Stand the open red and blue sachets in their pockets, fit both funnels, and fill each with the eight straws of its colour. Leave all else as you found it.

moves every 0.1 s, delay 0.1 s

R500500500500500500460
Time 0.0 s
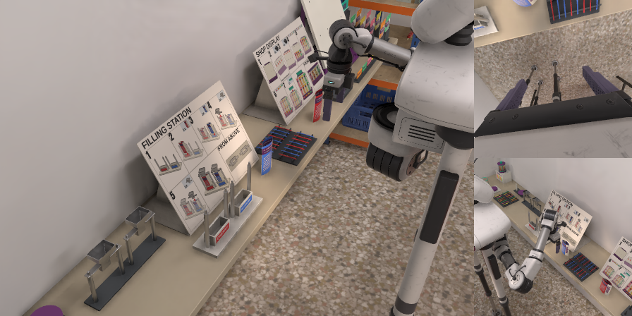C536 R567688562500600500546500589110e651665557

R499502509500504500460e503491496
R497504522500510500460e505477491
R496506535500516500500e504462487
R495507543500519500500e499457488
R496508547501521501460e493471496
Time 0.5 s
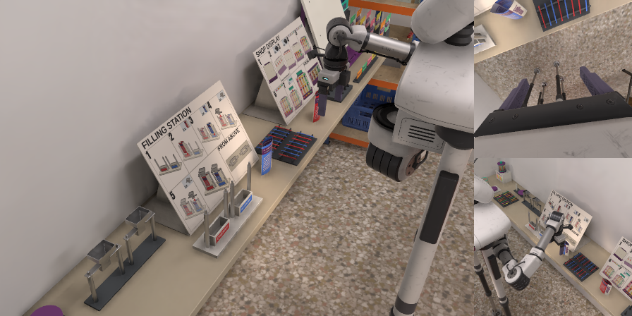C536 R566690572501600499560500580093e652656554

R497509549501521501466e489489505
R497509549501521501500
R498508548501521500500
R499508547501522500500
R501509546501522500500
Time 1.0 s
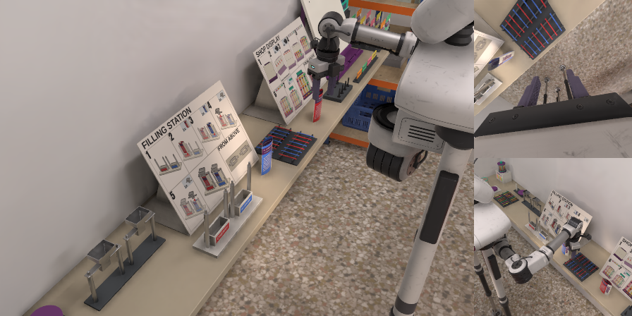C536 R564694596500600500585500553052e647649556

R502509546501521500500
R503509546501521500500
R504509545501521501500
R505509544501521501500
R506509544500521500500
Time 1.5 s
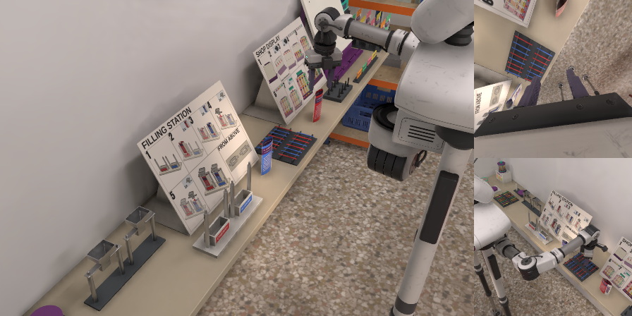C536 R566699619500600500598500519052e639650563

R507509544500521500500
R508510543501521500500
R510510542501521500500
R511510542501521500500
R511511541500521500500
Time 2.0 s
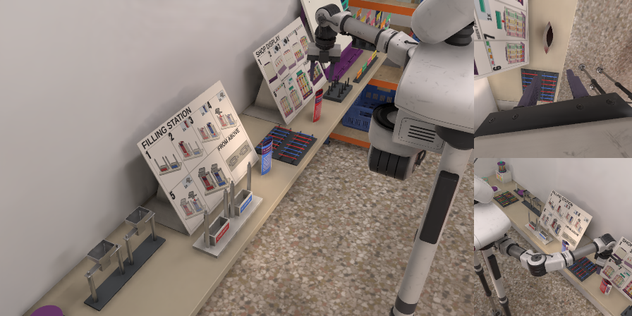C536 R570704641500600500598500482052e628653569

R510515533500521500500
R507522523501520500500
R504523513501515500500
R501517506
R500510502500503500500
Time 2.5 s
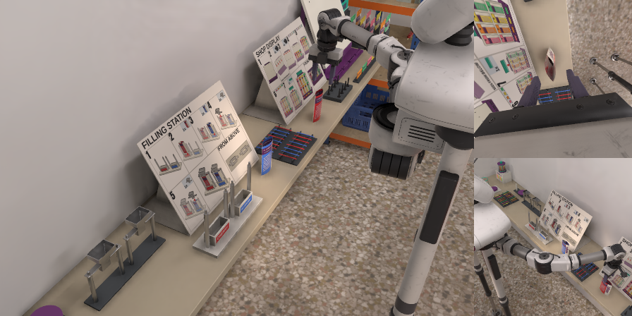C536 R573713653500600500588500452052e619659574

R500505500
R500503500
R500501500
hold
hold
R498509500
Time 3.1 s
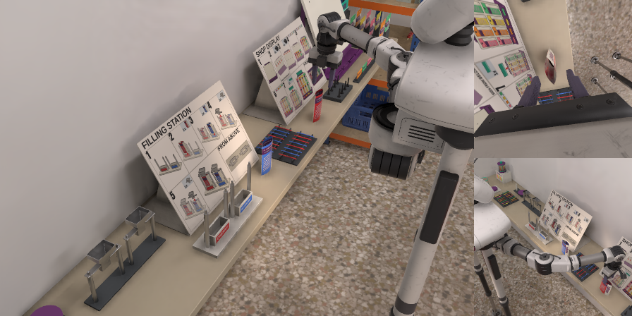C536 R573715654500600500587500451052e619660575

R496519499
R496526499
R497525499
R498522500
R499518500
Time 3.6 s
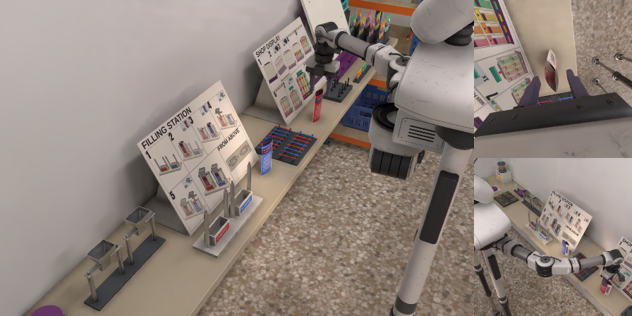C536 R572724653500600500587500451052e619664575

R500510500
hold
R501500500
R500500500500499500466
hold
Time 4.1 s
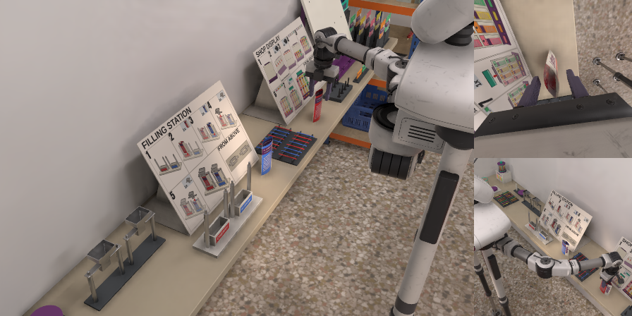C536 R572728653500600500587500451052e619667575

R500500500500500500500
hold
R500500500
hold
hold
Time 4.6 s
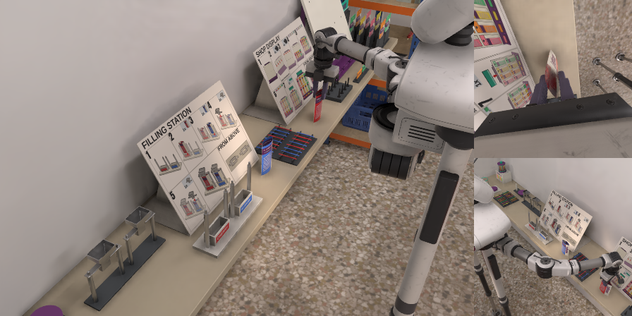C536 R572728653500600500587500452021e619667575

hold
R500486499
R498472497
R492460487
R485460474
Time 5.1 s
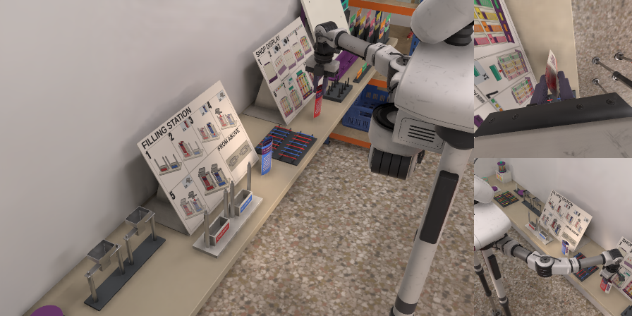C536 R571721652500600500587500451021e620664575

R478467462
R474477454
R471484449
R470485448
R470485448
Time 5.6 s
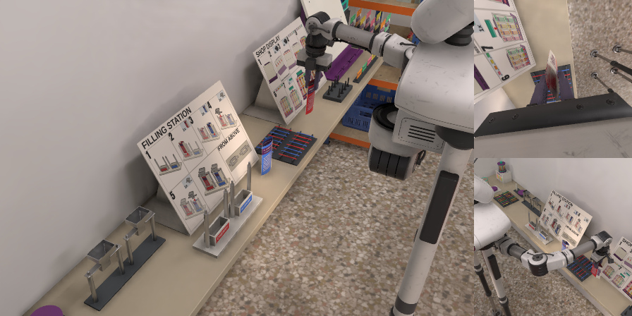C536 R560707631500600501587500451021e627654570

R470484448
R470485448
R470485449e496483496
R470485449e493482497
R470485448
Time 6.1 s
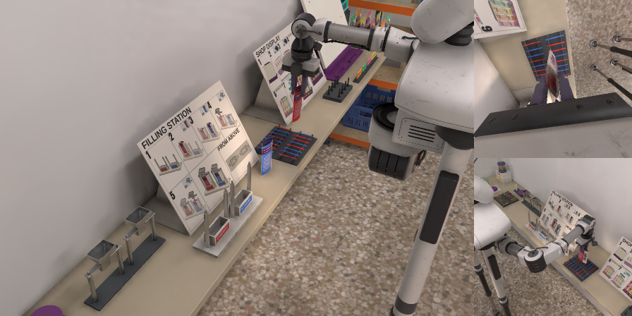C536 R545699605500600501587500451021e629646567

R470486447e488495503
R470487448498500500500e484503508
R469488448e480498507
R470488448499500500500e477490504
R470489447e474496507
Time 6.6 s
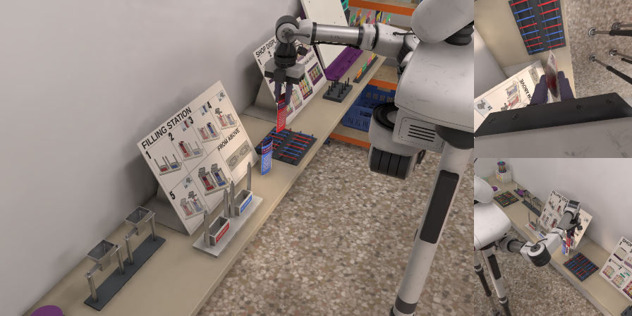C536 R530692579500600500587500451021e622642568

R470489448e469502510
R470491449e466498508
R470491448e463492504
R470491447e458499506
R470492447e456500505
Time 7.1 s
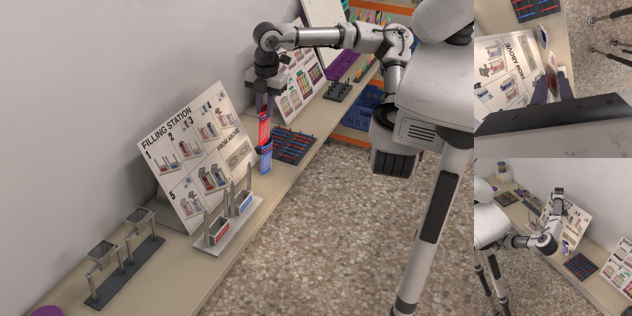C536 R515686552500600501587500451021e606639571

R470493448
R470493448e451494497
R471493448e447501496
R470494448
R470494448e445498487
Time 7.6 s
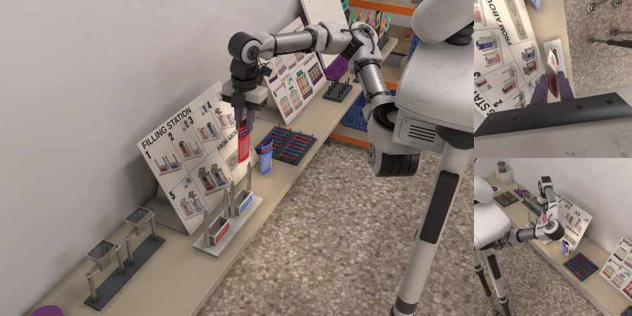C536 R500683525500600500587500451021e581638571

R470493447e444501484
R470494448e446500480
R471499450
R477516459
R483535471e469520491
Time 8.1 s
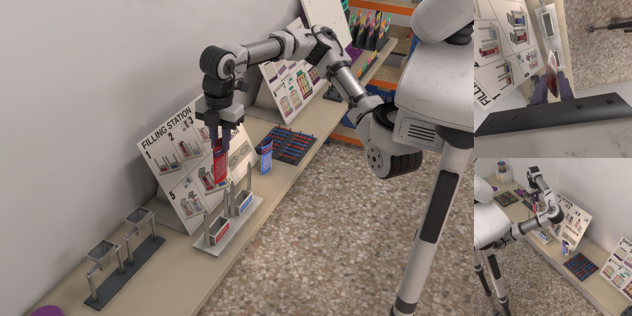C536 R486681499500600500587500451021e553636562

R491546486e478534502
R496548496e488534507
R500545500
R501540500
R500529500
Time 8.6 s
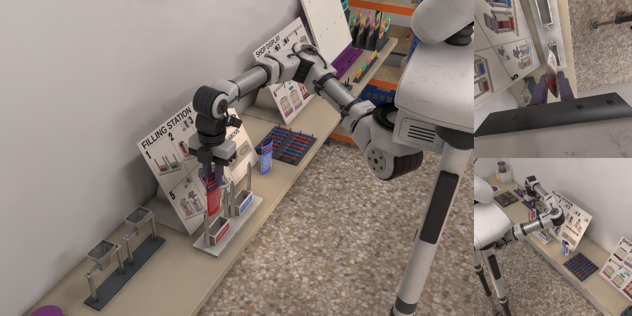C536 R483703493500600500587500451021e543649561

R500518501
R500509501
R500504501
hold
hold
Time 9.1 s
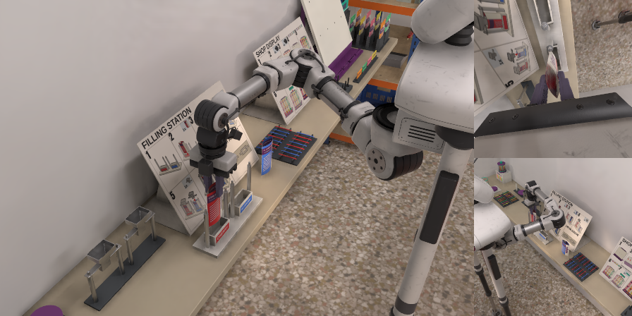C536 R483711493500600500587500451021e543653562

R501508497503501498500
R503515495506501497500
R502516495505501497500
R500511496
R499508498
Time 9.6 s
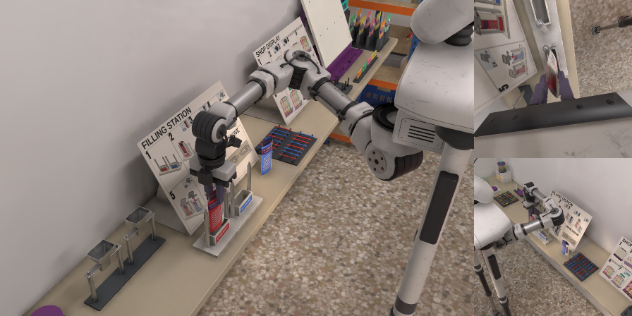C536 R483716492503600506587500450021e539652560

R499507499
R500512501498500501500
R501519503496500502500
R502523506496500502500
R502527507
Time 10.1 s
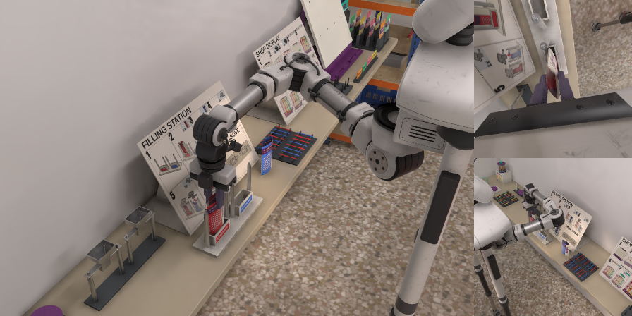C536 R483718490501600502587500450021e539655560

R502527508499500500500
R501515503
R501506502
hold
hold
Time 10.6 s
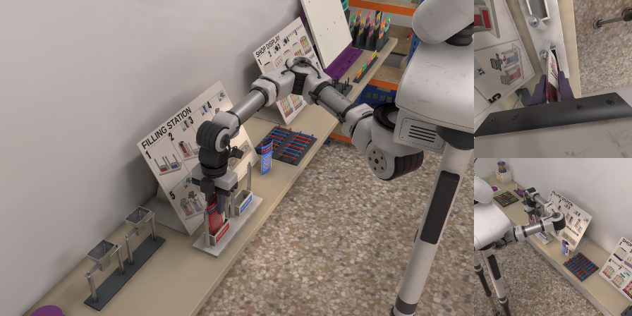C536 R483724492500600500587500450021e541659563

R501497502
R501489502500500501500
R501486502496499503500
R501488502491499505500
R500494501490499505500
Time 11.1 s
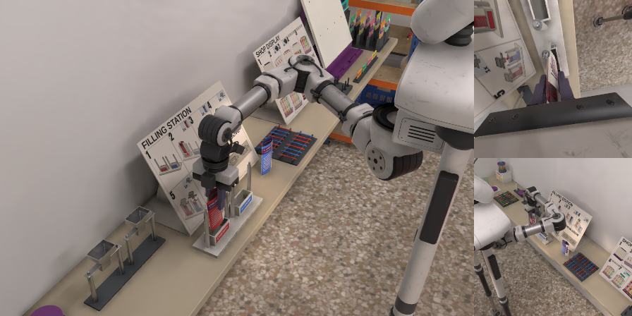C536 R484720493498600496587500451021e543658564

R500497501492499504500
R500498499495499503500
R500499499497500502500
R500500500
hold
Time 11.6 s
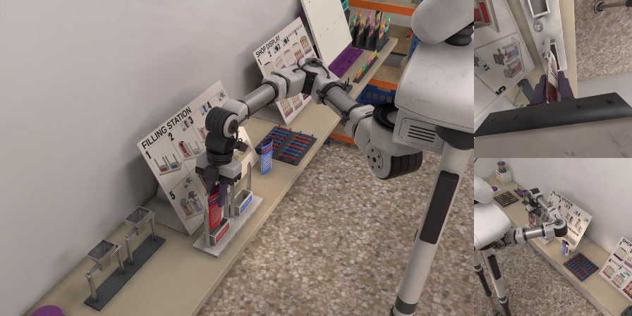C536 R484719492492599486588500452021e550662569

hold
hold
R500503500503500498500
R500506499505500496500
R500508498504500497500
R499508497
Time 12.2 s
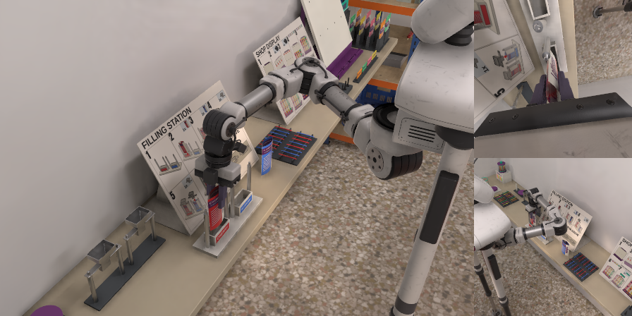C536 R484720492495599490588499452021e548661568

R499508498
R499508498
R500512500498500502500
R501516502496500502500
R502517503496500502500
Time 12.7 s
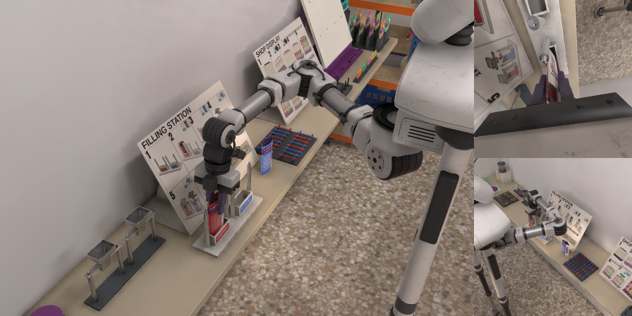C536 R484726492494599489588500452021e547663567

R501515502497500502500
R501510501
R500506500
hold
hold
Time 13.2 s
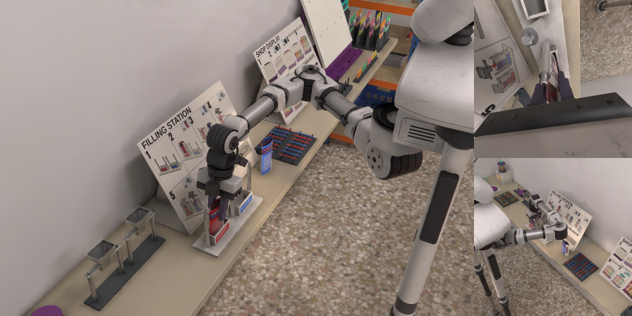C536 R484731492492599485588500452021e550668569

hold
R500500500500500500521
hold
hold
hold
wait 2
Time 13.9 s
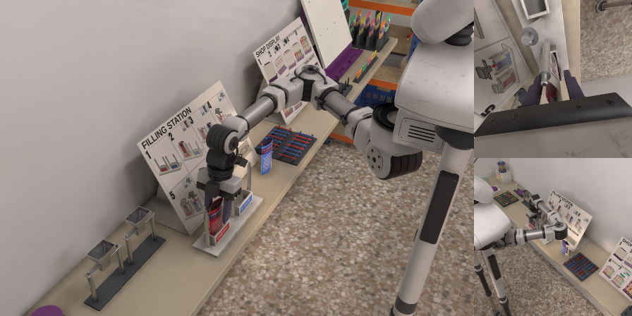C536 R484731492492599485588500452042e550668569

R501493501
R502480503
R503467505
R503460506
R507460514501500499510
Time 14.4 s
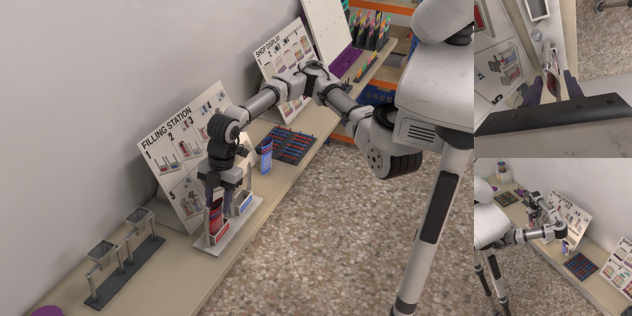C536 R485722494492599485588500452042e551664570

R513466525502500498500
R519476538502500498500e533492512
R523489547503500498500e540501515
R524498552e546504515
R525501553503501498500e546504512
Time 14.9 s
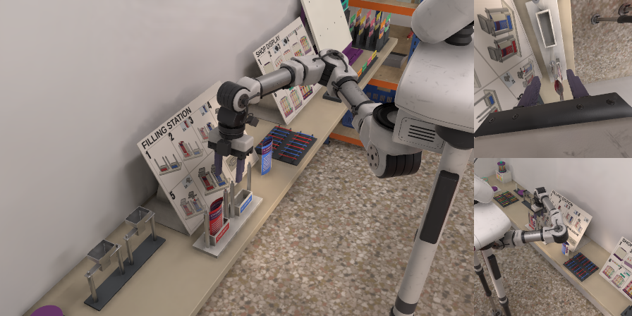C536 R493709511494599489588500452052e565658574

R525501552503501498500e545503509
R525500552503500498500
R525500553503500499500
R525500553503501499500
R525500552503501498500
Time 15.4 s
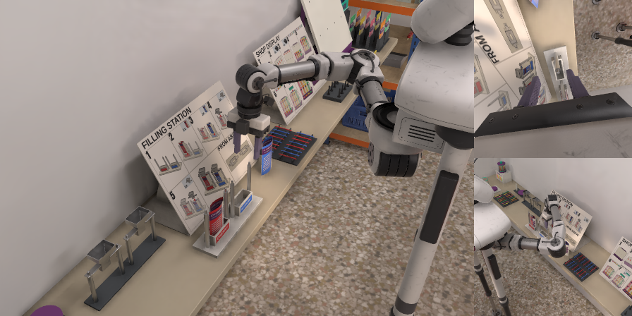C536 R505710538496600493587500451052e588661579

R525500552503500498500
R525500552503500498500
R525500552503500498500
R522503546503501499500
R517509535502501499500
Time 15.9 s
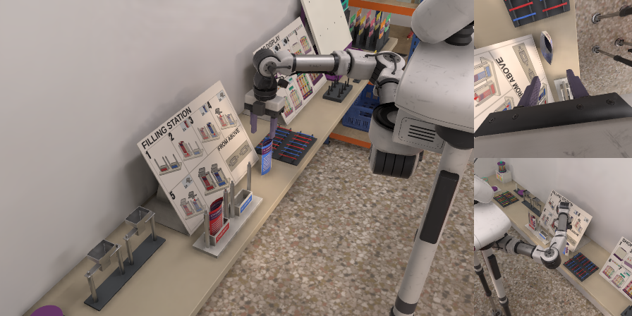C536 R517710565499600498587500450052e607662578

R510512521502500499500
R504511509
R500507502
R500504500
R500502500
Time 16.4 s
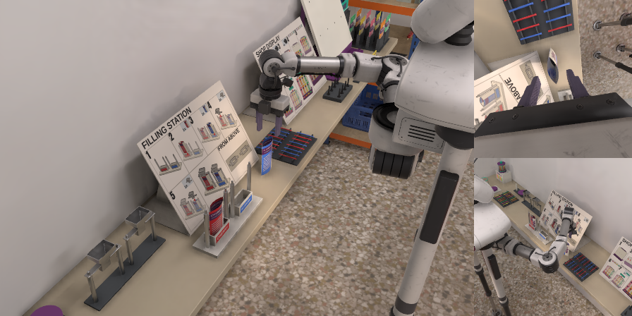C536 R521714572500600500587500450052e612664577

hold
hold
R499509498
R498519498500499500500
R498524498
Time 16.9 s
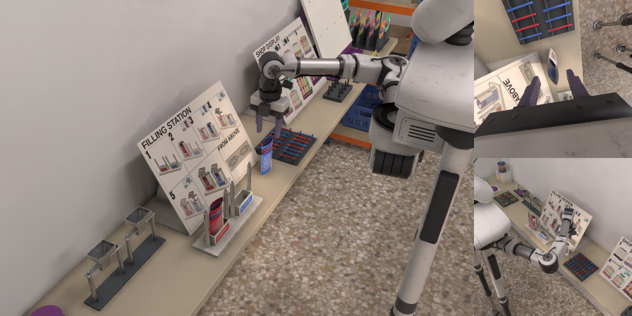C536 R521717572500600500587500450052e612665577

R499523499500499500500
R500520499
R500517500
R500510500
hold
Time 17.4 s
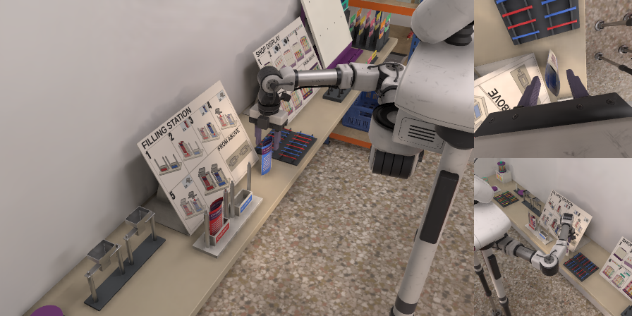C536 R520727571500600500587500451052e612670578

hold
R500500500500500500466
hold
hold
hold
hold
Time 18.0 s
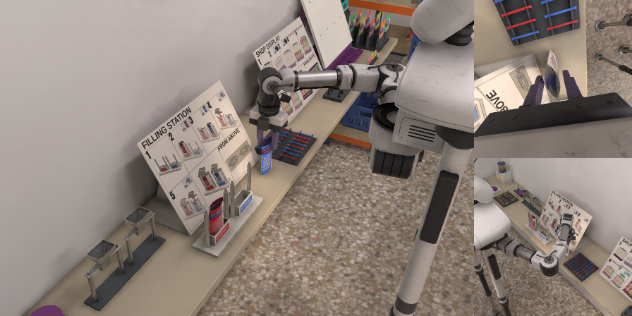C536 R520728571500600500587500451031e612671578

hold
hold
hold
R500487500
R500472499
R499457497
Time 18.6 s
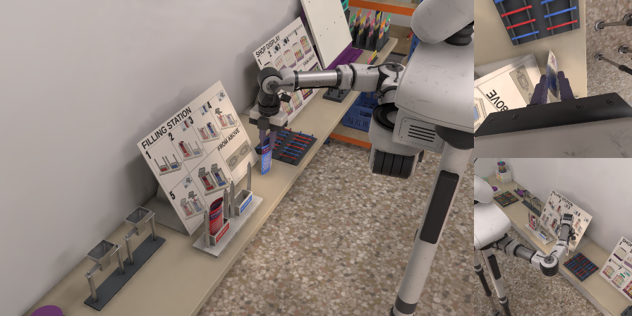C536 R520726571500600500587500451021e612670578

R497449492
R493447484
R489450476
R485457466
R483464459
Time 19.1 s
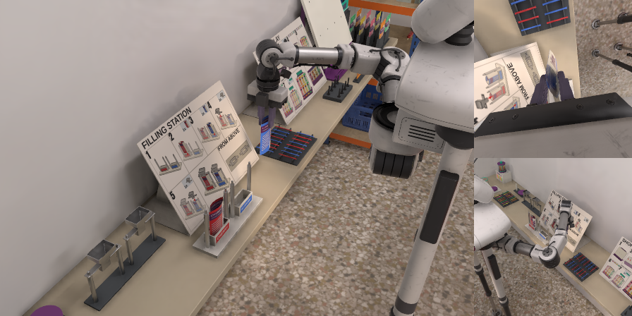C536 R518702565500600500587500451021e608657577

R481470454
R480472452
R479475450
R479479449
R479484449
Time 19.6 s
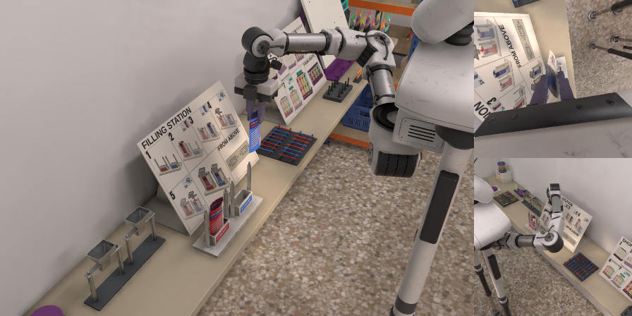C536 R509686543500600501587500451021e592644575

R479492451
R484515464
R491538479
R497549493
R499548498
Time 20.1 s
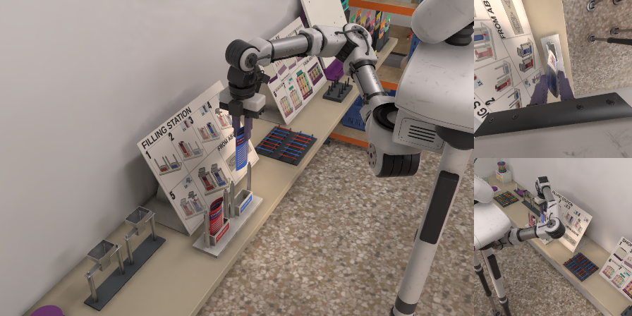C536 R500688522500600501587500451021e576640571

R500543500
R501537500
R501526501
R500516501
R500508501
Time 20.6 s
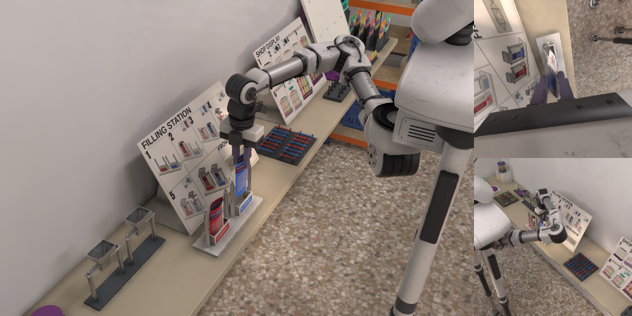C536 R500709521500600500587500452021e575649574

R500504500
hold
hold
hold
R498505500503500498500
R497510500505500497500
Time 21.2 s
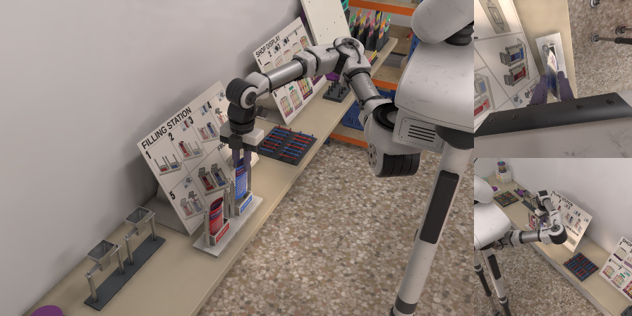C536 R500711521500600500587500451021e575650575

R497512499504500497500
R498509498502500499500
R499507498
R499508498
R500513501498500501500
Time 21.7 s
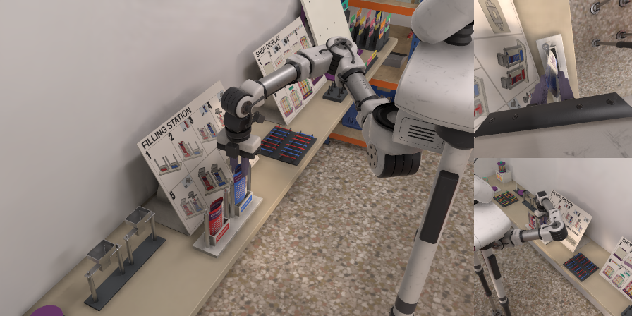C536 R499715521503600505587500452021e570649573

R502517503496500502500
R502517504496500503500
R502515502497500502500
R501510502
R500505501
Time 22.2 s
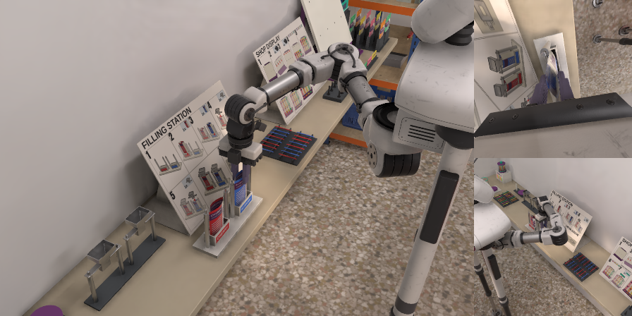C536 R500723522500600501587500451021e573655576

hold
R500501500
hold
hold
R500500500500500500521
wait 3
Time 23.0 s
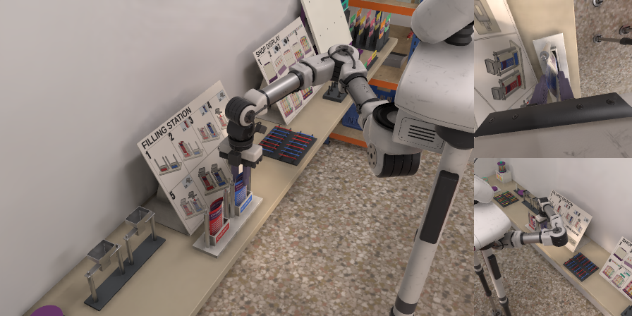C536 R500724522500600500587500451021e573656576

hold
hold
R500498500
R500486500
R500473499500499500500
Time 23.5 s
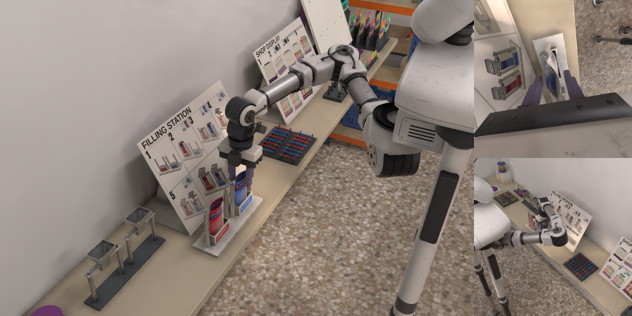C536 R500724522500600500587500451042e573655576

R497467498501493500500
R493469495502487501533
R485477490502482501500
R478486485503481501500
R472493481503480500500
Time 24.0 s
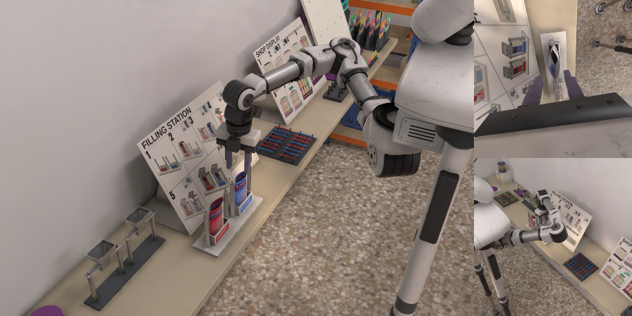C536 R497710520499600502594502466042e571649574

R469496479503480500500
R467497479503480501500
R467497478503480501500
R467497478503480501500
R467497478503480502500
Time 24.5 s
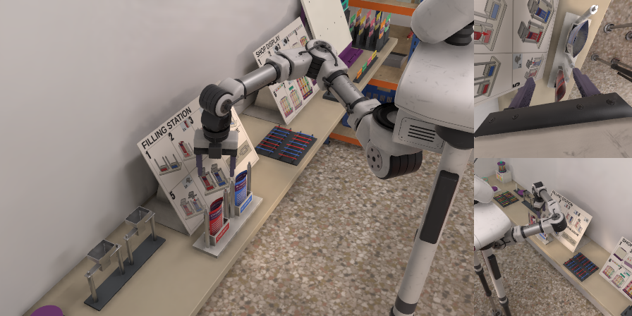C536 R481708510497600507600503501075e552649566

R468497478502480502500
R468497478502480501500
R467497478503480501500
R467497478503479502500
R467497478503479502500
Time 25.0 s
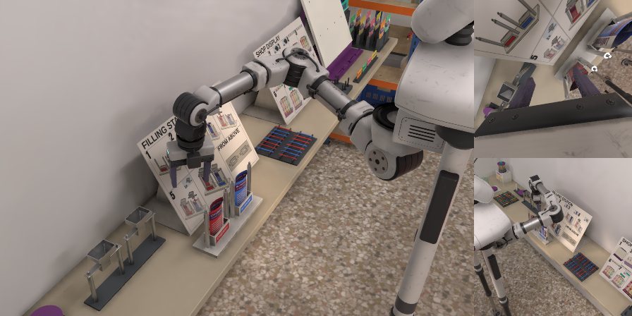C536 R465706498493599509593504536075e536649556

R467497478503480501500
R467497478503480501500
R467497478503480502500
R468497478503480502500
R468498478503480502500
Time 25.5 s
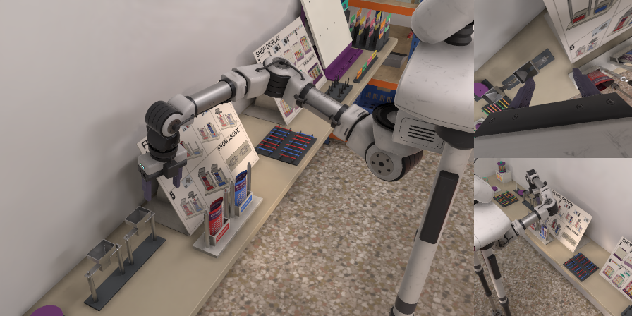C536 R448705487487599511574502567075e523651543

R472502482503481501500
R477507487502483501500
R486510493501488501500
R493510498501494501500
R498506500
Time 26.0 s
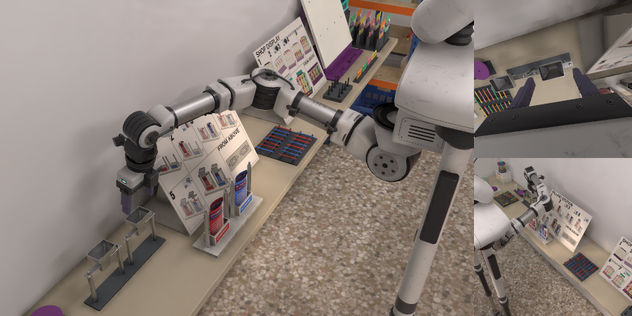C536 R436707478483598510551500586075e515654533

R499503500
hold
hold
hold
R502508499
R502516497500499500500
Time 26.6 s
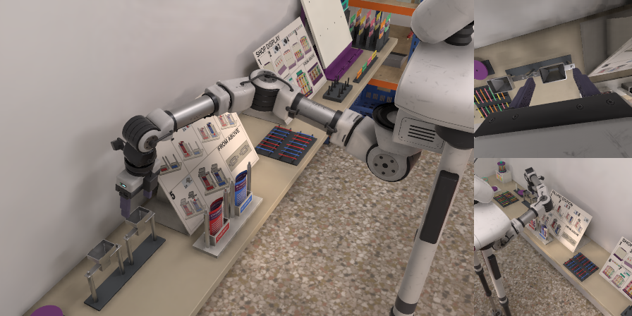C536 R435709478482598510549500587075e515654532

R501521497
R499519498
R499517500
R498513501
R499508501
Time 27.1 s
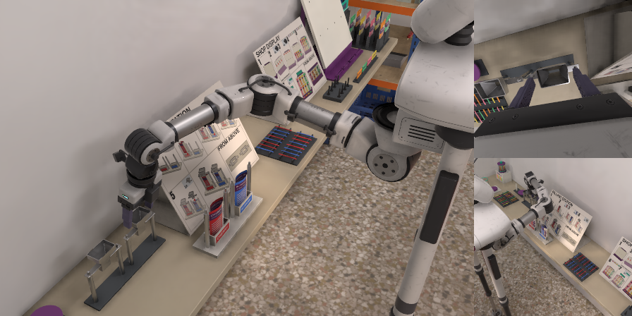C536 R435718477482598510548500588075e514658533

hold
hold
R500500500500500500480
hold
hold
hold
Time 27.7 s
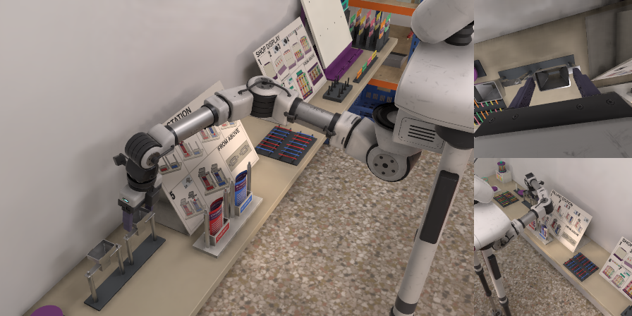C536 R435720478482598510548500588075e514659533

hold
hold
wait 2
R500492500
R500484500
R504475501501500500500
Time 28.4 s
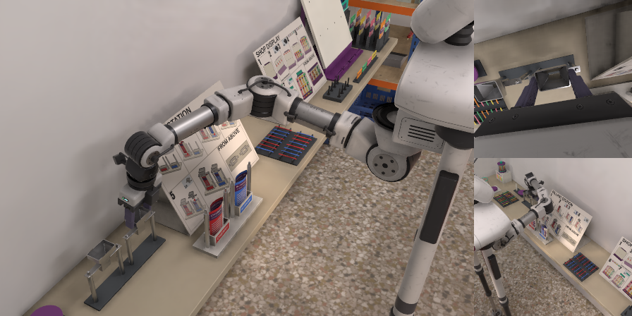C536 R435718478482598510548500588059e514659533

R511472503502500499500
R527473507503500498500
R542479511504500497500
R551484514504500497500
R554486515504501497500
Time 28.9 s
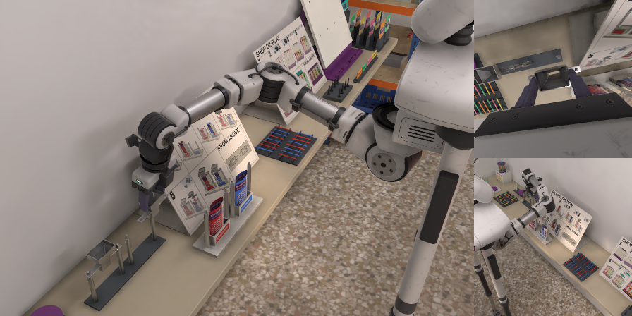C536 R447706481484598515548495588059e519651537

R554487514504501497500
R554487514505500496500e526487523
R553488514505500496500
R551490514504500497500
R537501510503501497500
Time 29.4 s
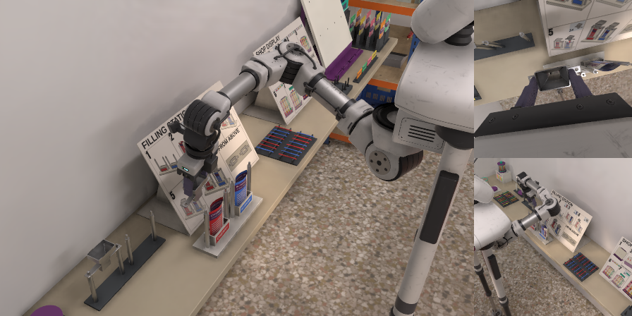C536 R474699489488597522548486587059e532643550

R522512506502501498500
R509516502
R503511501501500499500
R500506501
R500503500
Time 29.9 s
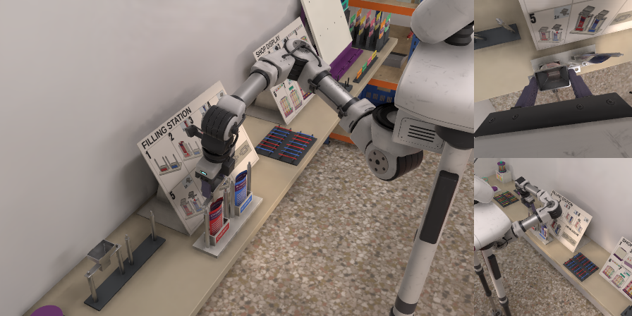C536 R482703491490596525548482586059e537643554

hold
hold
hold
R502504500500499502500
R503507500501499503500
R503508500
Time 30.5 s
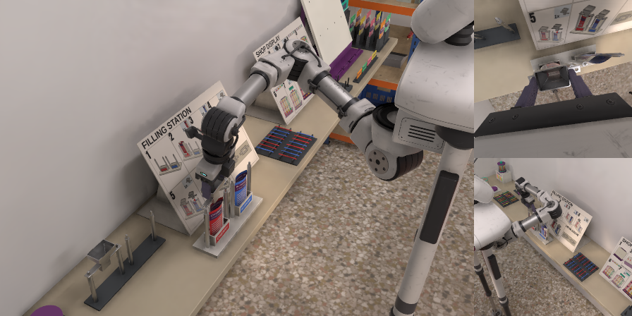C536 R483704491489596525548483586059e537643554

R501506500
R500506500
R500506500499500500500
R500505501496500502500
R501504502493500504500
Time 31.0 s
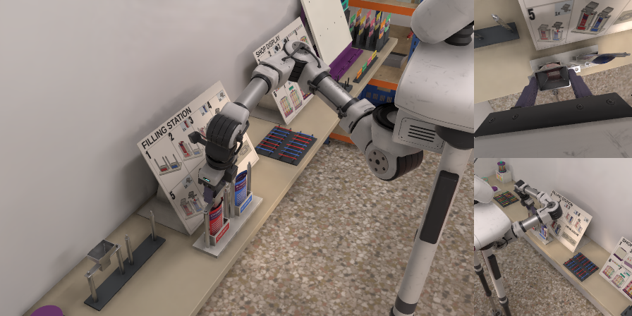C536 R483708491488596526548483586059e537644555

R501503502492500505500
R501503502492500505500
R501504501493500503500
R500504501495500502500
R500505500497500500500
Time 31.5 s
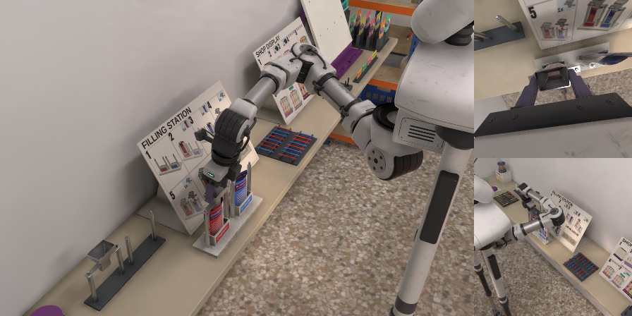C536 R484710492481597513548498587059e544649562

R500504500
R500502500499500499500
hold
hold
R500502500500500500516
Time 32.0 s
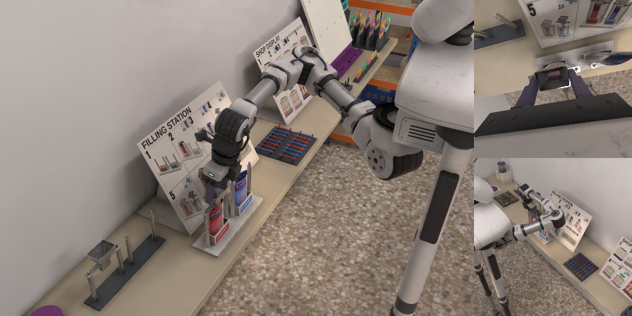C536 R484711492481598510548500588059e545651563

hold
hold
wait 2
R500500500
R500497500
R502486498
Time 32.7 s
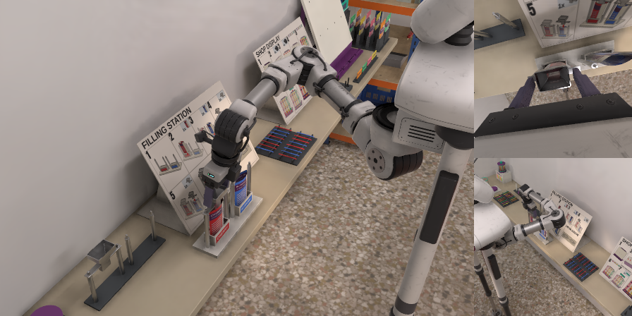C536 R484711492481598510548500588075e544651563

R501475495
R485477485
R466487474
R454497467
R452500466
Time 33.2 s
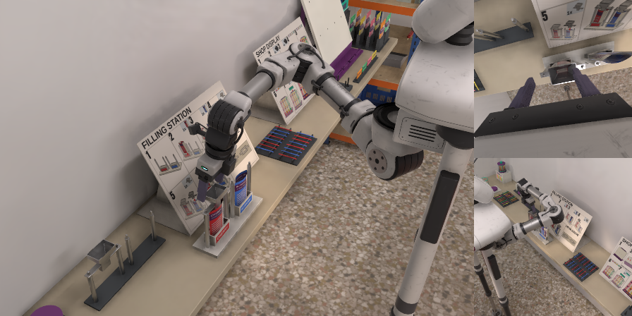C536 R478703486482598510548500587075e539647557

R451501466
R451501466
R450502467
R450502467
R450502467499500501500
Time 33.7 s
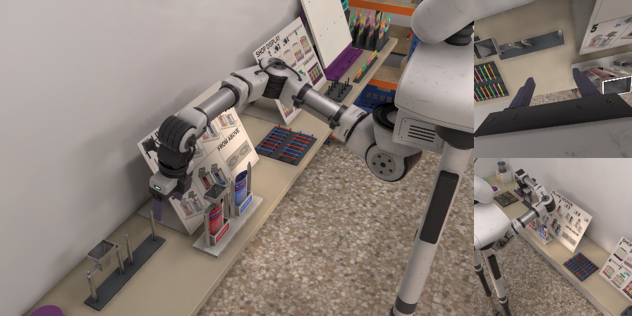C536 R454704469483598511549499587075e519649536

R450502466
R450502467
R452503468
R460507474
R469511482
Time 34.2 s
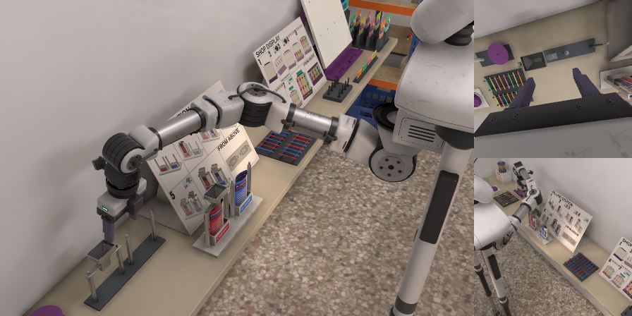C536 R429705452483598510549500587075e506654508

R481511491
R491510498
R497507501
R499504501
hold
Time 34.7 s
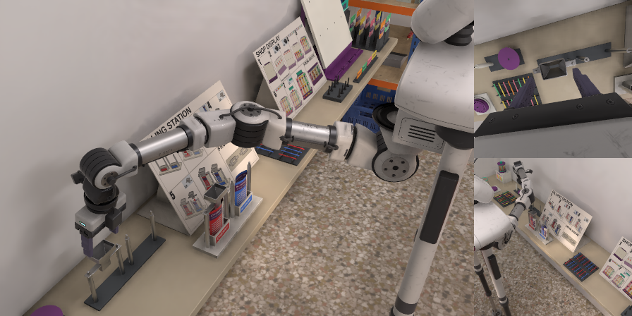C536 R420710447482598510549500587075e503658496

hold
hold
R499511501
R498522502
R497526503
R496521503
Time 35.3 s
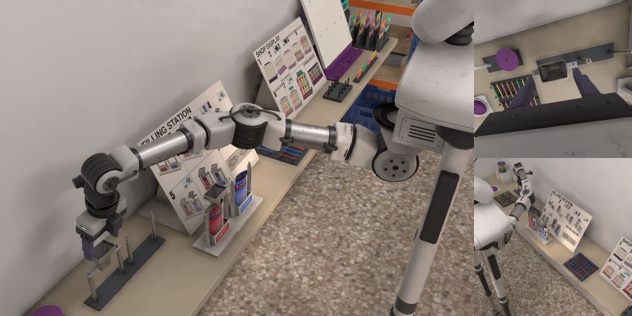C536 R420714447482598510549500587075e503660497

R497512502
hold
hold
R500500500500500500480
hold
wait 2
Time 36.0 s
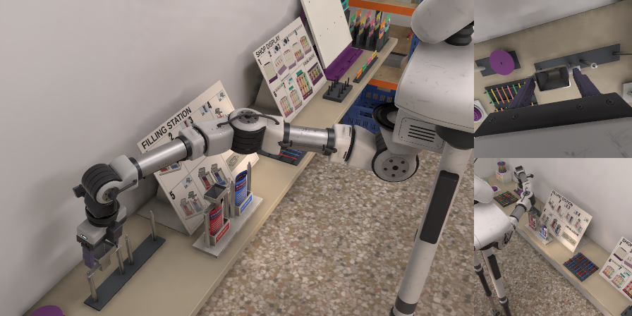C536 R419720448482598510549500587075e502663497

hold
hold
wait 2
R500491500
R501482500
R505473503
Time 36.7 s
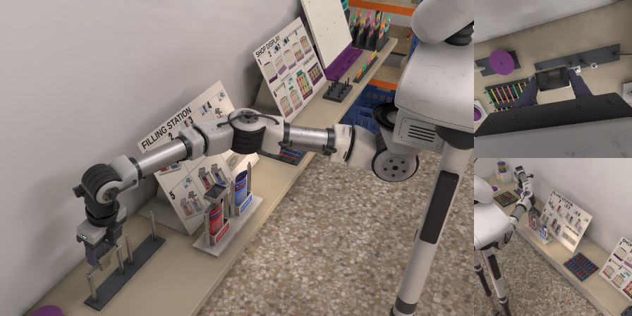C536 R419719448482598510549500587059e502663497

R511470509501500499500
R523471521502500499500
R535477530502500499500
R542481537502500498500
R543484538502500498500
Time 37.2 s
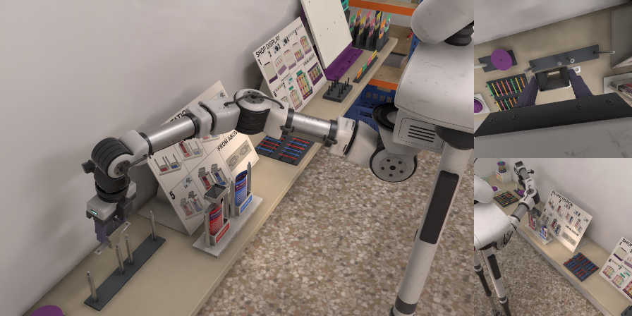C536 R427706455482598512548498587059e506654509

R543485538502500498500
R544487538502500498500
R544487538503500497500e528490544
R544489538
R544489539502501498500
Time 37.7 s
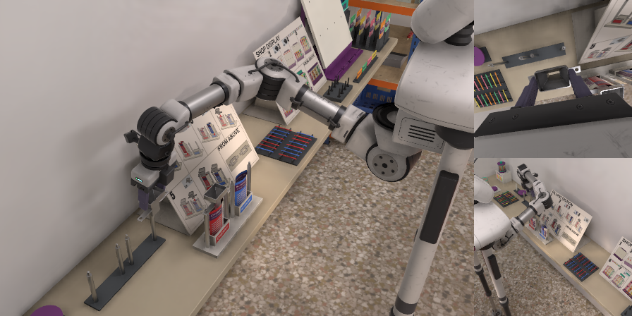C536 R449698475484598515548494588059e519646534

R544490539502500498500
R545491539502500498500
R544493539503500498500
R544494539
R544495539502500498500
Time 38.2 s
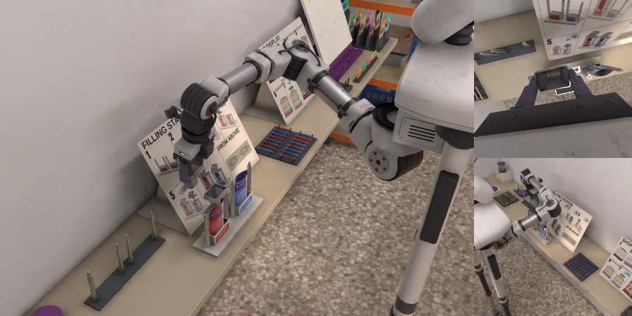C536 R471693495486597519548490587059e538641554

R545496539502501497500
R545498539502501497500
R542507537502500498500
R538517534502500498500
R525526523502500498500
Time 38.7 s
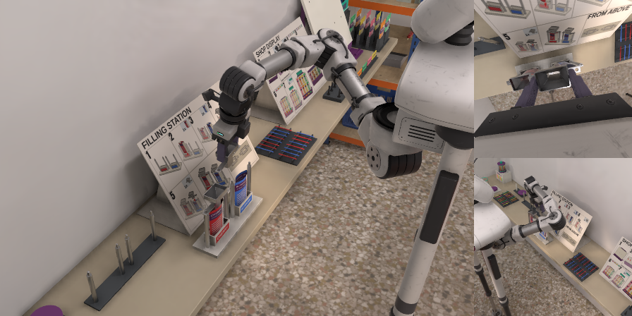C536 R493692514488597523548485587059e562641568

R512529511
R503524503501500499500
R501515501
R500507500
hold
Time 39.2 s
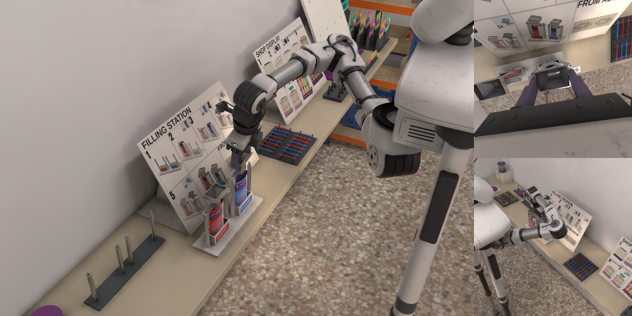C536 R500703521490596525548483586059e569647572

hold
hold
R500504500501500502500
R499507500501500504500
R499508501501500504500
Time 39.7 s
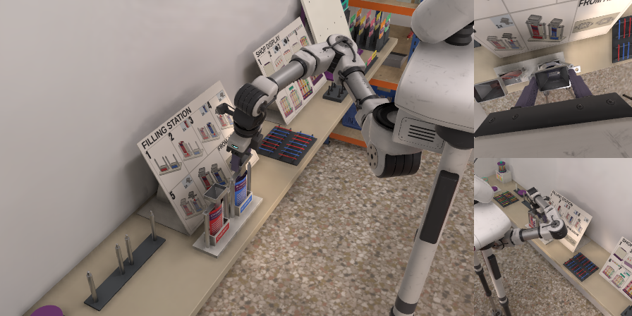C536 R500705521489596525548483586059e569647572

R500507501
R500506500
R500506500
R500505501496500502500
R501504502493500504500
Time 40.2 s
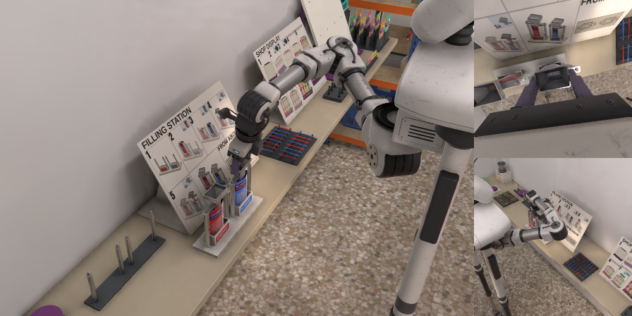C536 R499709521486596526548484586059e569649573

R501503502491500505500
R501503502492500504500
R501504501493500503500
R500504501495500501500
R500504501497500500500
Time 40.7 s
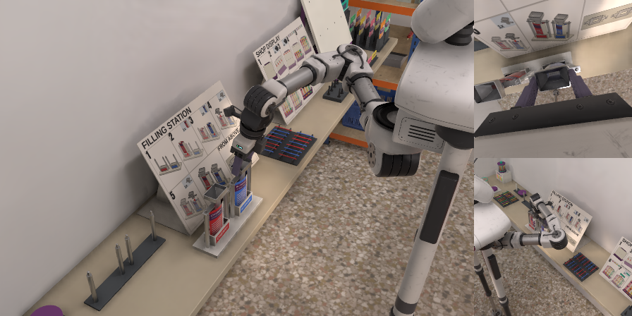C536 R500711522480597512549499587059e578656577

R500504501498500499500
hold
hold
R500503500500500499516
hold
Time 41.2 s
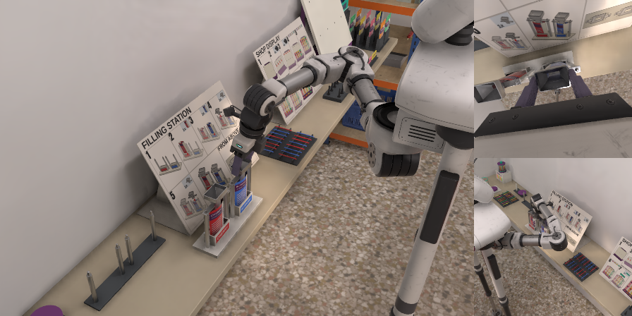C536 R500711522480598510549501587059e579658577

hold
hold
R500499500
R500491500
R500482500
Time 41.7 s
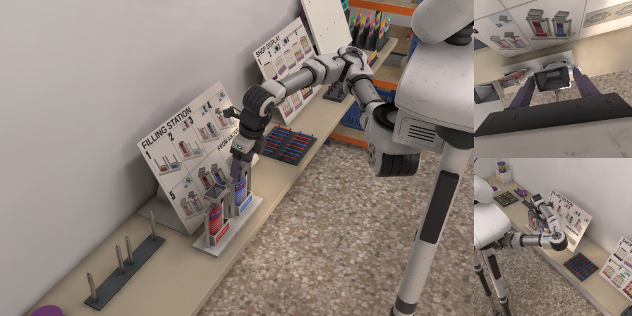C536 R500711522481598510549501587075e579658577

R500473500
R500469500
R500473500
R500481499
R500490499
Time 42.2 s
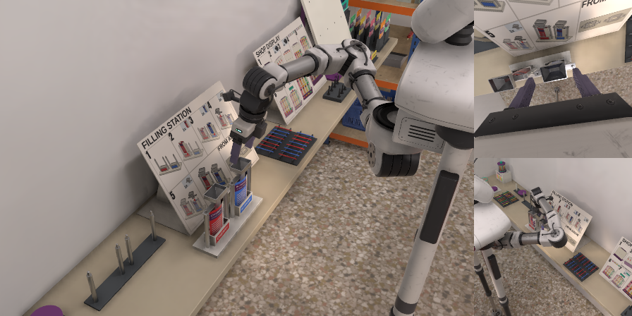C536 R500698522481598510549501587075e579652576

R500496500
hold
hold
B501501497
B503502488
B506505475
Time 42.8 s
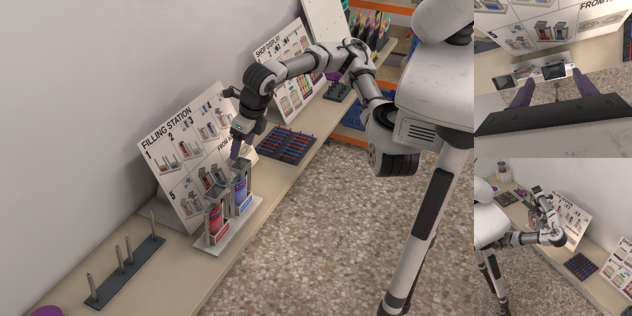C536 R500697522481598510549501587075e579651576

B510508461
B514510449
B516512439
B518513431
B520515425
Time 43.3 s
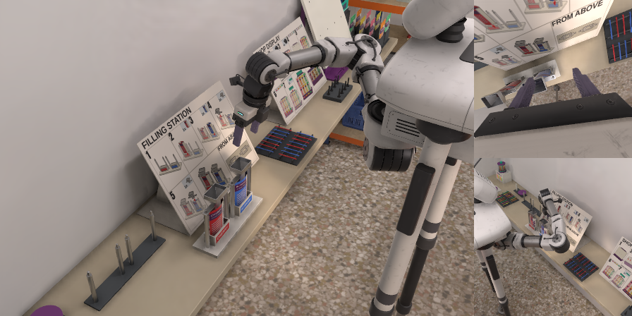C536 R503697542483598513561501579075e590651583

B521515422
B521515422
B520514425
B518513429
B516512437
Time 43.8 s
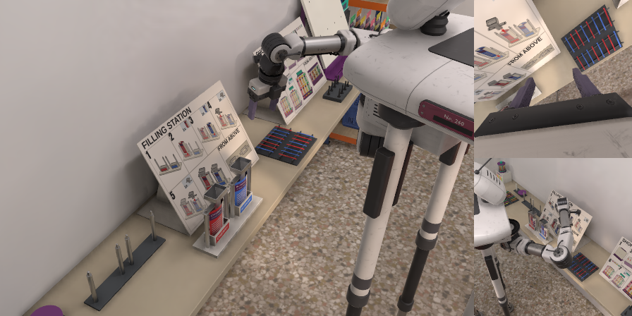C536 R517697576487598517580501560075e612651593

B514511446
B511509458
B508506470
B504503484
B501501492
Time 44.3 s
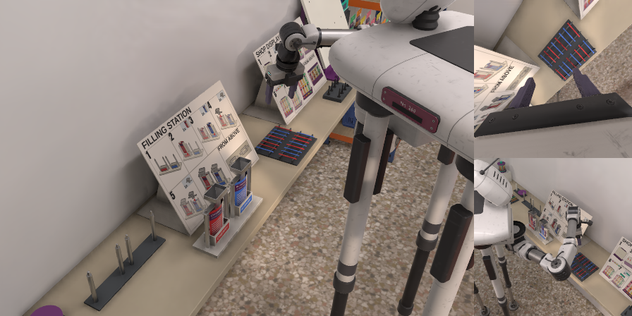C536 R531697595490598519589501545075e627651595

B498500488
B496500475
B494501460
B493502447
B492503437
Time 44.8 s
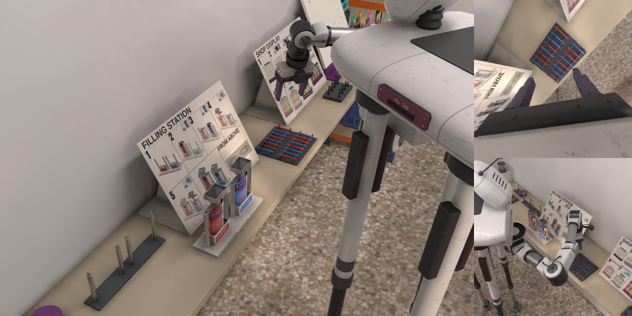C536 R541697600491598520592500538075e637651593

B490503430
B489504425
B489504422
B490504422
B490503425
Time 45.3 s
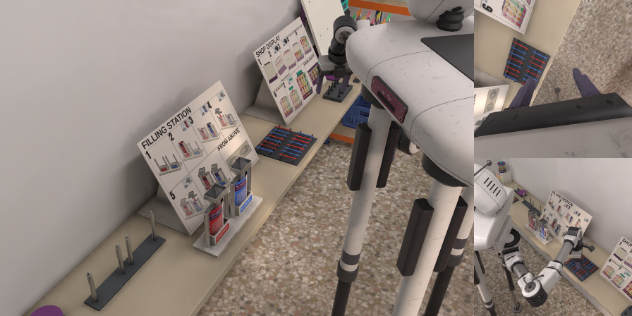C536 R577697610496598521599501514075e668651579

B491503430
B492502437
B493502446
B494501458
B496501471
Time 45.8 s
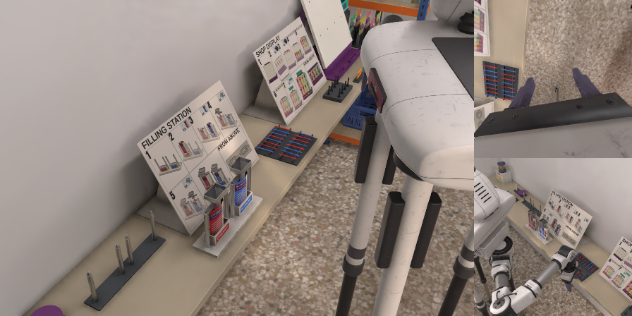C536 R614697610501598521600501490075e695651559

B498501485
hold
hold
hold
hold
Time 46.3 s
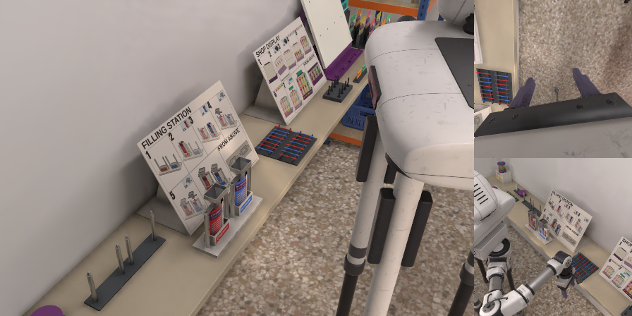C536 R622697609503598521599501485075e700651554

R487505496501495501460
R472511493503489501460
R458516489504484501460
R451518488505482502500
R447520486505481503460
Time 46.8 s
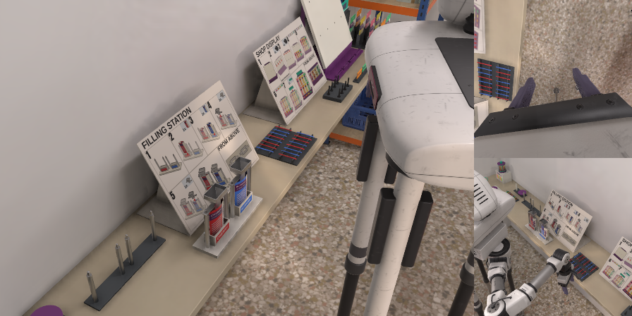C536 R612700606499597525600502498070e698652559

R447520485505480503460
R447520485504480502472
R447519486505480502500
R447520486505480503500
R447520485505480503500
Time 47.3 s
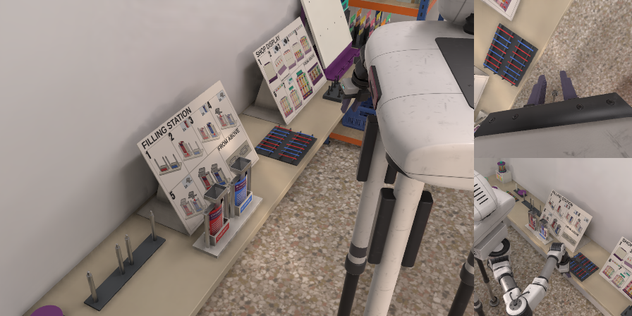C536 R585711599486594530595504532021e685656575

R447519485505480503500e463513531
R447519485505480503500e460514529
R447519485505480503500e459513526
R448520485505480502500e457513524
R453523487505480502500
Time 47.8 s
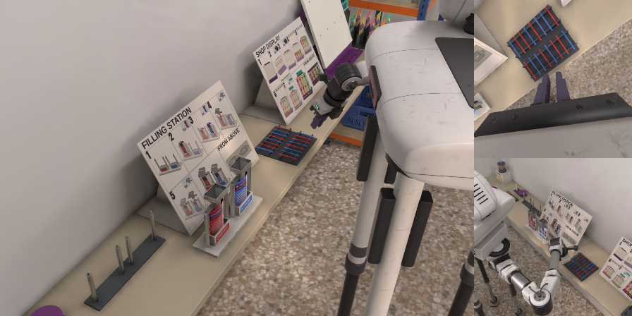C536 R558721591470591530577504564013e665661591

R459527489505480503500
R472530492504482503500
R483530495503485502500
R493524499502491501500
R498515500502495501500
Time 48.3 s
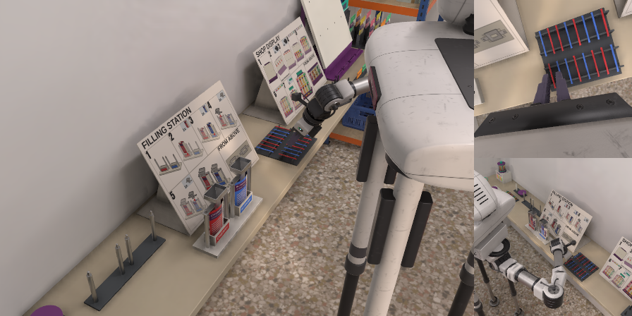C536 R540734585458587525553501585013e651670598

R500507500
R501503500
R500501501
hold
hold
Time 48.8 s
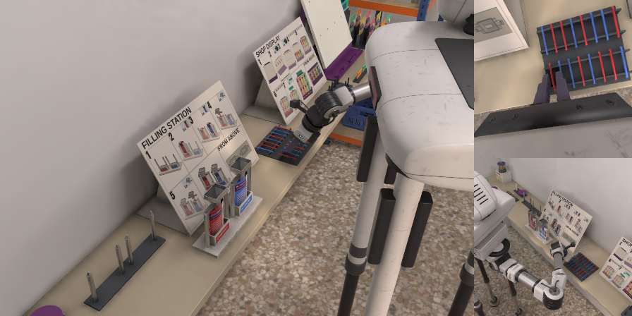C536 R540739585456587525549500587013e651672598

hold
R500508497
R500515495
R500518496
R500515498
R501509499
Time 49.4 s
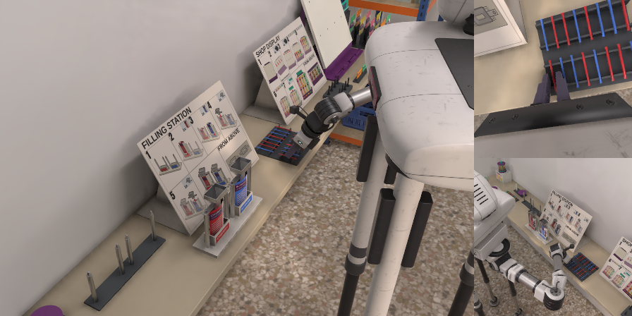C536 R539744583456587525549500587013e651675598

hold
hold
R500500500499500500487
hold
R500500501
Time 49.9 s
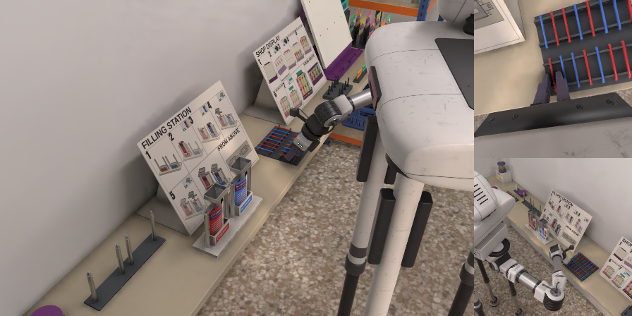C536 R540746583456587524549501587013e651677598

hold
hold
hold
R500498500
R500486499496502497500e497492502
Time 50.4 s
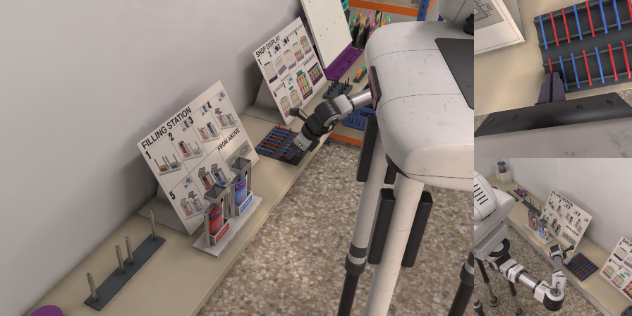C536 R540746583456587524549501587003e651677598

R499473496492504495500
R495463488488507492500
R489461480486508491500
R482462469484508490500
R477467462484508490500
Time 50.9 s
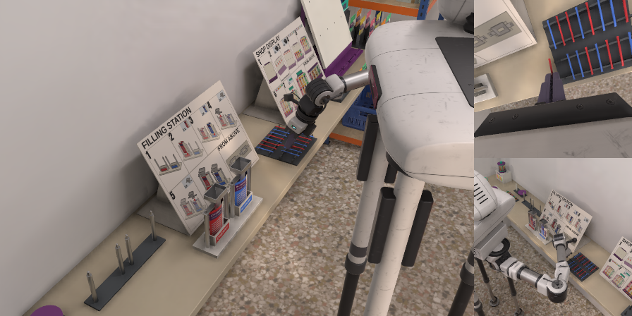C536 R537730578469594512558509581003e644668599

R474470457484509490500
R473471457484509490500
R473470456483508490500
R473470456484508490500
R472470456485508490500
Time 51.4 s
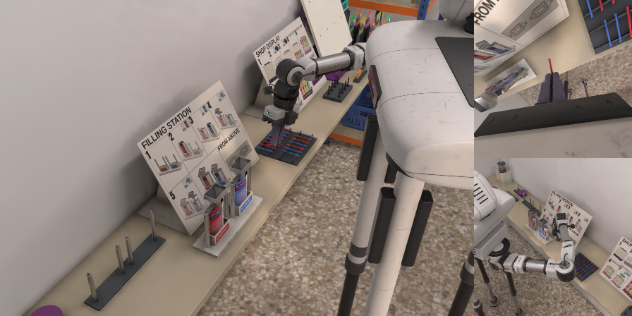C536 R525715556487598487572518567003e619661601

R471470456485508491500
R471470455485508492500
R471471455486507492500
R470473454486508491500
R469474453485508491500
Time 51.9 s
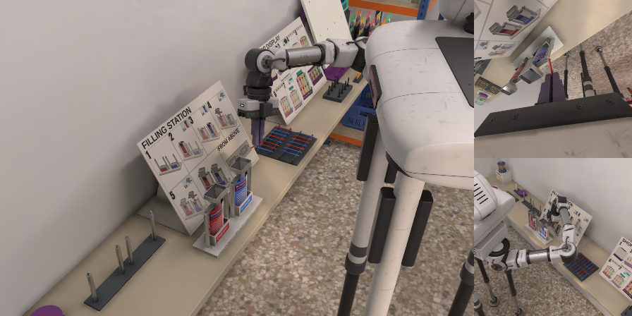C536 R510700533500593464583520552003e594658595

R469477453484508491500
R470480455484508491500
R472485457484509490500
R473488459484509490500
R474492461484509490500
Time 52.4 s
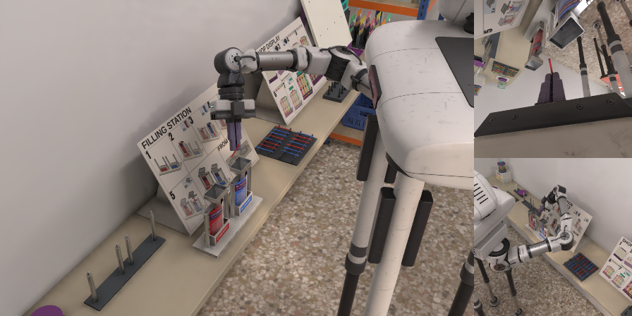C536 R495690510509580440593515534003e573660585

R475497463484509491500
R478506468484509491500
R482514473484509491500
R488523483486508492500
R493529491489506493500
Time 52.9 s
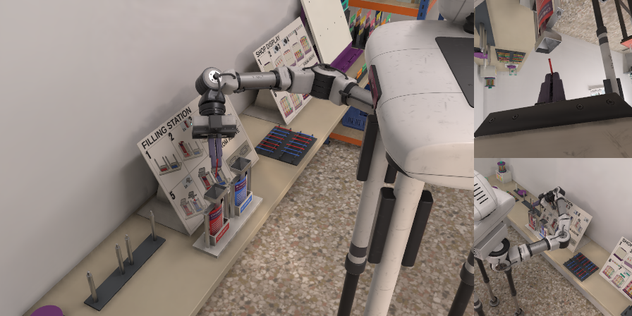C536 R485692493510559420599505516003e562671577

R497524497493504495500
R499515499496502498500e503511502
R500507500498501499500
hold
hold
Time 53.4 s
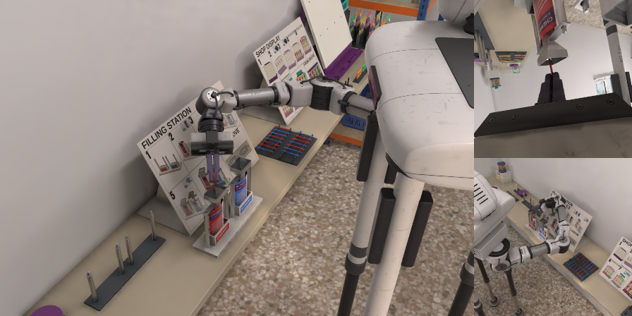C536 R484701492509550414599500511003e562681577

hold
R502504500
R504508500500501500510
R503507500
hold
hold
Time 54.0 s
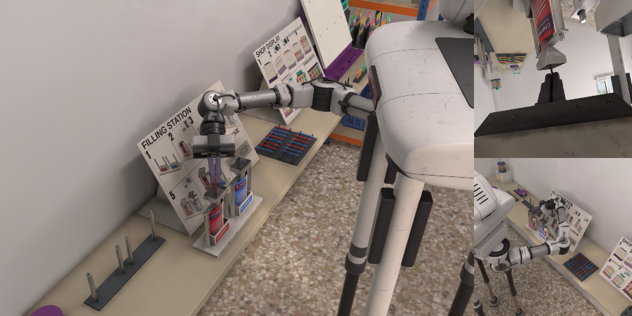C536 R485703492509550414600500510003e563683578

hold
hold
R500498501501500501500
R501488503505498503500
R503479506509495506500
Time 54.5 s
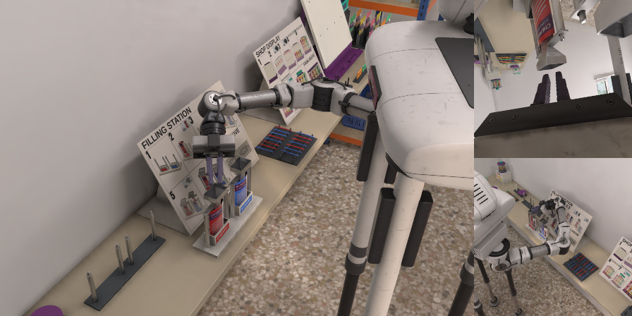C536 R485703492509550414600500510013e563683578

R507478515512493508500
R511485525514492509500
R516495538515492509500
R519505545515491509500
R521511549516491509500
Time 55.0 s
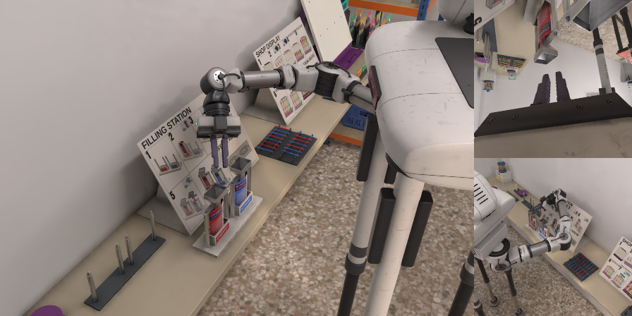C536 R489695502509568427597511522013e566670581

R521513550516491510500e528484518
R521514550516492510500
R520515551515492509500
R520515550515492509500
R519515550516491509500
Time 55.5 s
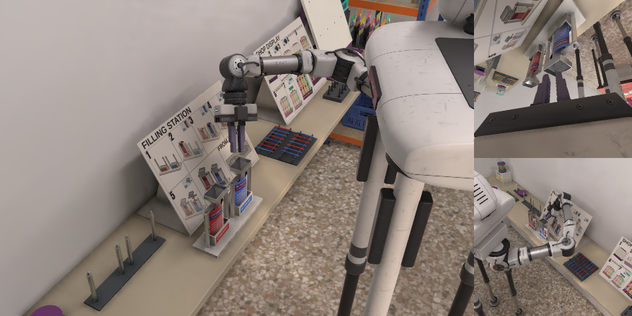C536 R499701527505586449590519540013e581664590

R519516550516491509500
R519517550516492509500
R519517549516492510500
R519517549516492510500
R518518549515492509500
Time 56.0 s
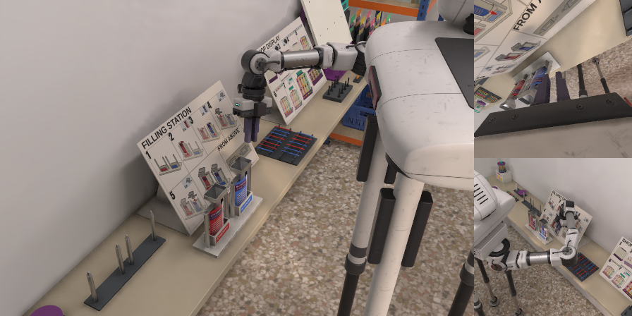C536 R508710553494596474579520558013e598662597

R518519549515492509500
R518520548516491509500
R518520548516491510500
R518520548515492510500
R517521547515492510500
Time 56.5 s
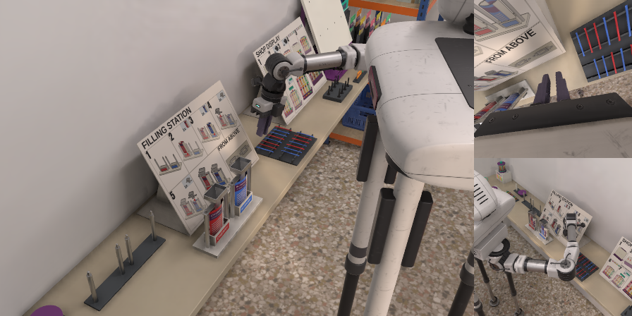C536 R517719578479598499565515574013e618664601

R515525542516492509500
R512529535516492509500
R507530523514493508500
R504528513511494507500
R501521505507496505500
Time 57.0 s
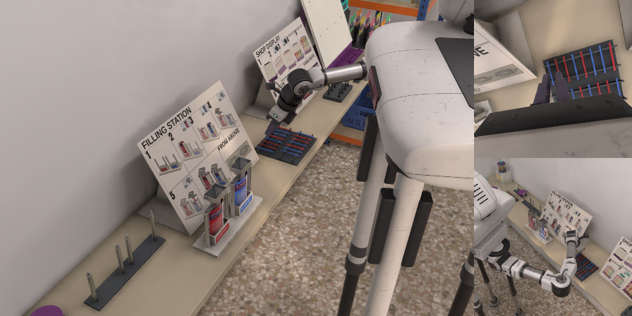C536 R523732597462591519552504585013e636670601

R500513503504498503500
R499506500502499502500
R500504500
hold
hold
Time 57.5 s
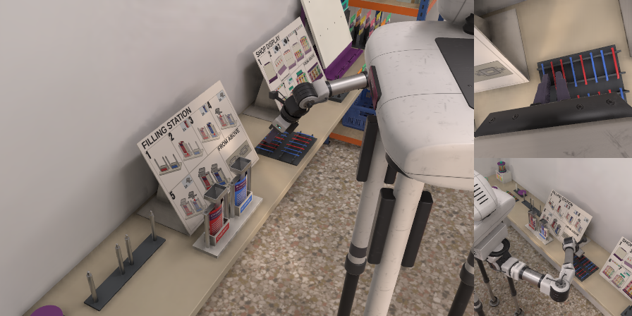C536 R523739598456587524548501588013e639675601

hold
R500508500
R500516500501500499500
R500519499
R500516499
R500509500
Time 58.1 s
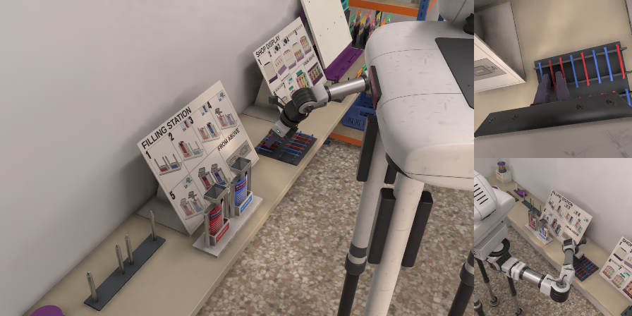C536 R523744598457587524548499587013e638677601

hold
R500500500
R500500499500500500487
hold
R500500500
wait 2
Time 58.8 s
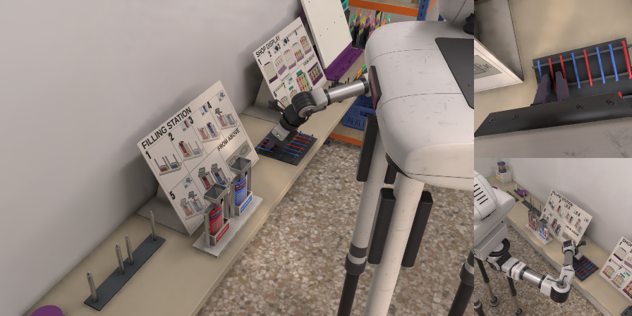C536 R523746598457587524548499587013e638678601

hold
R500497500499500500500
R500486499496502498500
R500473496491505495500
R496465487487507492500
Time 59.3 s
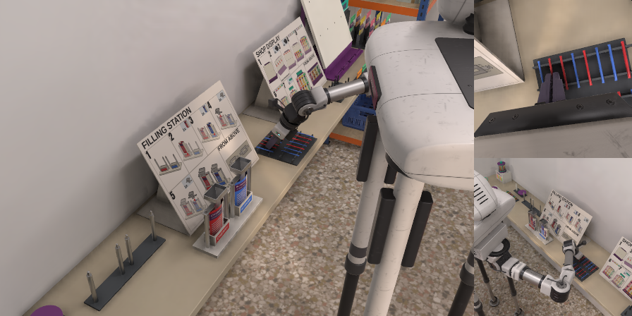C536 R523744598458588523549501587003e637677601

R490464478485508490500
R483468467484508490500
R479474459484508490500
R476478454484509490500
R475479453484509490500
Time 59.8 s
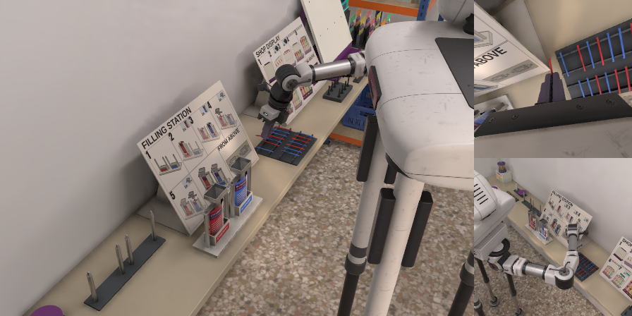C536 R518728586475597504562513578003e623667602

R474478453484509490500
R474478452484508490500
R474478451484508490500
R474477450484508490500
R474477449484509491500
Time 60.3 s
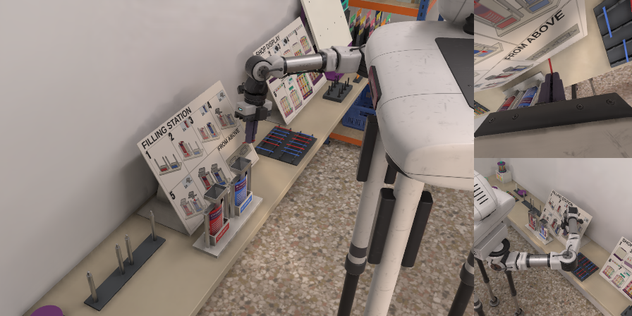C536 R505717561492598480576519562003e599664598

R474477447484509491500
R476479447484509490500
R478480447484508490500
R481482448484508490500
R483483448484509491500
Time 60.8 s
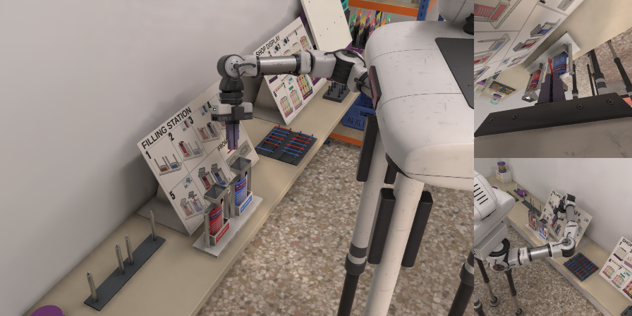C536 R493706535504589454588519544003e578665589

R485485449483509491500
R487487449483509490500
R489489450483509490500
R492490452484509490500
R495495456484509490500
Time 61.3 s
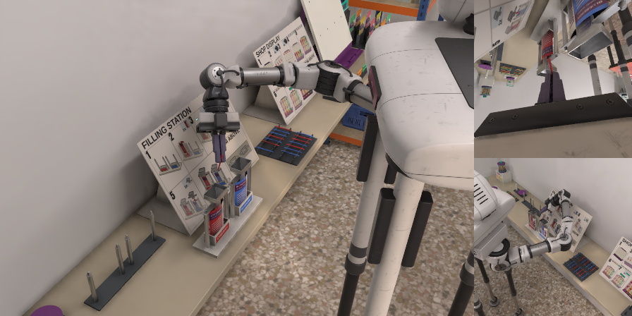C536 R486699508510571430596512525003e566671581

R497502461484508490500
R498513475487507492500
R499519490491505495500
R500515498495503497500
hold
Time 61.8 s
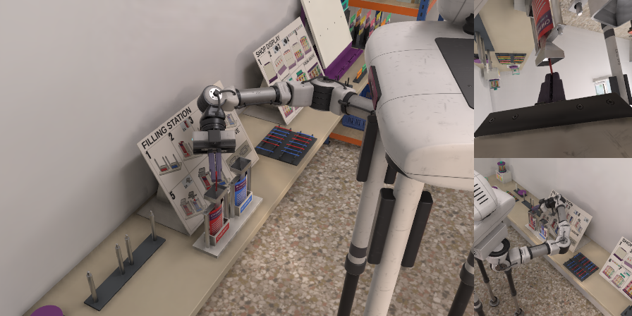C536 R485701492509552415599501511003e563683578

hold
hold
R500500501500500500510
hold
hold
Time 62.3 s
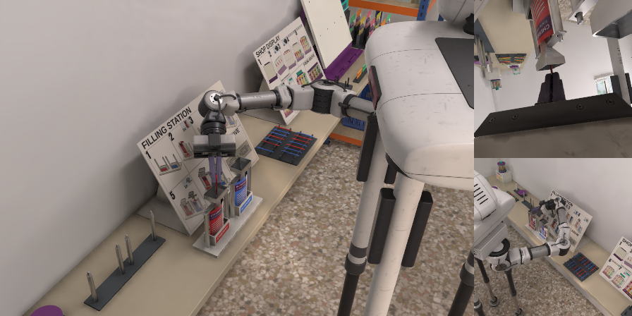C536 R485703492509550414599500510003e564685578

hold
hold
hold
R501496504502499502500
R504489511507496505500
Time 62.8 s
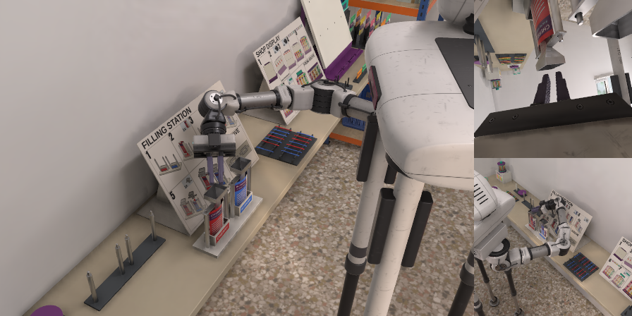C536 R485703492509550414599500510013e564685578

R510487523511494507500e508473509
R517493536514493509500
R520500546515492509500
R522503550515491510500
R521504550516491510500
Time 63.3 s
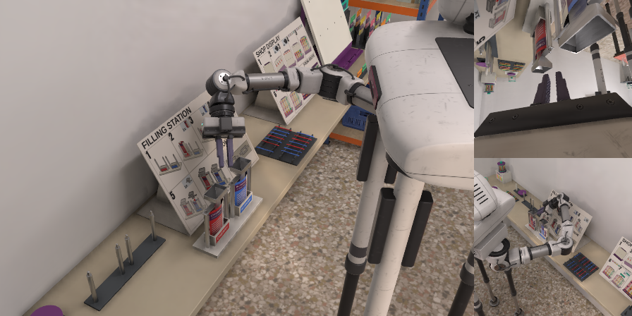C536 R492700509509568427597510522013e569675584

R521505550516492509500
R521506549516492509500
R520508549515491509500
R520510550516491509500e531488514
R519511549516491509500e532489513
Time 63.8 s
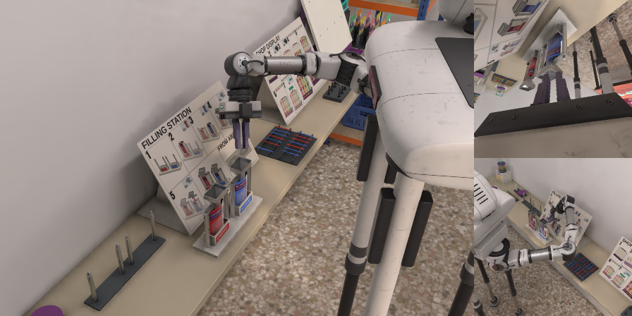C536 R502703534505586449589519540013e583668592

R519512549516492510500e533489512
R519513548515492510500
R519514548515492509500
R519516548516491509500
R518517548516491509500
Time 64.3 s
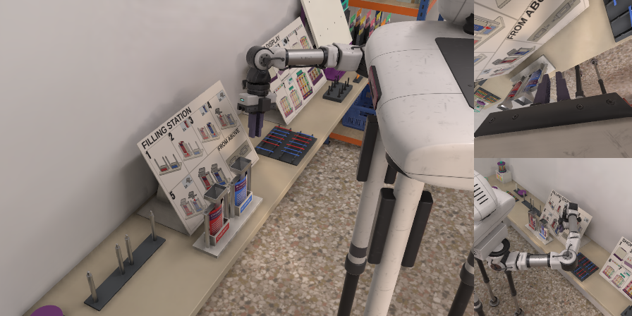C536 R511709559494596474579521558013e601664598

R518518547516492509500
R517520547515492510500
R517521547515492510500
R517522546515492509500
R517522545516492509500
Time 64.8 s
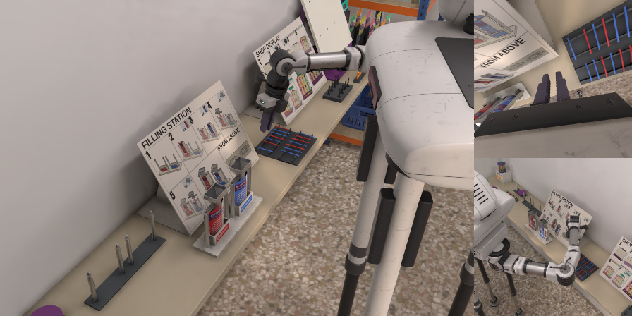C536 R520719583479598498565516574013e620666602

R516525543516492510500
R514529538516492510500
R510531528514492509500
R505530517512493508500
R501525508509495506500
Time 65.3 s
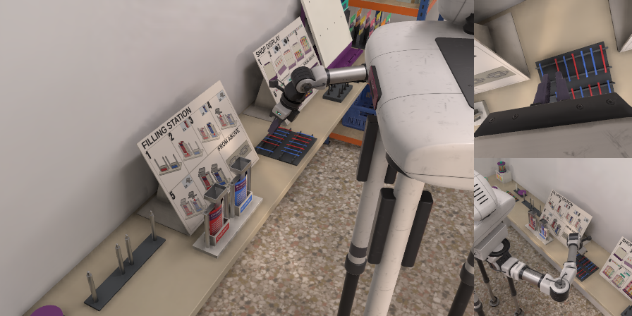C536 R526733602462591518552505585013e639674601

R500517503506497504500
R500509501504499502500
R500504501
R500502501
R500501500
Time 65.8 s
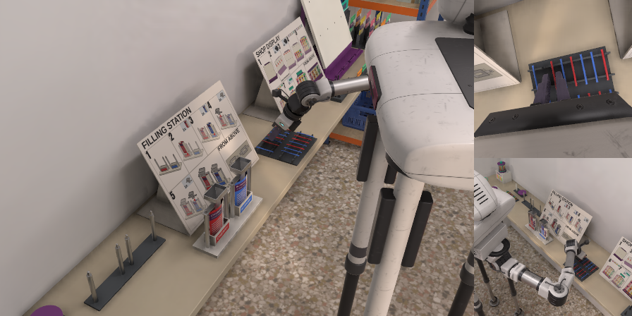C536 R526739603456587524549500587013e642679600

hold
R500500500500499500500
R500500500
R500500500500500500500
R500504500
R500510500
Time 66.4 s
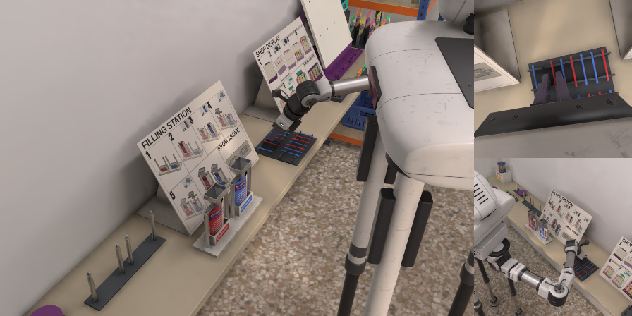C536 R526740603456587524548500588013e643679600

R500515500500499500500
R500515500
R500511500e498510499
R500505500
hold
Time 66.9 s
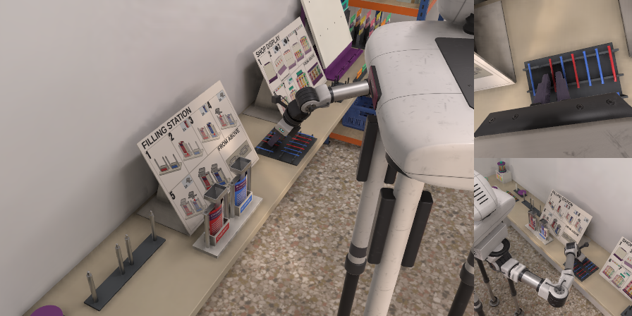C536 R526746603456587524547500588013e642682600

hold
R500500500500500500487
hold
hold
hold
hold
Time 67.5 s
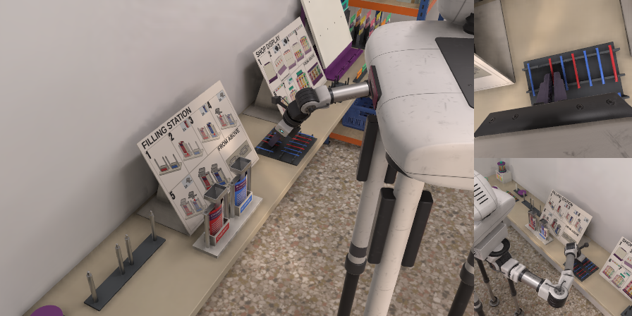C536 R526746603456587524547500588004e642683600

hold
R500493499498501498500
R500481498495503496500
R498469493491506494500
R494464485487507492500
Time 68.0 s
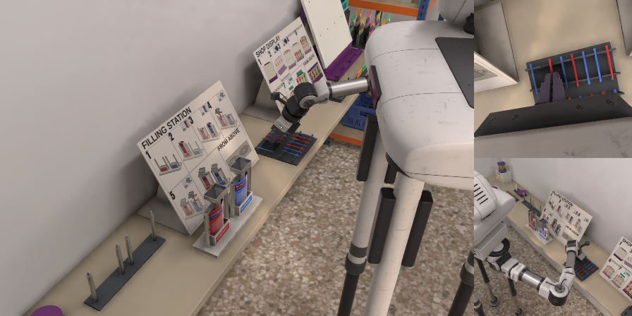C536 R526741603460589521550502587003e641680600

R488466475485508491500
R482472465485508490500
R478478457485508490500
R476480454485508490500
R475480454485508491500
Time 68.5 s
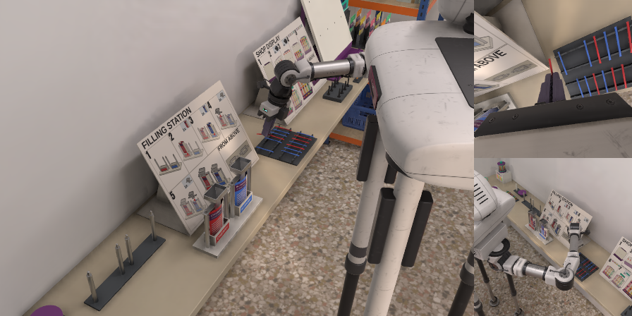C536 R519726587477597502563513576003e625670602

R475480454485508491500
R475481453485508491500
R475480453485508491500
R475479453485508491500
R474479452485508491500
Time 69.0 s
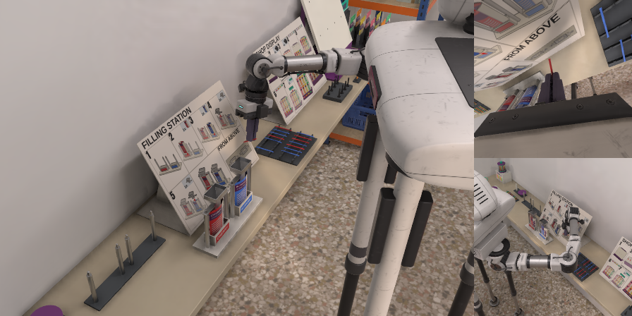C536 R506716563492597479576520562003e602667599

R475480450486508491500
R476481450486508491500
R477481449486508492500
R479482449485508491500
R481483448485508491500
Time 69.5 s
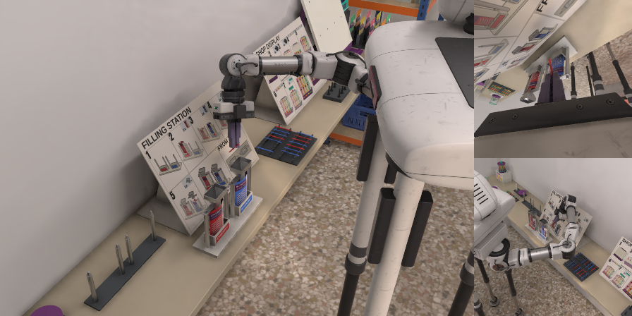C536 R494706537503590456587519545003e581667591

R483485449484508491500
R485486450484508491500
R487488451485508491500
R488490451485509491500
R490491451485509491500
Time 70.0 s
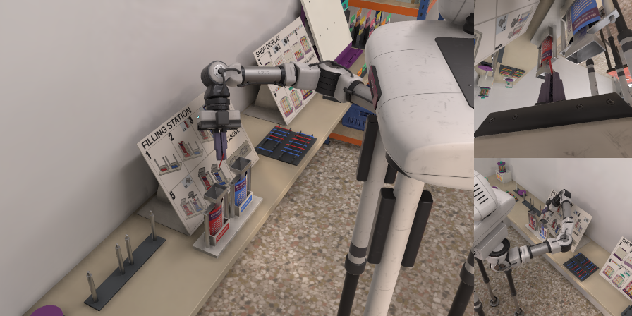C536 R487699511510574433595513528003e567671582

R493494454484508491500
R496501459485508491500
R497510471487507491500
R498517485490506493500
R499516495493504496500
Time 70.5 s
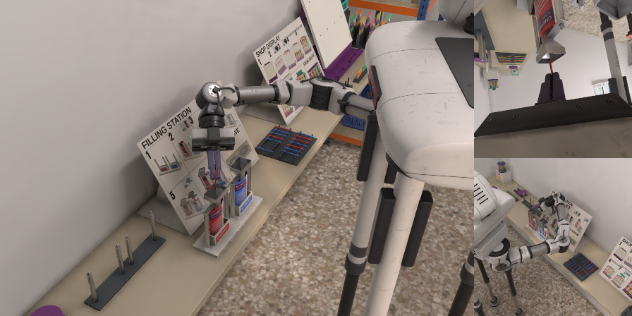C536 R484700491510554416599502512003e562681577

R500509500
hold
hold
R500500500500500500510
hold
hold
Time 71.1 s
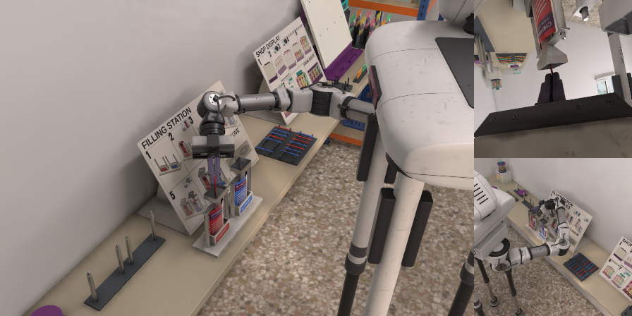C536 R484703491509550414600500510003e563687577

hold
R501499501501499501500
R505493507505497503500
R511487515509495506500
R519489529512493508500
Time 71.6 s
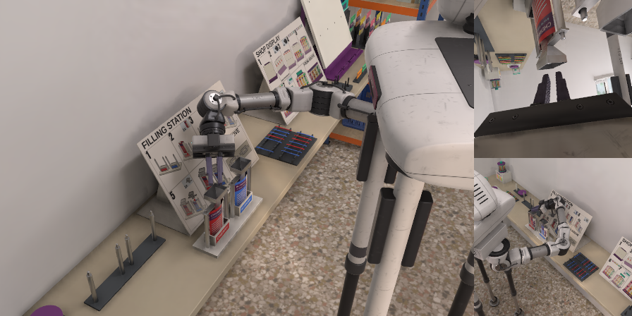C536 R485702492509552415599501511013e563685578

R527497541514492509500
R531502547515492509500
R532503548516492510500e534479524
R531504547516491510500
R531505547516491509500
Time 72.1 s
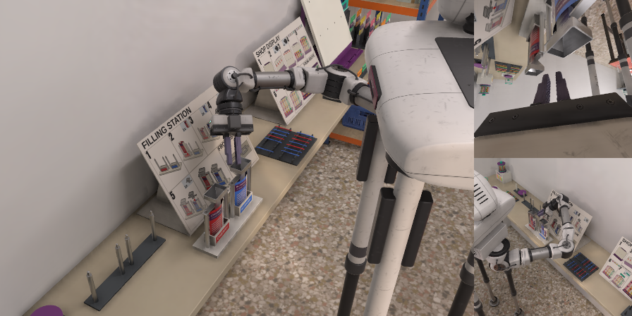C536 R497700512509572431596513526013e575675588

R530507547516491509500
R530508548516491509500
R530509547515491509500
R529511547515492509500
R528512547516492509500
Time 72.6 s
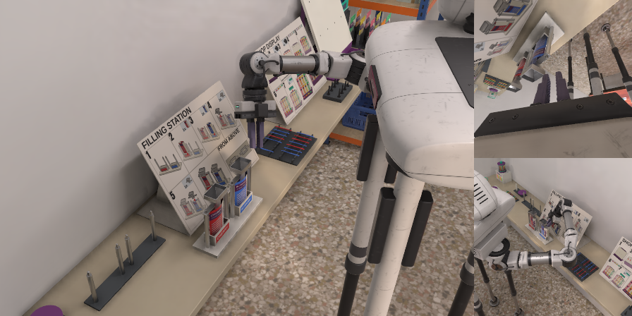C536 R513703536503589454587520544013e594669597

R528513546516491509500
R528515545516491510500
R528517546515491510500
R528518546515492509500
R527519545515492509500
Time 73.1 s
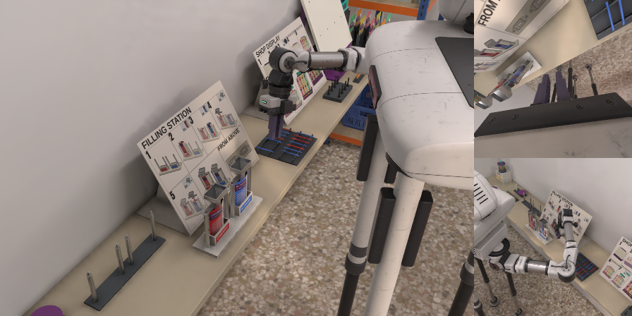C536 R526710560491597479576520562013e617669602

R526521544516492509500
R526522545516492510500
R527522545516491510500
R526523544515491509500
R523526538515492509500
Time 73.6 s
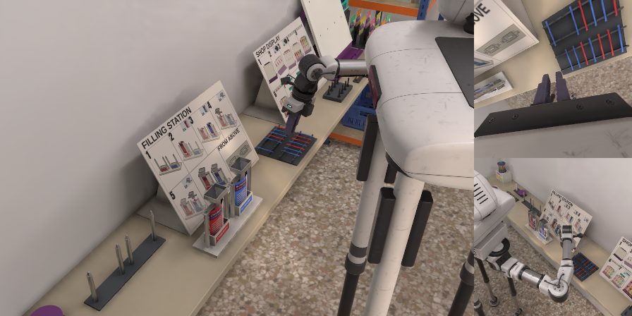C536 R540721583475597503562514577013e644675600

R518530532515492509500
R512531522514493509500
R506529513511494507500
R502522506507496505500
R500513502504498503500
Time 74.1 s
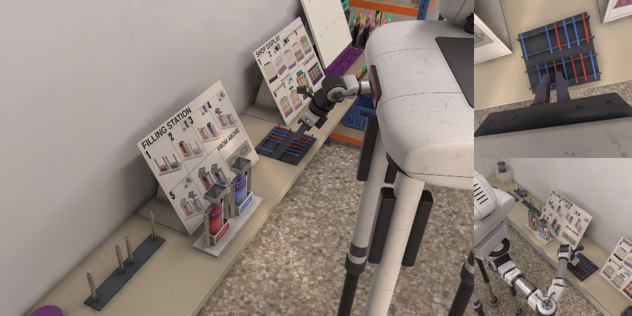C536 R547735597459589521550503587013e663685592

R500507500
R500503500501500500500
hold
hold
hold
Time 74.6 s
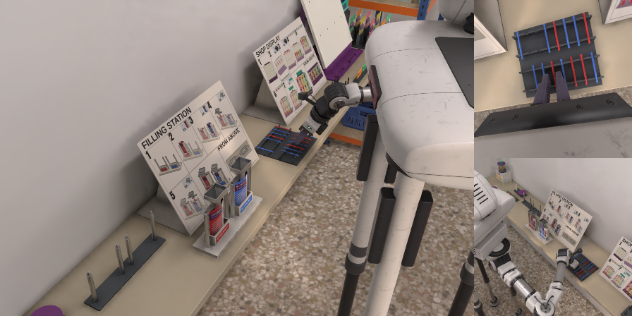C536 R547739598456587524548500588013e665688591

R500508500
R500516501501500500500
R500518501
R500514500
R500508500
hold
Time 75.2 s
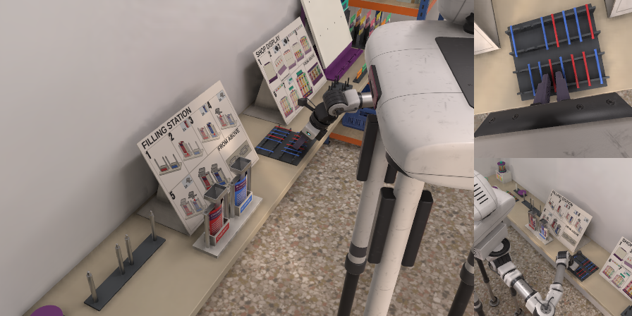C536 R547745598456587524548500588013e665691591

hold
R500500500500500500487
hold
hold
hold
R500498499499501500500
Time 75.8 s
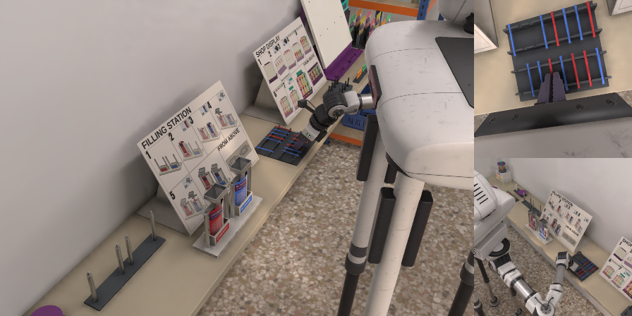C536 R547746598456587524548500588003e665691591

R500487498496502498500e497495503
R500473496493504495500
R495462489489506493500
R489459480486508491500
R482462469485508491500
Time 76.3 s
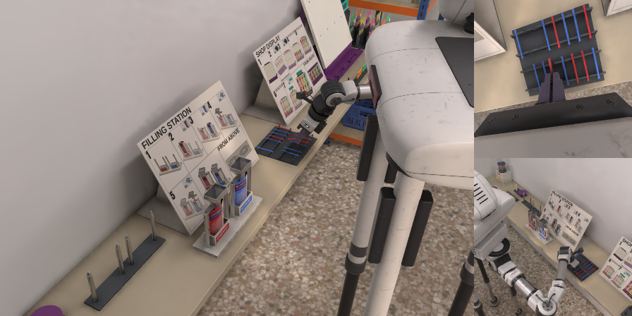C536 R547737596462591518553505585003e660685594

R477466461485508490500
R474469456485508491500
R473470455485508491500
R473472456485508491500
R473473455485508491500
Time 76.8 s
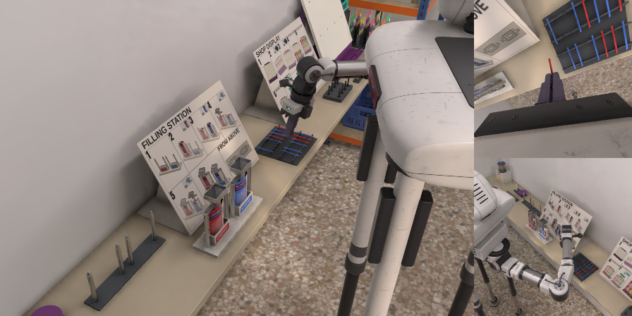C536 R536719577480598498566515573003e636673601

R472474454485508491500
R472475453485508491500
R471476453485508491500
R471478453485508491500
R470480452485508491500
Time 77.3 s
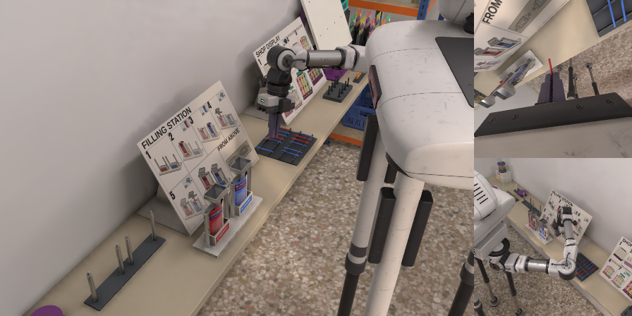C536 R523706553495597475579520558003e610667601

R470481452485508491500
R470482451485508491500
R469484451485508491500
R469486450484508491500
R468487450484508491500
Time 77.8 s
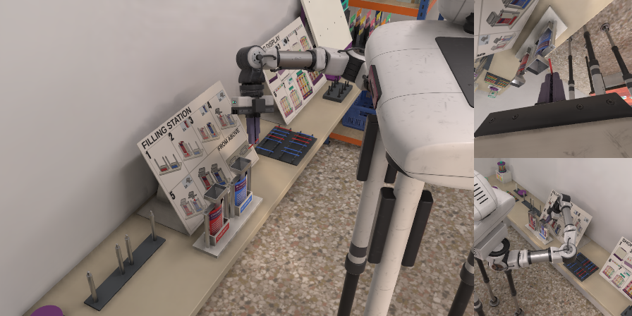C536 R508697528505587451589518541003e586666593

R468489451485508491500
R467490451486508492500
R469494452485509492500
R471499455485509491500
R477513466485509491500
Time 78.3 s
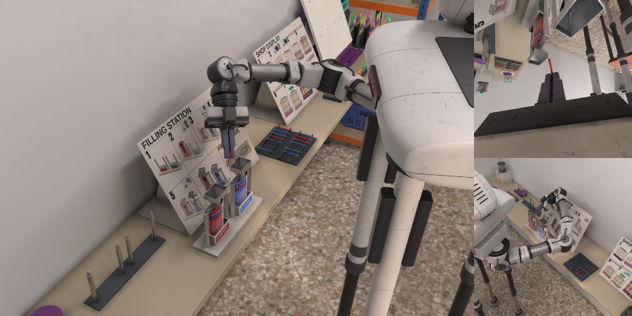C536 R492691503510570429596511524003e567671582

R483525477485508491500
R491529489488507493500
R497525495492505495500
R500515499496503498500
hold
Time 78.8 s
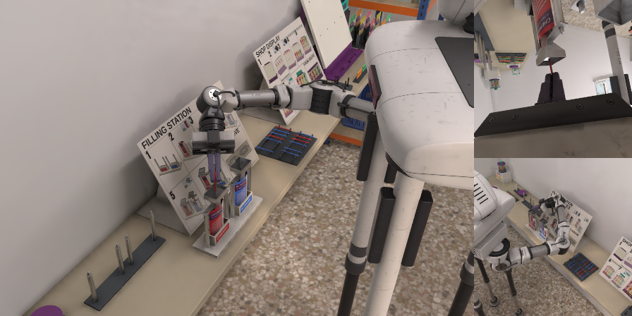C536 R484701492509551415599500511003e563686577

hold
hold
R500500500500500500510
hold
hold
hold
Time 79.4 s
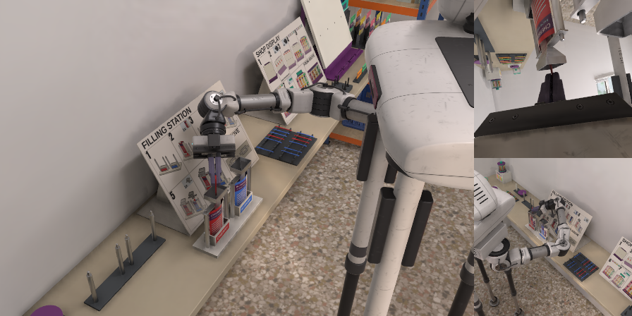C536 R485703491509550414600500510003e563687577

hold
hold
R501496505502499501500
R504488512506496504500
R509486525511494507500
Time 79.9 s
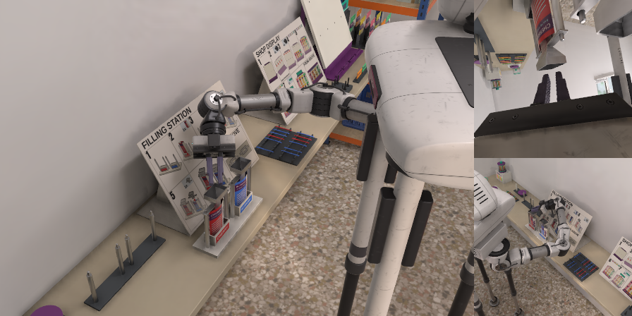C536 R485703492509551414599500510013e563687577

R514492540514493509500
R517500551515492510500
R518503554515491510500
R519504554516491509500
R520506554516491509500
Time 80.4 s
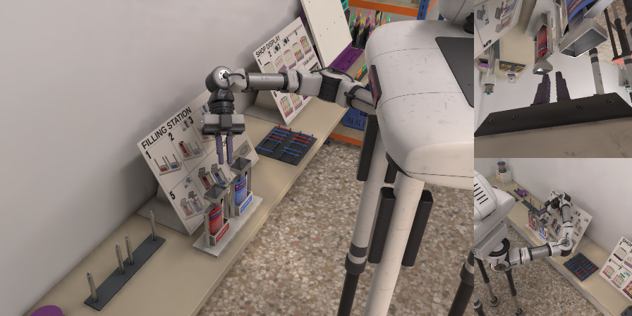C536 R491700512509570429596512524013e570677584

R521508554516491509500e528484517
R520509554516492510500e531484517
R521510553516492510500
R522512553516491509500
R522514553515491509500
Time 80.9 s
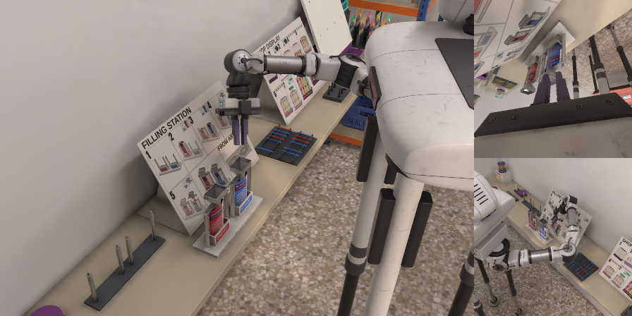C536 R501703540503588452589520542013e585670593

R522515553515492509500
R523516553516492510500
R523518553516492510500
R523519552516491509500
R523520552516492509500
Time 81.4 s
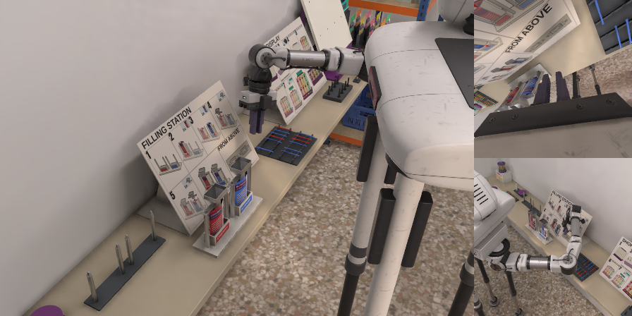C536 R512711567492597477577520560013e605669600

R523519551516492509500
R523519551515492510500
R523519550515491510500
R523519550515492510500
R522521547516492509500
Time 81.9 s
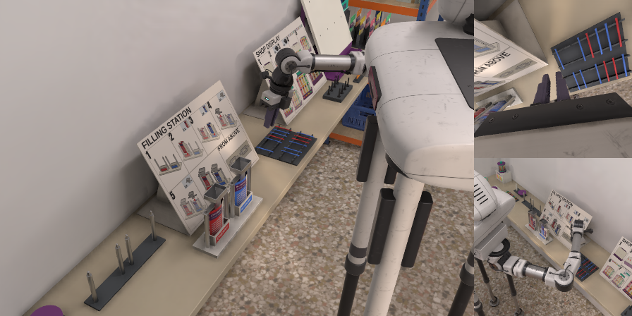C536 R523721593477597501564515576013e628673602

R519524542516492509500
R514528532515492509500
R508530521512493508500
R503526510509495506500
R500517503506497504500
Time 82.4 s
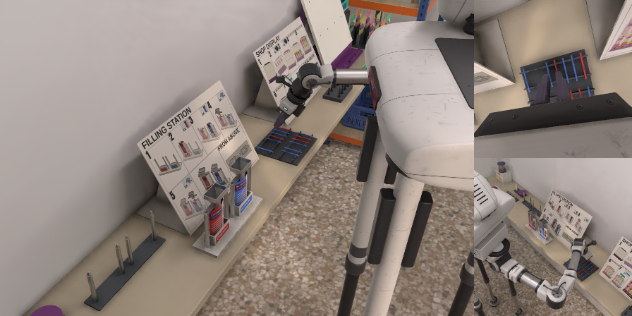C536 R531734612460589520551503586013e647682599

R500509501
R500504501
R500502501501500500500
hold
hold
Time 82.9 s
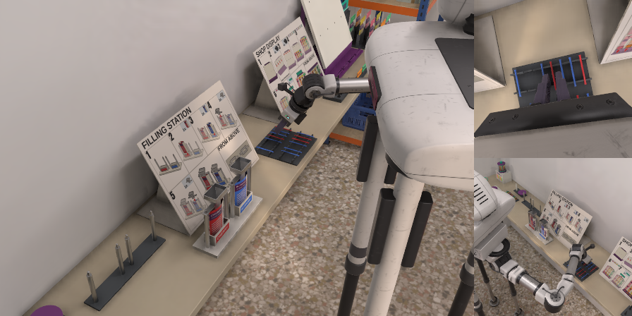C536 R531739613456587524548500588013e649686598

hold
R499508499
R499515499e498511499
R499518499e500514498
R500515500
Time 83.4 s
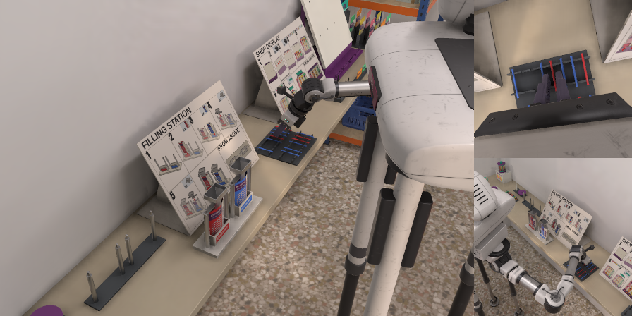C536 R531743613456587524548500588013e649688598

R500509500
hold
hold
R500500500500500500487
hold
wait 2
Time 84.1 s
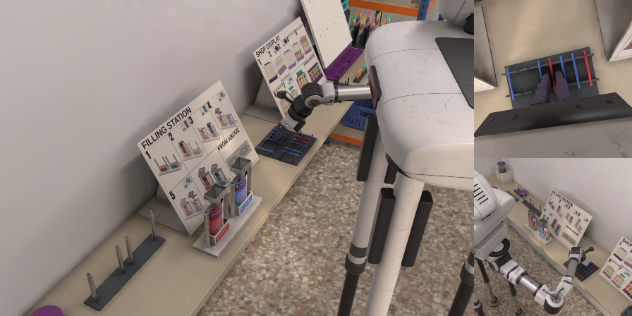C536 R531746613456587524548500588013e649690597

hold
hold
R500497500499500500500
R500486498496502498500
R499474496492504495500
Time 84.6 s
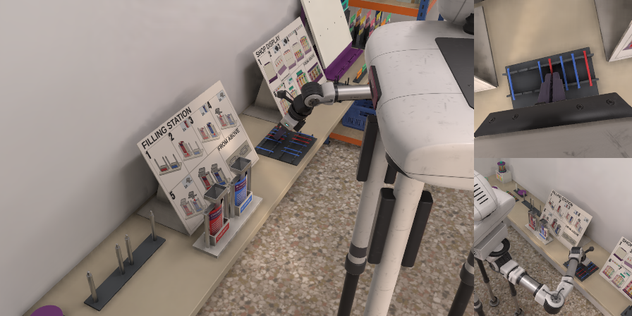C536 R531745613456587523548501588003e649690597

R495465487489506492500
R490464478486507491500
R483469466485508491500
R478475457485508490500
R475480451485508490500
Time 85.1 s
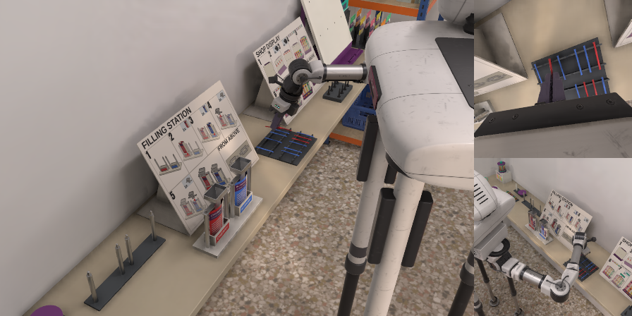C536 R526729602471595508559511580003e637679601

R474481450485508490500e452492502
R473481451485508491500
R473480451485508491500
R473480450485508491500
R474480450485508491500
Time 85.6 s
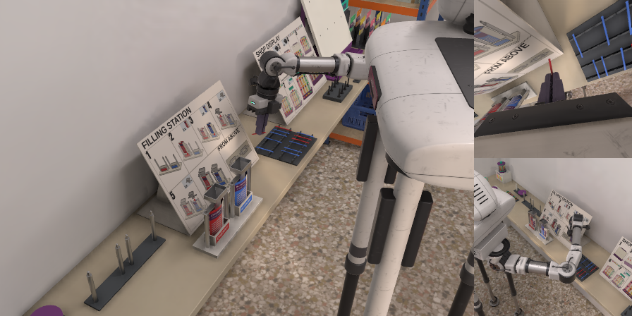C536 R514719577488598486573518566003e613673601

R474480450485508491500
R474480450486508491500
R474481449486507491500
R475481448486507492500
R476482448485508492500
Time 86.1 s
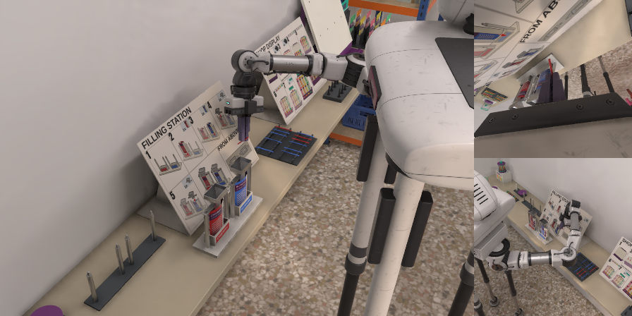C536 R501709551501593463584520551003e590671595

R478483447485508491500
R480484446485508491500
R481485445485508491500
R483486445485509491500
R485488445484509490500
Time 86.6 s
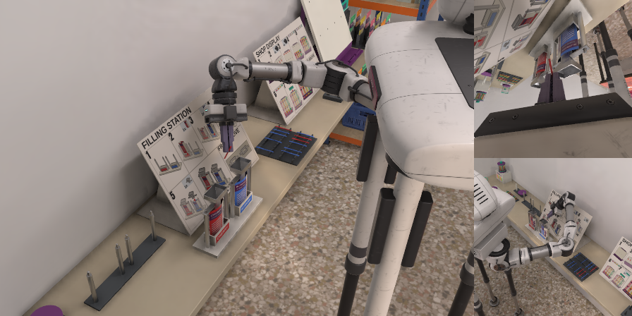C536 R490701523508579440593516533003e573673586

R488490446484509490500
R490492448484508491500
R492497452485508491500
R494504458485508491500
R497513474488507493500
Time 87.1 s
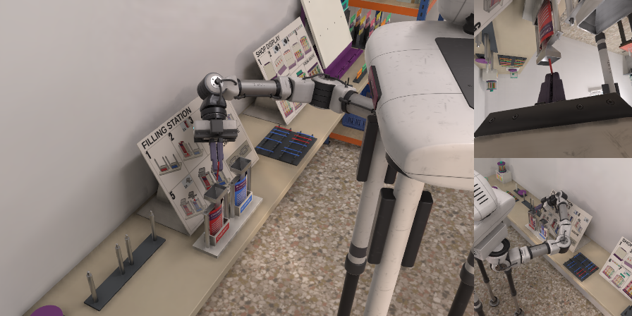C536 R485697497510559420599505516003e563681578

R499518490492505495500
R500514499496503497500
R500506500498501499500
R500501500
hold
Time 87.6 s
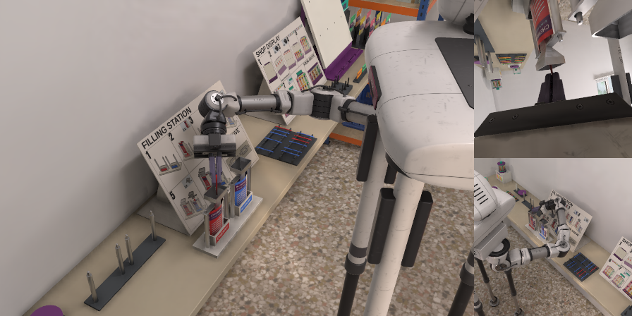C536 R485703492508550414600500510003e563690577

R500500501500500500510
hold
R500500500
hold
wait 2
R500498501501499501500
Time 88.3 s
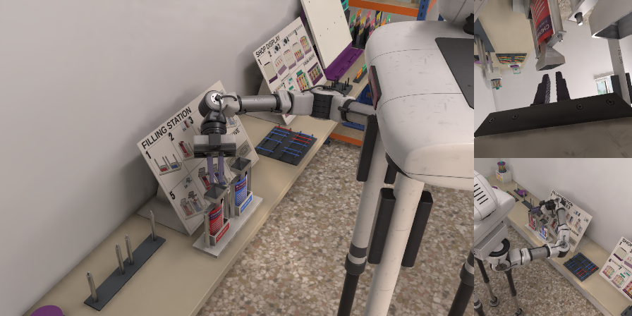C536 R485703492508550414600500510013e564690577

R502488504504497503500
R506479509508496505500
R514483521512494508500
R522494534515492509500
R528503543516491510500
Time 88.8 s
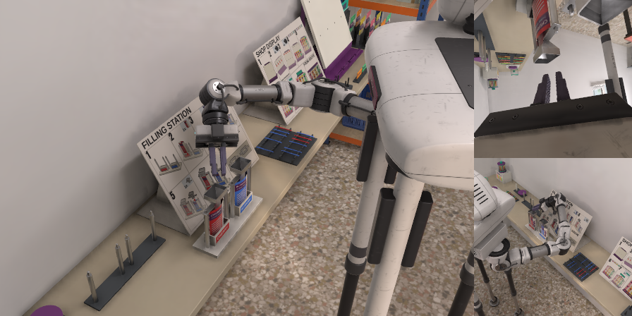C536 R488697496509559419599506515013e564683579

R530506546516491510500e529480523
R531509548516491510500e533483524
R532511550516491510500
R532513551516491509500
R533514552516491509500
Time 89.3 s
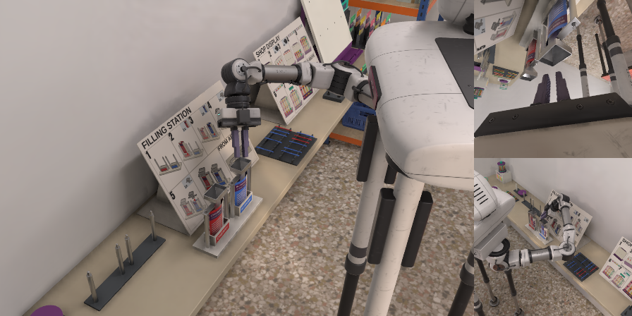C536 R502700520507580440593517533013e580675591

R532514552516492509500
R532516552515492509500
R532517551514492508500
R532518551514492508500
R531518551514492508500
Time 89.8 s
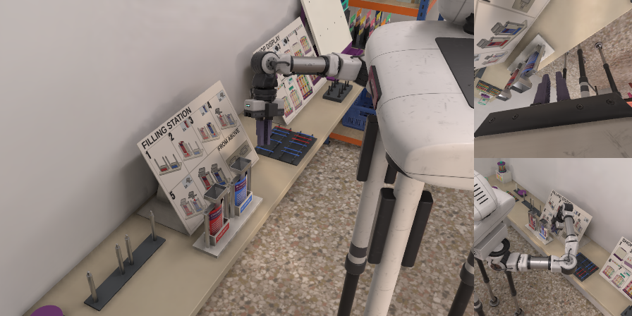C536 R518708547499593463583521551013e603673599

R531518551515492509500
R531518551516492509500
R531518551516492510500
R530518551516491510500
R530517551516491510500
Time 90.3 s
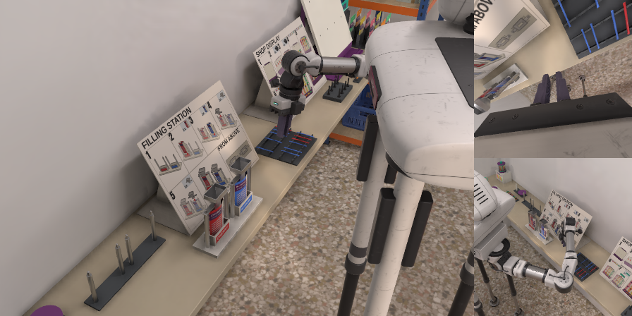C536 R534717573486598488572518567013e629676602

R531517551516492509500
R530517550516492509500
R528521547516492510500
R524524542515491510500
R517529529514492509500
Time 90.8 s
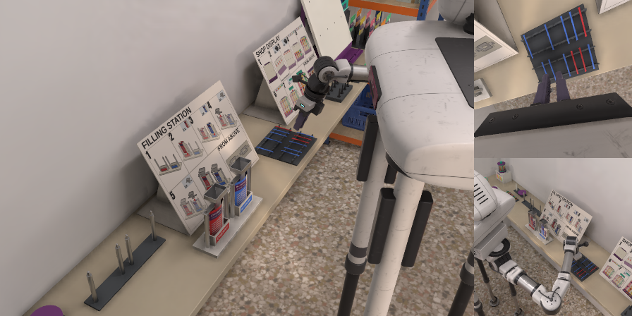C536 R548726599469594511557509581013e657683595

R509530518512494507500e525527482
R503524507508496505500
R500514503505498503500
R500507501
R500504500
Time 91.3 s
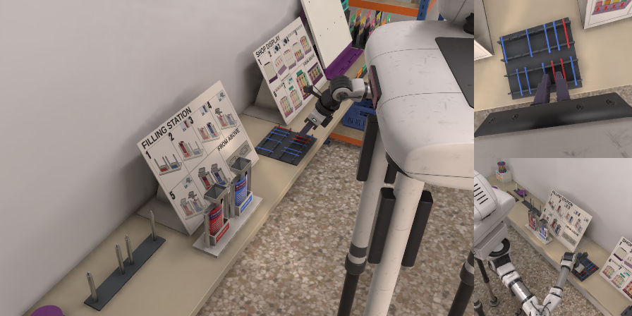C536 R553738607456587523548501588013e669694587

R500502500500500500500
hold
hold
R500507500
R500515500
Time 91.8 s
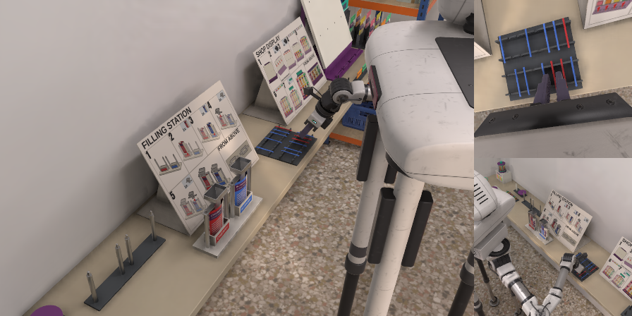C536 R553739607456587524548500588013e670695587

R500518500
R500515500
R500508500
R500503500
hold
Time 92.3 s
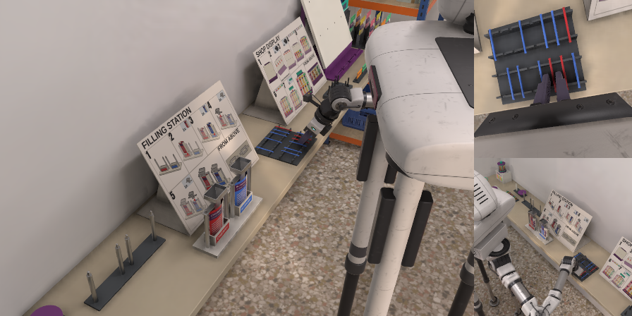C536 R552746607456587524548500588013e670698586

R500500500500500500487
hold
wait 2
R500498500
R500485498497502498500
R499471495493504495500e488482512
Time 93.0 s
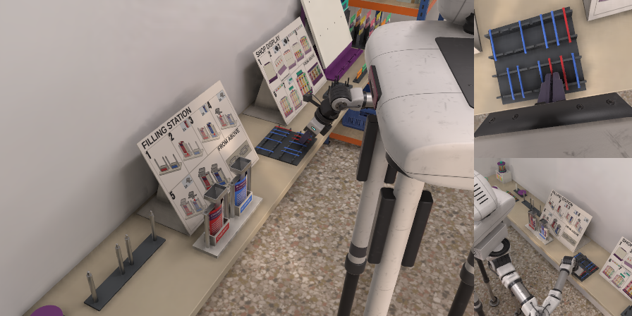C536 R553746607456587524548500588003e670698586

R493462485488507492500
R486460474485508491500
R478465462485508490500
R473471455485508490500
R471476451485508490500
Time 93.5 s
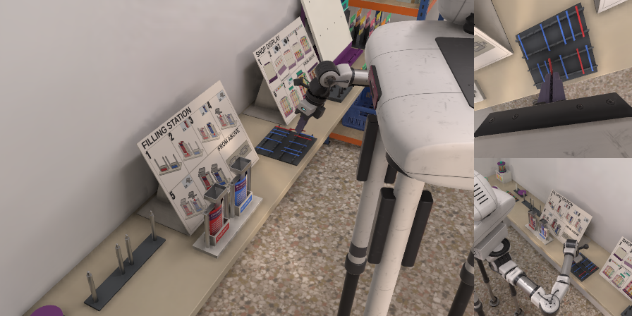C536 R547728595472596508560511580003e657685595

R471476451485508491500
R470476451485508491500e446489510
R470476451485508491500
R470476451485508491500
R471474451485508491500
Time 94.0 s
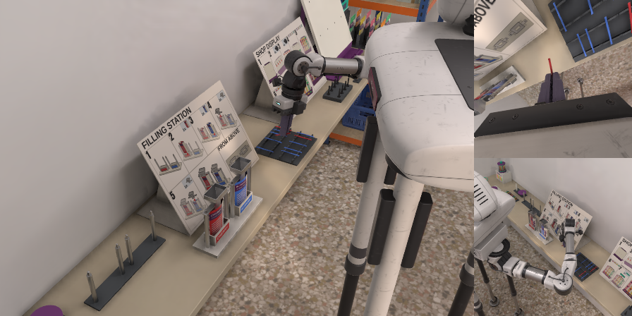C536 R532715570488598486573518566003e628677602

R471475450485507491500
R470475450486507492500
R469477450487507492500
R469477451487507492500
R469479450486508492500
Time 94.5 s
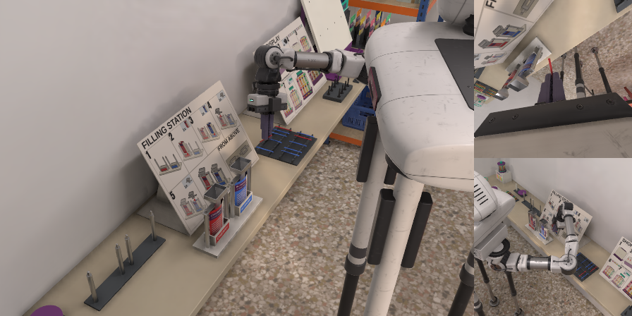C536 R517703545501593464584519551003e602671599

R468481449485508492500
R468483449485508492500
R467485448485508491500
R467488448485509491500
R467492448484509490500
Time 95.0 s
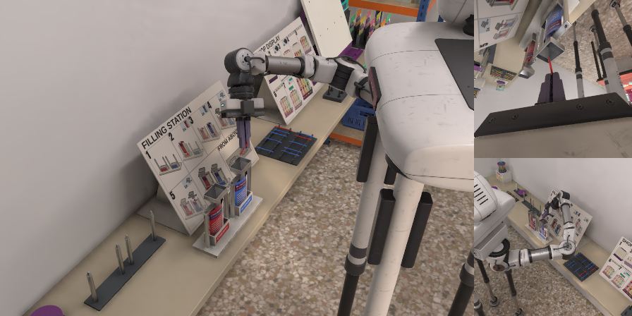C536 R501694518508580441593515534003e579671590

R468495450483509490500
R469500452483509491500
R472510459484509491500
R478520467485509491500
R487526481488507493500
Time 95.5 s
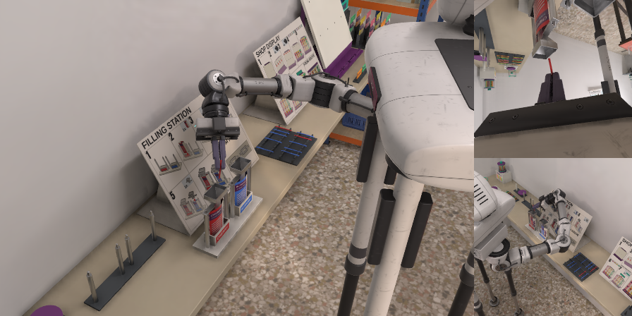C536 R486695494510559420599505516003e563679578

R495526493492505495500
R499517500496503498500
hold
hold
hold
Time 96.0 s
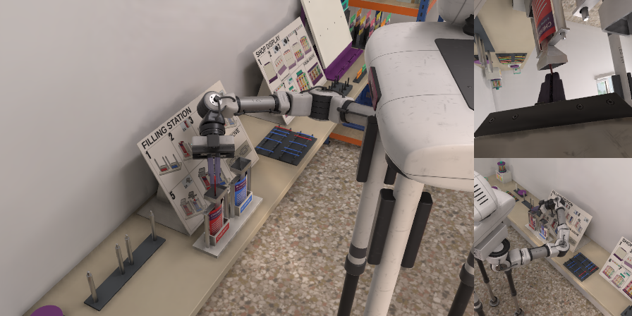C536 R484703491508550414600500510003e562690576

R500500500500500500510
hold
hold
hold
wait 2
R501494502502499501500
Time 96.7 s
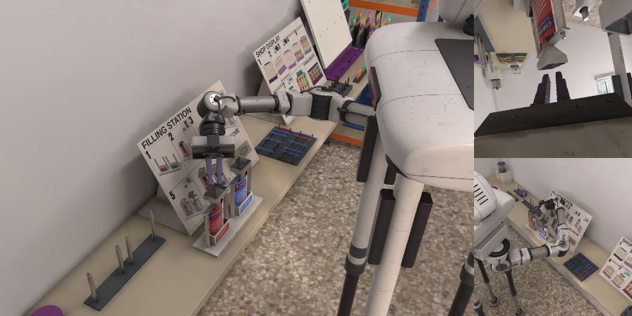C536 R484703491508550414600500510013e562690576

R503483505505497503500
R510479514509494506500
R519487528513493508500
R526498540515492510500
R529505546515492510500
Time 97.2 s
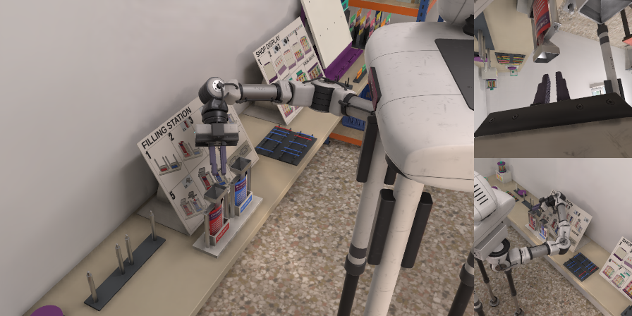C536 R488697497510560421598506517013e564682579

R530507547515491509500
R531509549516491509500e535486523
R532511550516491509500e536486522
R532512550515492509500
R531513550514492509500
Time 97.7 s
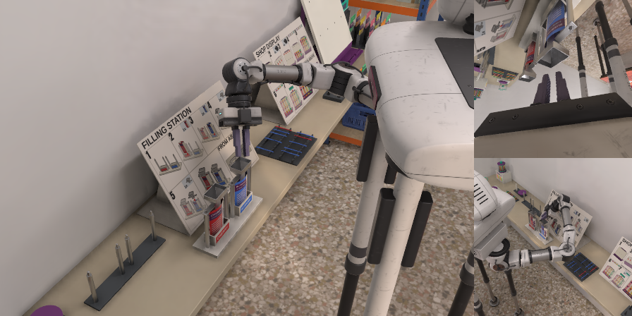C536 R503700521507581441593517534013e581675591

R530514550514492508500
R531514550514492508500
R531515549513493508500
R530516549513493508500
R530517549513493507500
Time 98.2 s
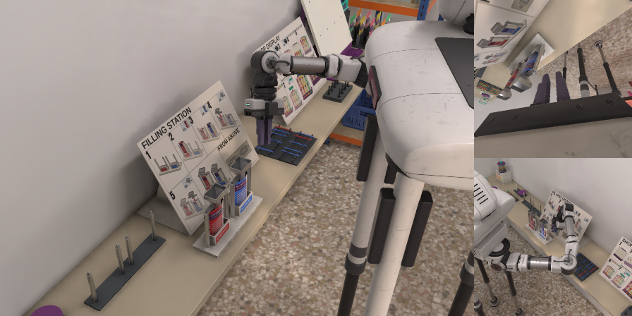C536 R518707547500593462584521550013e603675599

R530517549514493508500
R530517550514492509500
R529516549515492509500
R529516549515492508500
R529516549515493508500
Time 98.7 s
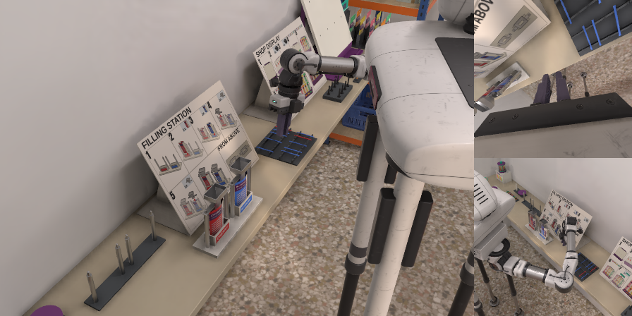C536 R533716572488598484573520566013e628677602

R529516549514492509500
R529516549514492509500
R529516549515492509500
R528518547515493509500
R525522543515492509500
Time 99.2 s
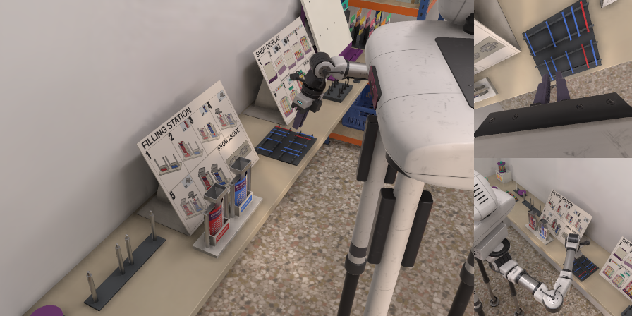C536 R547724597473596506560512579013e654683596

R519527533514493509500
R511529520512494508500
R504525509509496505500e515523486
R500517503505497503500
R500509501
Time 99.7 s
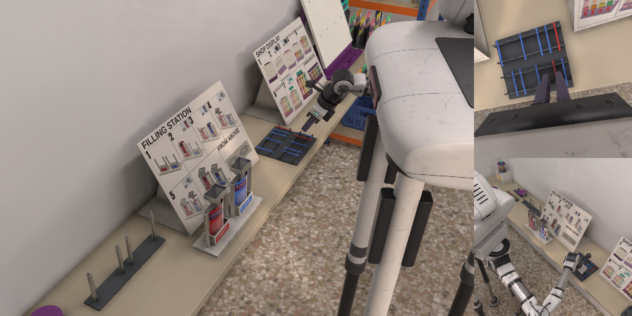C536 R555737612458588522549502587013e670695586

R501505501501500501500
hold
hold
hold
R500508500
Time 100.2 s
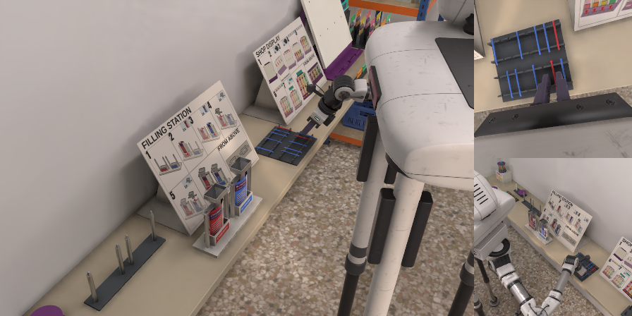C536 R555739612456587524549501587013e672697585

R500515501501500500500
R500518501
R500515500
R500509500
hold
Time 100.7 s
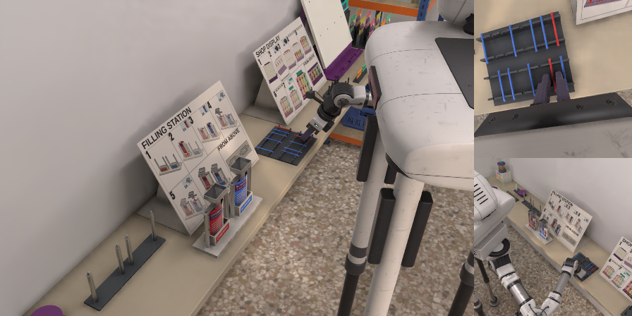C536 R555746612456586524548500587013e672700584

hold
R500500500500500499487
hold
hold
hold
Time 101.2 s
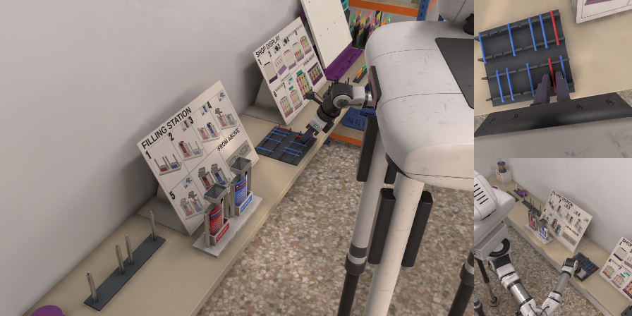C536 R555746612457587525548499587013e671700584

hold
hold
R500497499499500500500
R500486498497501498500
R499473496493503496500e490484511
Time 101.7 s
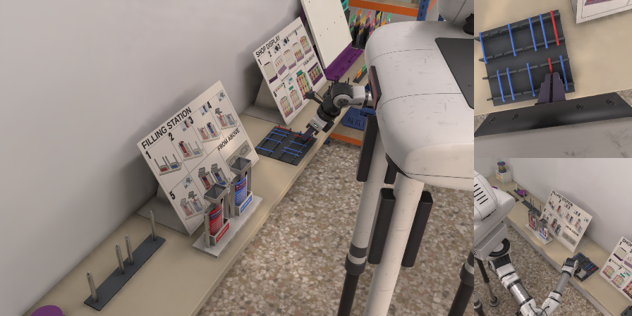C536 R555745612457587524549500587003e671700584

R494464487489506493500
R487461476486508492500
R479466465486508491500
R475473458486507491500
R472477454486507491500
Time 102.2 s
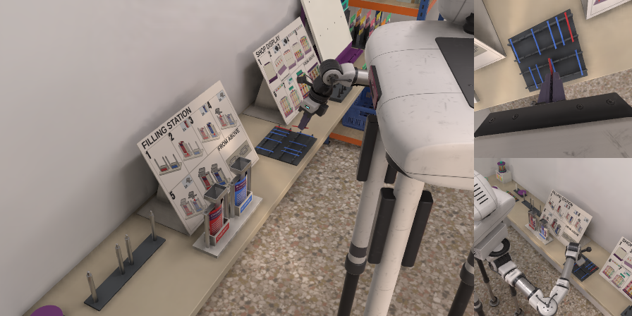C536 R550728601471595510559510580003e660688593

R472478453486507491500
R472478453486508491500e450487513
R472478453486508492500e450489509
R472477453486507492500e450488506
R471476453486507492500e450488502
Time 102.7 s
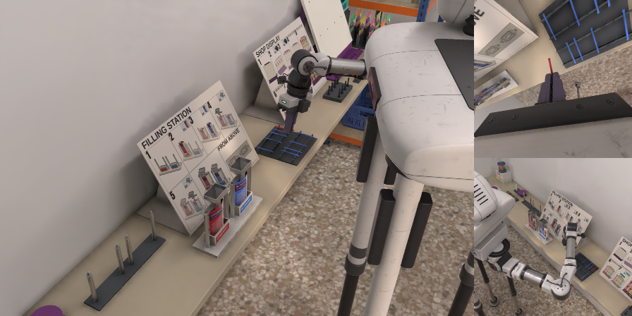C536 R536717577486598489571518568003e634679601

R472477453486507492500e450490500
R471477453487507492500e451491497
R472479453487507492500
R471477453487507493500
R471479452487507493500
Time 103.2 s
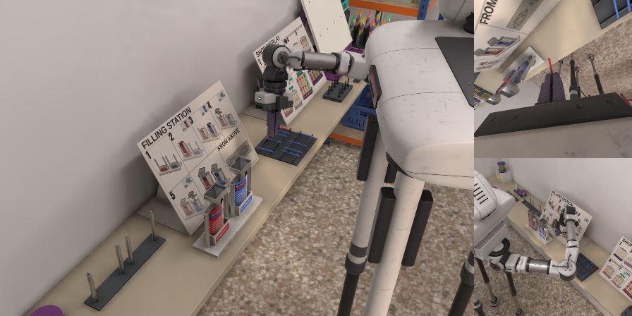C536 R522705553498595468582520554003e609674601

R470480452488507492500
R470482452487507492500
R470483451487507492500
R469485451486507492500
R468487450486508492500
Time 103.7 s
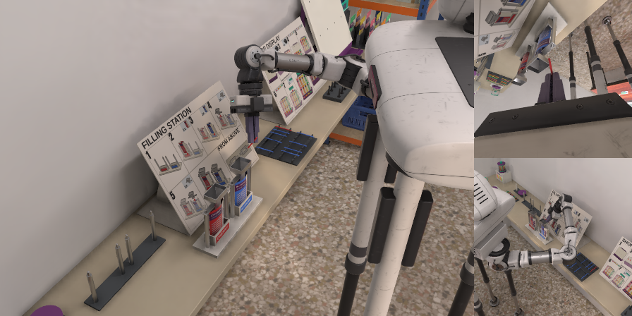C536 R507696528507585448590517539003e587672594

R469491450485508492500
R469494450485509491500
R468497451484509491500
R469501453484509491500
R474512460485508491500
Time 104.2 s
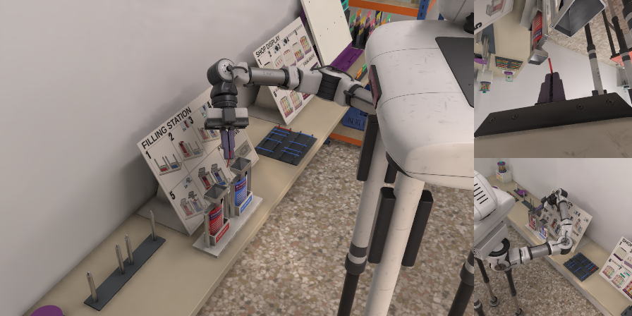C536 R491692503510567426597509522003e568676583

R480522469486508492500
R488526483489507494500
R495524494492505496500
R499515500
R500506500499501499500
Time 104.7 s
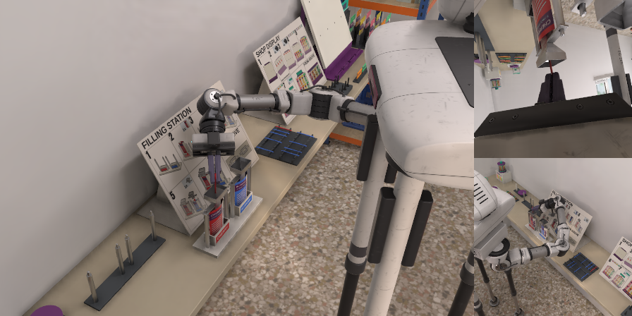C536 R484702491509550414599500510003e562689576

R500500500
hold
R500500501500500500510
hold
R500500500
hold
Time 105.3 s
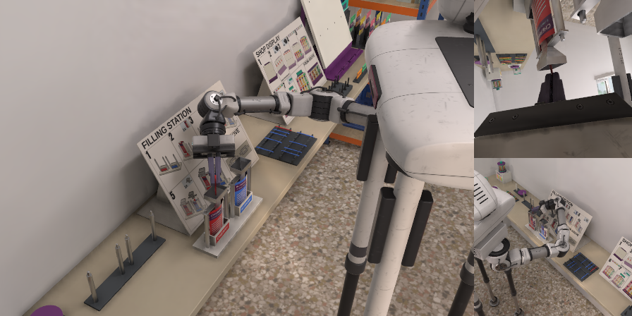C536 R484703492508550414600500510005e563691576

hold
hold
R500498501500499501500
R502488504504498503500
R505479510508496505500
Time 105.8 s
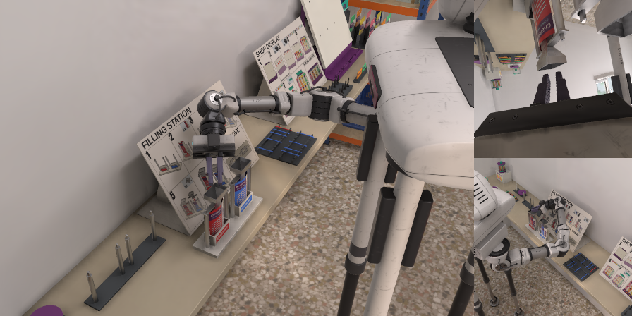C536 R485702492509550414599501510013e563691576

R512483525512494507500
R518494540514492509500
R523502551515491509500
R525506554515491509500e526481522
R525509555515492509500
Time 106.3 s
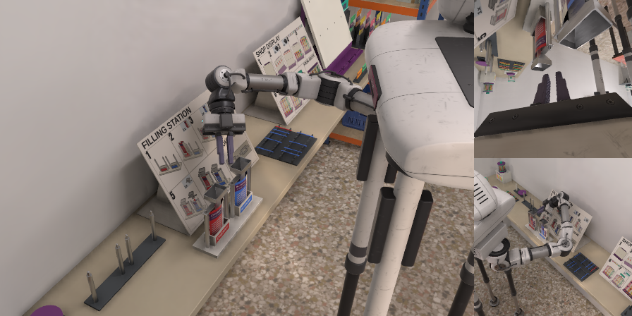C536 R492698509510569429597511524013e568680582

R525510556516492510500
R524510555515492509500
R524512555515492509500
R524513555514492508500
R524514555514492508500
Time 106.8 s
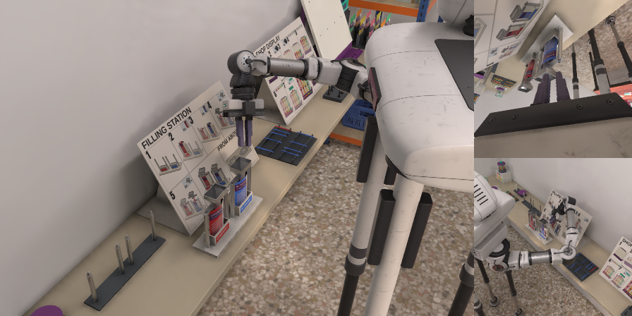C536 R504703538504586450589519540013e585675593

R523515555513493508500
R523516555513493508500
R523516555513493508500
R523517554514493508500
R523517554514493508500
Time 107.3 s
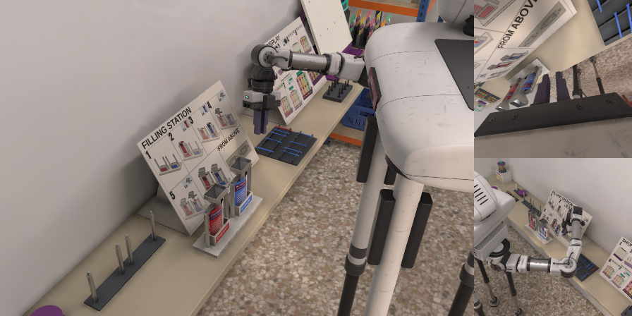C536 R516711566495595471580521556013e604675600

R523516554515492508500
R522516555515492509500
R522516555515492509500
R522516555514493509500
R522515554514493509500
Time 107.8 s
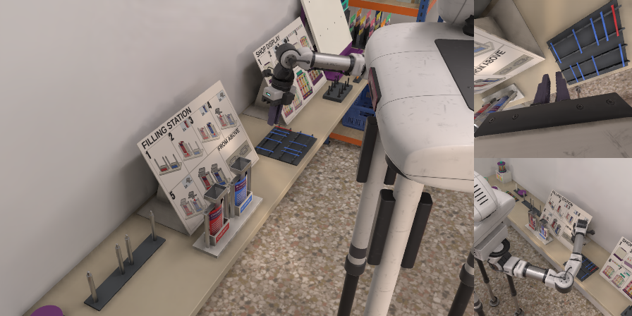C536 R527719594482598494568517571013e625677602

R522515554514492509500
R522515553515492509500
R520519550515492509500
R518524545515493509500
R512529532513494508500
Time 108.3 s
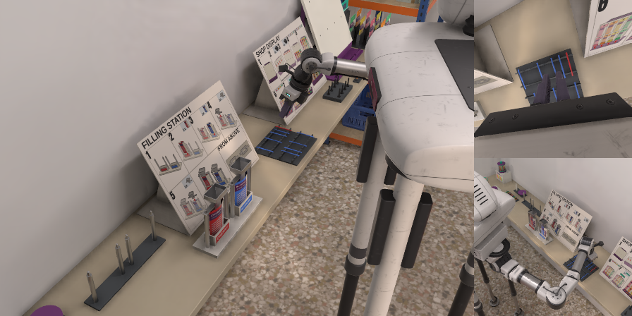C536 R537728621466593514555508583013e645684599

R506529518511495507500
R502523507508496504500e511520492
R500514502504498503500
R499506500502499501500
R500504500
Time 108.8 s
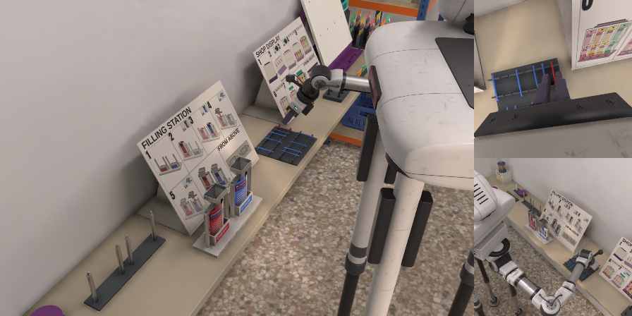C536 R539739627456587524549501587013e654694595

hold
hold
hold
R500508500500500501500
R500515500
R500518500
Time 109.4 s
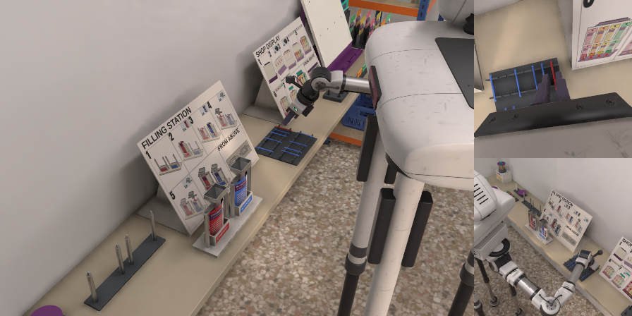C536 R539740627456587524548500588013e654695594

R500515500
hold
R500503500
hold
R500500500500499500487
hold
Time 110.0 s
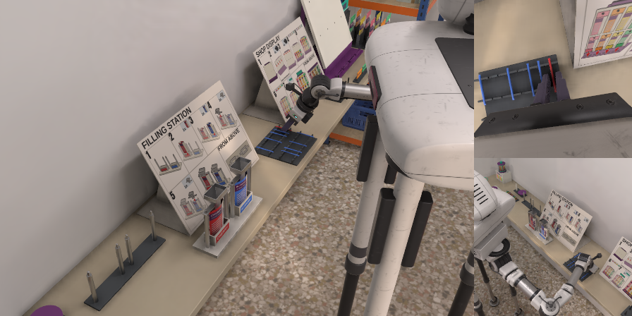C536 R539746627456586524548500588013e655698593

R500500500500500500500
hold
hold
hold
hold
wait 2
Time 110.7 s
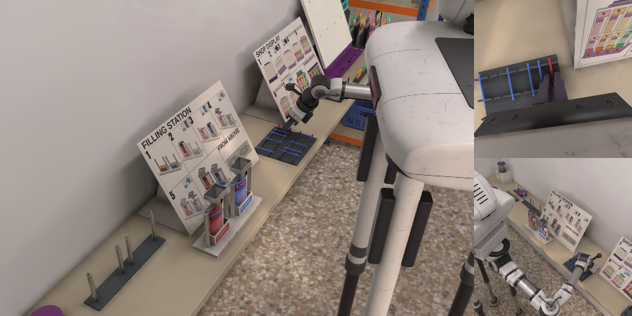C536 R539746627456586524548500588004e655698593

hold
R500493499498501499500
R500480498495503497500
R497467491491505494500
R491461479488506492500e475473513
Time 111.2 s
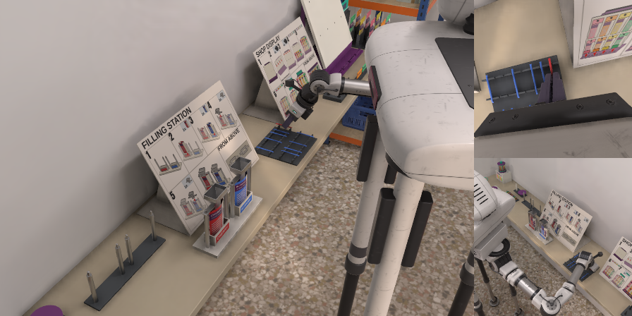C536 R539741627459589521550503586003e654696594

R483464467486507491500
R477473457485508490500
R474480451486508490500
R473482450486507491500
R473481450486507492500
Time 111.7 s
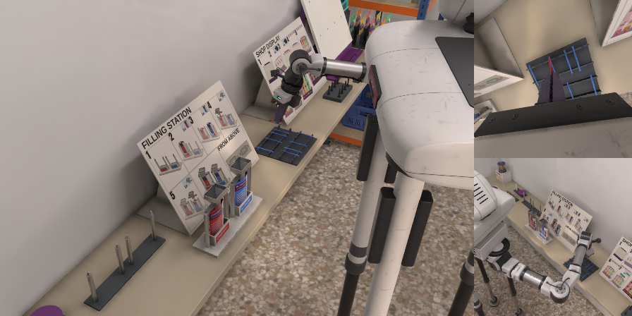C536 R530726607476597504563513577003e637683601

R473481450486507492500e455491502
R473481450487507491500e454493500
R473481449487507491500
R473481449486507492500
R472479450486507492500
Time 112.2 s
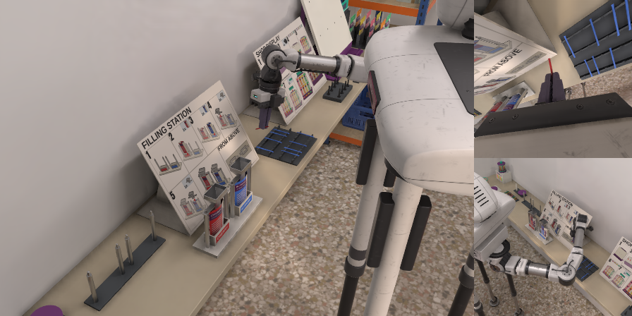C536 R516717582490598483574519564003e614678601

R473481450486507492500
R473481449487507492500
R474482448487507493500
R474482448488507492500
R476483448487507492500
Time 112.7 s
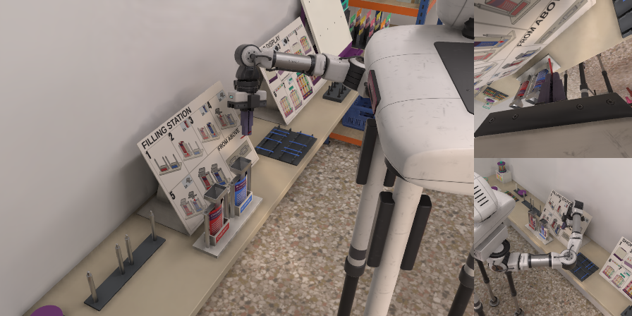C536 R503707555501592461585520549003e592674596

R477483446487507492500
R478484445486507492500
R480485444486507492500
R481487444486508492500
R483488443486508491500
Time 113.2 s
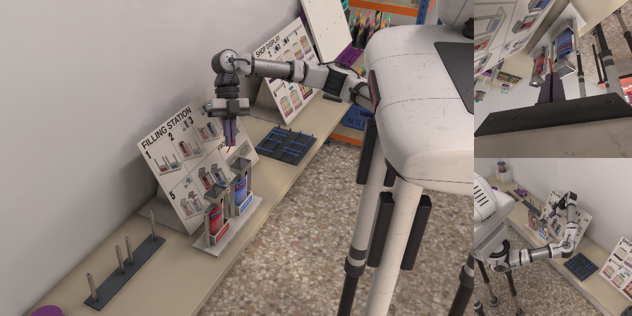C536 R492699527508580441593516534003e574675587

R485489442485508491500
R487490441484509491500
R489497445484509491500
R492508454485508491500
R495518468487507492500
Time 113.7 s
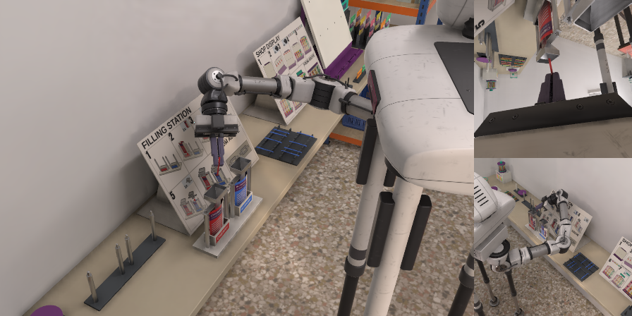C536 R486695498510561421598506517003e563681578

R497524485490506494500
R499519496494504496500
R500510501
hold
R500501500
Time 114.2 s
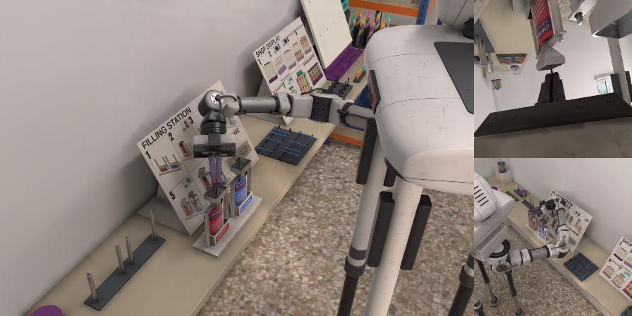C536 R485703492508550414600500510003e563692577

hold
R500500500500500500510
hold
hold
hold
hold
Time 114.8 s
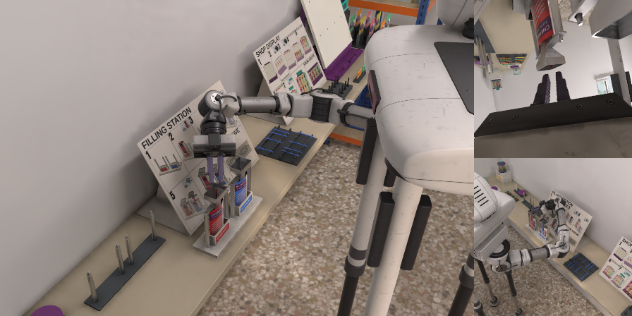C536 R485703492508550414600500510013e563692577

hold
R501495502502498502500
R503485505507496505500
R507481515511494507500
R512486528514493509500
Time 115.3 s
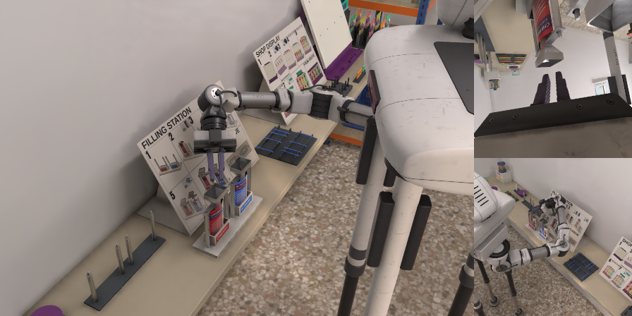C536 R486699494509556417599503513013e562689577

R516496540515492509500
R518501545515491510500
R519505546515491510500
R519507547515491510500
R519509547516492509500
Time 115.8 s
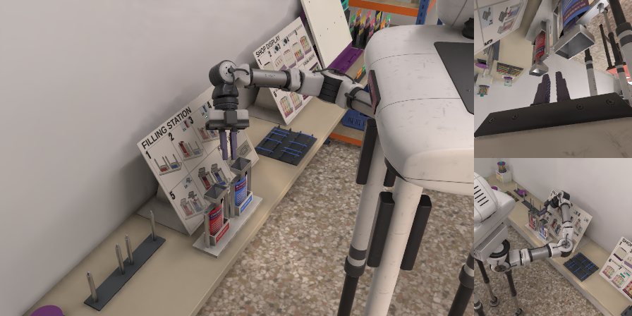C536 R494698515508576436594515530013e570679584

R518509547516492509500
R518510547516492509500
R518512547515491509500
R518514546515491509500
R517515545516491510500
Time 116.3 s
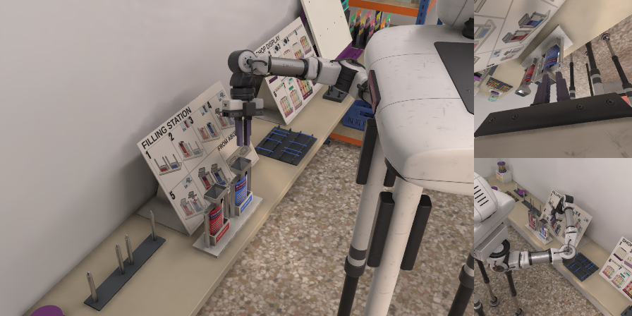C536 R503704539502591459585520548013e583674592

R517516545516492510500
R516517545515492509500
R516518545515492509500
R515519544516492510500
R516521544516492510500
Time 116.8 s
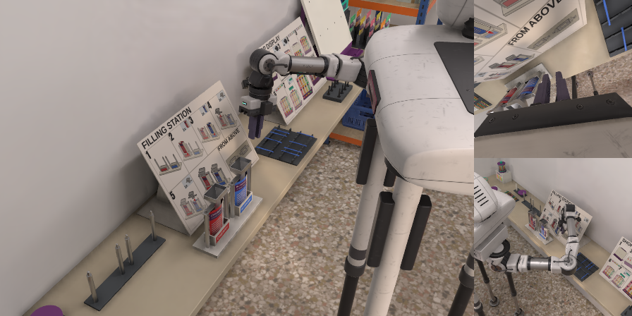C536 R511712562489598484573519565013e600674599

R516522543515492509500
R515523543515492509500
R515523542515491510500
R513526539516491510500
R511530534516492509500
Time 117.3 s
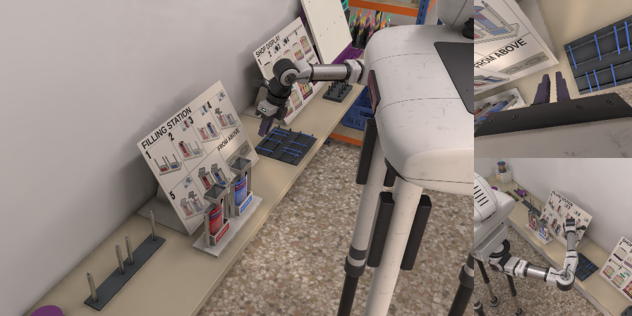C536 R518724584472596507559512580013e621679602

R507531525514493509500
R504531516512493508500
R502525508510495506500
R501517503506497504500
R500509501503499502500
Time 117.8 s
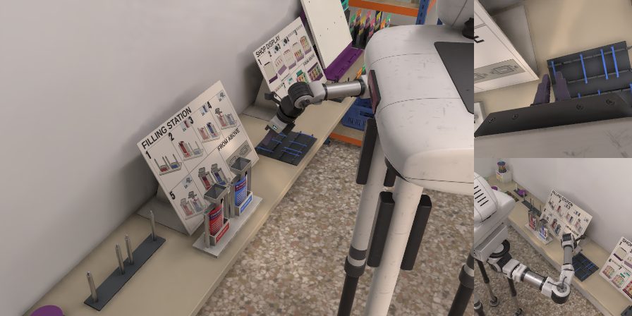C536 R521738593457588523549501587013e635687601

R500505501502499501500
hold
hold
hold
R500508500
R500515501
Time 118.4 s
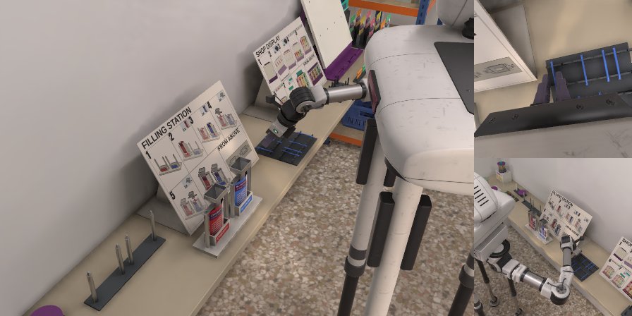C536 R521740594456586524548500588013e636688600

R500517501
R501514500
R501508500
R500503500
hold
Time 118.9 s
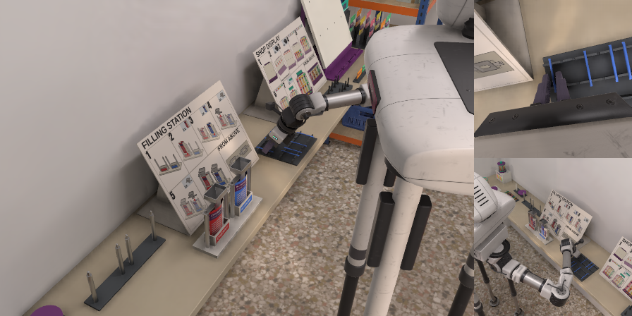C536 R521746594456586524548500588013e636692600

R500500500500500500487
hold
R500500500
hold
hold
hold
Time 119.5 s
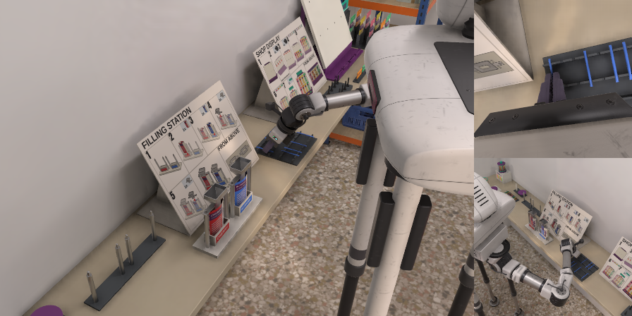C536 R521746594456586524548500588003e636692600

R500498500499500499500
R501488499495503496500
R501476497490506494500
R500468492486508492500
R499468487485508490500
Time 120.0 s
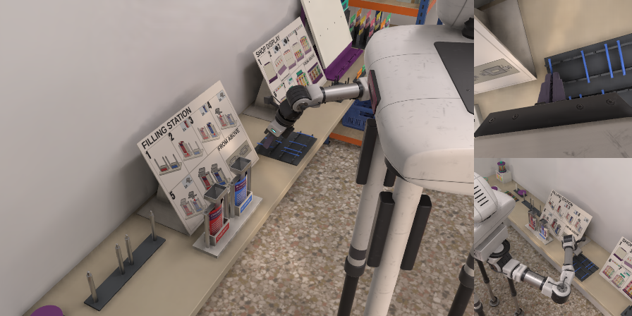C536 R521740593462591518553505585003e634688601

R497470482485508490500
R495474477485508490500
R493477472484508490500
R491478468484508490500
R490478466484509490500
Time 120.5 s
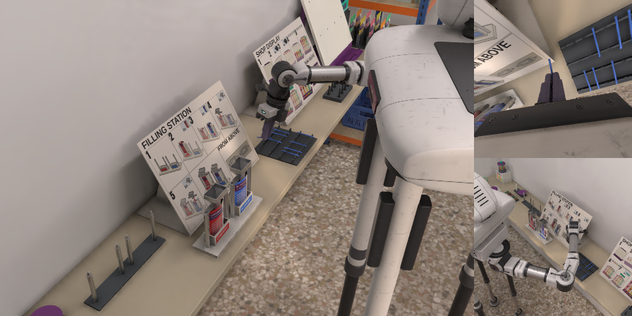C536 R519726582481598497566516573003e621679602

R490479465484509490500
R490479465485508490500
R490480465485508490500
R490480465484509490500
R490481465484509490500
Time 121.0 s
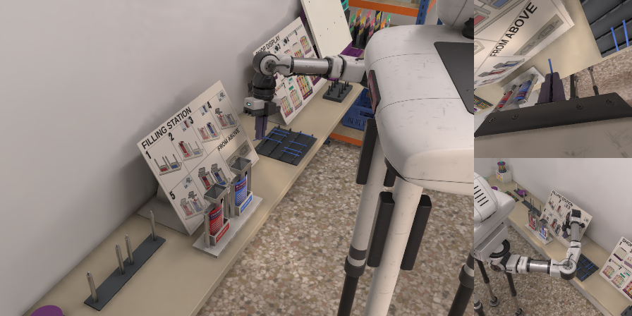C536 R514715564496596472580520557003e606676600

R489482464484508491500
R489483464484508491500
R489483464484509490500
R488482464484509490500
R488483464485508490500
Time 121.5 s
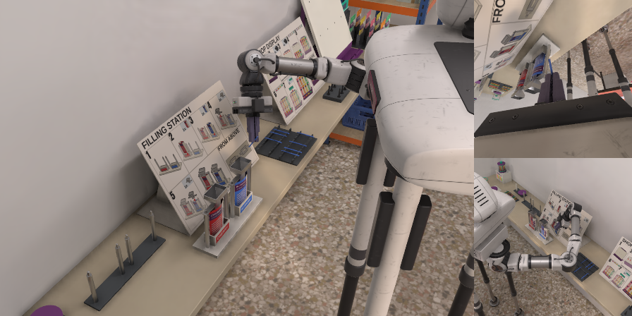C536 R509706546506585447591518538003e594677597

R488484464485508490500
R488485463484509490500
R488486464484509491500
R489491468484509491500
R490499474485508491500
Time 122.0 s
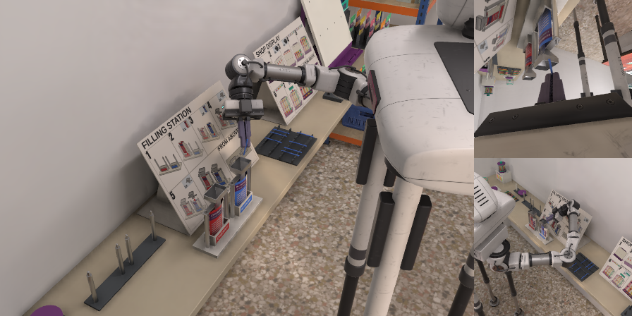C536 R503698527510566425597509520003e584681593

R494510484486507492500
R497517493489506493500
R500513499494504496500
R500505500
hold
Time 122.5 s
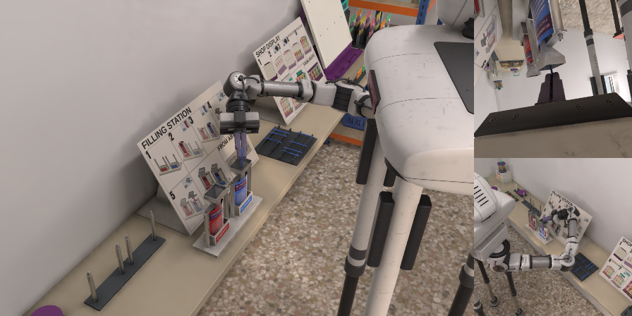C536 R501703521508550414600500510003e584692591

R500501500500500500500
R500501500500500500510
hold
hold
hold
R501499501501499501500
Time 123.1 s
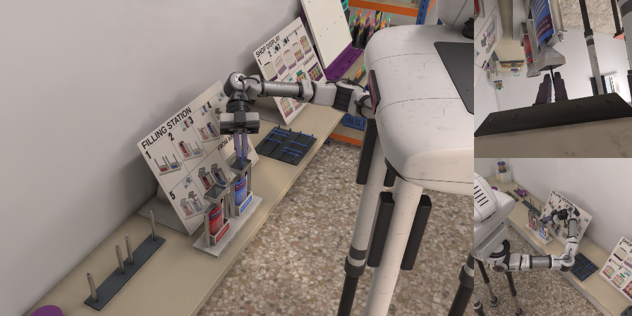C536 R501703521508550414600500510013e584692591

R503493505505497503500
R507489510510494507500
R514494519514492509500
R520504527516492510500
R523510533516492510500
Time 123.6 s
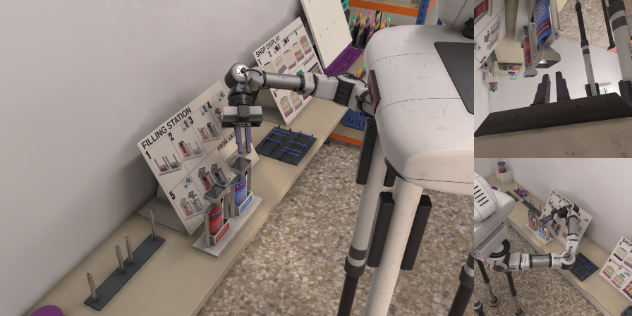C536 R504701525510561421598507517013e585686593

R524511533516491510500
R523512533516491510500
R522513533516491510500
R522513533516491510500
R522513533517491510500
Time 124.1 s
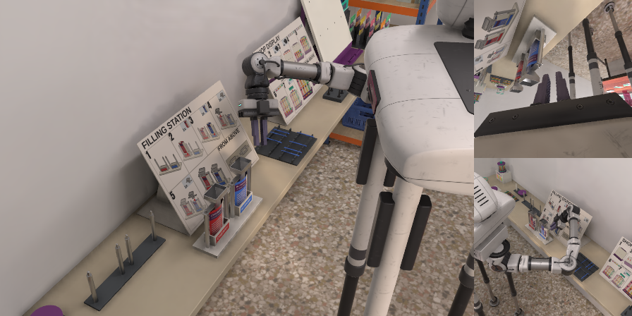C536 R515706542506582442592517535013e598681598

R522514532517491510500
R521515532516491510500
R521515532516491509500
R520515532516491509500
R520515532517491510500
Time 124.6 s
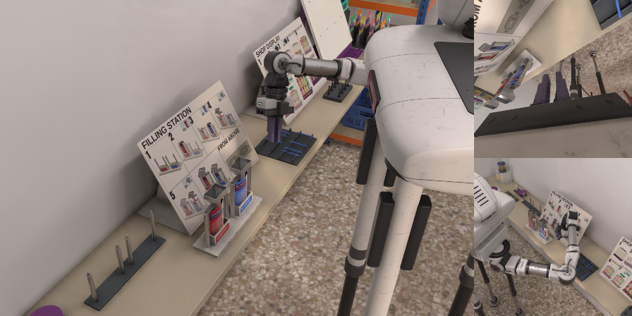C536 R526713559497595468581521554013e614679601

R520516532516491510500
R520517531516491510500
R519517531516491510500
R518518530516491510500
R517518529516492510500
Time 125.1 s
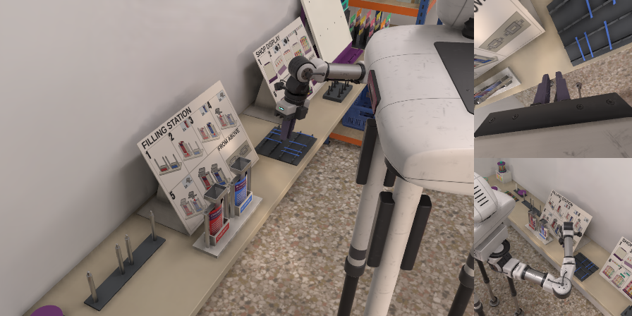C536 R536722575482598494567517572013e633682601

R514521525516492510500
R511524521516491510500
R507527515515491510500
R504528510514493509500
R501522505510495506500
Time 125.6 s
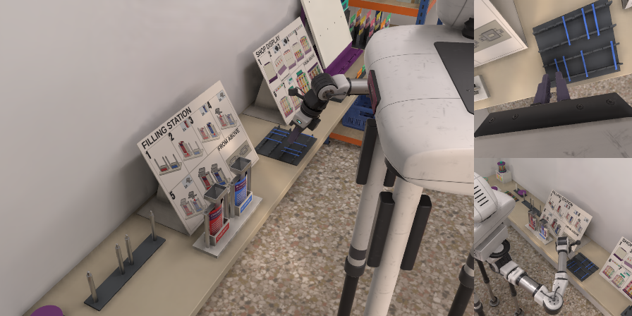C536 R542733587464592516553506585013e652689597

R500514502506497504500
R500507501503498502500
R500503500502499501500
R500501500
hold
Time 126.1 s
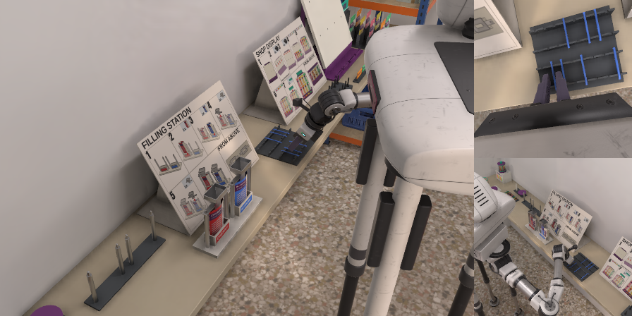C536 R542739588456587523548500588013e657694594

hold
hold
R500507500
R500513499500501500500
R500515499
R500513500
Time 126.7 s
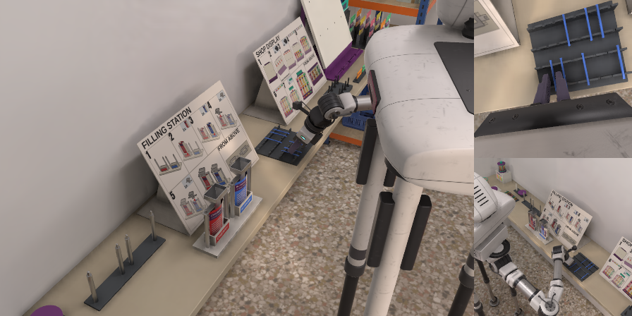C536 R542743588456587524548500587013e657695594

R500508500
hold
R500500500
R500500500500500500487
hold
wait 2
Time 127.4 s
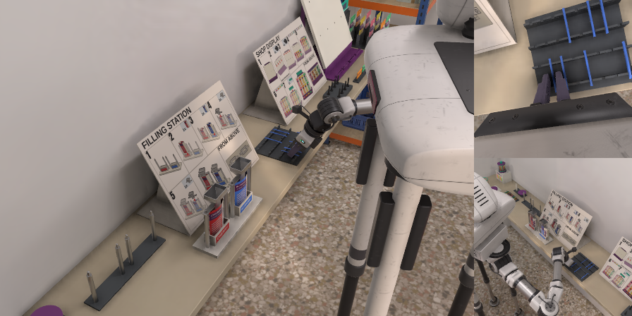C536 R542746588456587524549500587013e657697593

hold
hold
R500498500499500499500
R500487499495503497500
R500475497491505494500
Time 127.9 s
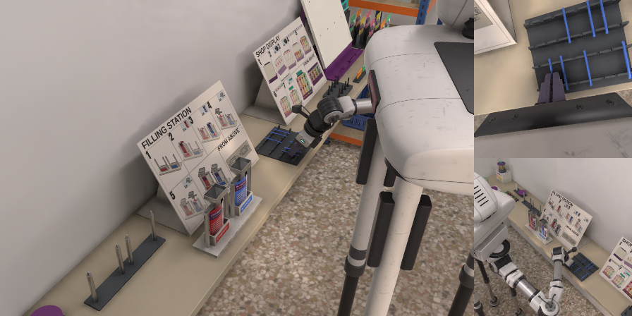C536 R542745588457587523549501587003e657696593

R499468493487507492500
R496467489485508490500
R491470483484509490500
R487474478484508490500
R484477473484508490500
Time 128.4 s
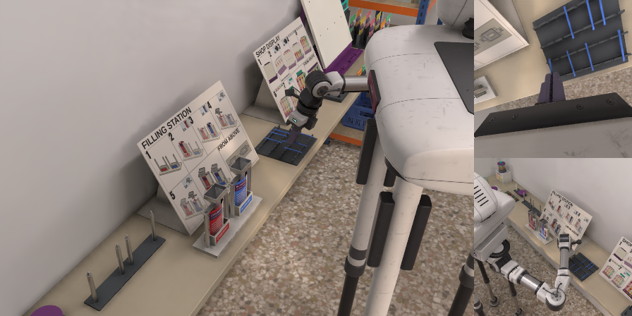C536 R540730583473596506561512578003e646686599

R482478470485508490500e458491506
R481479469485509490500
R480480469484509490500
R480481469484509490500
R480480469484508491500
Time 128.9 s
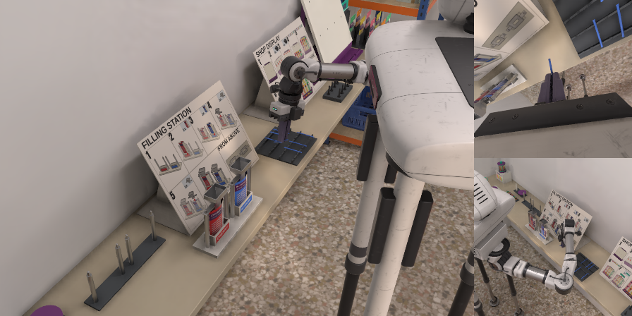C536 R531719567491598482575519563003e625681602

R480480468485508491500
R479481468484508491500
R479482468484509490500
R478483468484509490500
R478483467485509490500
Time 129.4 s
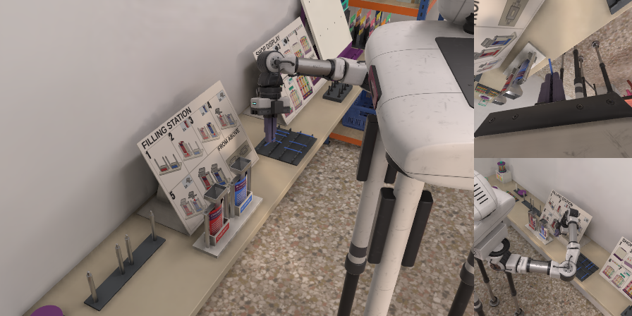C536 R521709551503590457587519546003e607679600

R478483467484508491500
R478484467484508491500
R477484467484509491500
R477485467484509490500
R477486467484509490500
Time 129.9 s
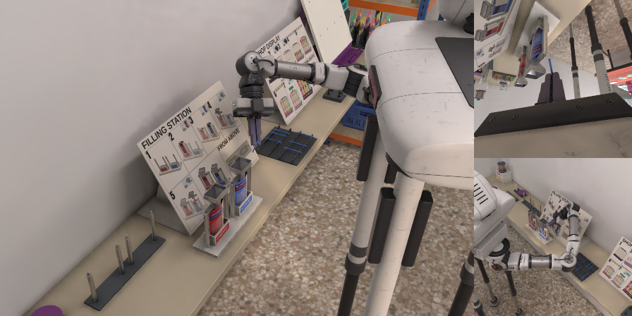C536 R510701534509574433595513527003e591681596

R479492471485508490500
R482499476485508491500
R489510485487508492500
R496516494489506494500
R500513499494504497500
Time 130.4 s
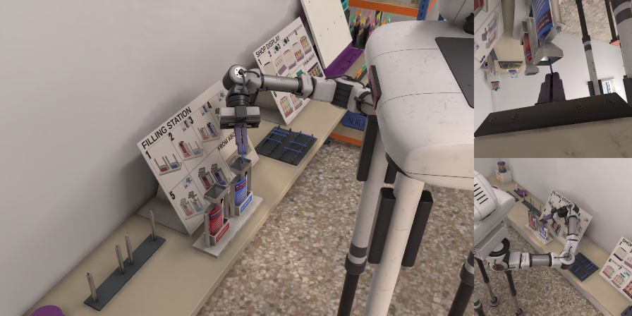C536 R501701522509553416599501512003e583688591

R500506500
hold
hold
R500500500500500500510
hold
hold
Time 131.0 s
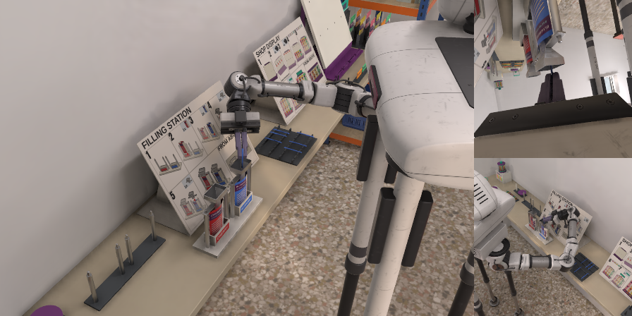C536 R501703522508550414600500510003e584693591

hold
R501499501501499501500
R504494505505497503500
R508489511510494506500
R515494521514492509500
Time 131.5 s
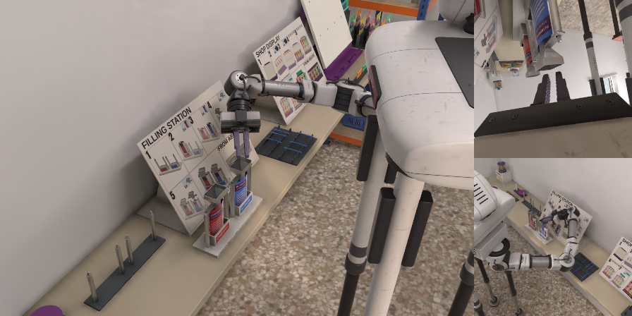C536 R502702523509552415599501511013e584691591

R521503529516491510500
R524510535516491510500
R524511535516491510500
R524512535516491510500
R524512534516491510500
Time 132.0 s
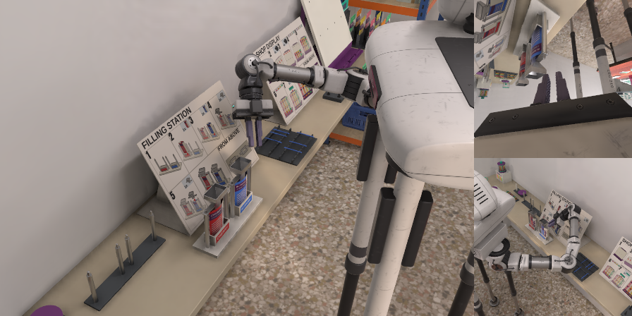C536 R512703537509574433595514528013e593683596

R523513535517491510500
R523513535517491510500
R523513534516491510500
R522514534516491510500
R521514534516491510500
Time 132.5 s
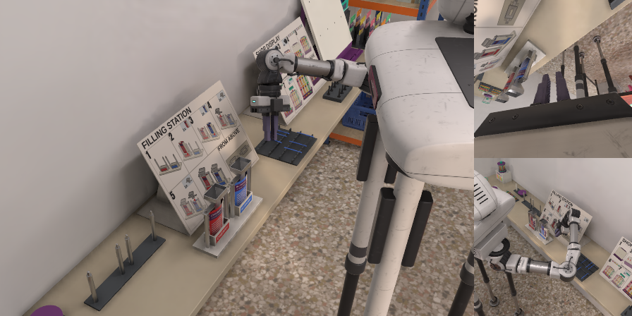C536 R523710555502591458586520547013e608681600

R521515534517492510500
R521515533516492510500
R521516533516491510500
R520516533516491510500
R520517533517491510500
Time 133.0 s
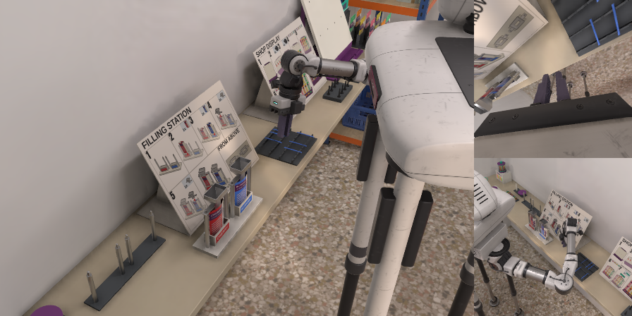C536 R534717572488598484573519565013e627682602

R519517532516492510500
R518518530516492510500
R516521527516491510500
R512524523516491510500
R508527516515492509500
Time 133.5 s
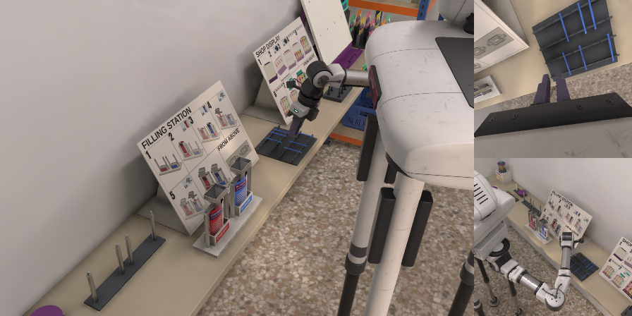C536 R543727588471595508559511580013e649687598

R504527510514493508500
R501522505510495506500
R500514502506497504500
R500507501503498502500
R501504501502499501500
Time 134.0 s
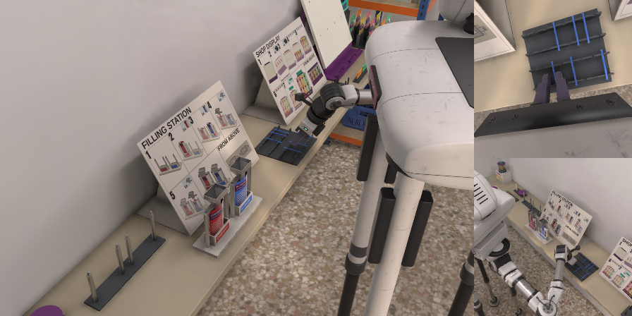C536 R544738593457587523549501587013e660695592

hold
hold
hold
R500508500
R500516500
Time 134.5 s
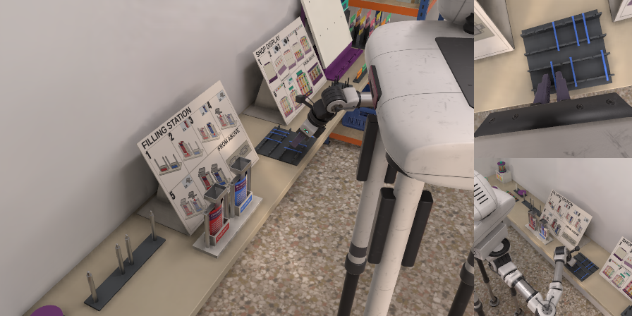C536 R545739593456587524548500588013e661696591

R500518501
R500515501
R500509500e501507498
Re500505499
hold
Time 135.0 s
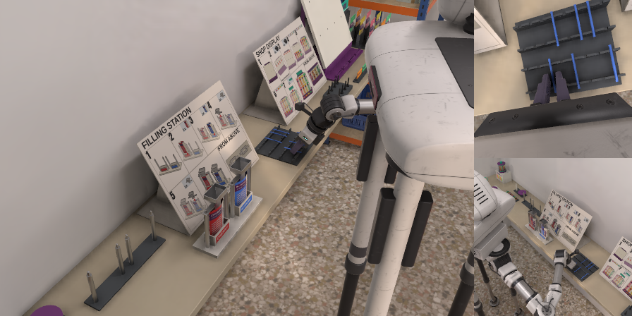C536 R545746593456587524548500588013e661700590

R500499500500500500487
hold
hold
hold
hold
hold
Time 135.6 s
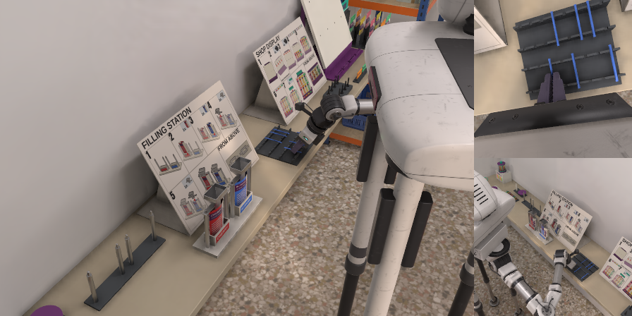C536 R545746593456587524548500588003e661700590

R501498500499500499500
R501487499495503497500
R500475497491505494500
R497468492487507492500
R494467487485508490500e470480516
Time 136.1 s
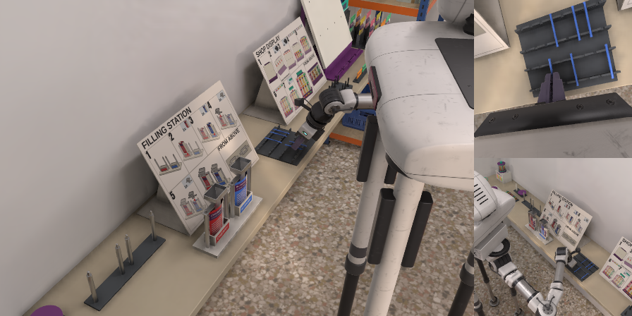C536 R545741593460590520551504586003e659696592

R490469480484509490500
R486473475484508490500
R482477471485508490500
R480478468485508490500
R479479466484509490500
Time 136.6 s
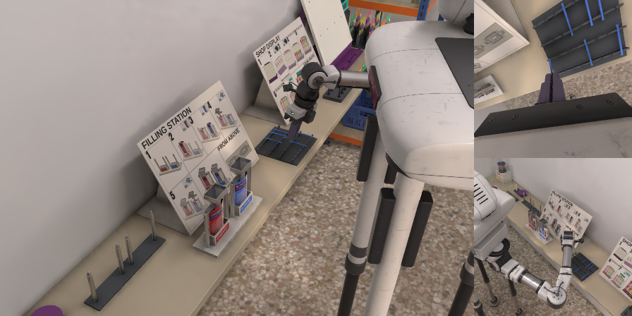C536 R540726582479598499565515575003e641687600

R479479466484509490500
R479480466484509490500
R478481466484508490500
R478481465484508491500
R478481465484509491500
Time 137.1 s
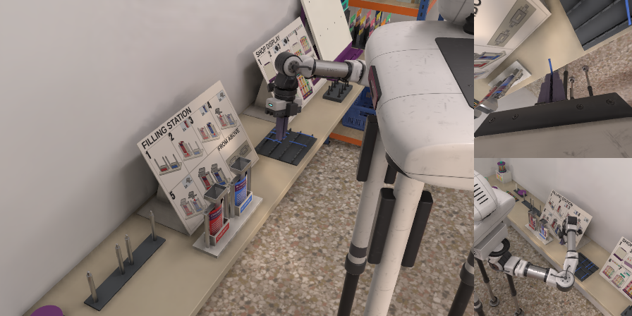C536 R529716565495597474579520559003e619681602

R478482465484509490500
R477483465484508490500
R476483465485508491500
R476483464485509491500
R476484464484509490500
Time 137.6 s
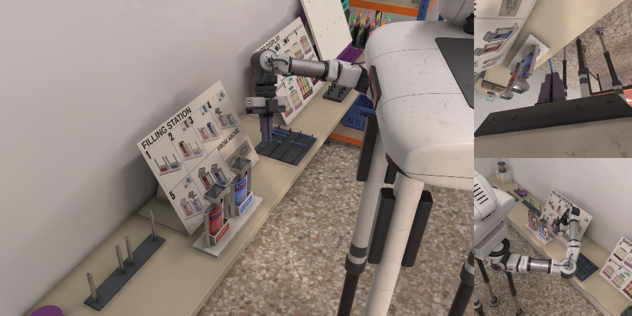C536 R518707547506586449590518541003e600680599

R476485464484509490500
R475485464484509491500
R475486465484509491500
R477491468484508491500
R481499473485508491500
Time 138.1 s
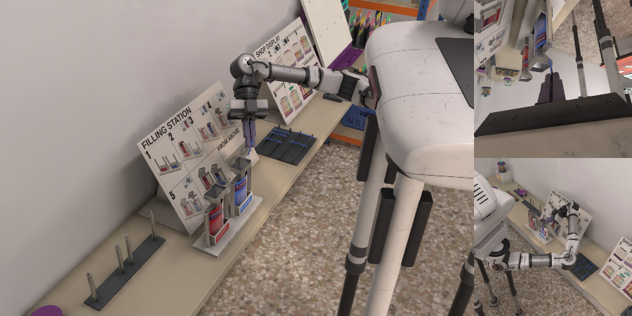C536 R506699528510568427597510522003e586684593

R489509483487508492500
R495516493489506493500
R499513499
R500506500498501499500
hold
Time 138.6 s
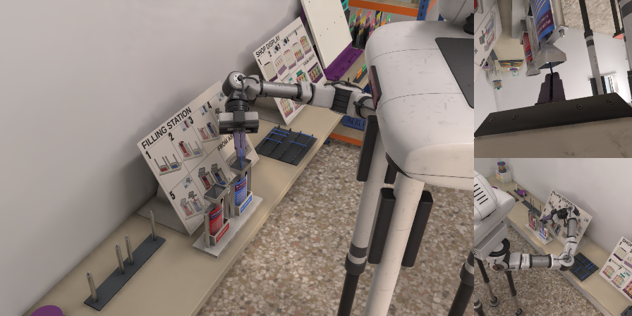C536 R501703520509550414599500510003e583694590

hold
R500500501500500500510
hold
R500500500
hold
hold
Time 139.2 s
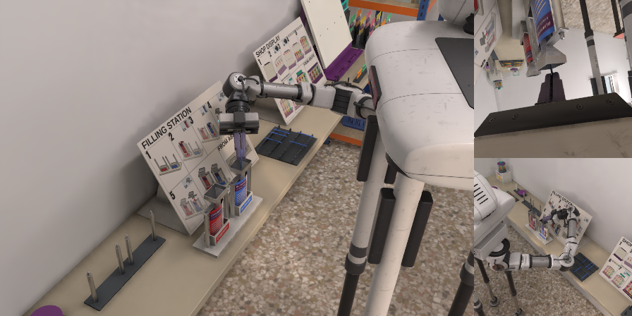C536 R501703520509550414600500510008e583694590

hold
R500499501501500500500
R502494505505497503500
R505489512510495506500
R510494523513493508500
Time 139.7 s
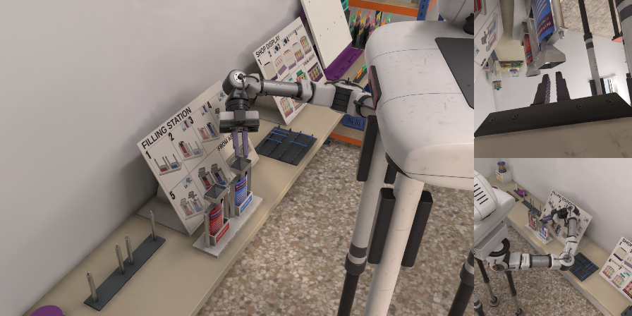C536 R501701522509554416599502513013e583692590

R513503534514492509500
R515509540515491510500
R516509541515492510500
R516510540515492510500
R515511540515492509500
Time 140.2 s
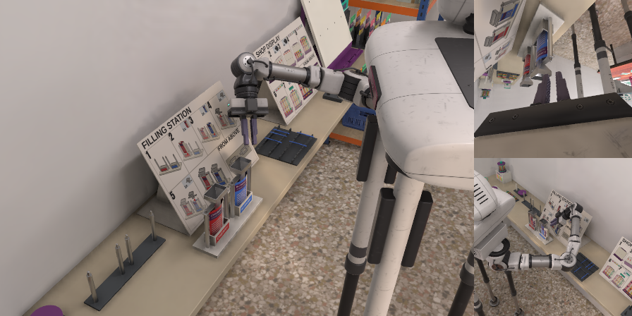C536 R508703540508574434595514528013e589684594

R514512539516491509500
R514512540516491509500
R514512539515492509500
R514512540515492510500
R513513539515492510500
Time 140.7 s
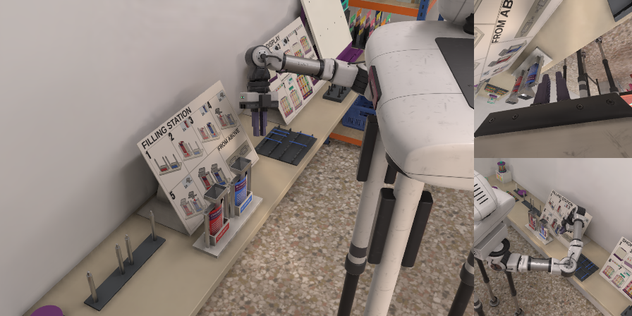C536 R515709560503590456587520546013e600680599

R513513539516492509500
R513514539516492509500
R513514539515491509500
R512515538515491510500
R512515538515492510500
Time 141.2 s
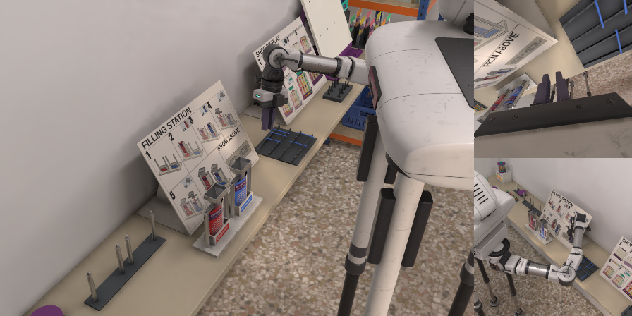C536 R521716580491598481575520564013e614680601

R512515537515492510500
R512515537515492509500
R511516536516492509500
R510517534516492510500
R509521529515492510500
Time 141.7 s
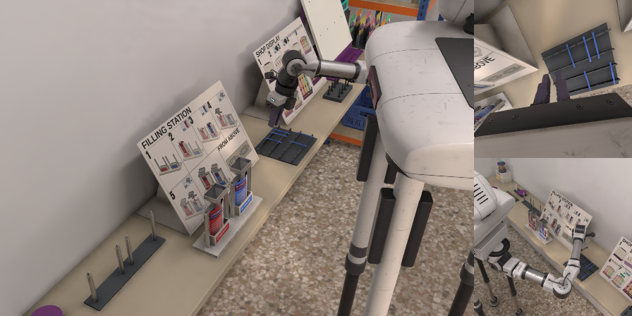C536 R527724599475597505561512578013e630683601

R507525524514492509500
R503527517513493508500
R501526510512494508500e519522492
R500519504509496506500e514517494
R500512501505497503500e508512496
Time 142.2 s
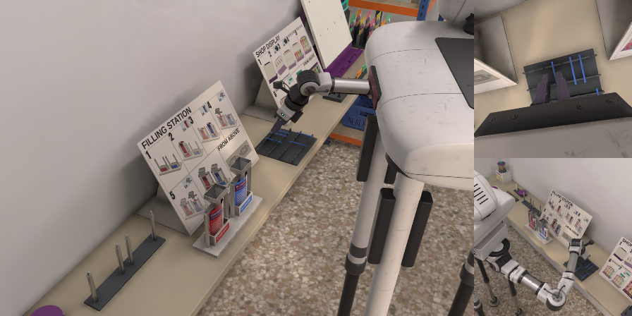C536 R529737608458588522550502587013e644692598

R500505501502499501500
R500503501501500501500
hold
hold
hold
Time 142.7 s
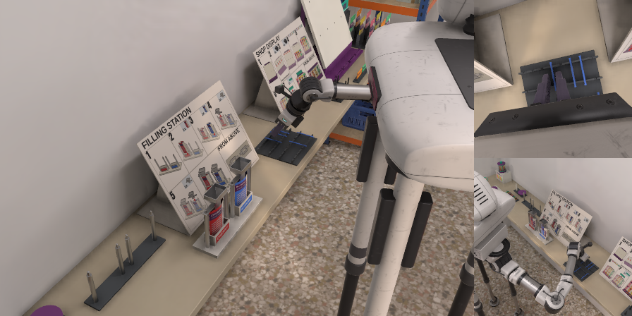C536 R529739609456586524548500588013e646696597

R500508499
R500516498
R500520499
R500516500
R500509500
hold
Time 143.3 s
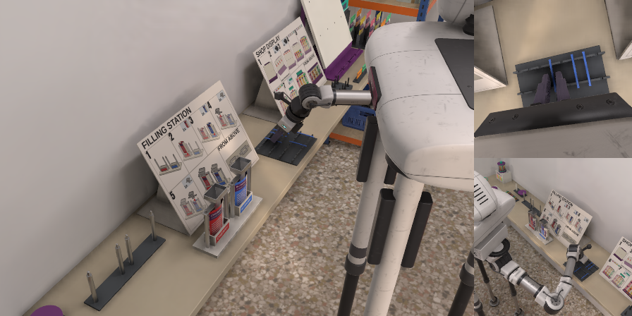C536 R528745608456586524548500588013e646699596

hold
R500500500500500499487
hold
hold
hold
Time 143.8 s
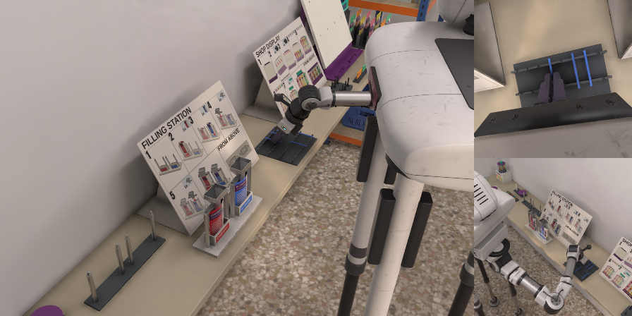C536 R528746608457587524548500588003e646699596

R500498500
R500487498496503497500
R500475496491505494500
R499468490487507492500
R497469484485508491500e475482508
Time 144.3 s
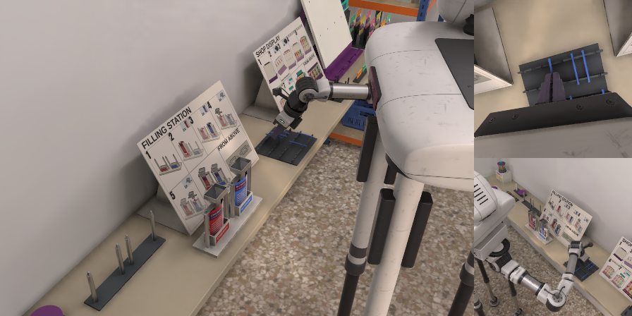C536 R529740607462591519553504585003e643695598

R493473475484509490500
R490477467484509490500
R488480462484508490500
R487482459484508490500
R486484458484508490500
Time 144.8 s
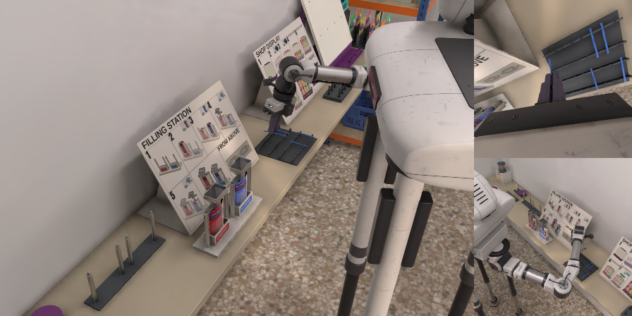C536 R525727592481598497567515573003e628687601

R486483458484509490500
R486483458484509490500
R486482458484508490500
R486483458484508490500e469501495
R486482458484509490500e470502494
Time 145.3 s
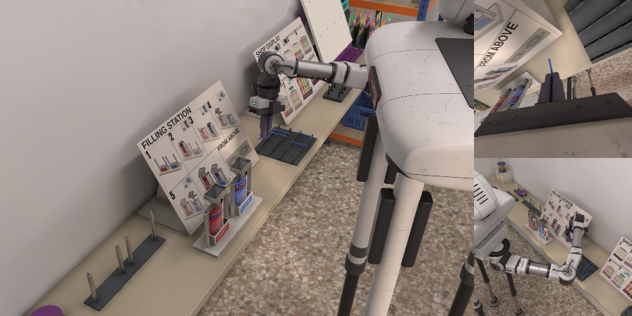C536 R518719571496596472580520557003e610683601

R486482458484509490500e471503493
R485481458484508490500
R485481458484508491500
R485481458484509491500
R485481459484509490500
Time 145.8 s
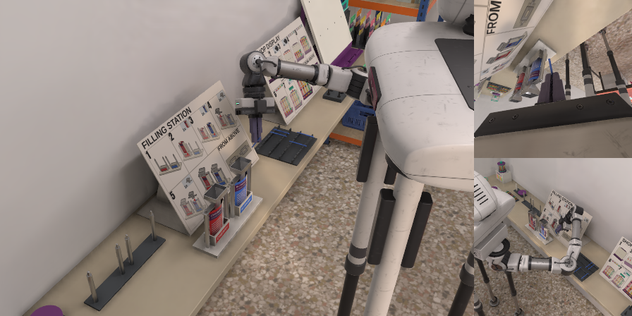C536 R511709549506584447591517538003e595684597

R485480459484509490500
R484480459484508490500
R485481459484508491500
R486487463484509491500
R488494470485509491500
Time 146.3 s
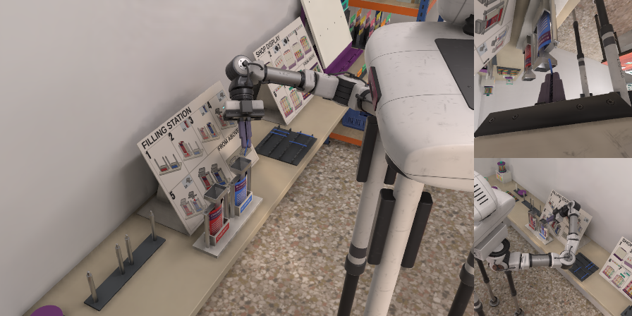C536 R504699528510565425598508521003e584687592

R493507482487507492500
R497516492490505494500
R499513498494503497500
R500505500498502499500
hold
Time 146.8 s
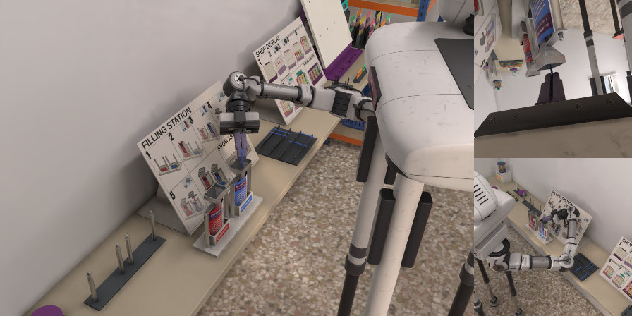C536 R501703521509550414599500510003e583696589

R500501500500500500500
hold
R500500500500500500510
hold
hold
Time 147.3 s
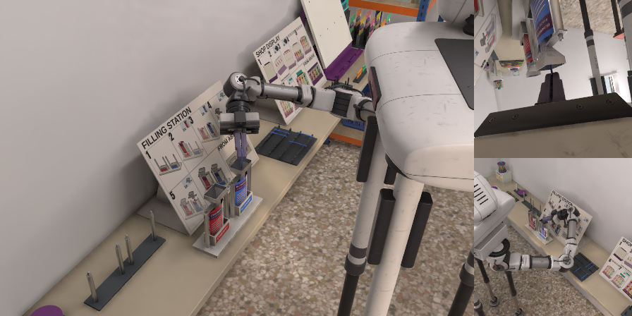C536 R501703521508550414600500510003e583696590

hold
hold
hold
R501499501501499500500
R503494505505497503500
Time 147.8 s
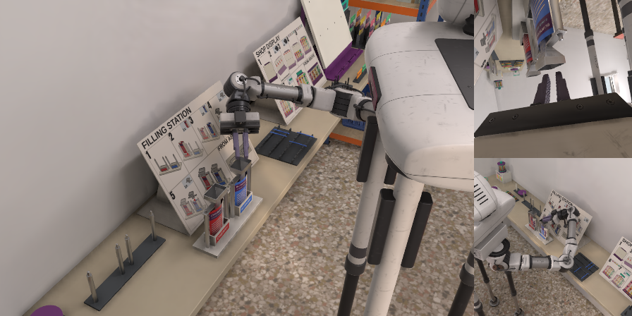C536 R501703521508550414600500510013e583696590

R508489511509495506500
R516494522513493508500
R522503531514492509500
R524509536515492509500
R525510537515492509500
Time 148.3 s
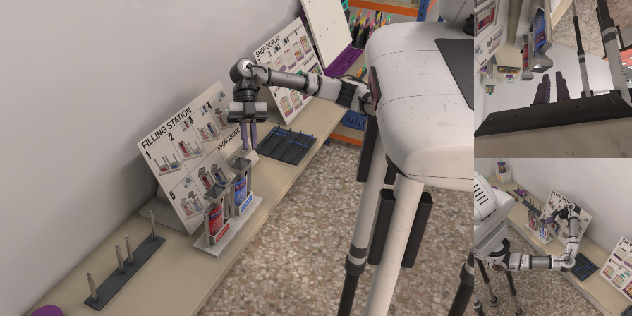C536 R508702531510566426597509521013e587690593

R525511537516491509500
R525511537516491510500
R524512536515491510500
R524512536515492509500e533485510
R523513536515492509500e537477510
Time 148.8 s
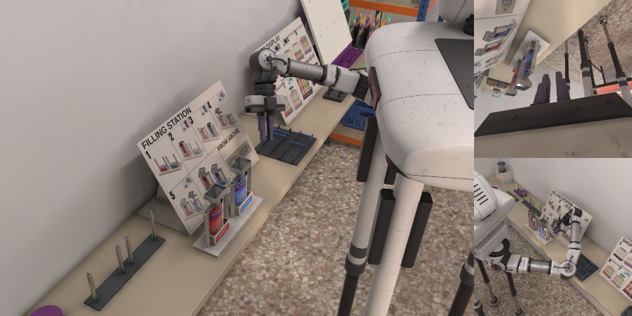C536 R520707550505585447590519539013e601686598

R523512537516492509500
R523513536515492509500
R522513536515492509500
R522514536515492509500
R521514535516491510500
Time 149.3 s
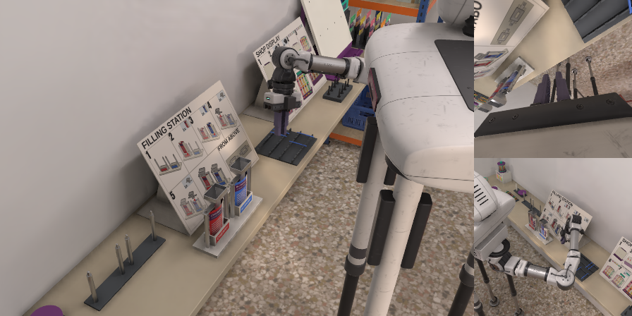C536 R531714569496596471580520556013e619680602

R521515535516491510500
R521515535515492509500
R521515535515492509500
R521516534515492509500
R521517533515492509500
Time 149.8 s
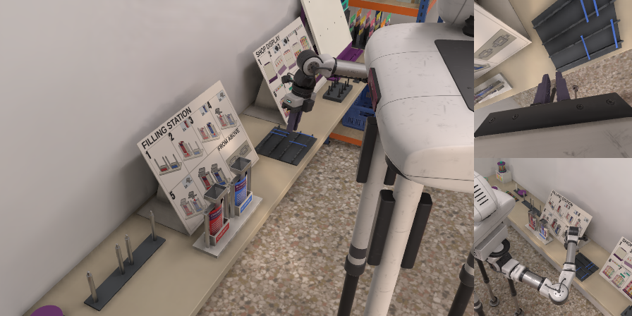C536 R542721587481598496567516572013e640684600

R519518531515492509500
R516521527515492510500
R512525523515492510500
R507527516514493509500
R504526509512494507500e521524483
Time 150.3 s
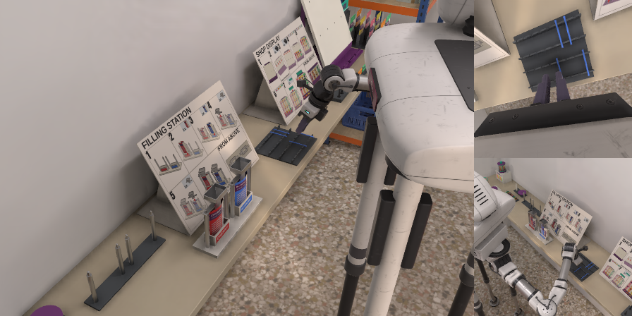C536 R550732601463592516554506584013e660692593

R501519504508496505500
R500512501505497503500
R500506500
R500503500
hold
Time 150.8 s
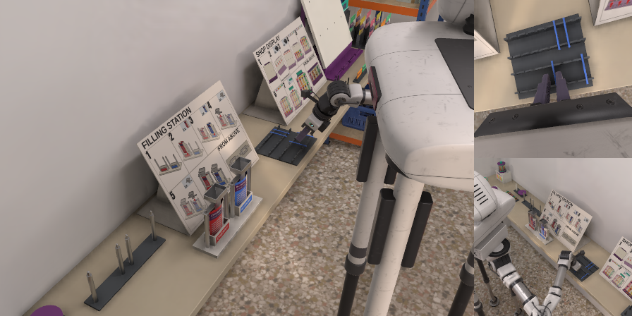C536 R550739602456587524549501587013e667700587

hold
hold
R500507501501500500500
R500515502
R500518502
R500514501
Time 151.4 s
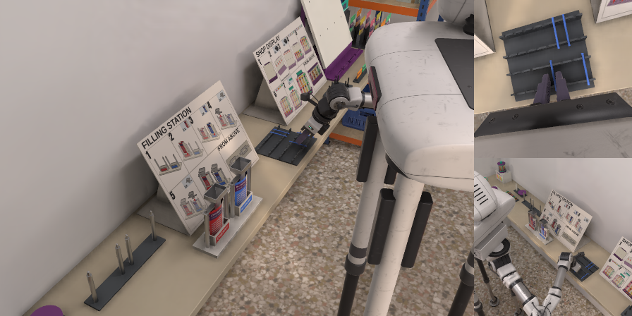C536 R550743603456587524549500587013e667701587

R500508500
hold
hold
R500500500500500500487
hold
hold
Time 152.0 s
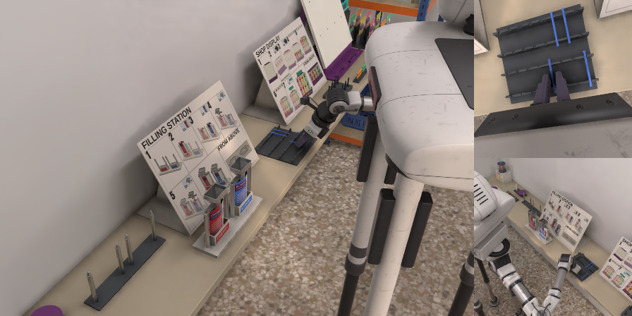C536 R550746603456587524549500587012e667703586

hold
R500498500
R500487499495502497500
R500475496490505494500e485484513
R496468490487507492500
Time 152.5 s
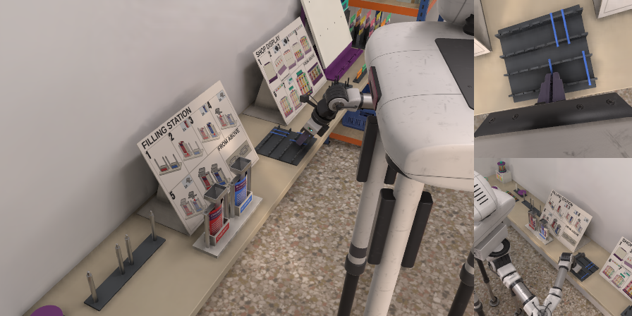C536 R550743603459589521550502586003e666701587

R492468483485508491500
R487472476485508490500
R482477470484509490500
R479481464484509490500
R477483462484508490500e453489513
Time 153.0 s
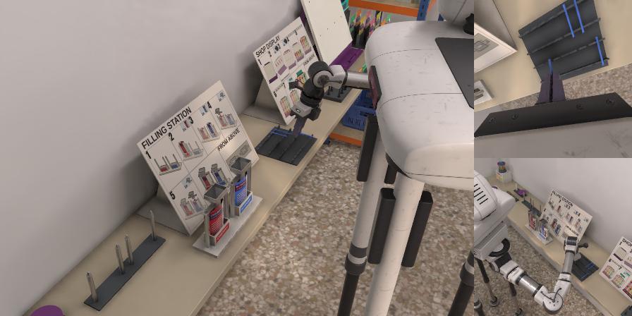C536 R544729592477597502564514576003e650690597

R476484461484508490500e453491510
R476484461484509490500e452494506
R476483461484509490500
R476482461484508490500
R476483462484508490500
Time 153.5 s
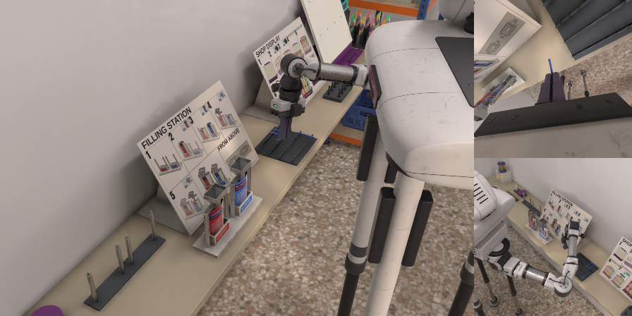C536 R533720572493597477578520560003e626686601

R476482462484509490500
R476482461484509491500
R476481461484508491500
R475481461484508491500
R475481461484509490500
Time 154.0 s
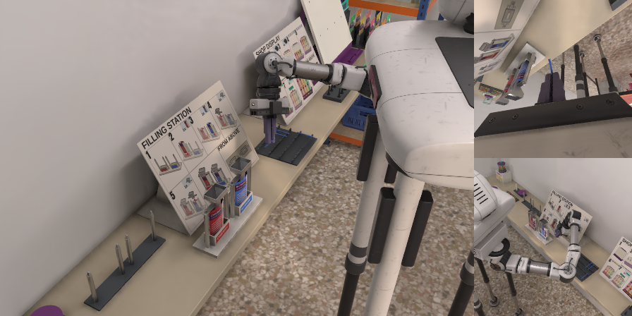C536 R521711552505587452589519542003e606684600

R475481461484509490500
R475481462484509490500
R474481462484509490500
R474481463484509491500
R477486466484508491500
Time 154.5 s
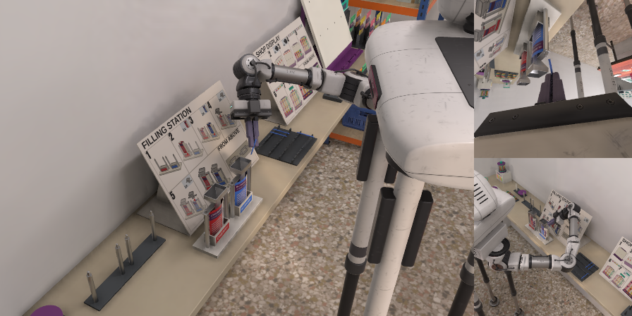C536 R508701532510569429597510523003e589685595

R481494472485508491500
R488507483487507492500
R495515493490506494500
R499514499494504497500
hold
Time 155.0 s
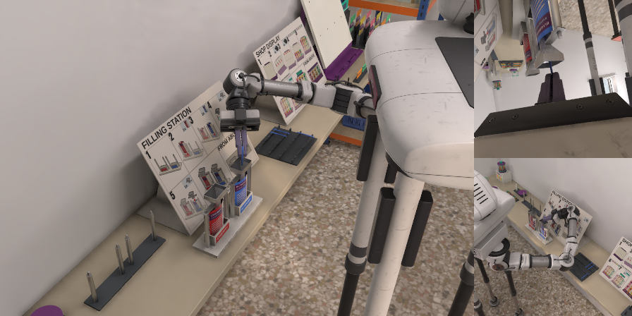C536 R501702522509551414599500510003e583693590

hold
hold
R500500500500500500510
hold
hold
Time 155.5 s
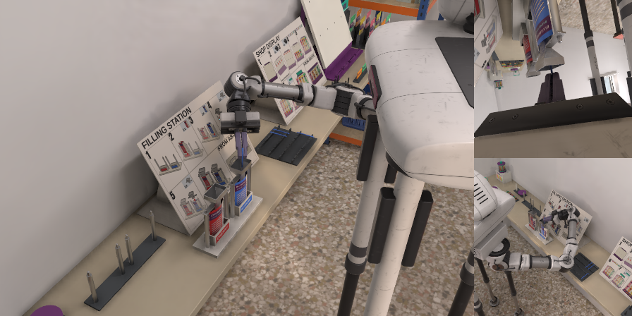C536 R501703522508550414600500510003e584695590

hold
R502497503503498501500
R504491508507496504500
R508493518511494507500
R512503530514493509500
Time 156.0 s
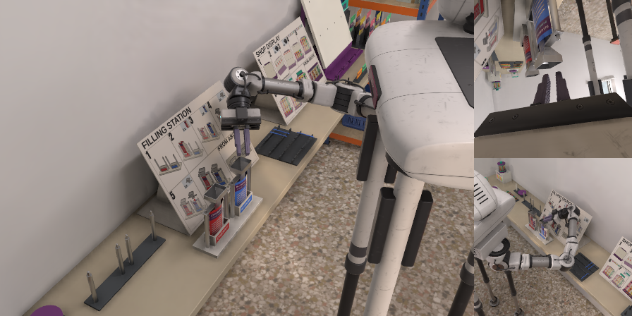C536 R502701524509555417599503513013e584693591

R515512539515492510500
R516515542515491510500
R517515542515491509500
R516514541516492509500
R516514542516492509500
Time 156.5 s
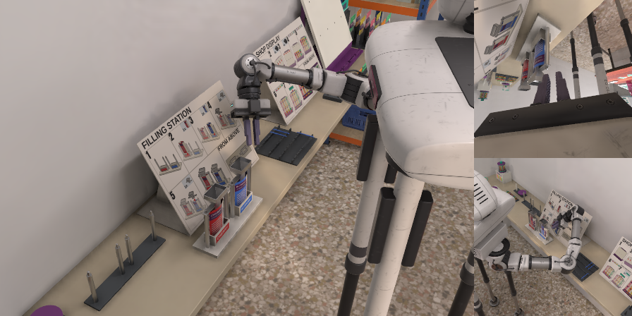C536 R510707544509576436594515530013e591687595

R516514542516492510500
R516514542515491510500
R516514542515492509500
R515513543515492509500
R515513543516492509500
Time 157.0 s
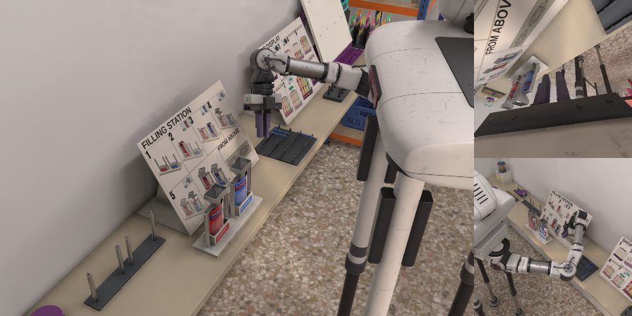C536 R518714566501591459586520547013e604684599

R515513542516491509500
R515513542516492510500
R515512543515492510500
R515512543515492509500
R514512542515492509500
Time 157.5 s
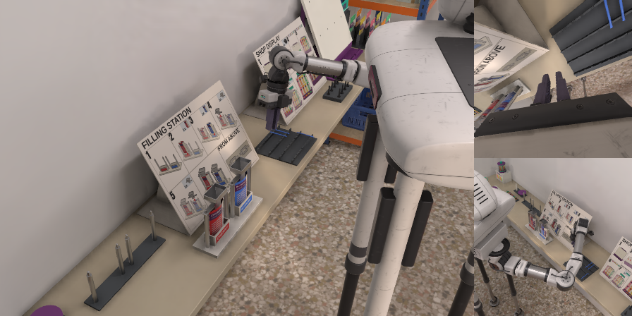C536 R525720587489598483574519565013e619683601

R514511542515492510500
R514512542515492510500
R514512541516492509500
R512514537516492509500
R510519531515492510500
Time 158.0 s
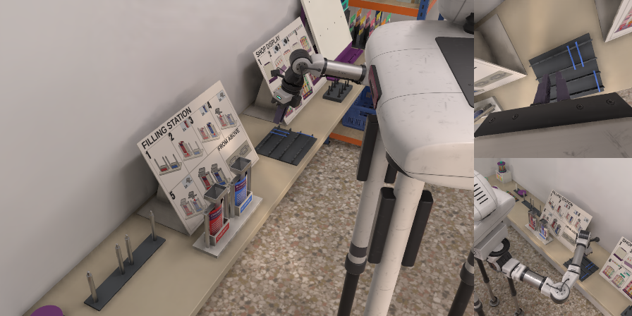C536 R532726609473596507560511579013e636686600

R507523524514492509500
R504526516513493508500e523524490
R501522509510495506500e517522491
R500516504507497505500
R499508501504498503500
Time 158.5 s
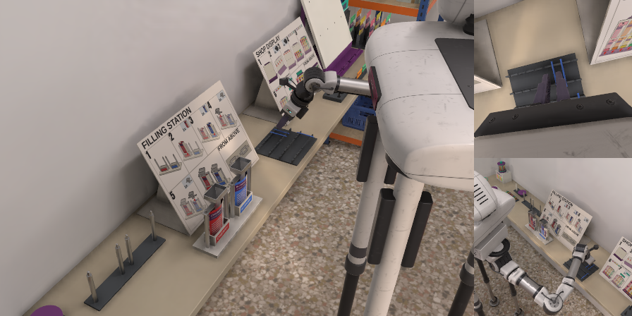C536 R534737618458588522549502587013e649696596

R500505500
hold
hold
hold
R500508499
R500517499501499500500
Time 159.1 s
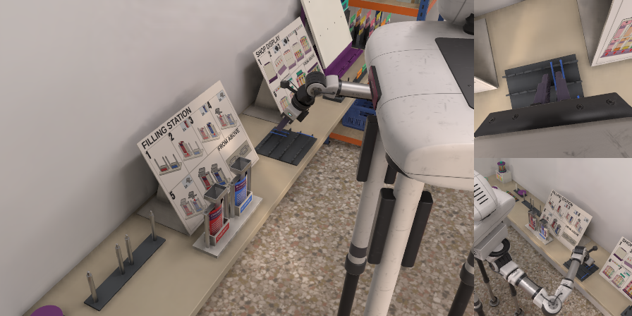C536 R534739618456587524548501588013e650698595

R500520500
R500516500
R500509500
hold
hold
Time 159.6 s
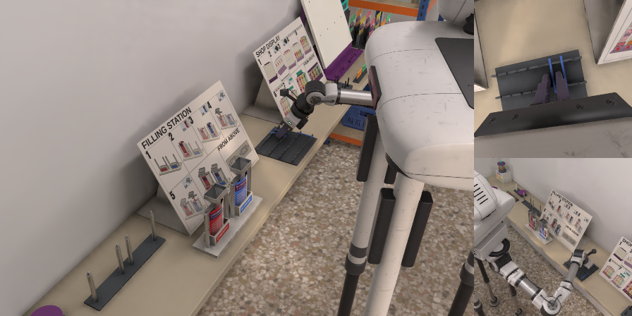C536 R534747618456586524548500588013e651702594

R500500500500500500487
hold
hold
hold
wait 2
R500497500499501499500
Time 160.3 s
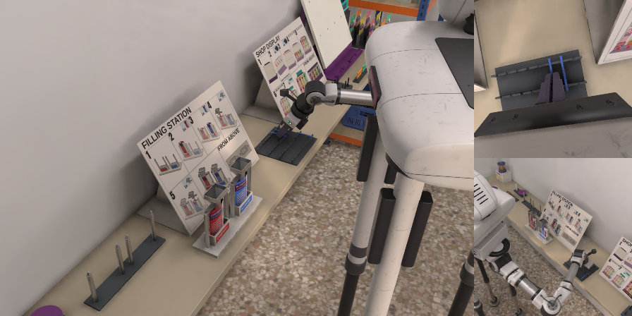C536 R534747618456586524548500588003e651702594

R500486498495503497500
R500474495491505494500
R498468488487507492500e478478512
R495467481485508490500e472478512
R491472471484508490500
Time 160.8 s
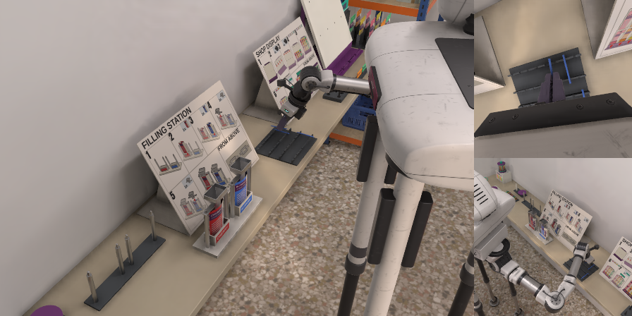C536 R533737615465593515555507583003e646695597

R487477462484508490500
R485482456484509490500
R485484455484509490500
R484484454484509490500
R484483453484508490500
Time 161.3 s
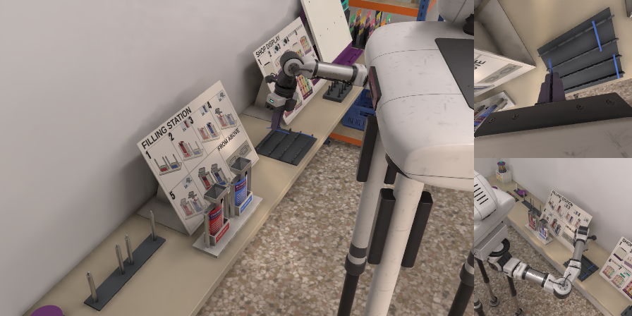C536 R527726595483598492569517570003e629687601

R483482453484508490500e463496499
R484483454484508490500e463499497
R483483454484509490500
R483482453484509490500
R483482453484509490500
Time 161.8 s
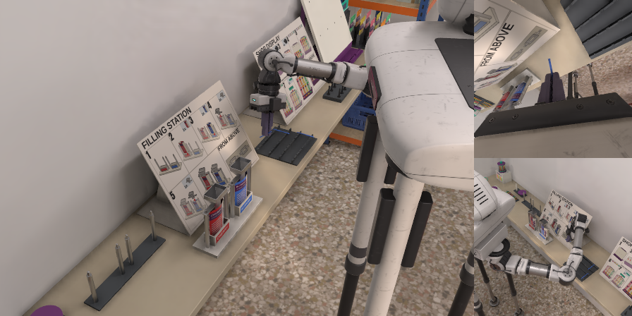C536 R519717571498594467582520553003e610684600

R483481454484508490500
R483481454483508490500
R483481454483509490500
R483481454484509490500
R482481454484509490500
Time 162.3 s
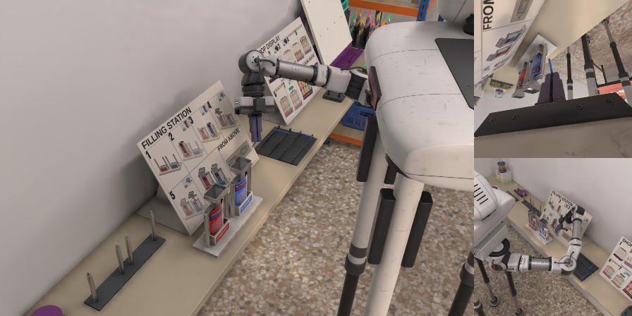C536 R511707547508581442593516534003e594685597

R482481454484509491500
R482481455484509491500
R484485459484509490500
R486493466485508490500
R491506479487507492500
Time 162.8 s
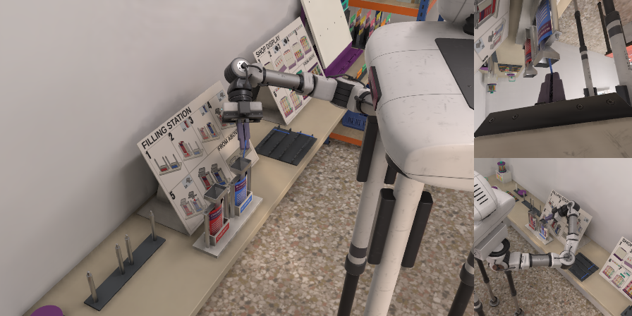C536 R502699524510560421598505516003e583688591

R496516491490506495500
R500514498494503497500
R501506500498501499500
hold
hold
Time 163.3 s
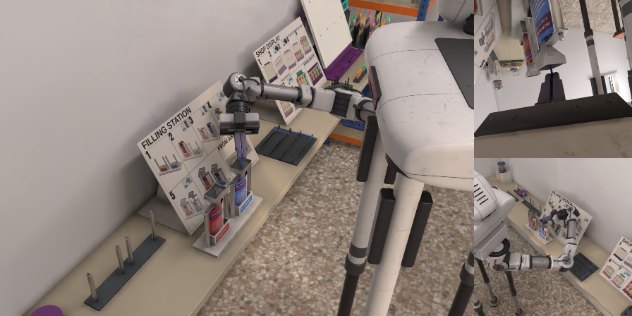C536 R501703520509550414600500510003e583697589

R500500500500500500510
hold
hold
hold
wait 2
R500499502501500501500
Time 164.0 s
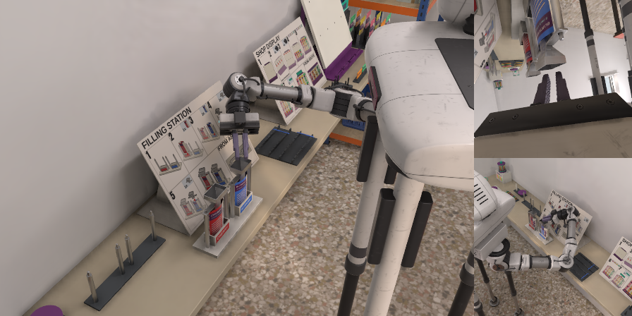C536 R501703520508550414600500510013e583697589

R502494507505497503500
R506489514509495506500
R512493526513493508500
R516502538514492509500
R518509545515491509500
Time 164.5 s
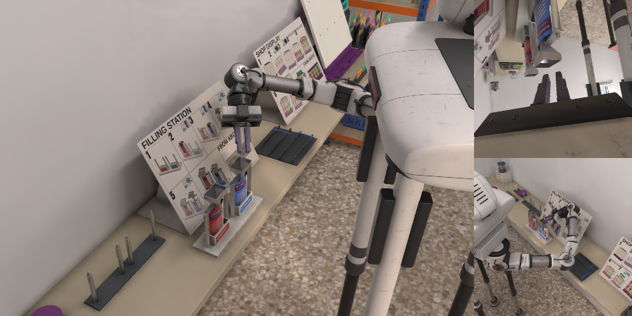C536 R503700526509560420599506516013e584691591

R518510546515492510500
R518510545516492510500
R518510545516492510500e525486511
R518512545516491509500e526477511
R517512545515491509500e528478510
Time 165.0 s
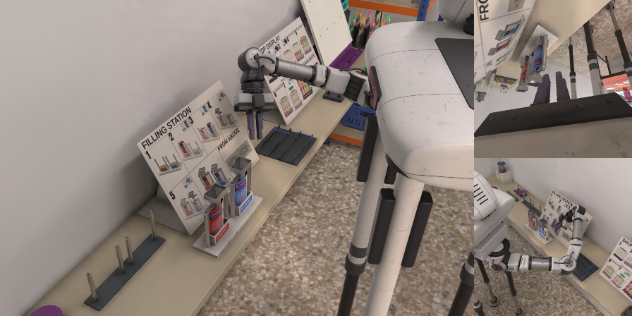C536 R512705549507580440593517533013e595685597

R517512545515491509500
R517513545515492509500
R517513545516492510500
R516513545516492510500
R516513545516492510500
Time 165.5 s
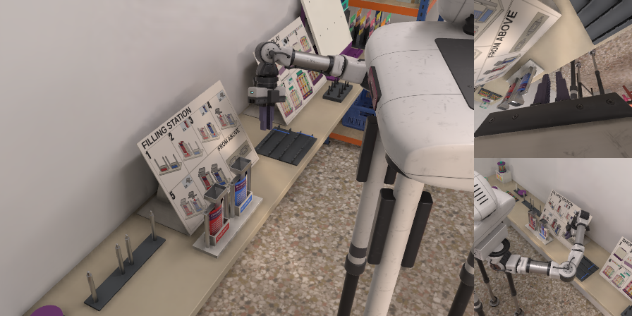C536 R520711573499593464583521551013e610679601

R516514545515492509500
R516515544515492509500
R515516544515492509500
R515516544516492510500
R516516544516491510500
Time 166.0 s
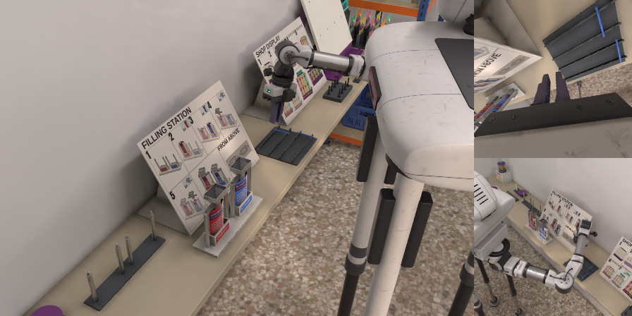C536 R528719595486598488571518568013e626680602

R516516543516491510500
R514518541515492509500
R512522536515492509500
R509525530515492510500
R506528521514493509500
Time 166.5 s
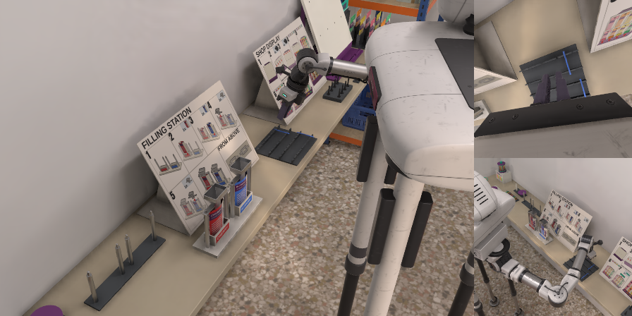C536 R535728617469594511557509582013e643687599

R503527512512494507500e519527489
R500520505508496505500e512520492
R500512502504498503500
R500506501502499502500
R500503500
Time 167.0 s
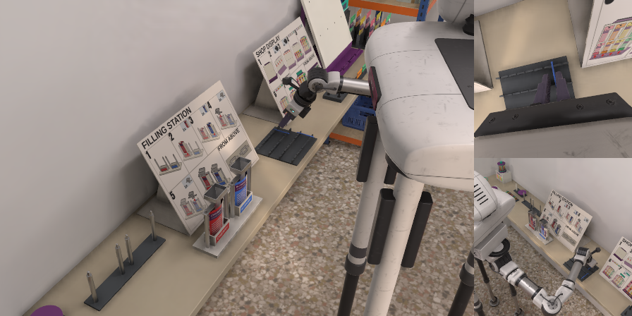C536 R536739623457587523548501588013e652697595

hold
hold
hold
R500508500
R500515500501500499500
R500518500
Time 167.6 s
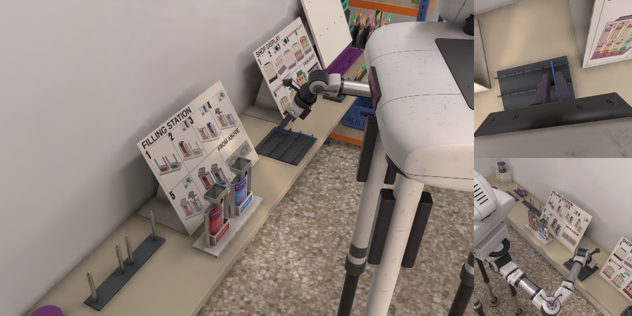C536 R536741623456587523548501588013e652698594

R499514500
R500508501
hold
hold
R500500499500500500487
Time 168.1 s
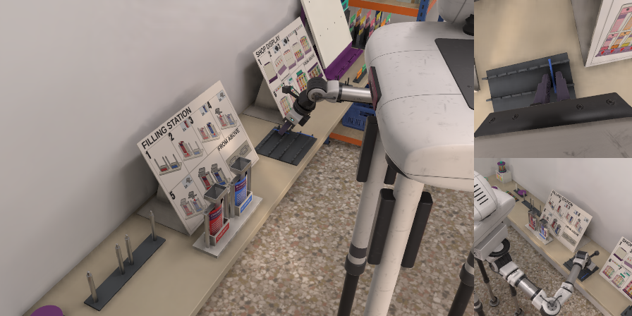C536 R536746623457587524548499588013e652700594

hold
hold
hold
hold
hold
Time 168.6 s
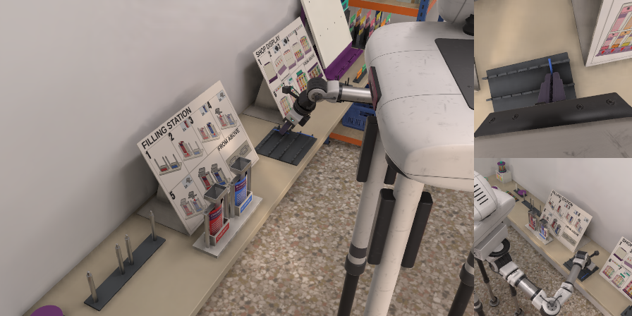C536 R536746622457587524548499588003e652700594

R500498500499501500500
R500487499495503498500
R500474496491505495500
R497466488487506492500e478476512
R494467479485508490500e473477512
R490472468484508490500
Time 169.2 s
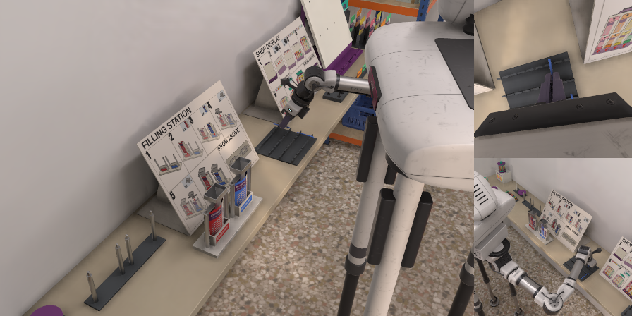C536 R536738621463591517554506584003e648694597

R487478460484509490500
R484482454484508489500
R483483453484508489500
R483484452484509490500
R483484452484509490500
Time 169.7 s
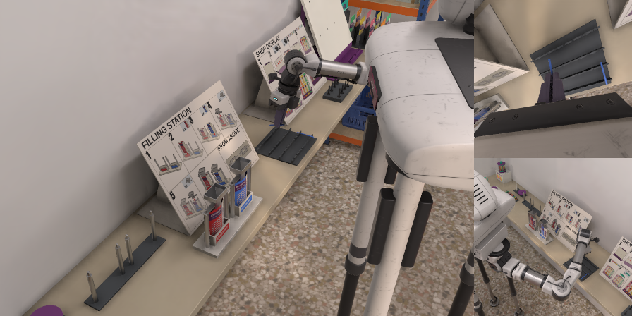C536 R530726601483598495567516572003e630685601

R483483451484508490500e463499499
R482482452484508490500e463498498
R482483451484509490500e466498497
R482483452484509490500e468498496
R482481452484509490500e468501494
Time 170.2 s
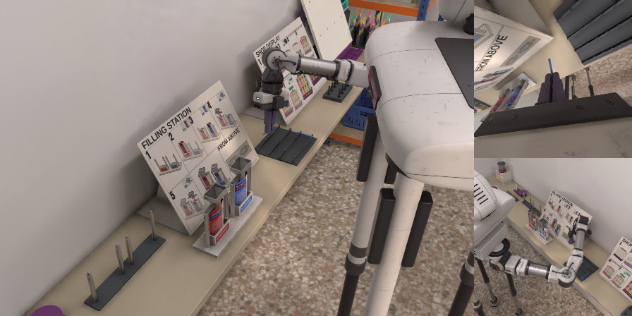C536 R521718576498595470581520555003e612682601

R482481452484509490500
R482482451483509490500
R482482452483508491500
R482481452484508491500
R481480453484509490500
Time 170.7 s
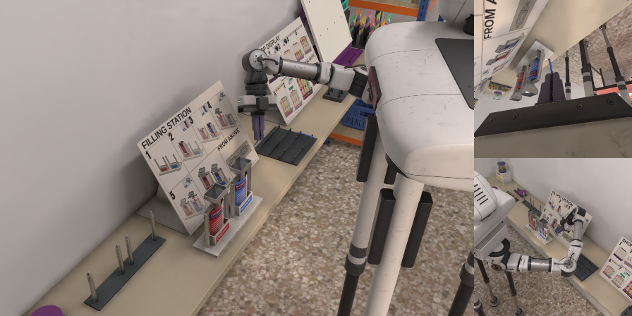C536 R513708551507582444592517536003e596683597

R481480452484509490500
R481481454484509490500
R483486457484509491500
R485493464485508491500
R491506478487507492500
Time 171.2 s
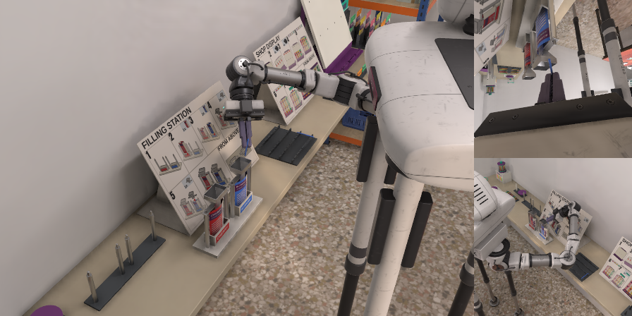C536 R504699527510563423598507518003e584687592

R496516491490506494500
R499515499494504497500
R500506500
hold
hold
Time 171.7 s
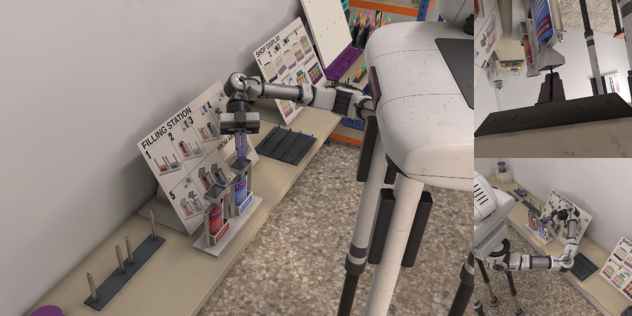C536 R501703521508550414600500509003e584695590

R500500500500500500510
hold
hold
hold
hold
hold
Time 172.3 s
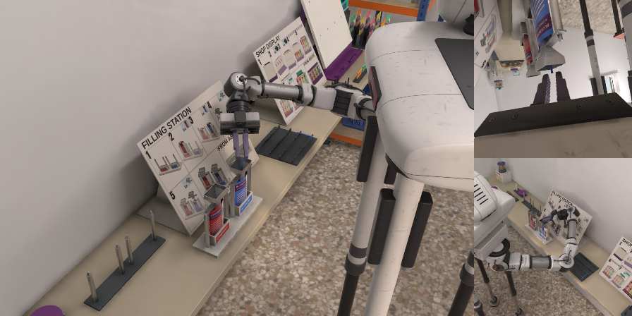C536 R501703521508550414600500509013e584695590

R502497503503498502500
R506492509507496504500
R513493519511494507500
R520503530514492509500
R525512538515492510500
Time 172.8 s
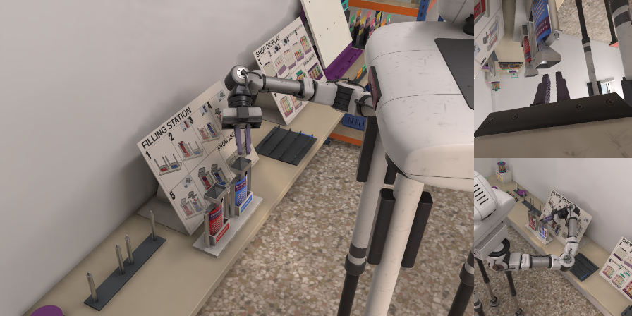C536 R504701525509558419599504514013e585691592

R527515541515492509500
R527515541515492509500
R527515541515491509500e530491511
R527514541516491509500
R526514542516491509500
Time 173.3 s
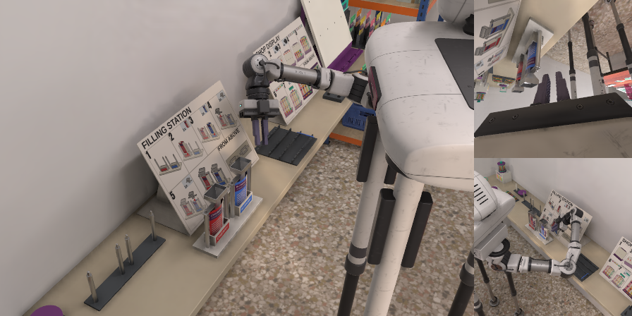C536 R517708545508578438594516531013e599687598

R526514542516491510500
R526514542515492510500e538488507
R526513542515492509500e541482506
R526513542516492509500e542485504
R525513541516491509500
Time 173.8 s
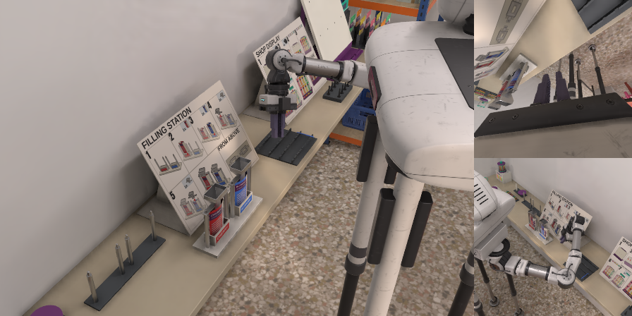C536 R530715567500592461584521549013e618682602

R525513542515492510500
R525512542515492510500
R526513542515492509500
R525512542516491509500
R525512542516492509500
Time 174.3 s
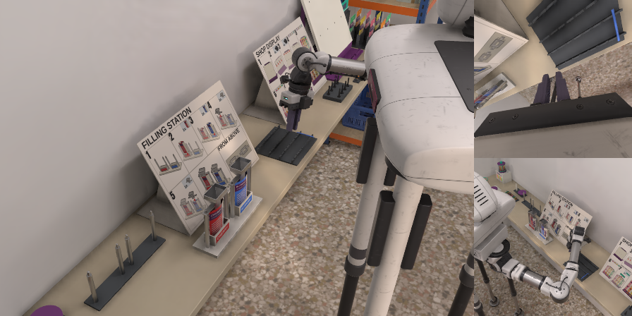C536 R542721588487598486572519567013e639683600

R525511541515492510500
R525511541515492510500
R522514538515492509500
R518519532516492509500
R513524524515492509500
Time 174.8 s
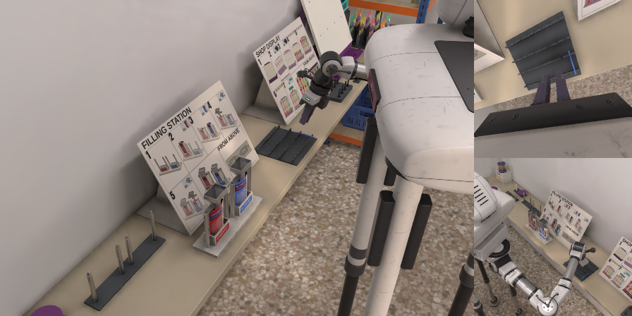C536 R554727609470595509559511580013e661689593

R508527516513493508500
R504523509509495506500e517525482
R501516504506497504500
R500508501503498502500
R500505500502499501500
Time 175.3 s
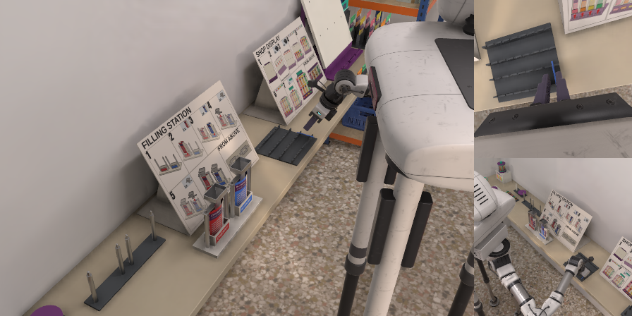C536 R558738617457587523549501587013e672700584

R500502500
hold
hold
hold
hold
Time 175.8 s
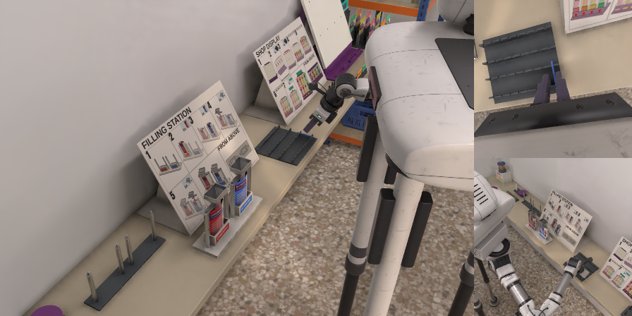C536 R558740617456587524548500588013e672701583

hold
hold
hold
R500507501
R500514501
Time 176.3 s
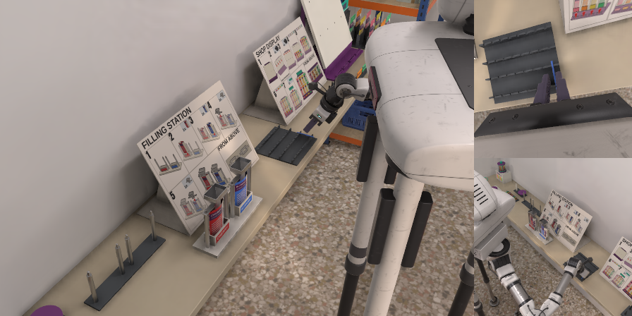C536 R558740617456587524548500588013e672701583

R500516501
R500513500500501500500
R500508500
hold
hold
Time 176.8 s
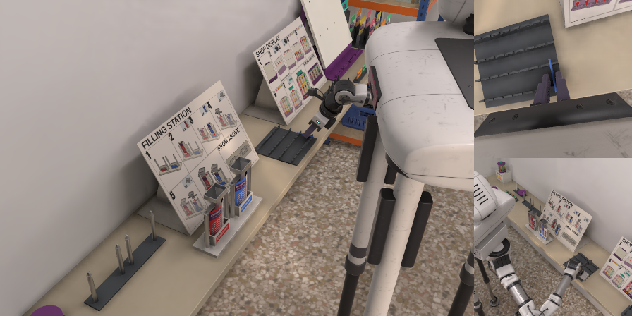C536 R558746617456587524549500587013e672704582

R500500500500500500487
hold
hold
hold
hold
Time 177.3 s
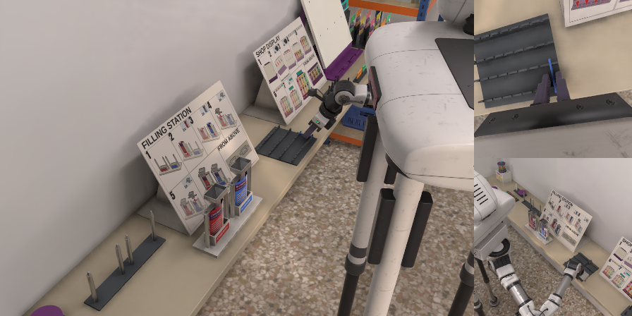C536 R558746617456587524549500587013e672704582

hold
R500498500499500500500
R500486498496502497500
R499473496491505494500
R495466489487507492500e477473522
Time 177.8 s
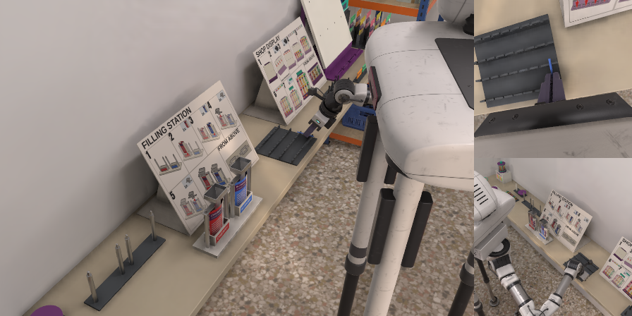C536 R558744617458588523549501587003e672702583

R490467480485508491500e470474523
R483473469485508490500e464477523
R478478462484508490500
R474482458484508490500
R473483456484509490500
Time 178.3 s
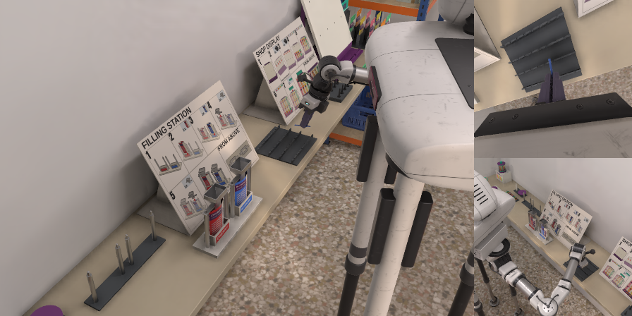C536 R552729605475597504562513577003e656690595

R473484455484509490500
R473484455484509490500
R473484455483508490500
R473483454484508490500
R472482455484509490500
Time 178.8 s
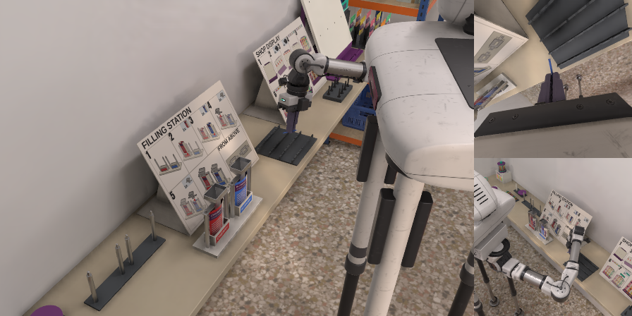C536 R539721583492598480576519562003e633683601

R472483455484509490500
R472483455484509490500
R472482455484508491500
R472481455484509491500
R472481455483509491500
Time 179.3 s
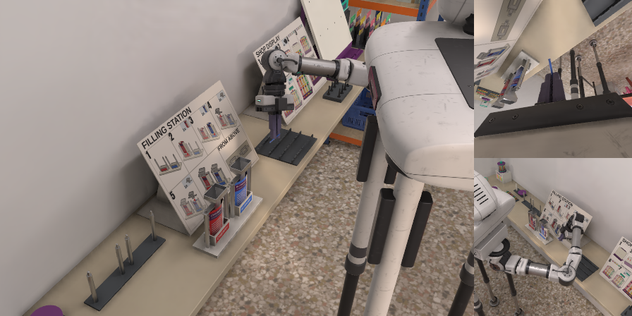C536 R525712559504589454588518544003e610681601

R472482455483509490500
R471481456484509490500
R471481456484509490500
R471481456484509491500
R474486460484508491500
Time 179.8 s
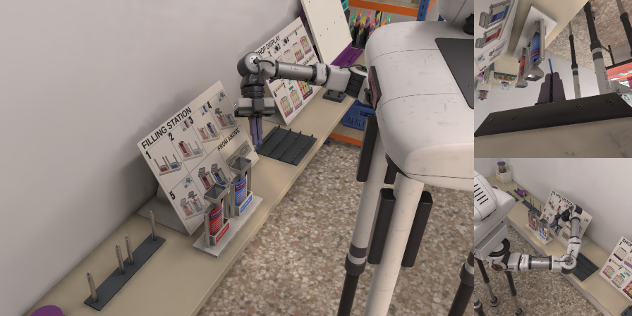C536 R511702536510571431596511525003e592683596

R477493466485508491500
R486506479487507492500
R494516491490506494500
R499514499
R500506500
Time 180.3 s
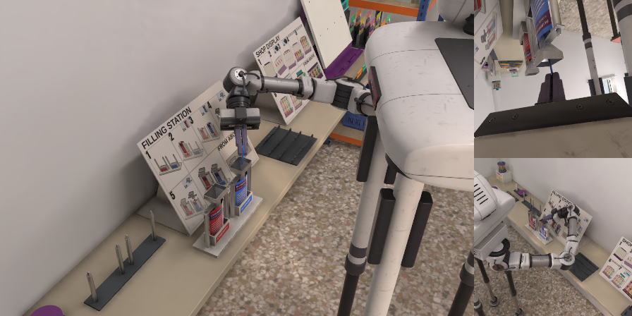C536 R502702522509551415599500511003e584691591

hold
R500500500500500500500
hold
hold
hold
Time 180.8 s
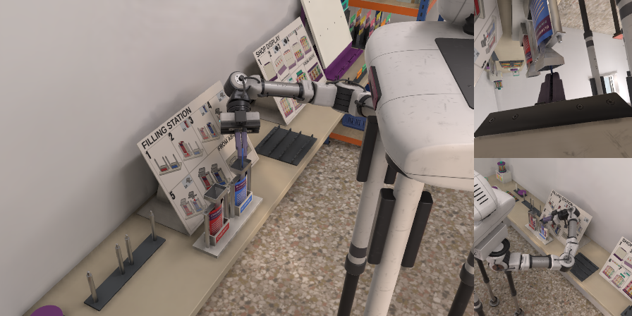C536 R502703522509550414600500510003e584692591

hold
R501500500500500500510
hold
hold
hold
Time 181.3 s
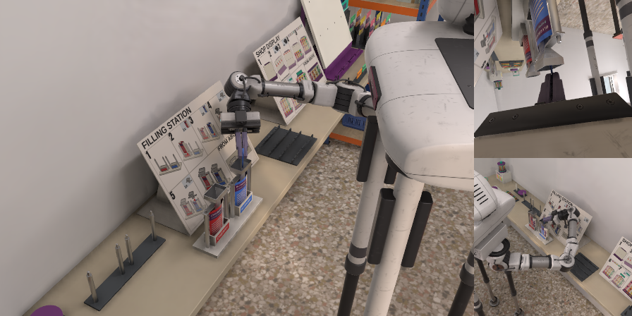C536 R502703522509550414600500510003e584692591

hold
hold
hold
R499492502
R499478504500500500540
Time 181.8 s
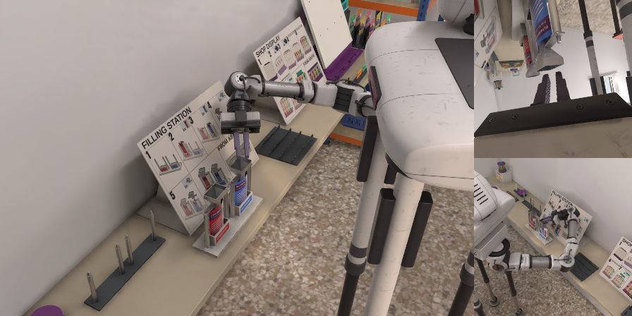C536 R502703522509550414600500510013e584692591

R499465512500500500540
R499457522500500500540
R498459525500500500540
R498468520500500500536
R499482511
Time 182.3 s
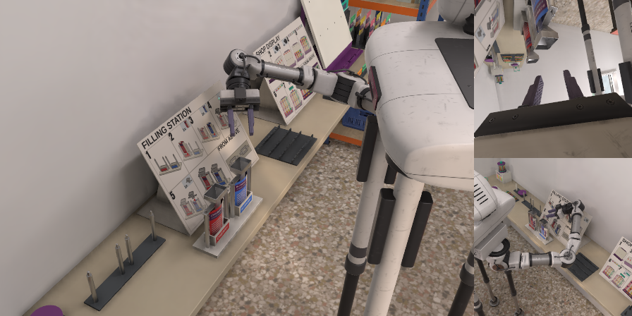C536 R501687530508550414600500510048e583683592

R500492505
hold
hold
hold
hold
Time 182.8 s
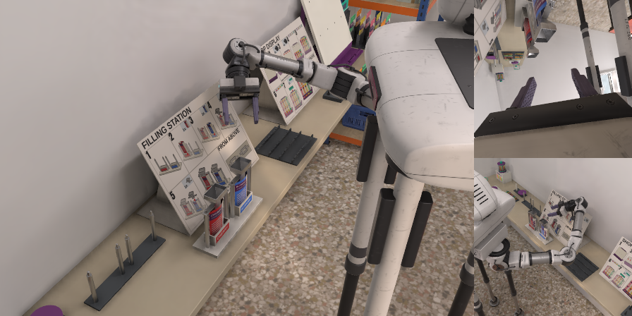C536 R501682533508550414600500510070e582680592

hold
hold
hold
hold
hold
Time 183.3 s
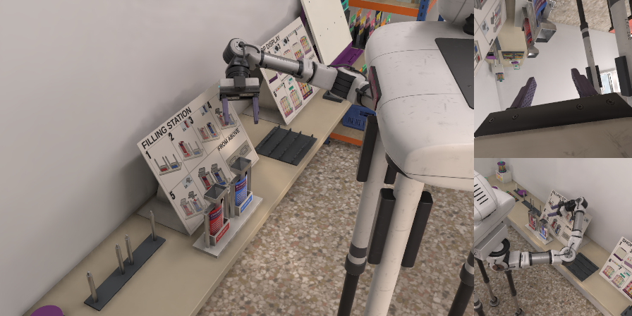C536 R501682533509550414600500510070e582680592

hold
hold
hold
hold
hold
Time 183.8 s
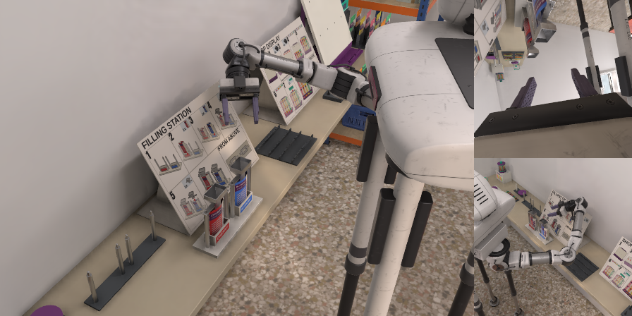C536 R501682533509550414600500510070e582680592

hold
hold
hold
hold
hold
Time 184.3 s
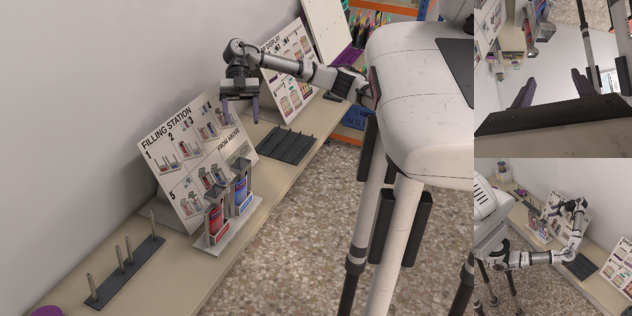C536 R501682533509550414600500510070e582680592

hold
hold
hold
hold
hold
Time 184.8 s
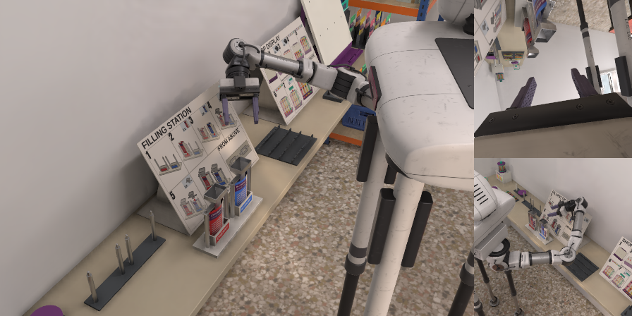C536 R501682533509550414600500510070e582680592

hold
hold
hold
hold
hold
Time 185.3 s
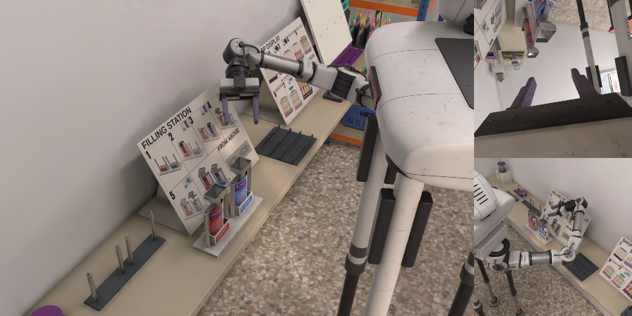C536 R501682533509550414600500510070e582680592

hold
hold
hold
hold
hold
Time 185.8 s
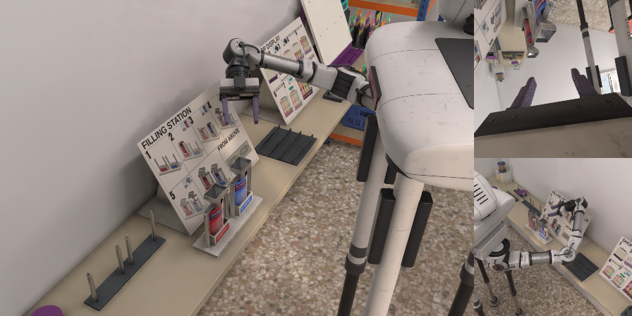C536 R501682533509550414600500510070e582680592

hold
hold
hold
hold
hold
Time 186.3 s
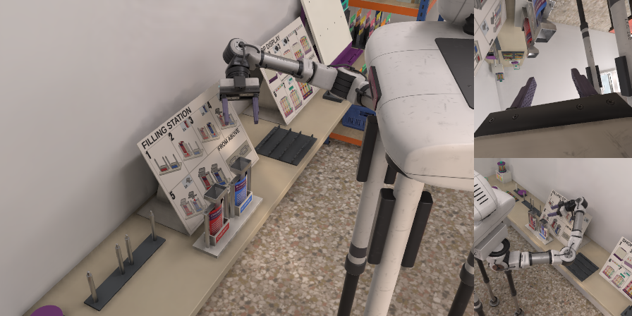C536 R501682533509550414600500510070e582680592

hold
hold
hold
hold
hold
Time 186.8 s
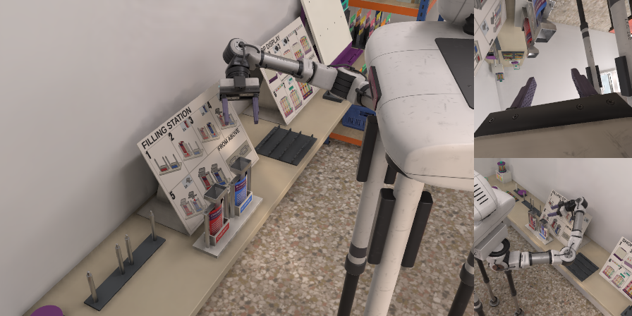C536 R501682533509550414600500510070e582680592

hold
hold
hold
hold
hold
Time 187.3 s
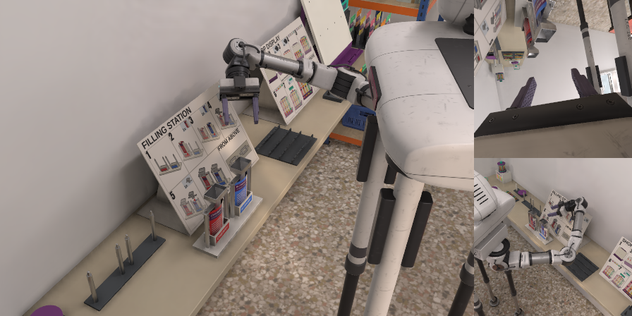C536 R501682533509550414600500510070e582680592

hold
hold
hold
hold
hold
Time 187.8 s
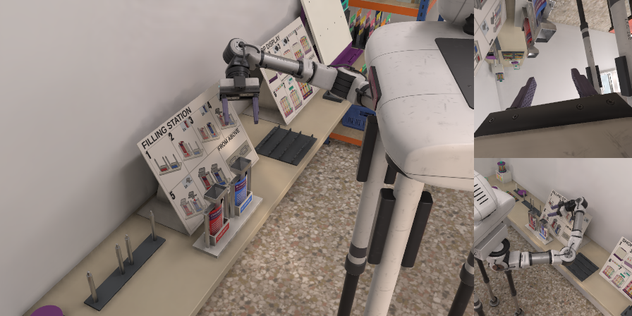C536 R501682533509550414600500510070e582680592

hold
hold
hold
hold
hold
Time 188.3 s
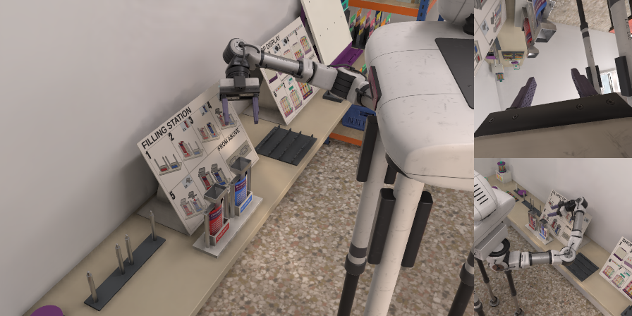C536 R501682533509550414600500510070e582680592

hold
hold
hold
hold
hold
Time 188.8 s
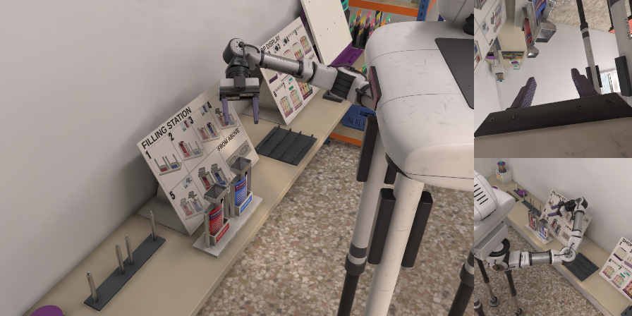C536 R501682533509550414600500510070e582680592

hold
hold
hold
hold
hold
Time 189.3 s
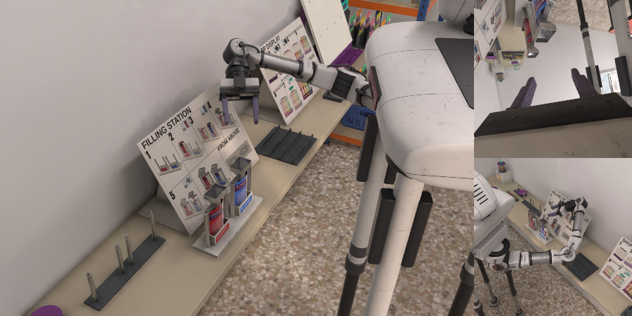C536 R501682533509550414600500510070e582680592

hold
hold
hold
hold
hold
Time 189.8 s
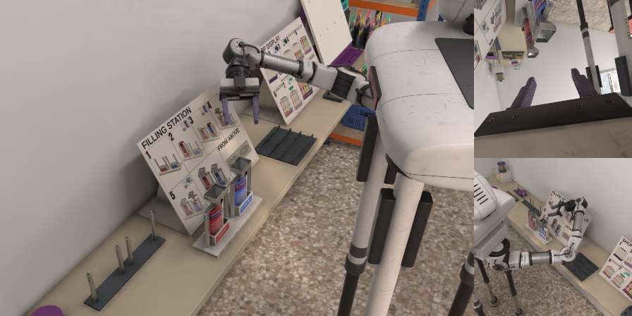C536 R501682533509550414600500510070e582680592

hold
hold
hold
hold
hold
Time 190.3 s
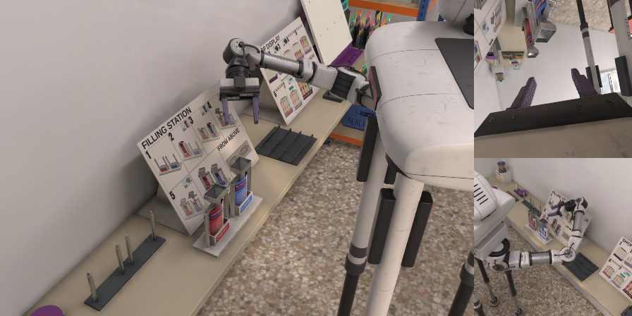C536 R501682533509550414600500510070e582680592

done
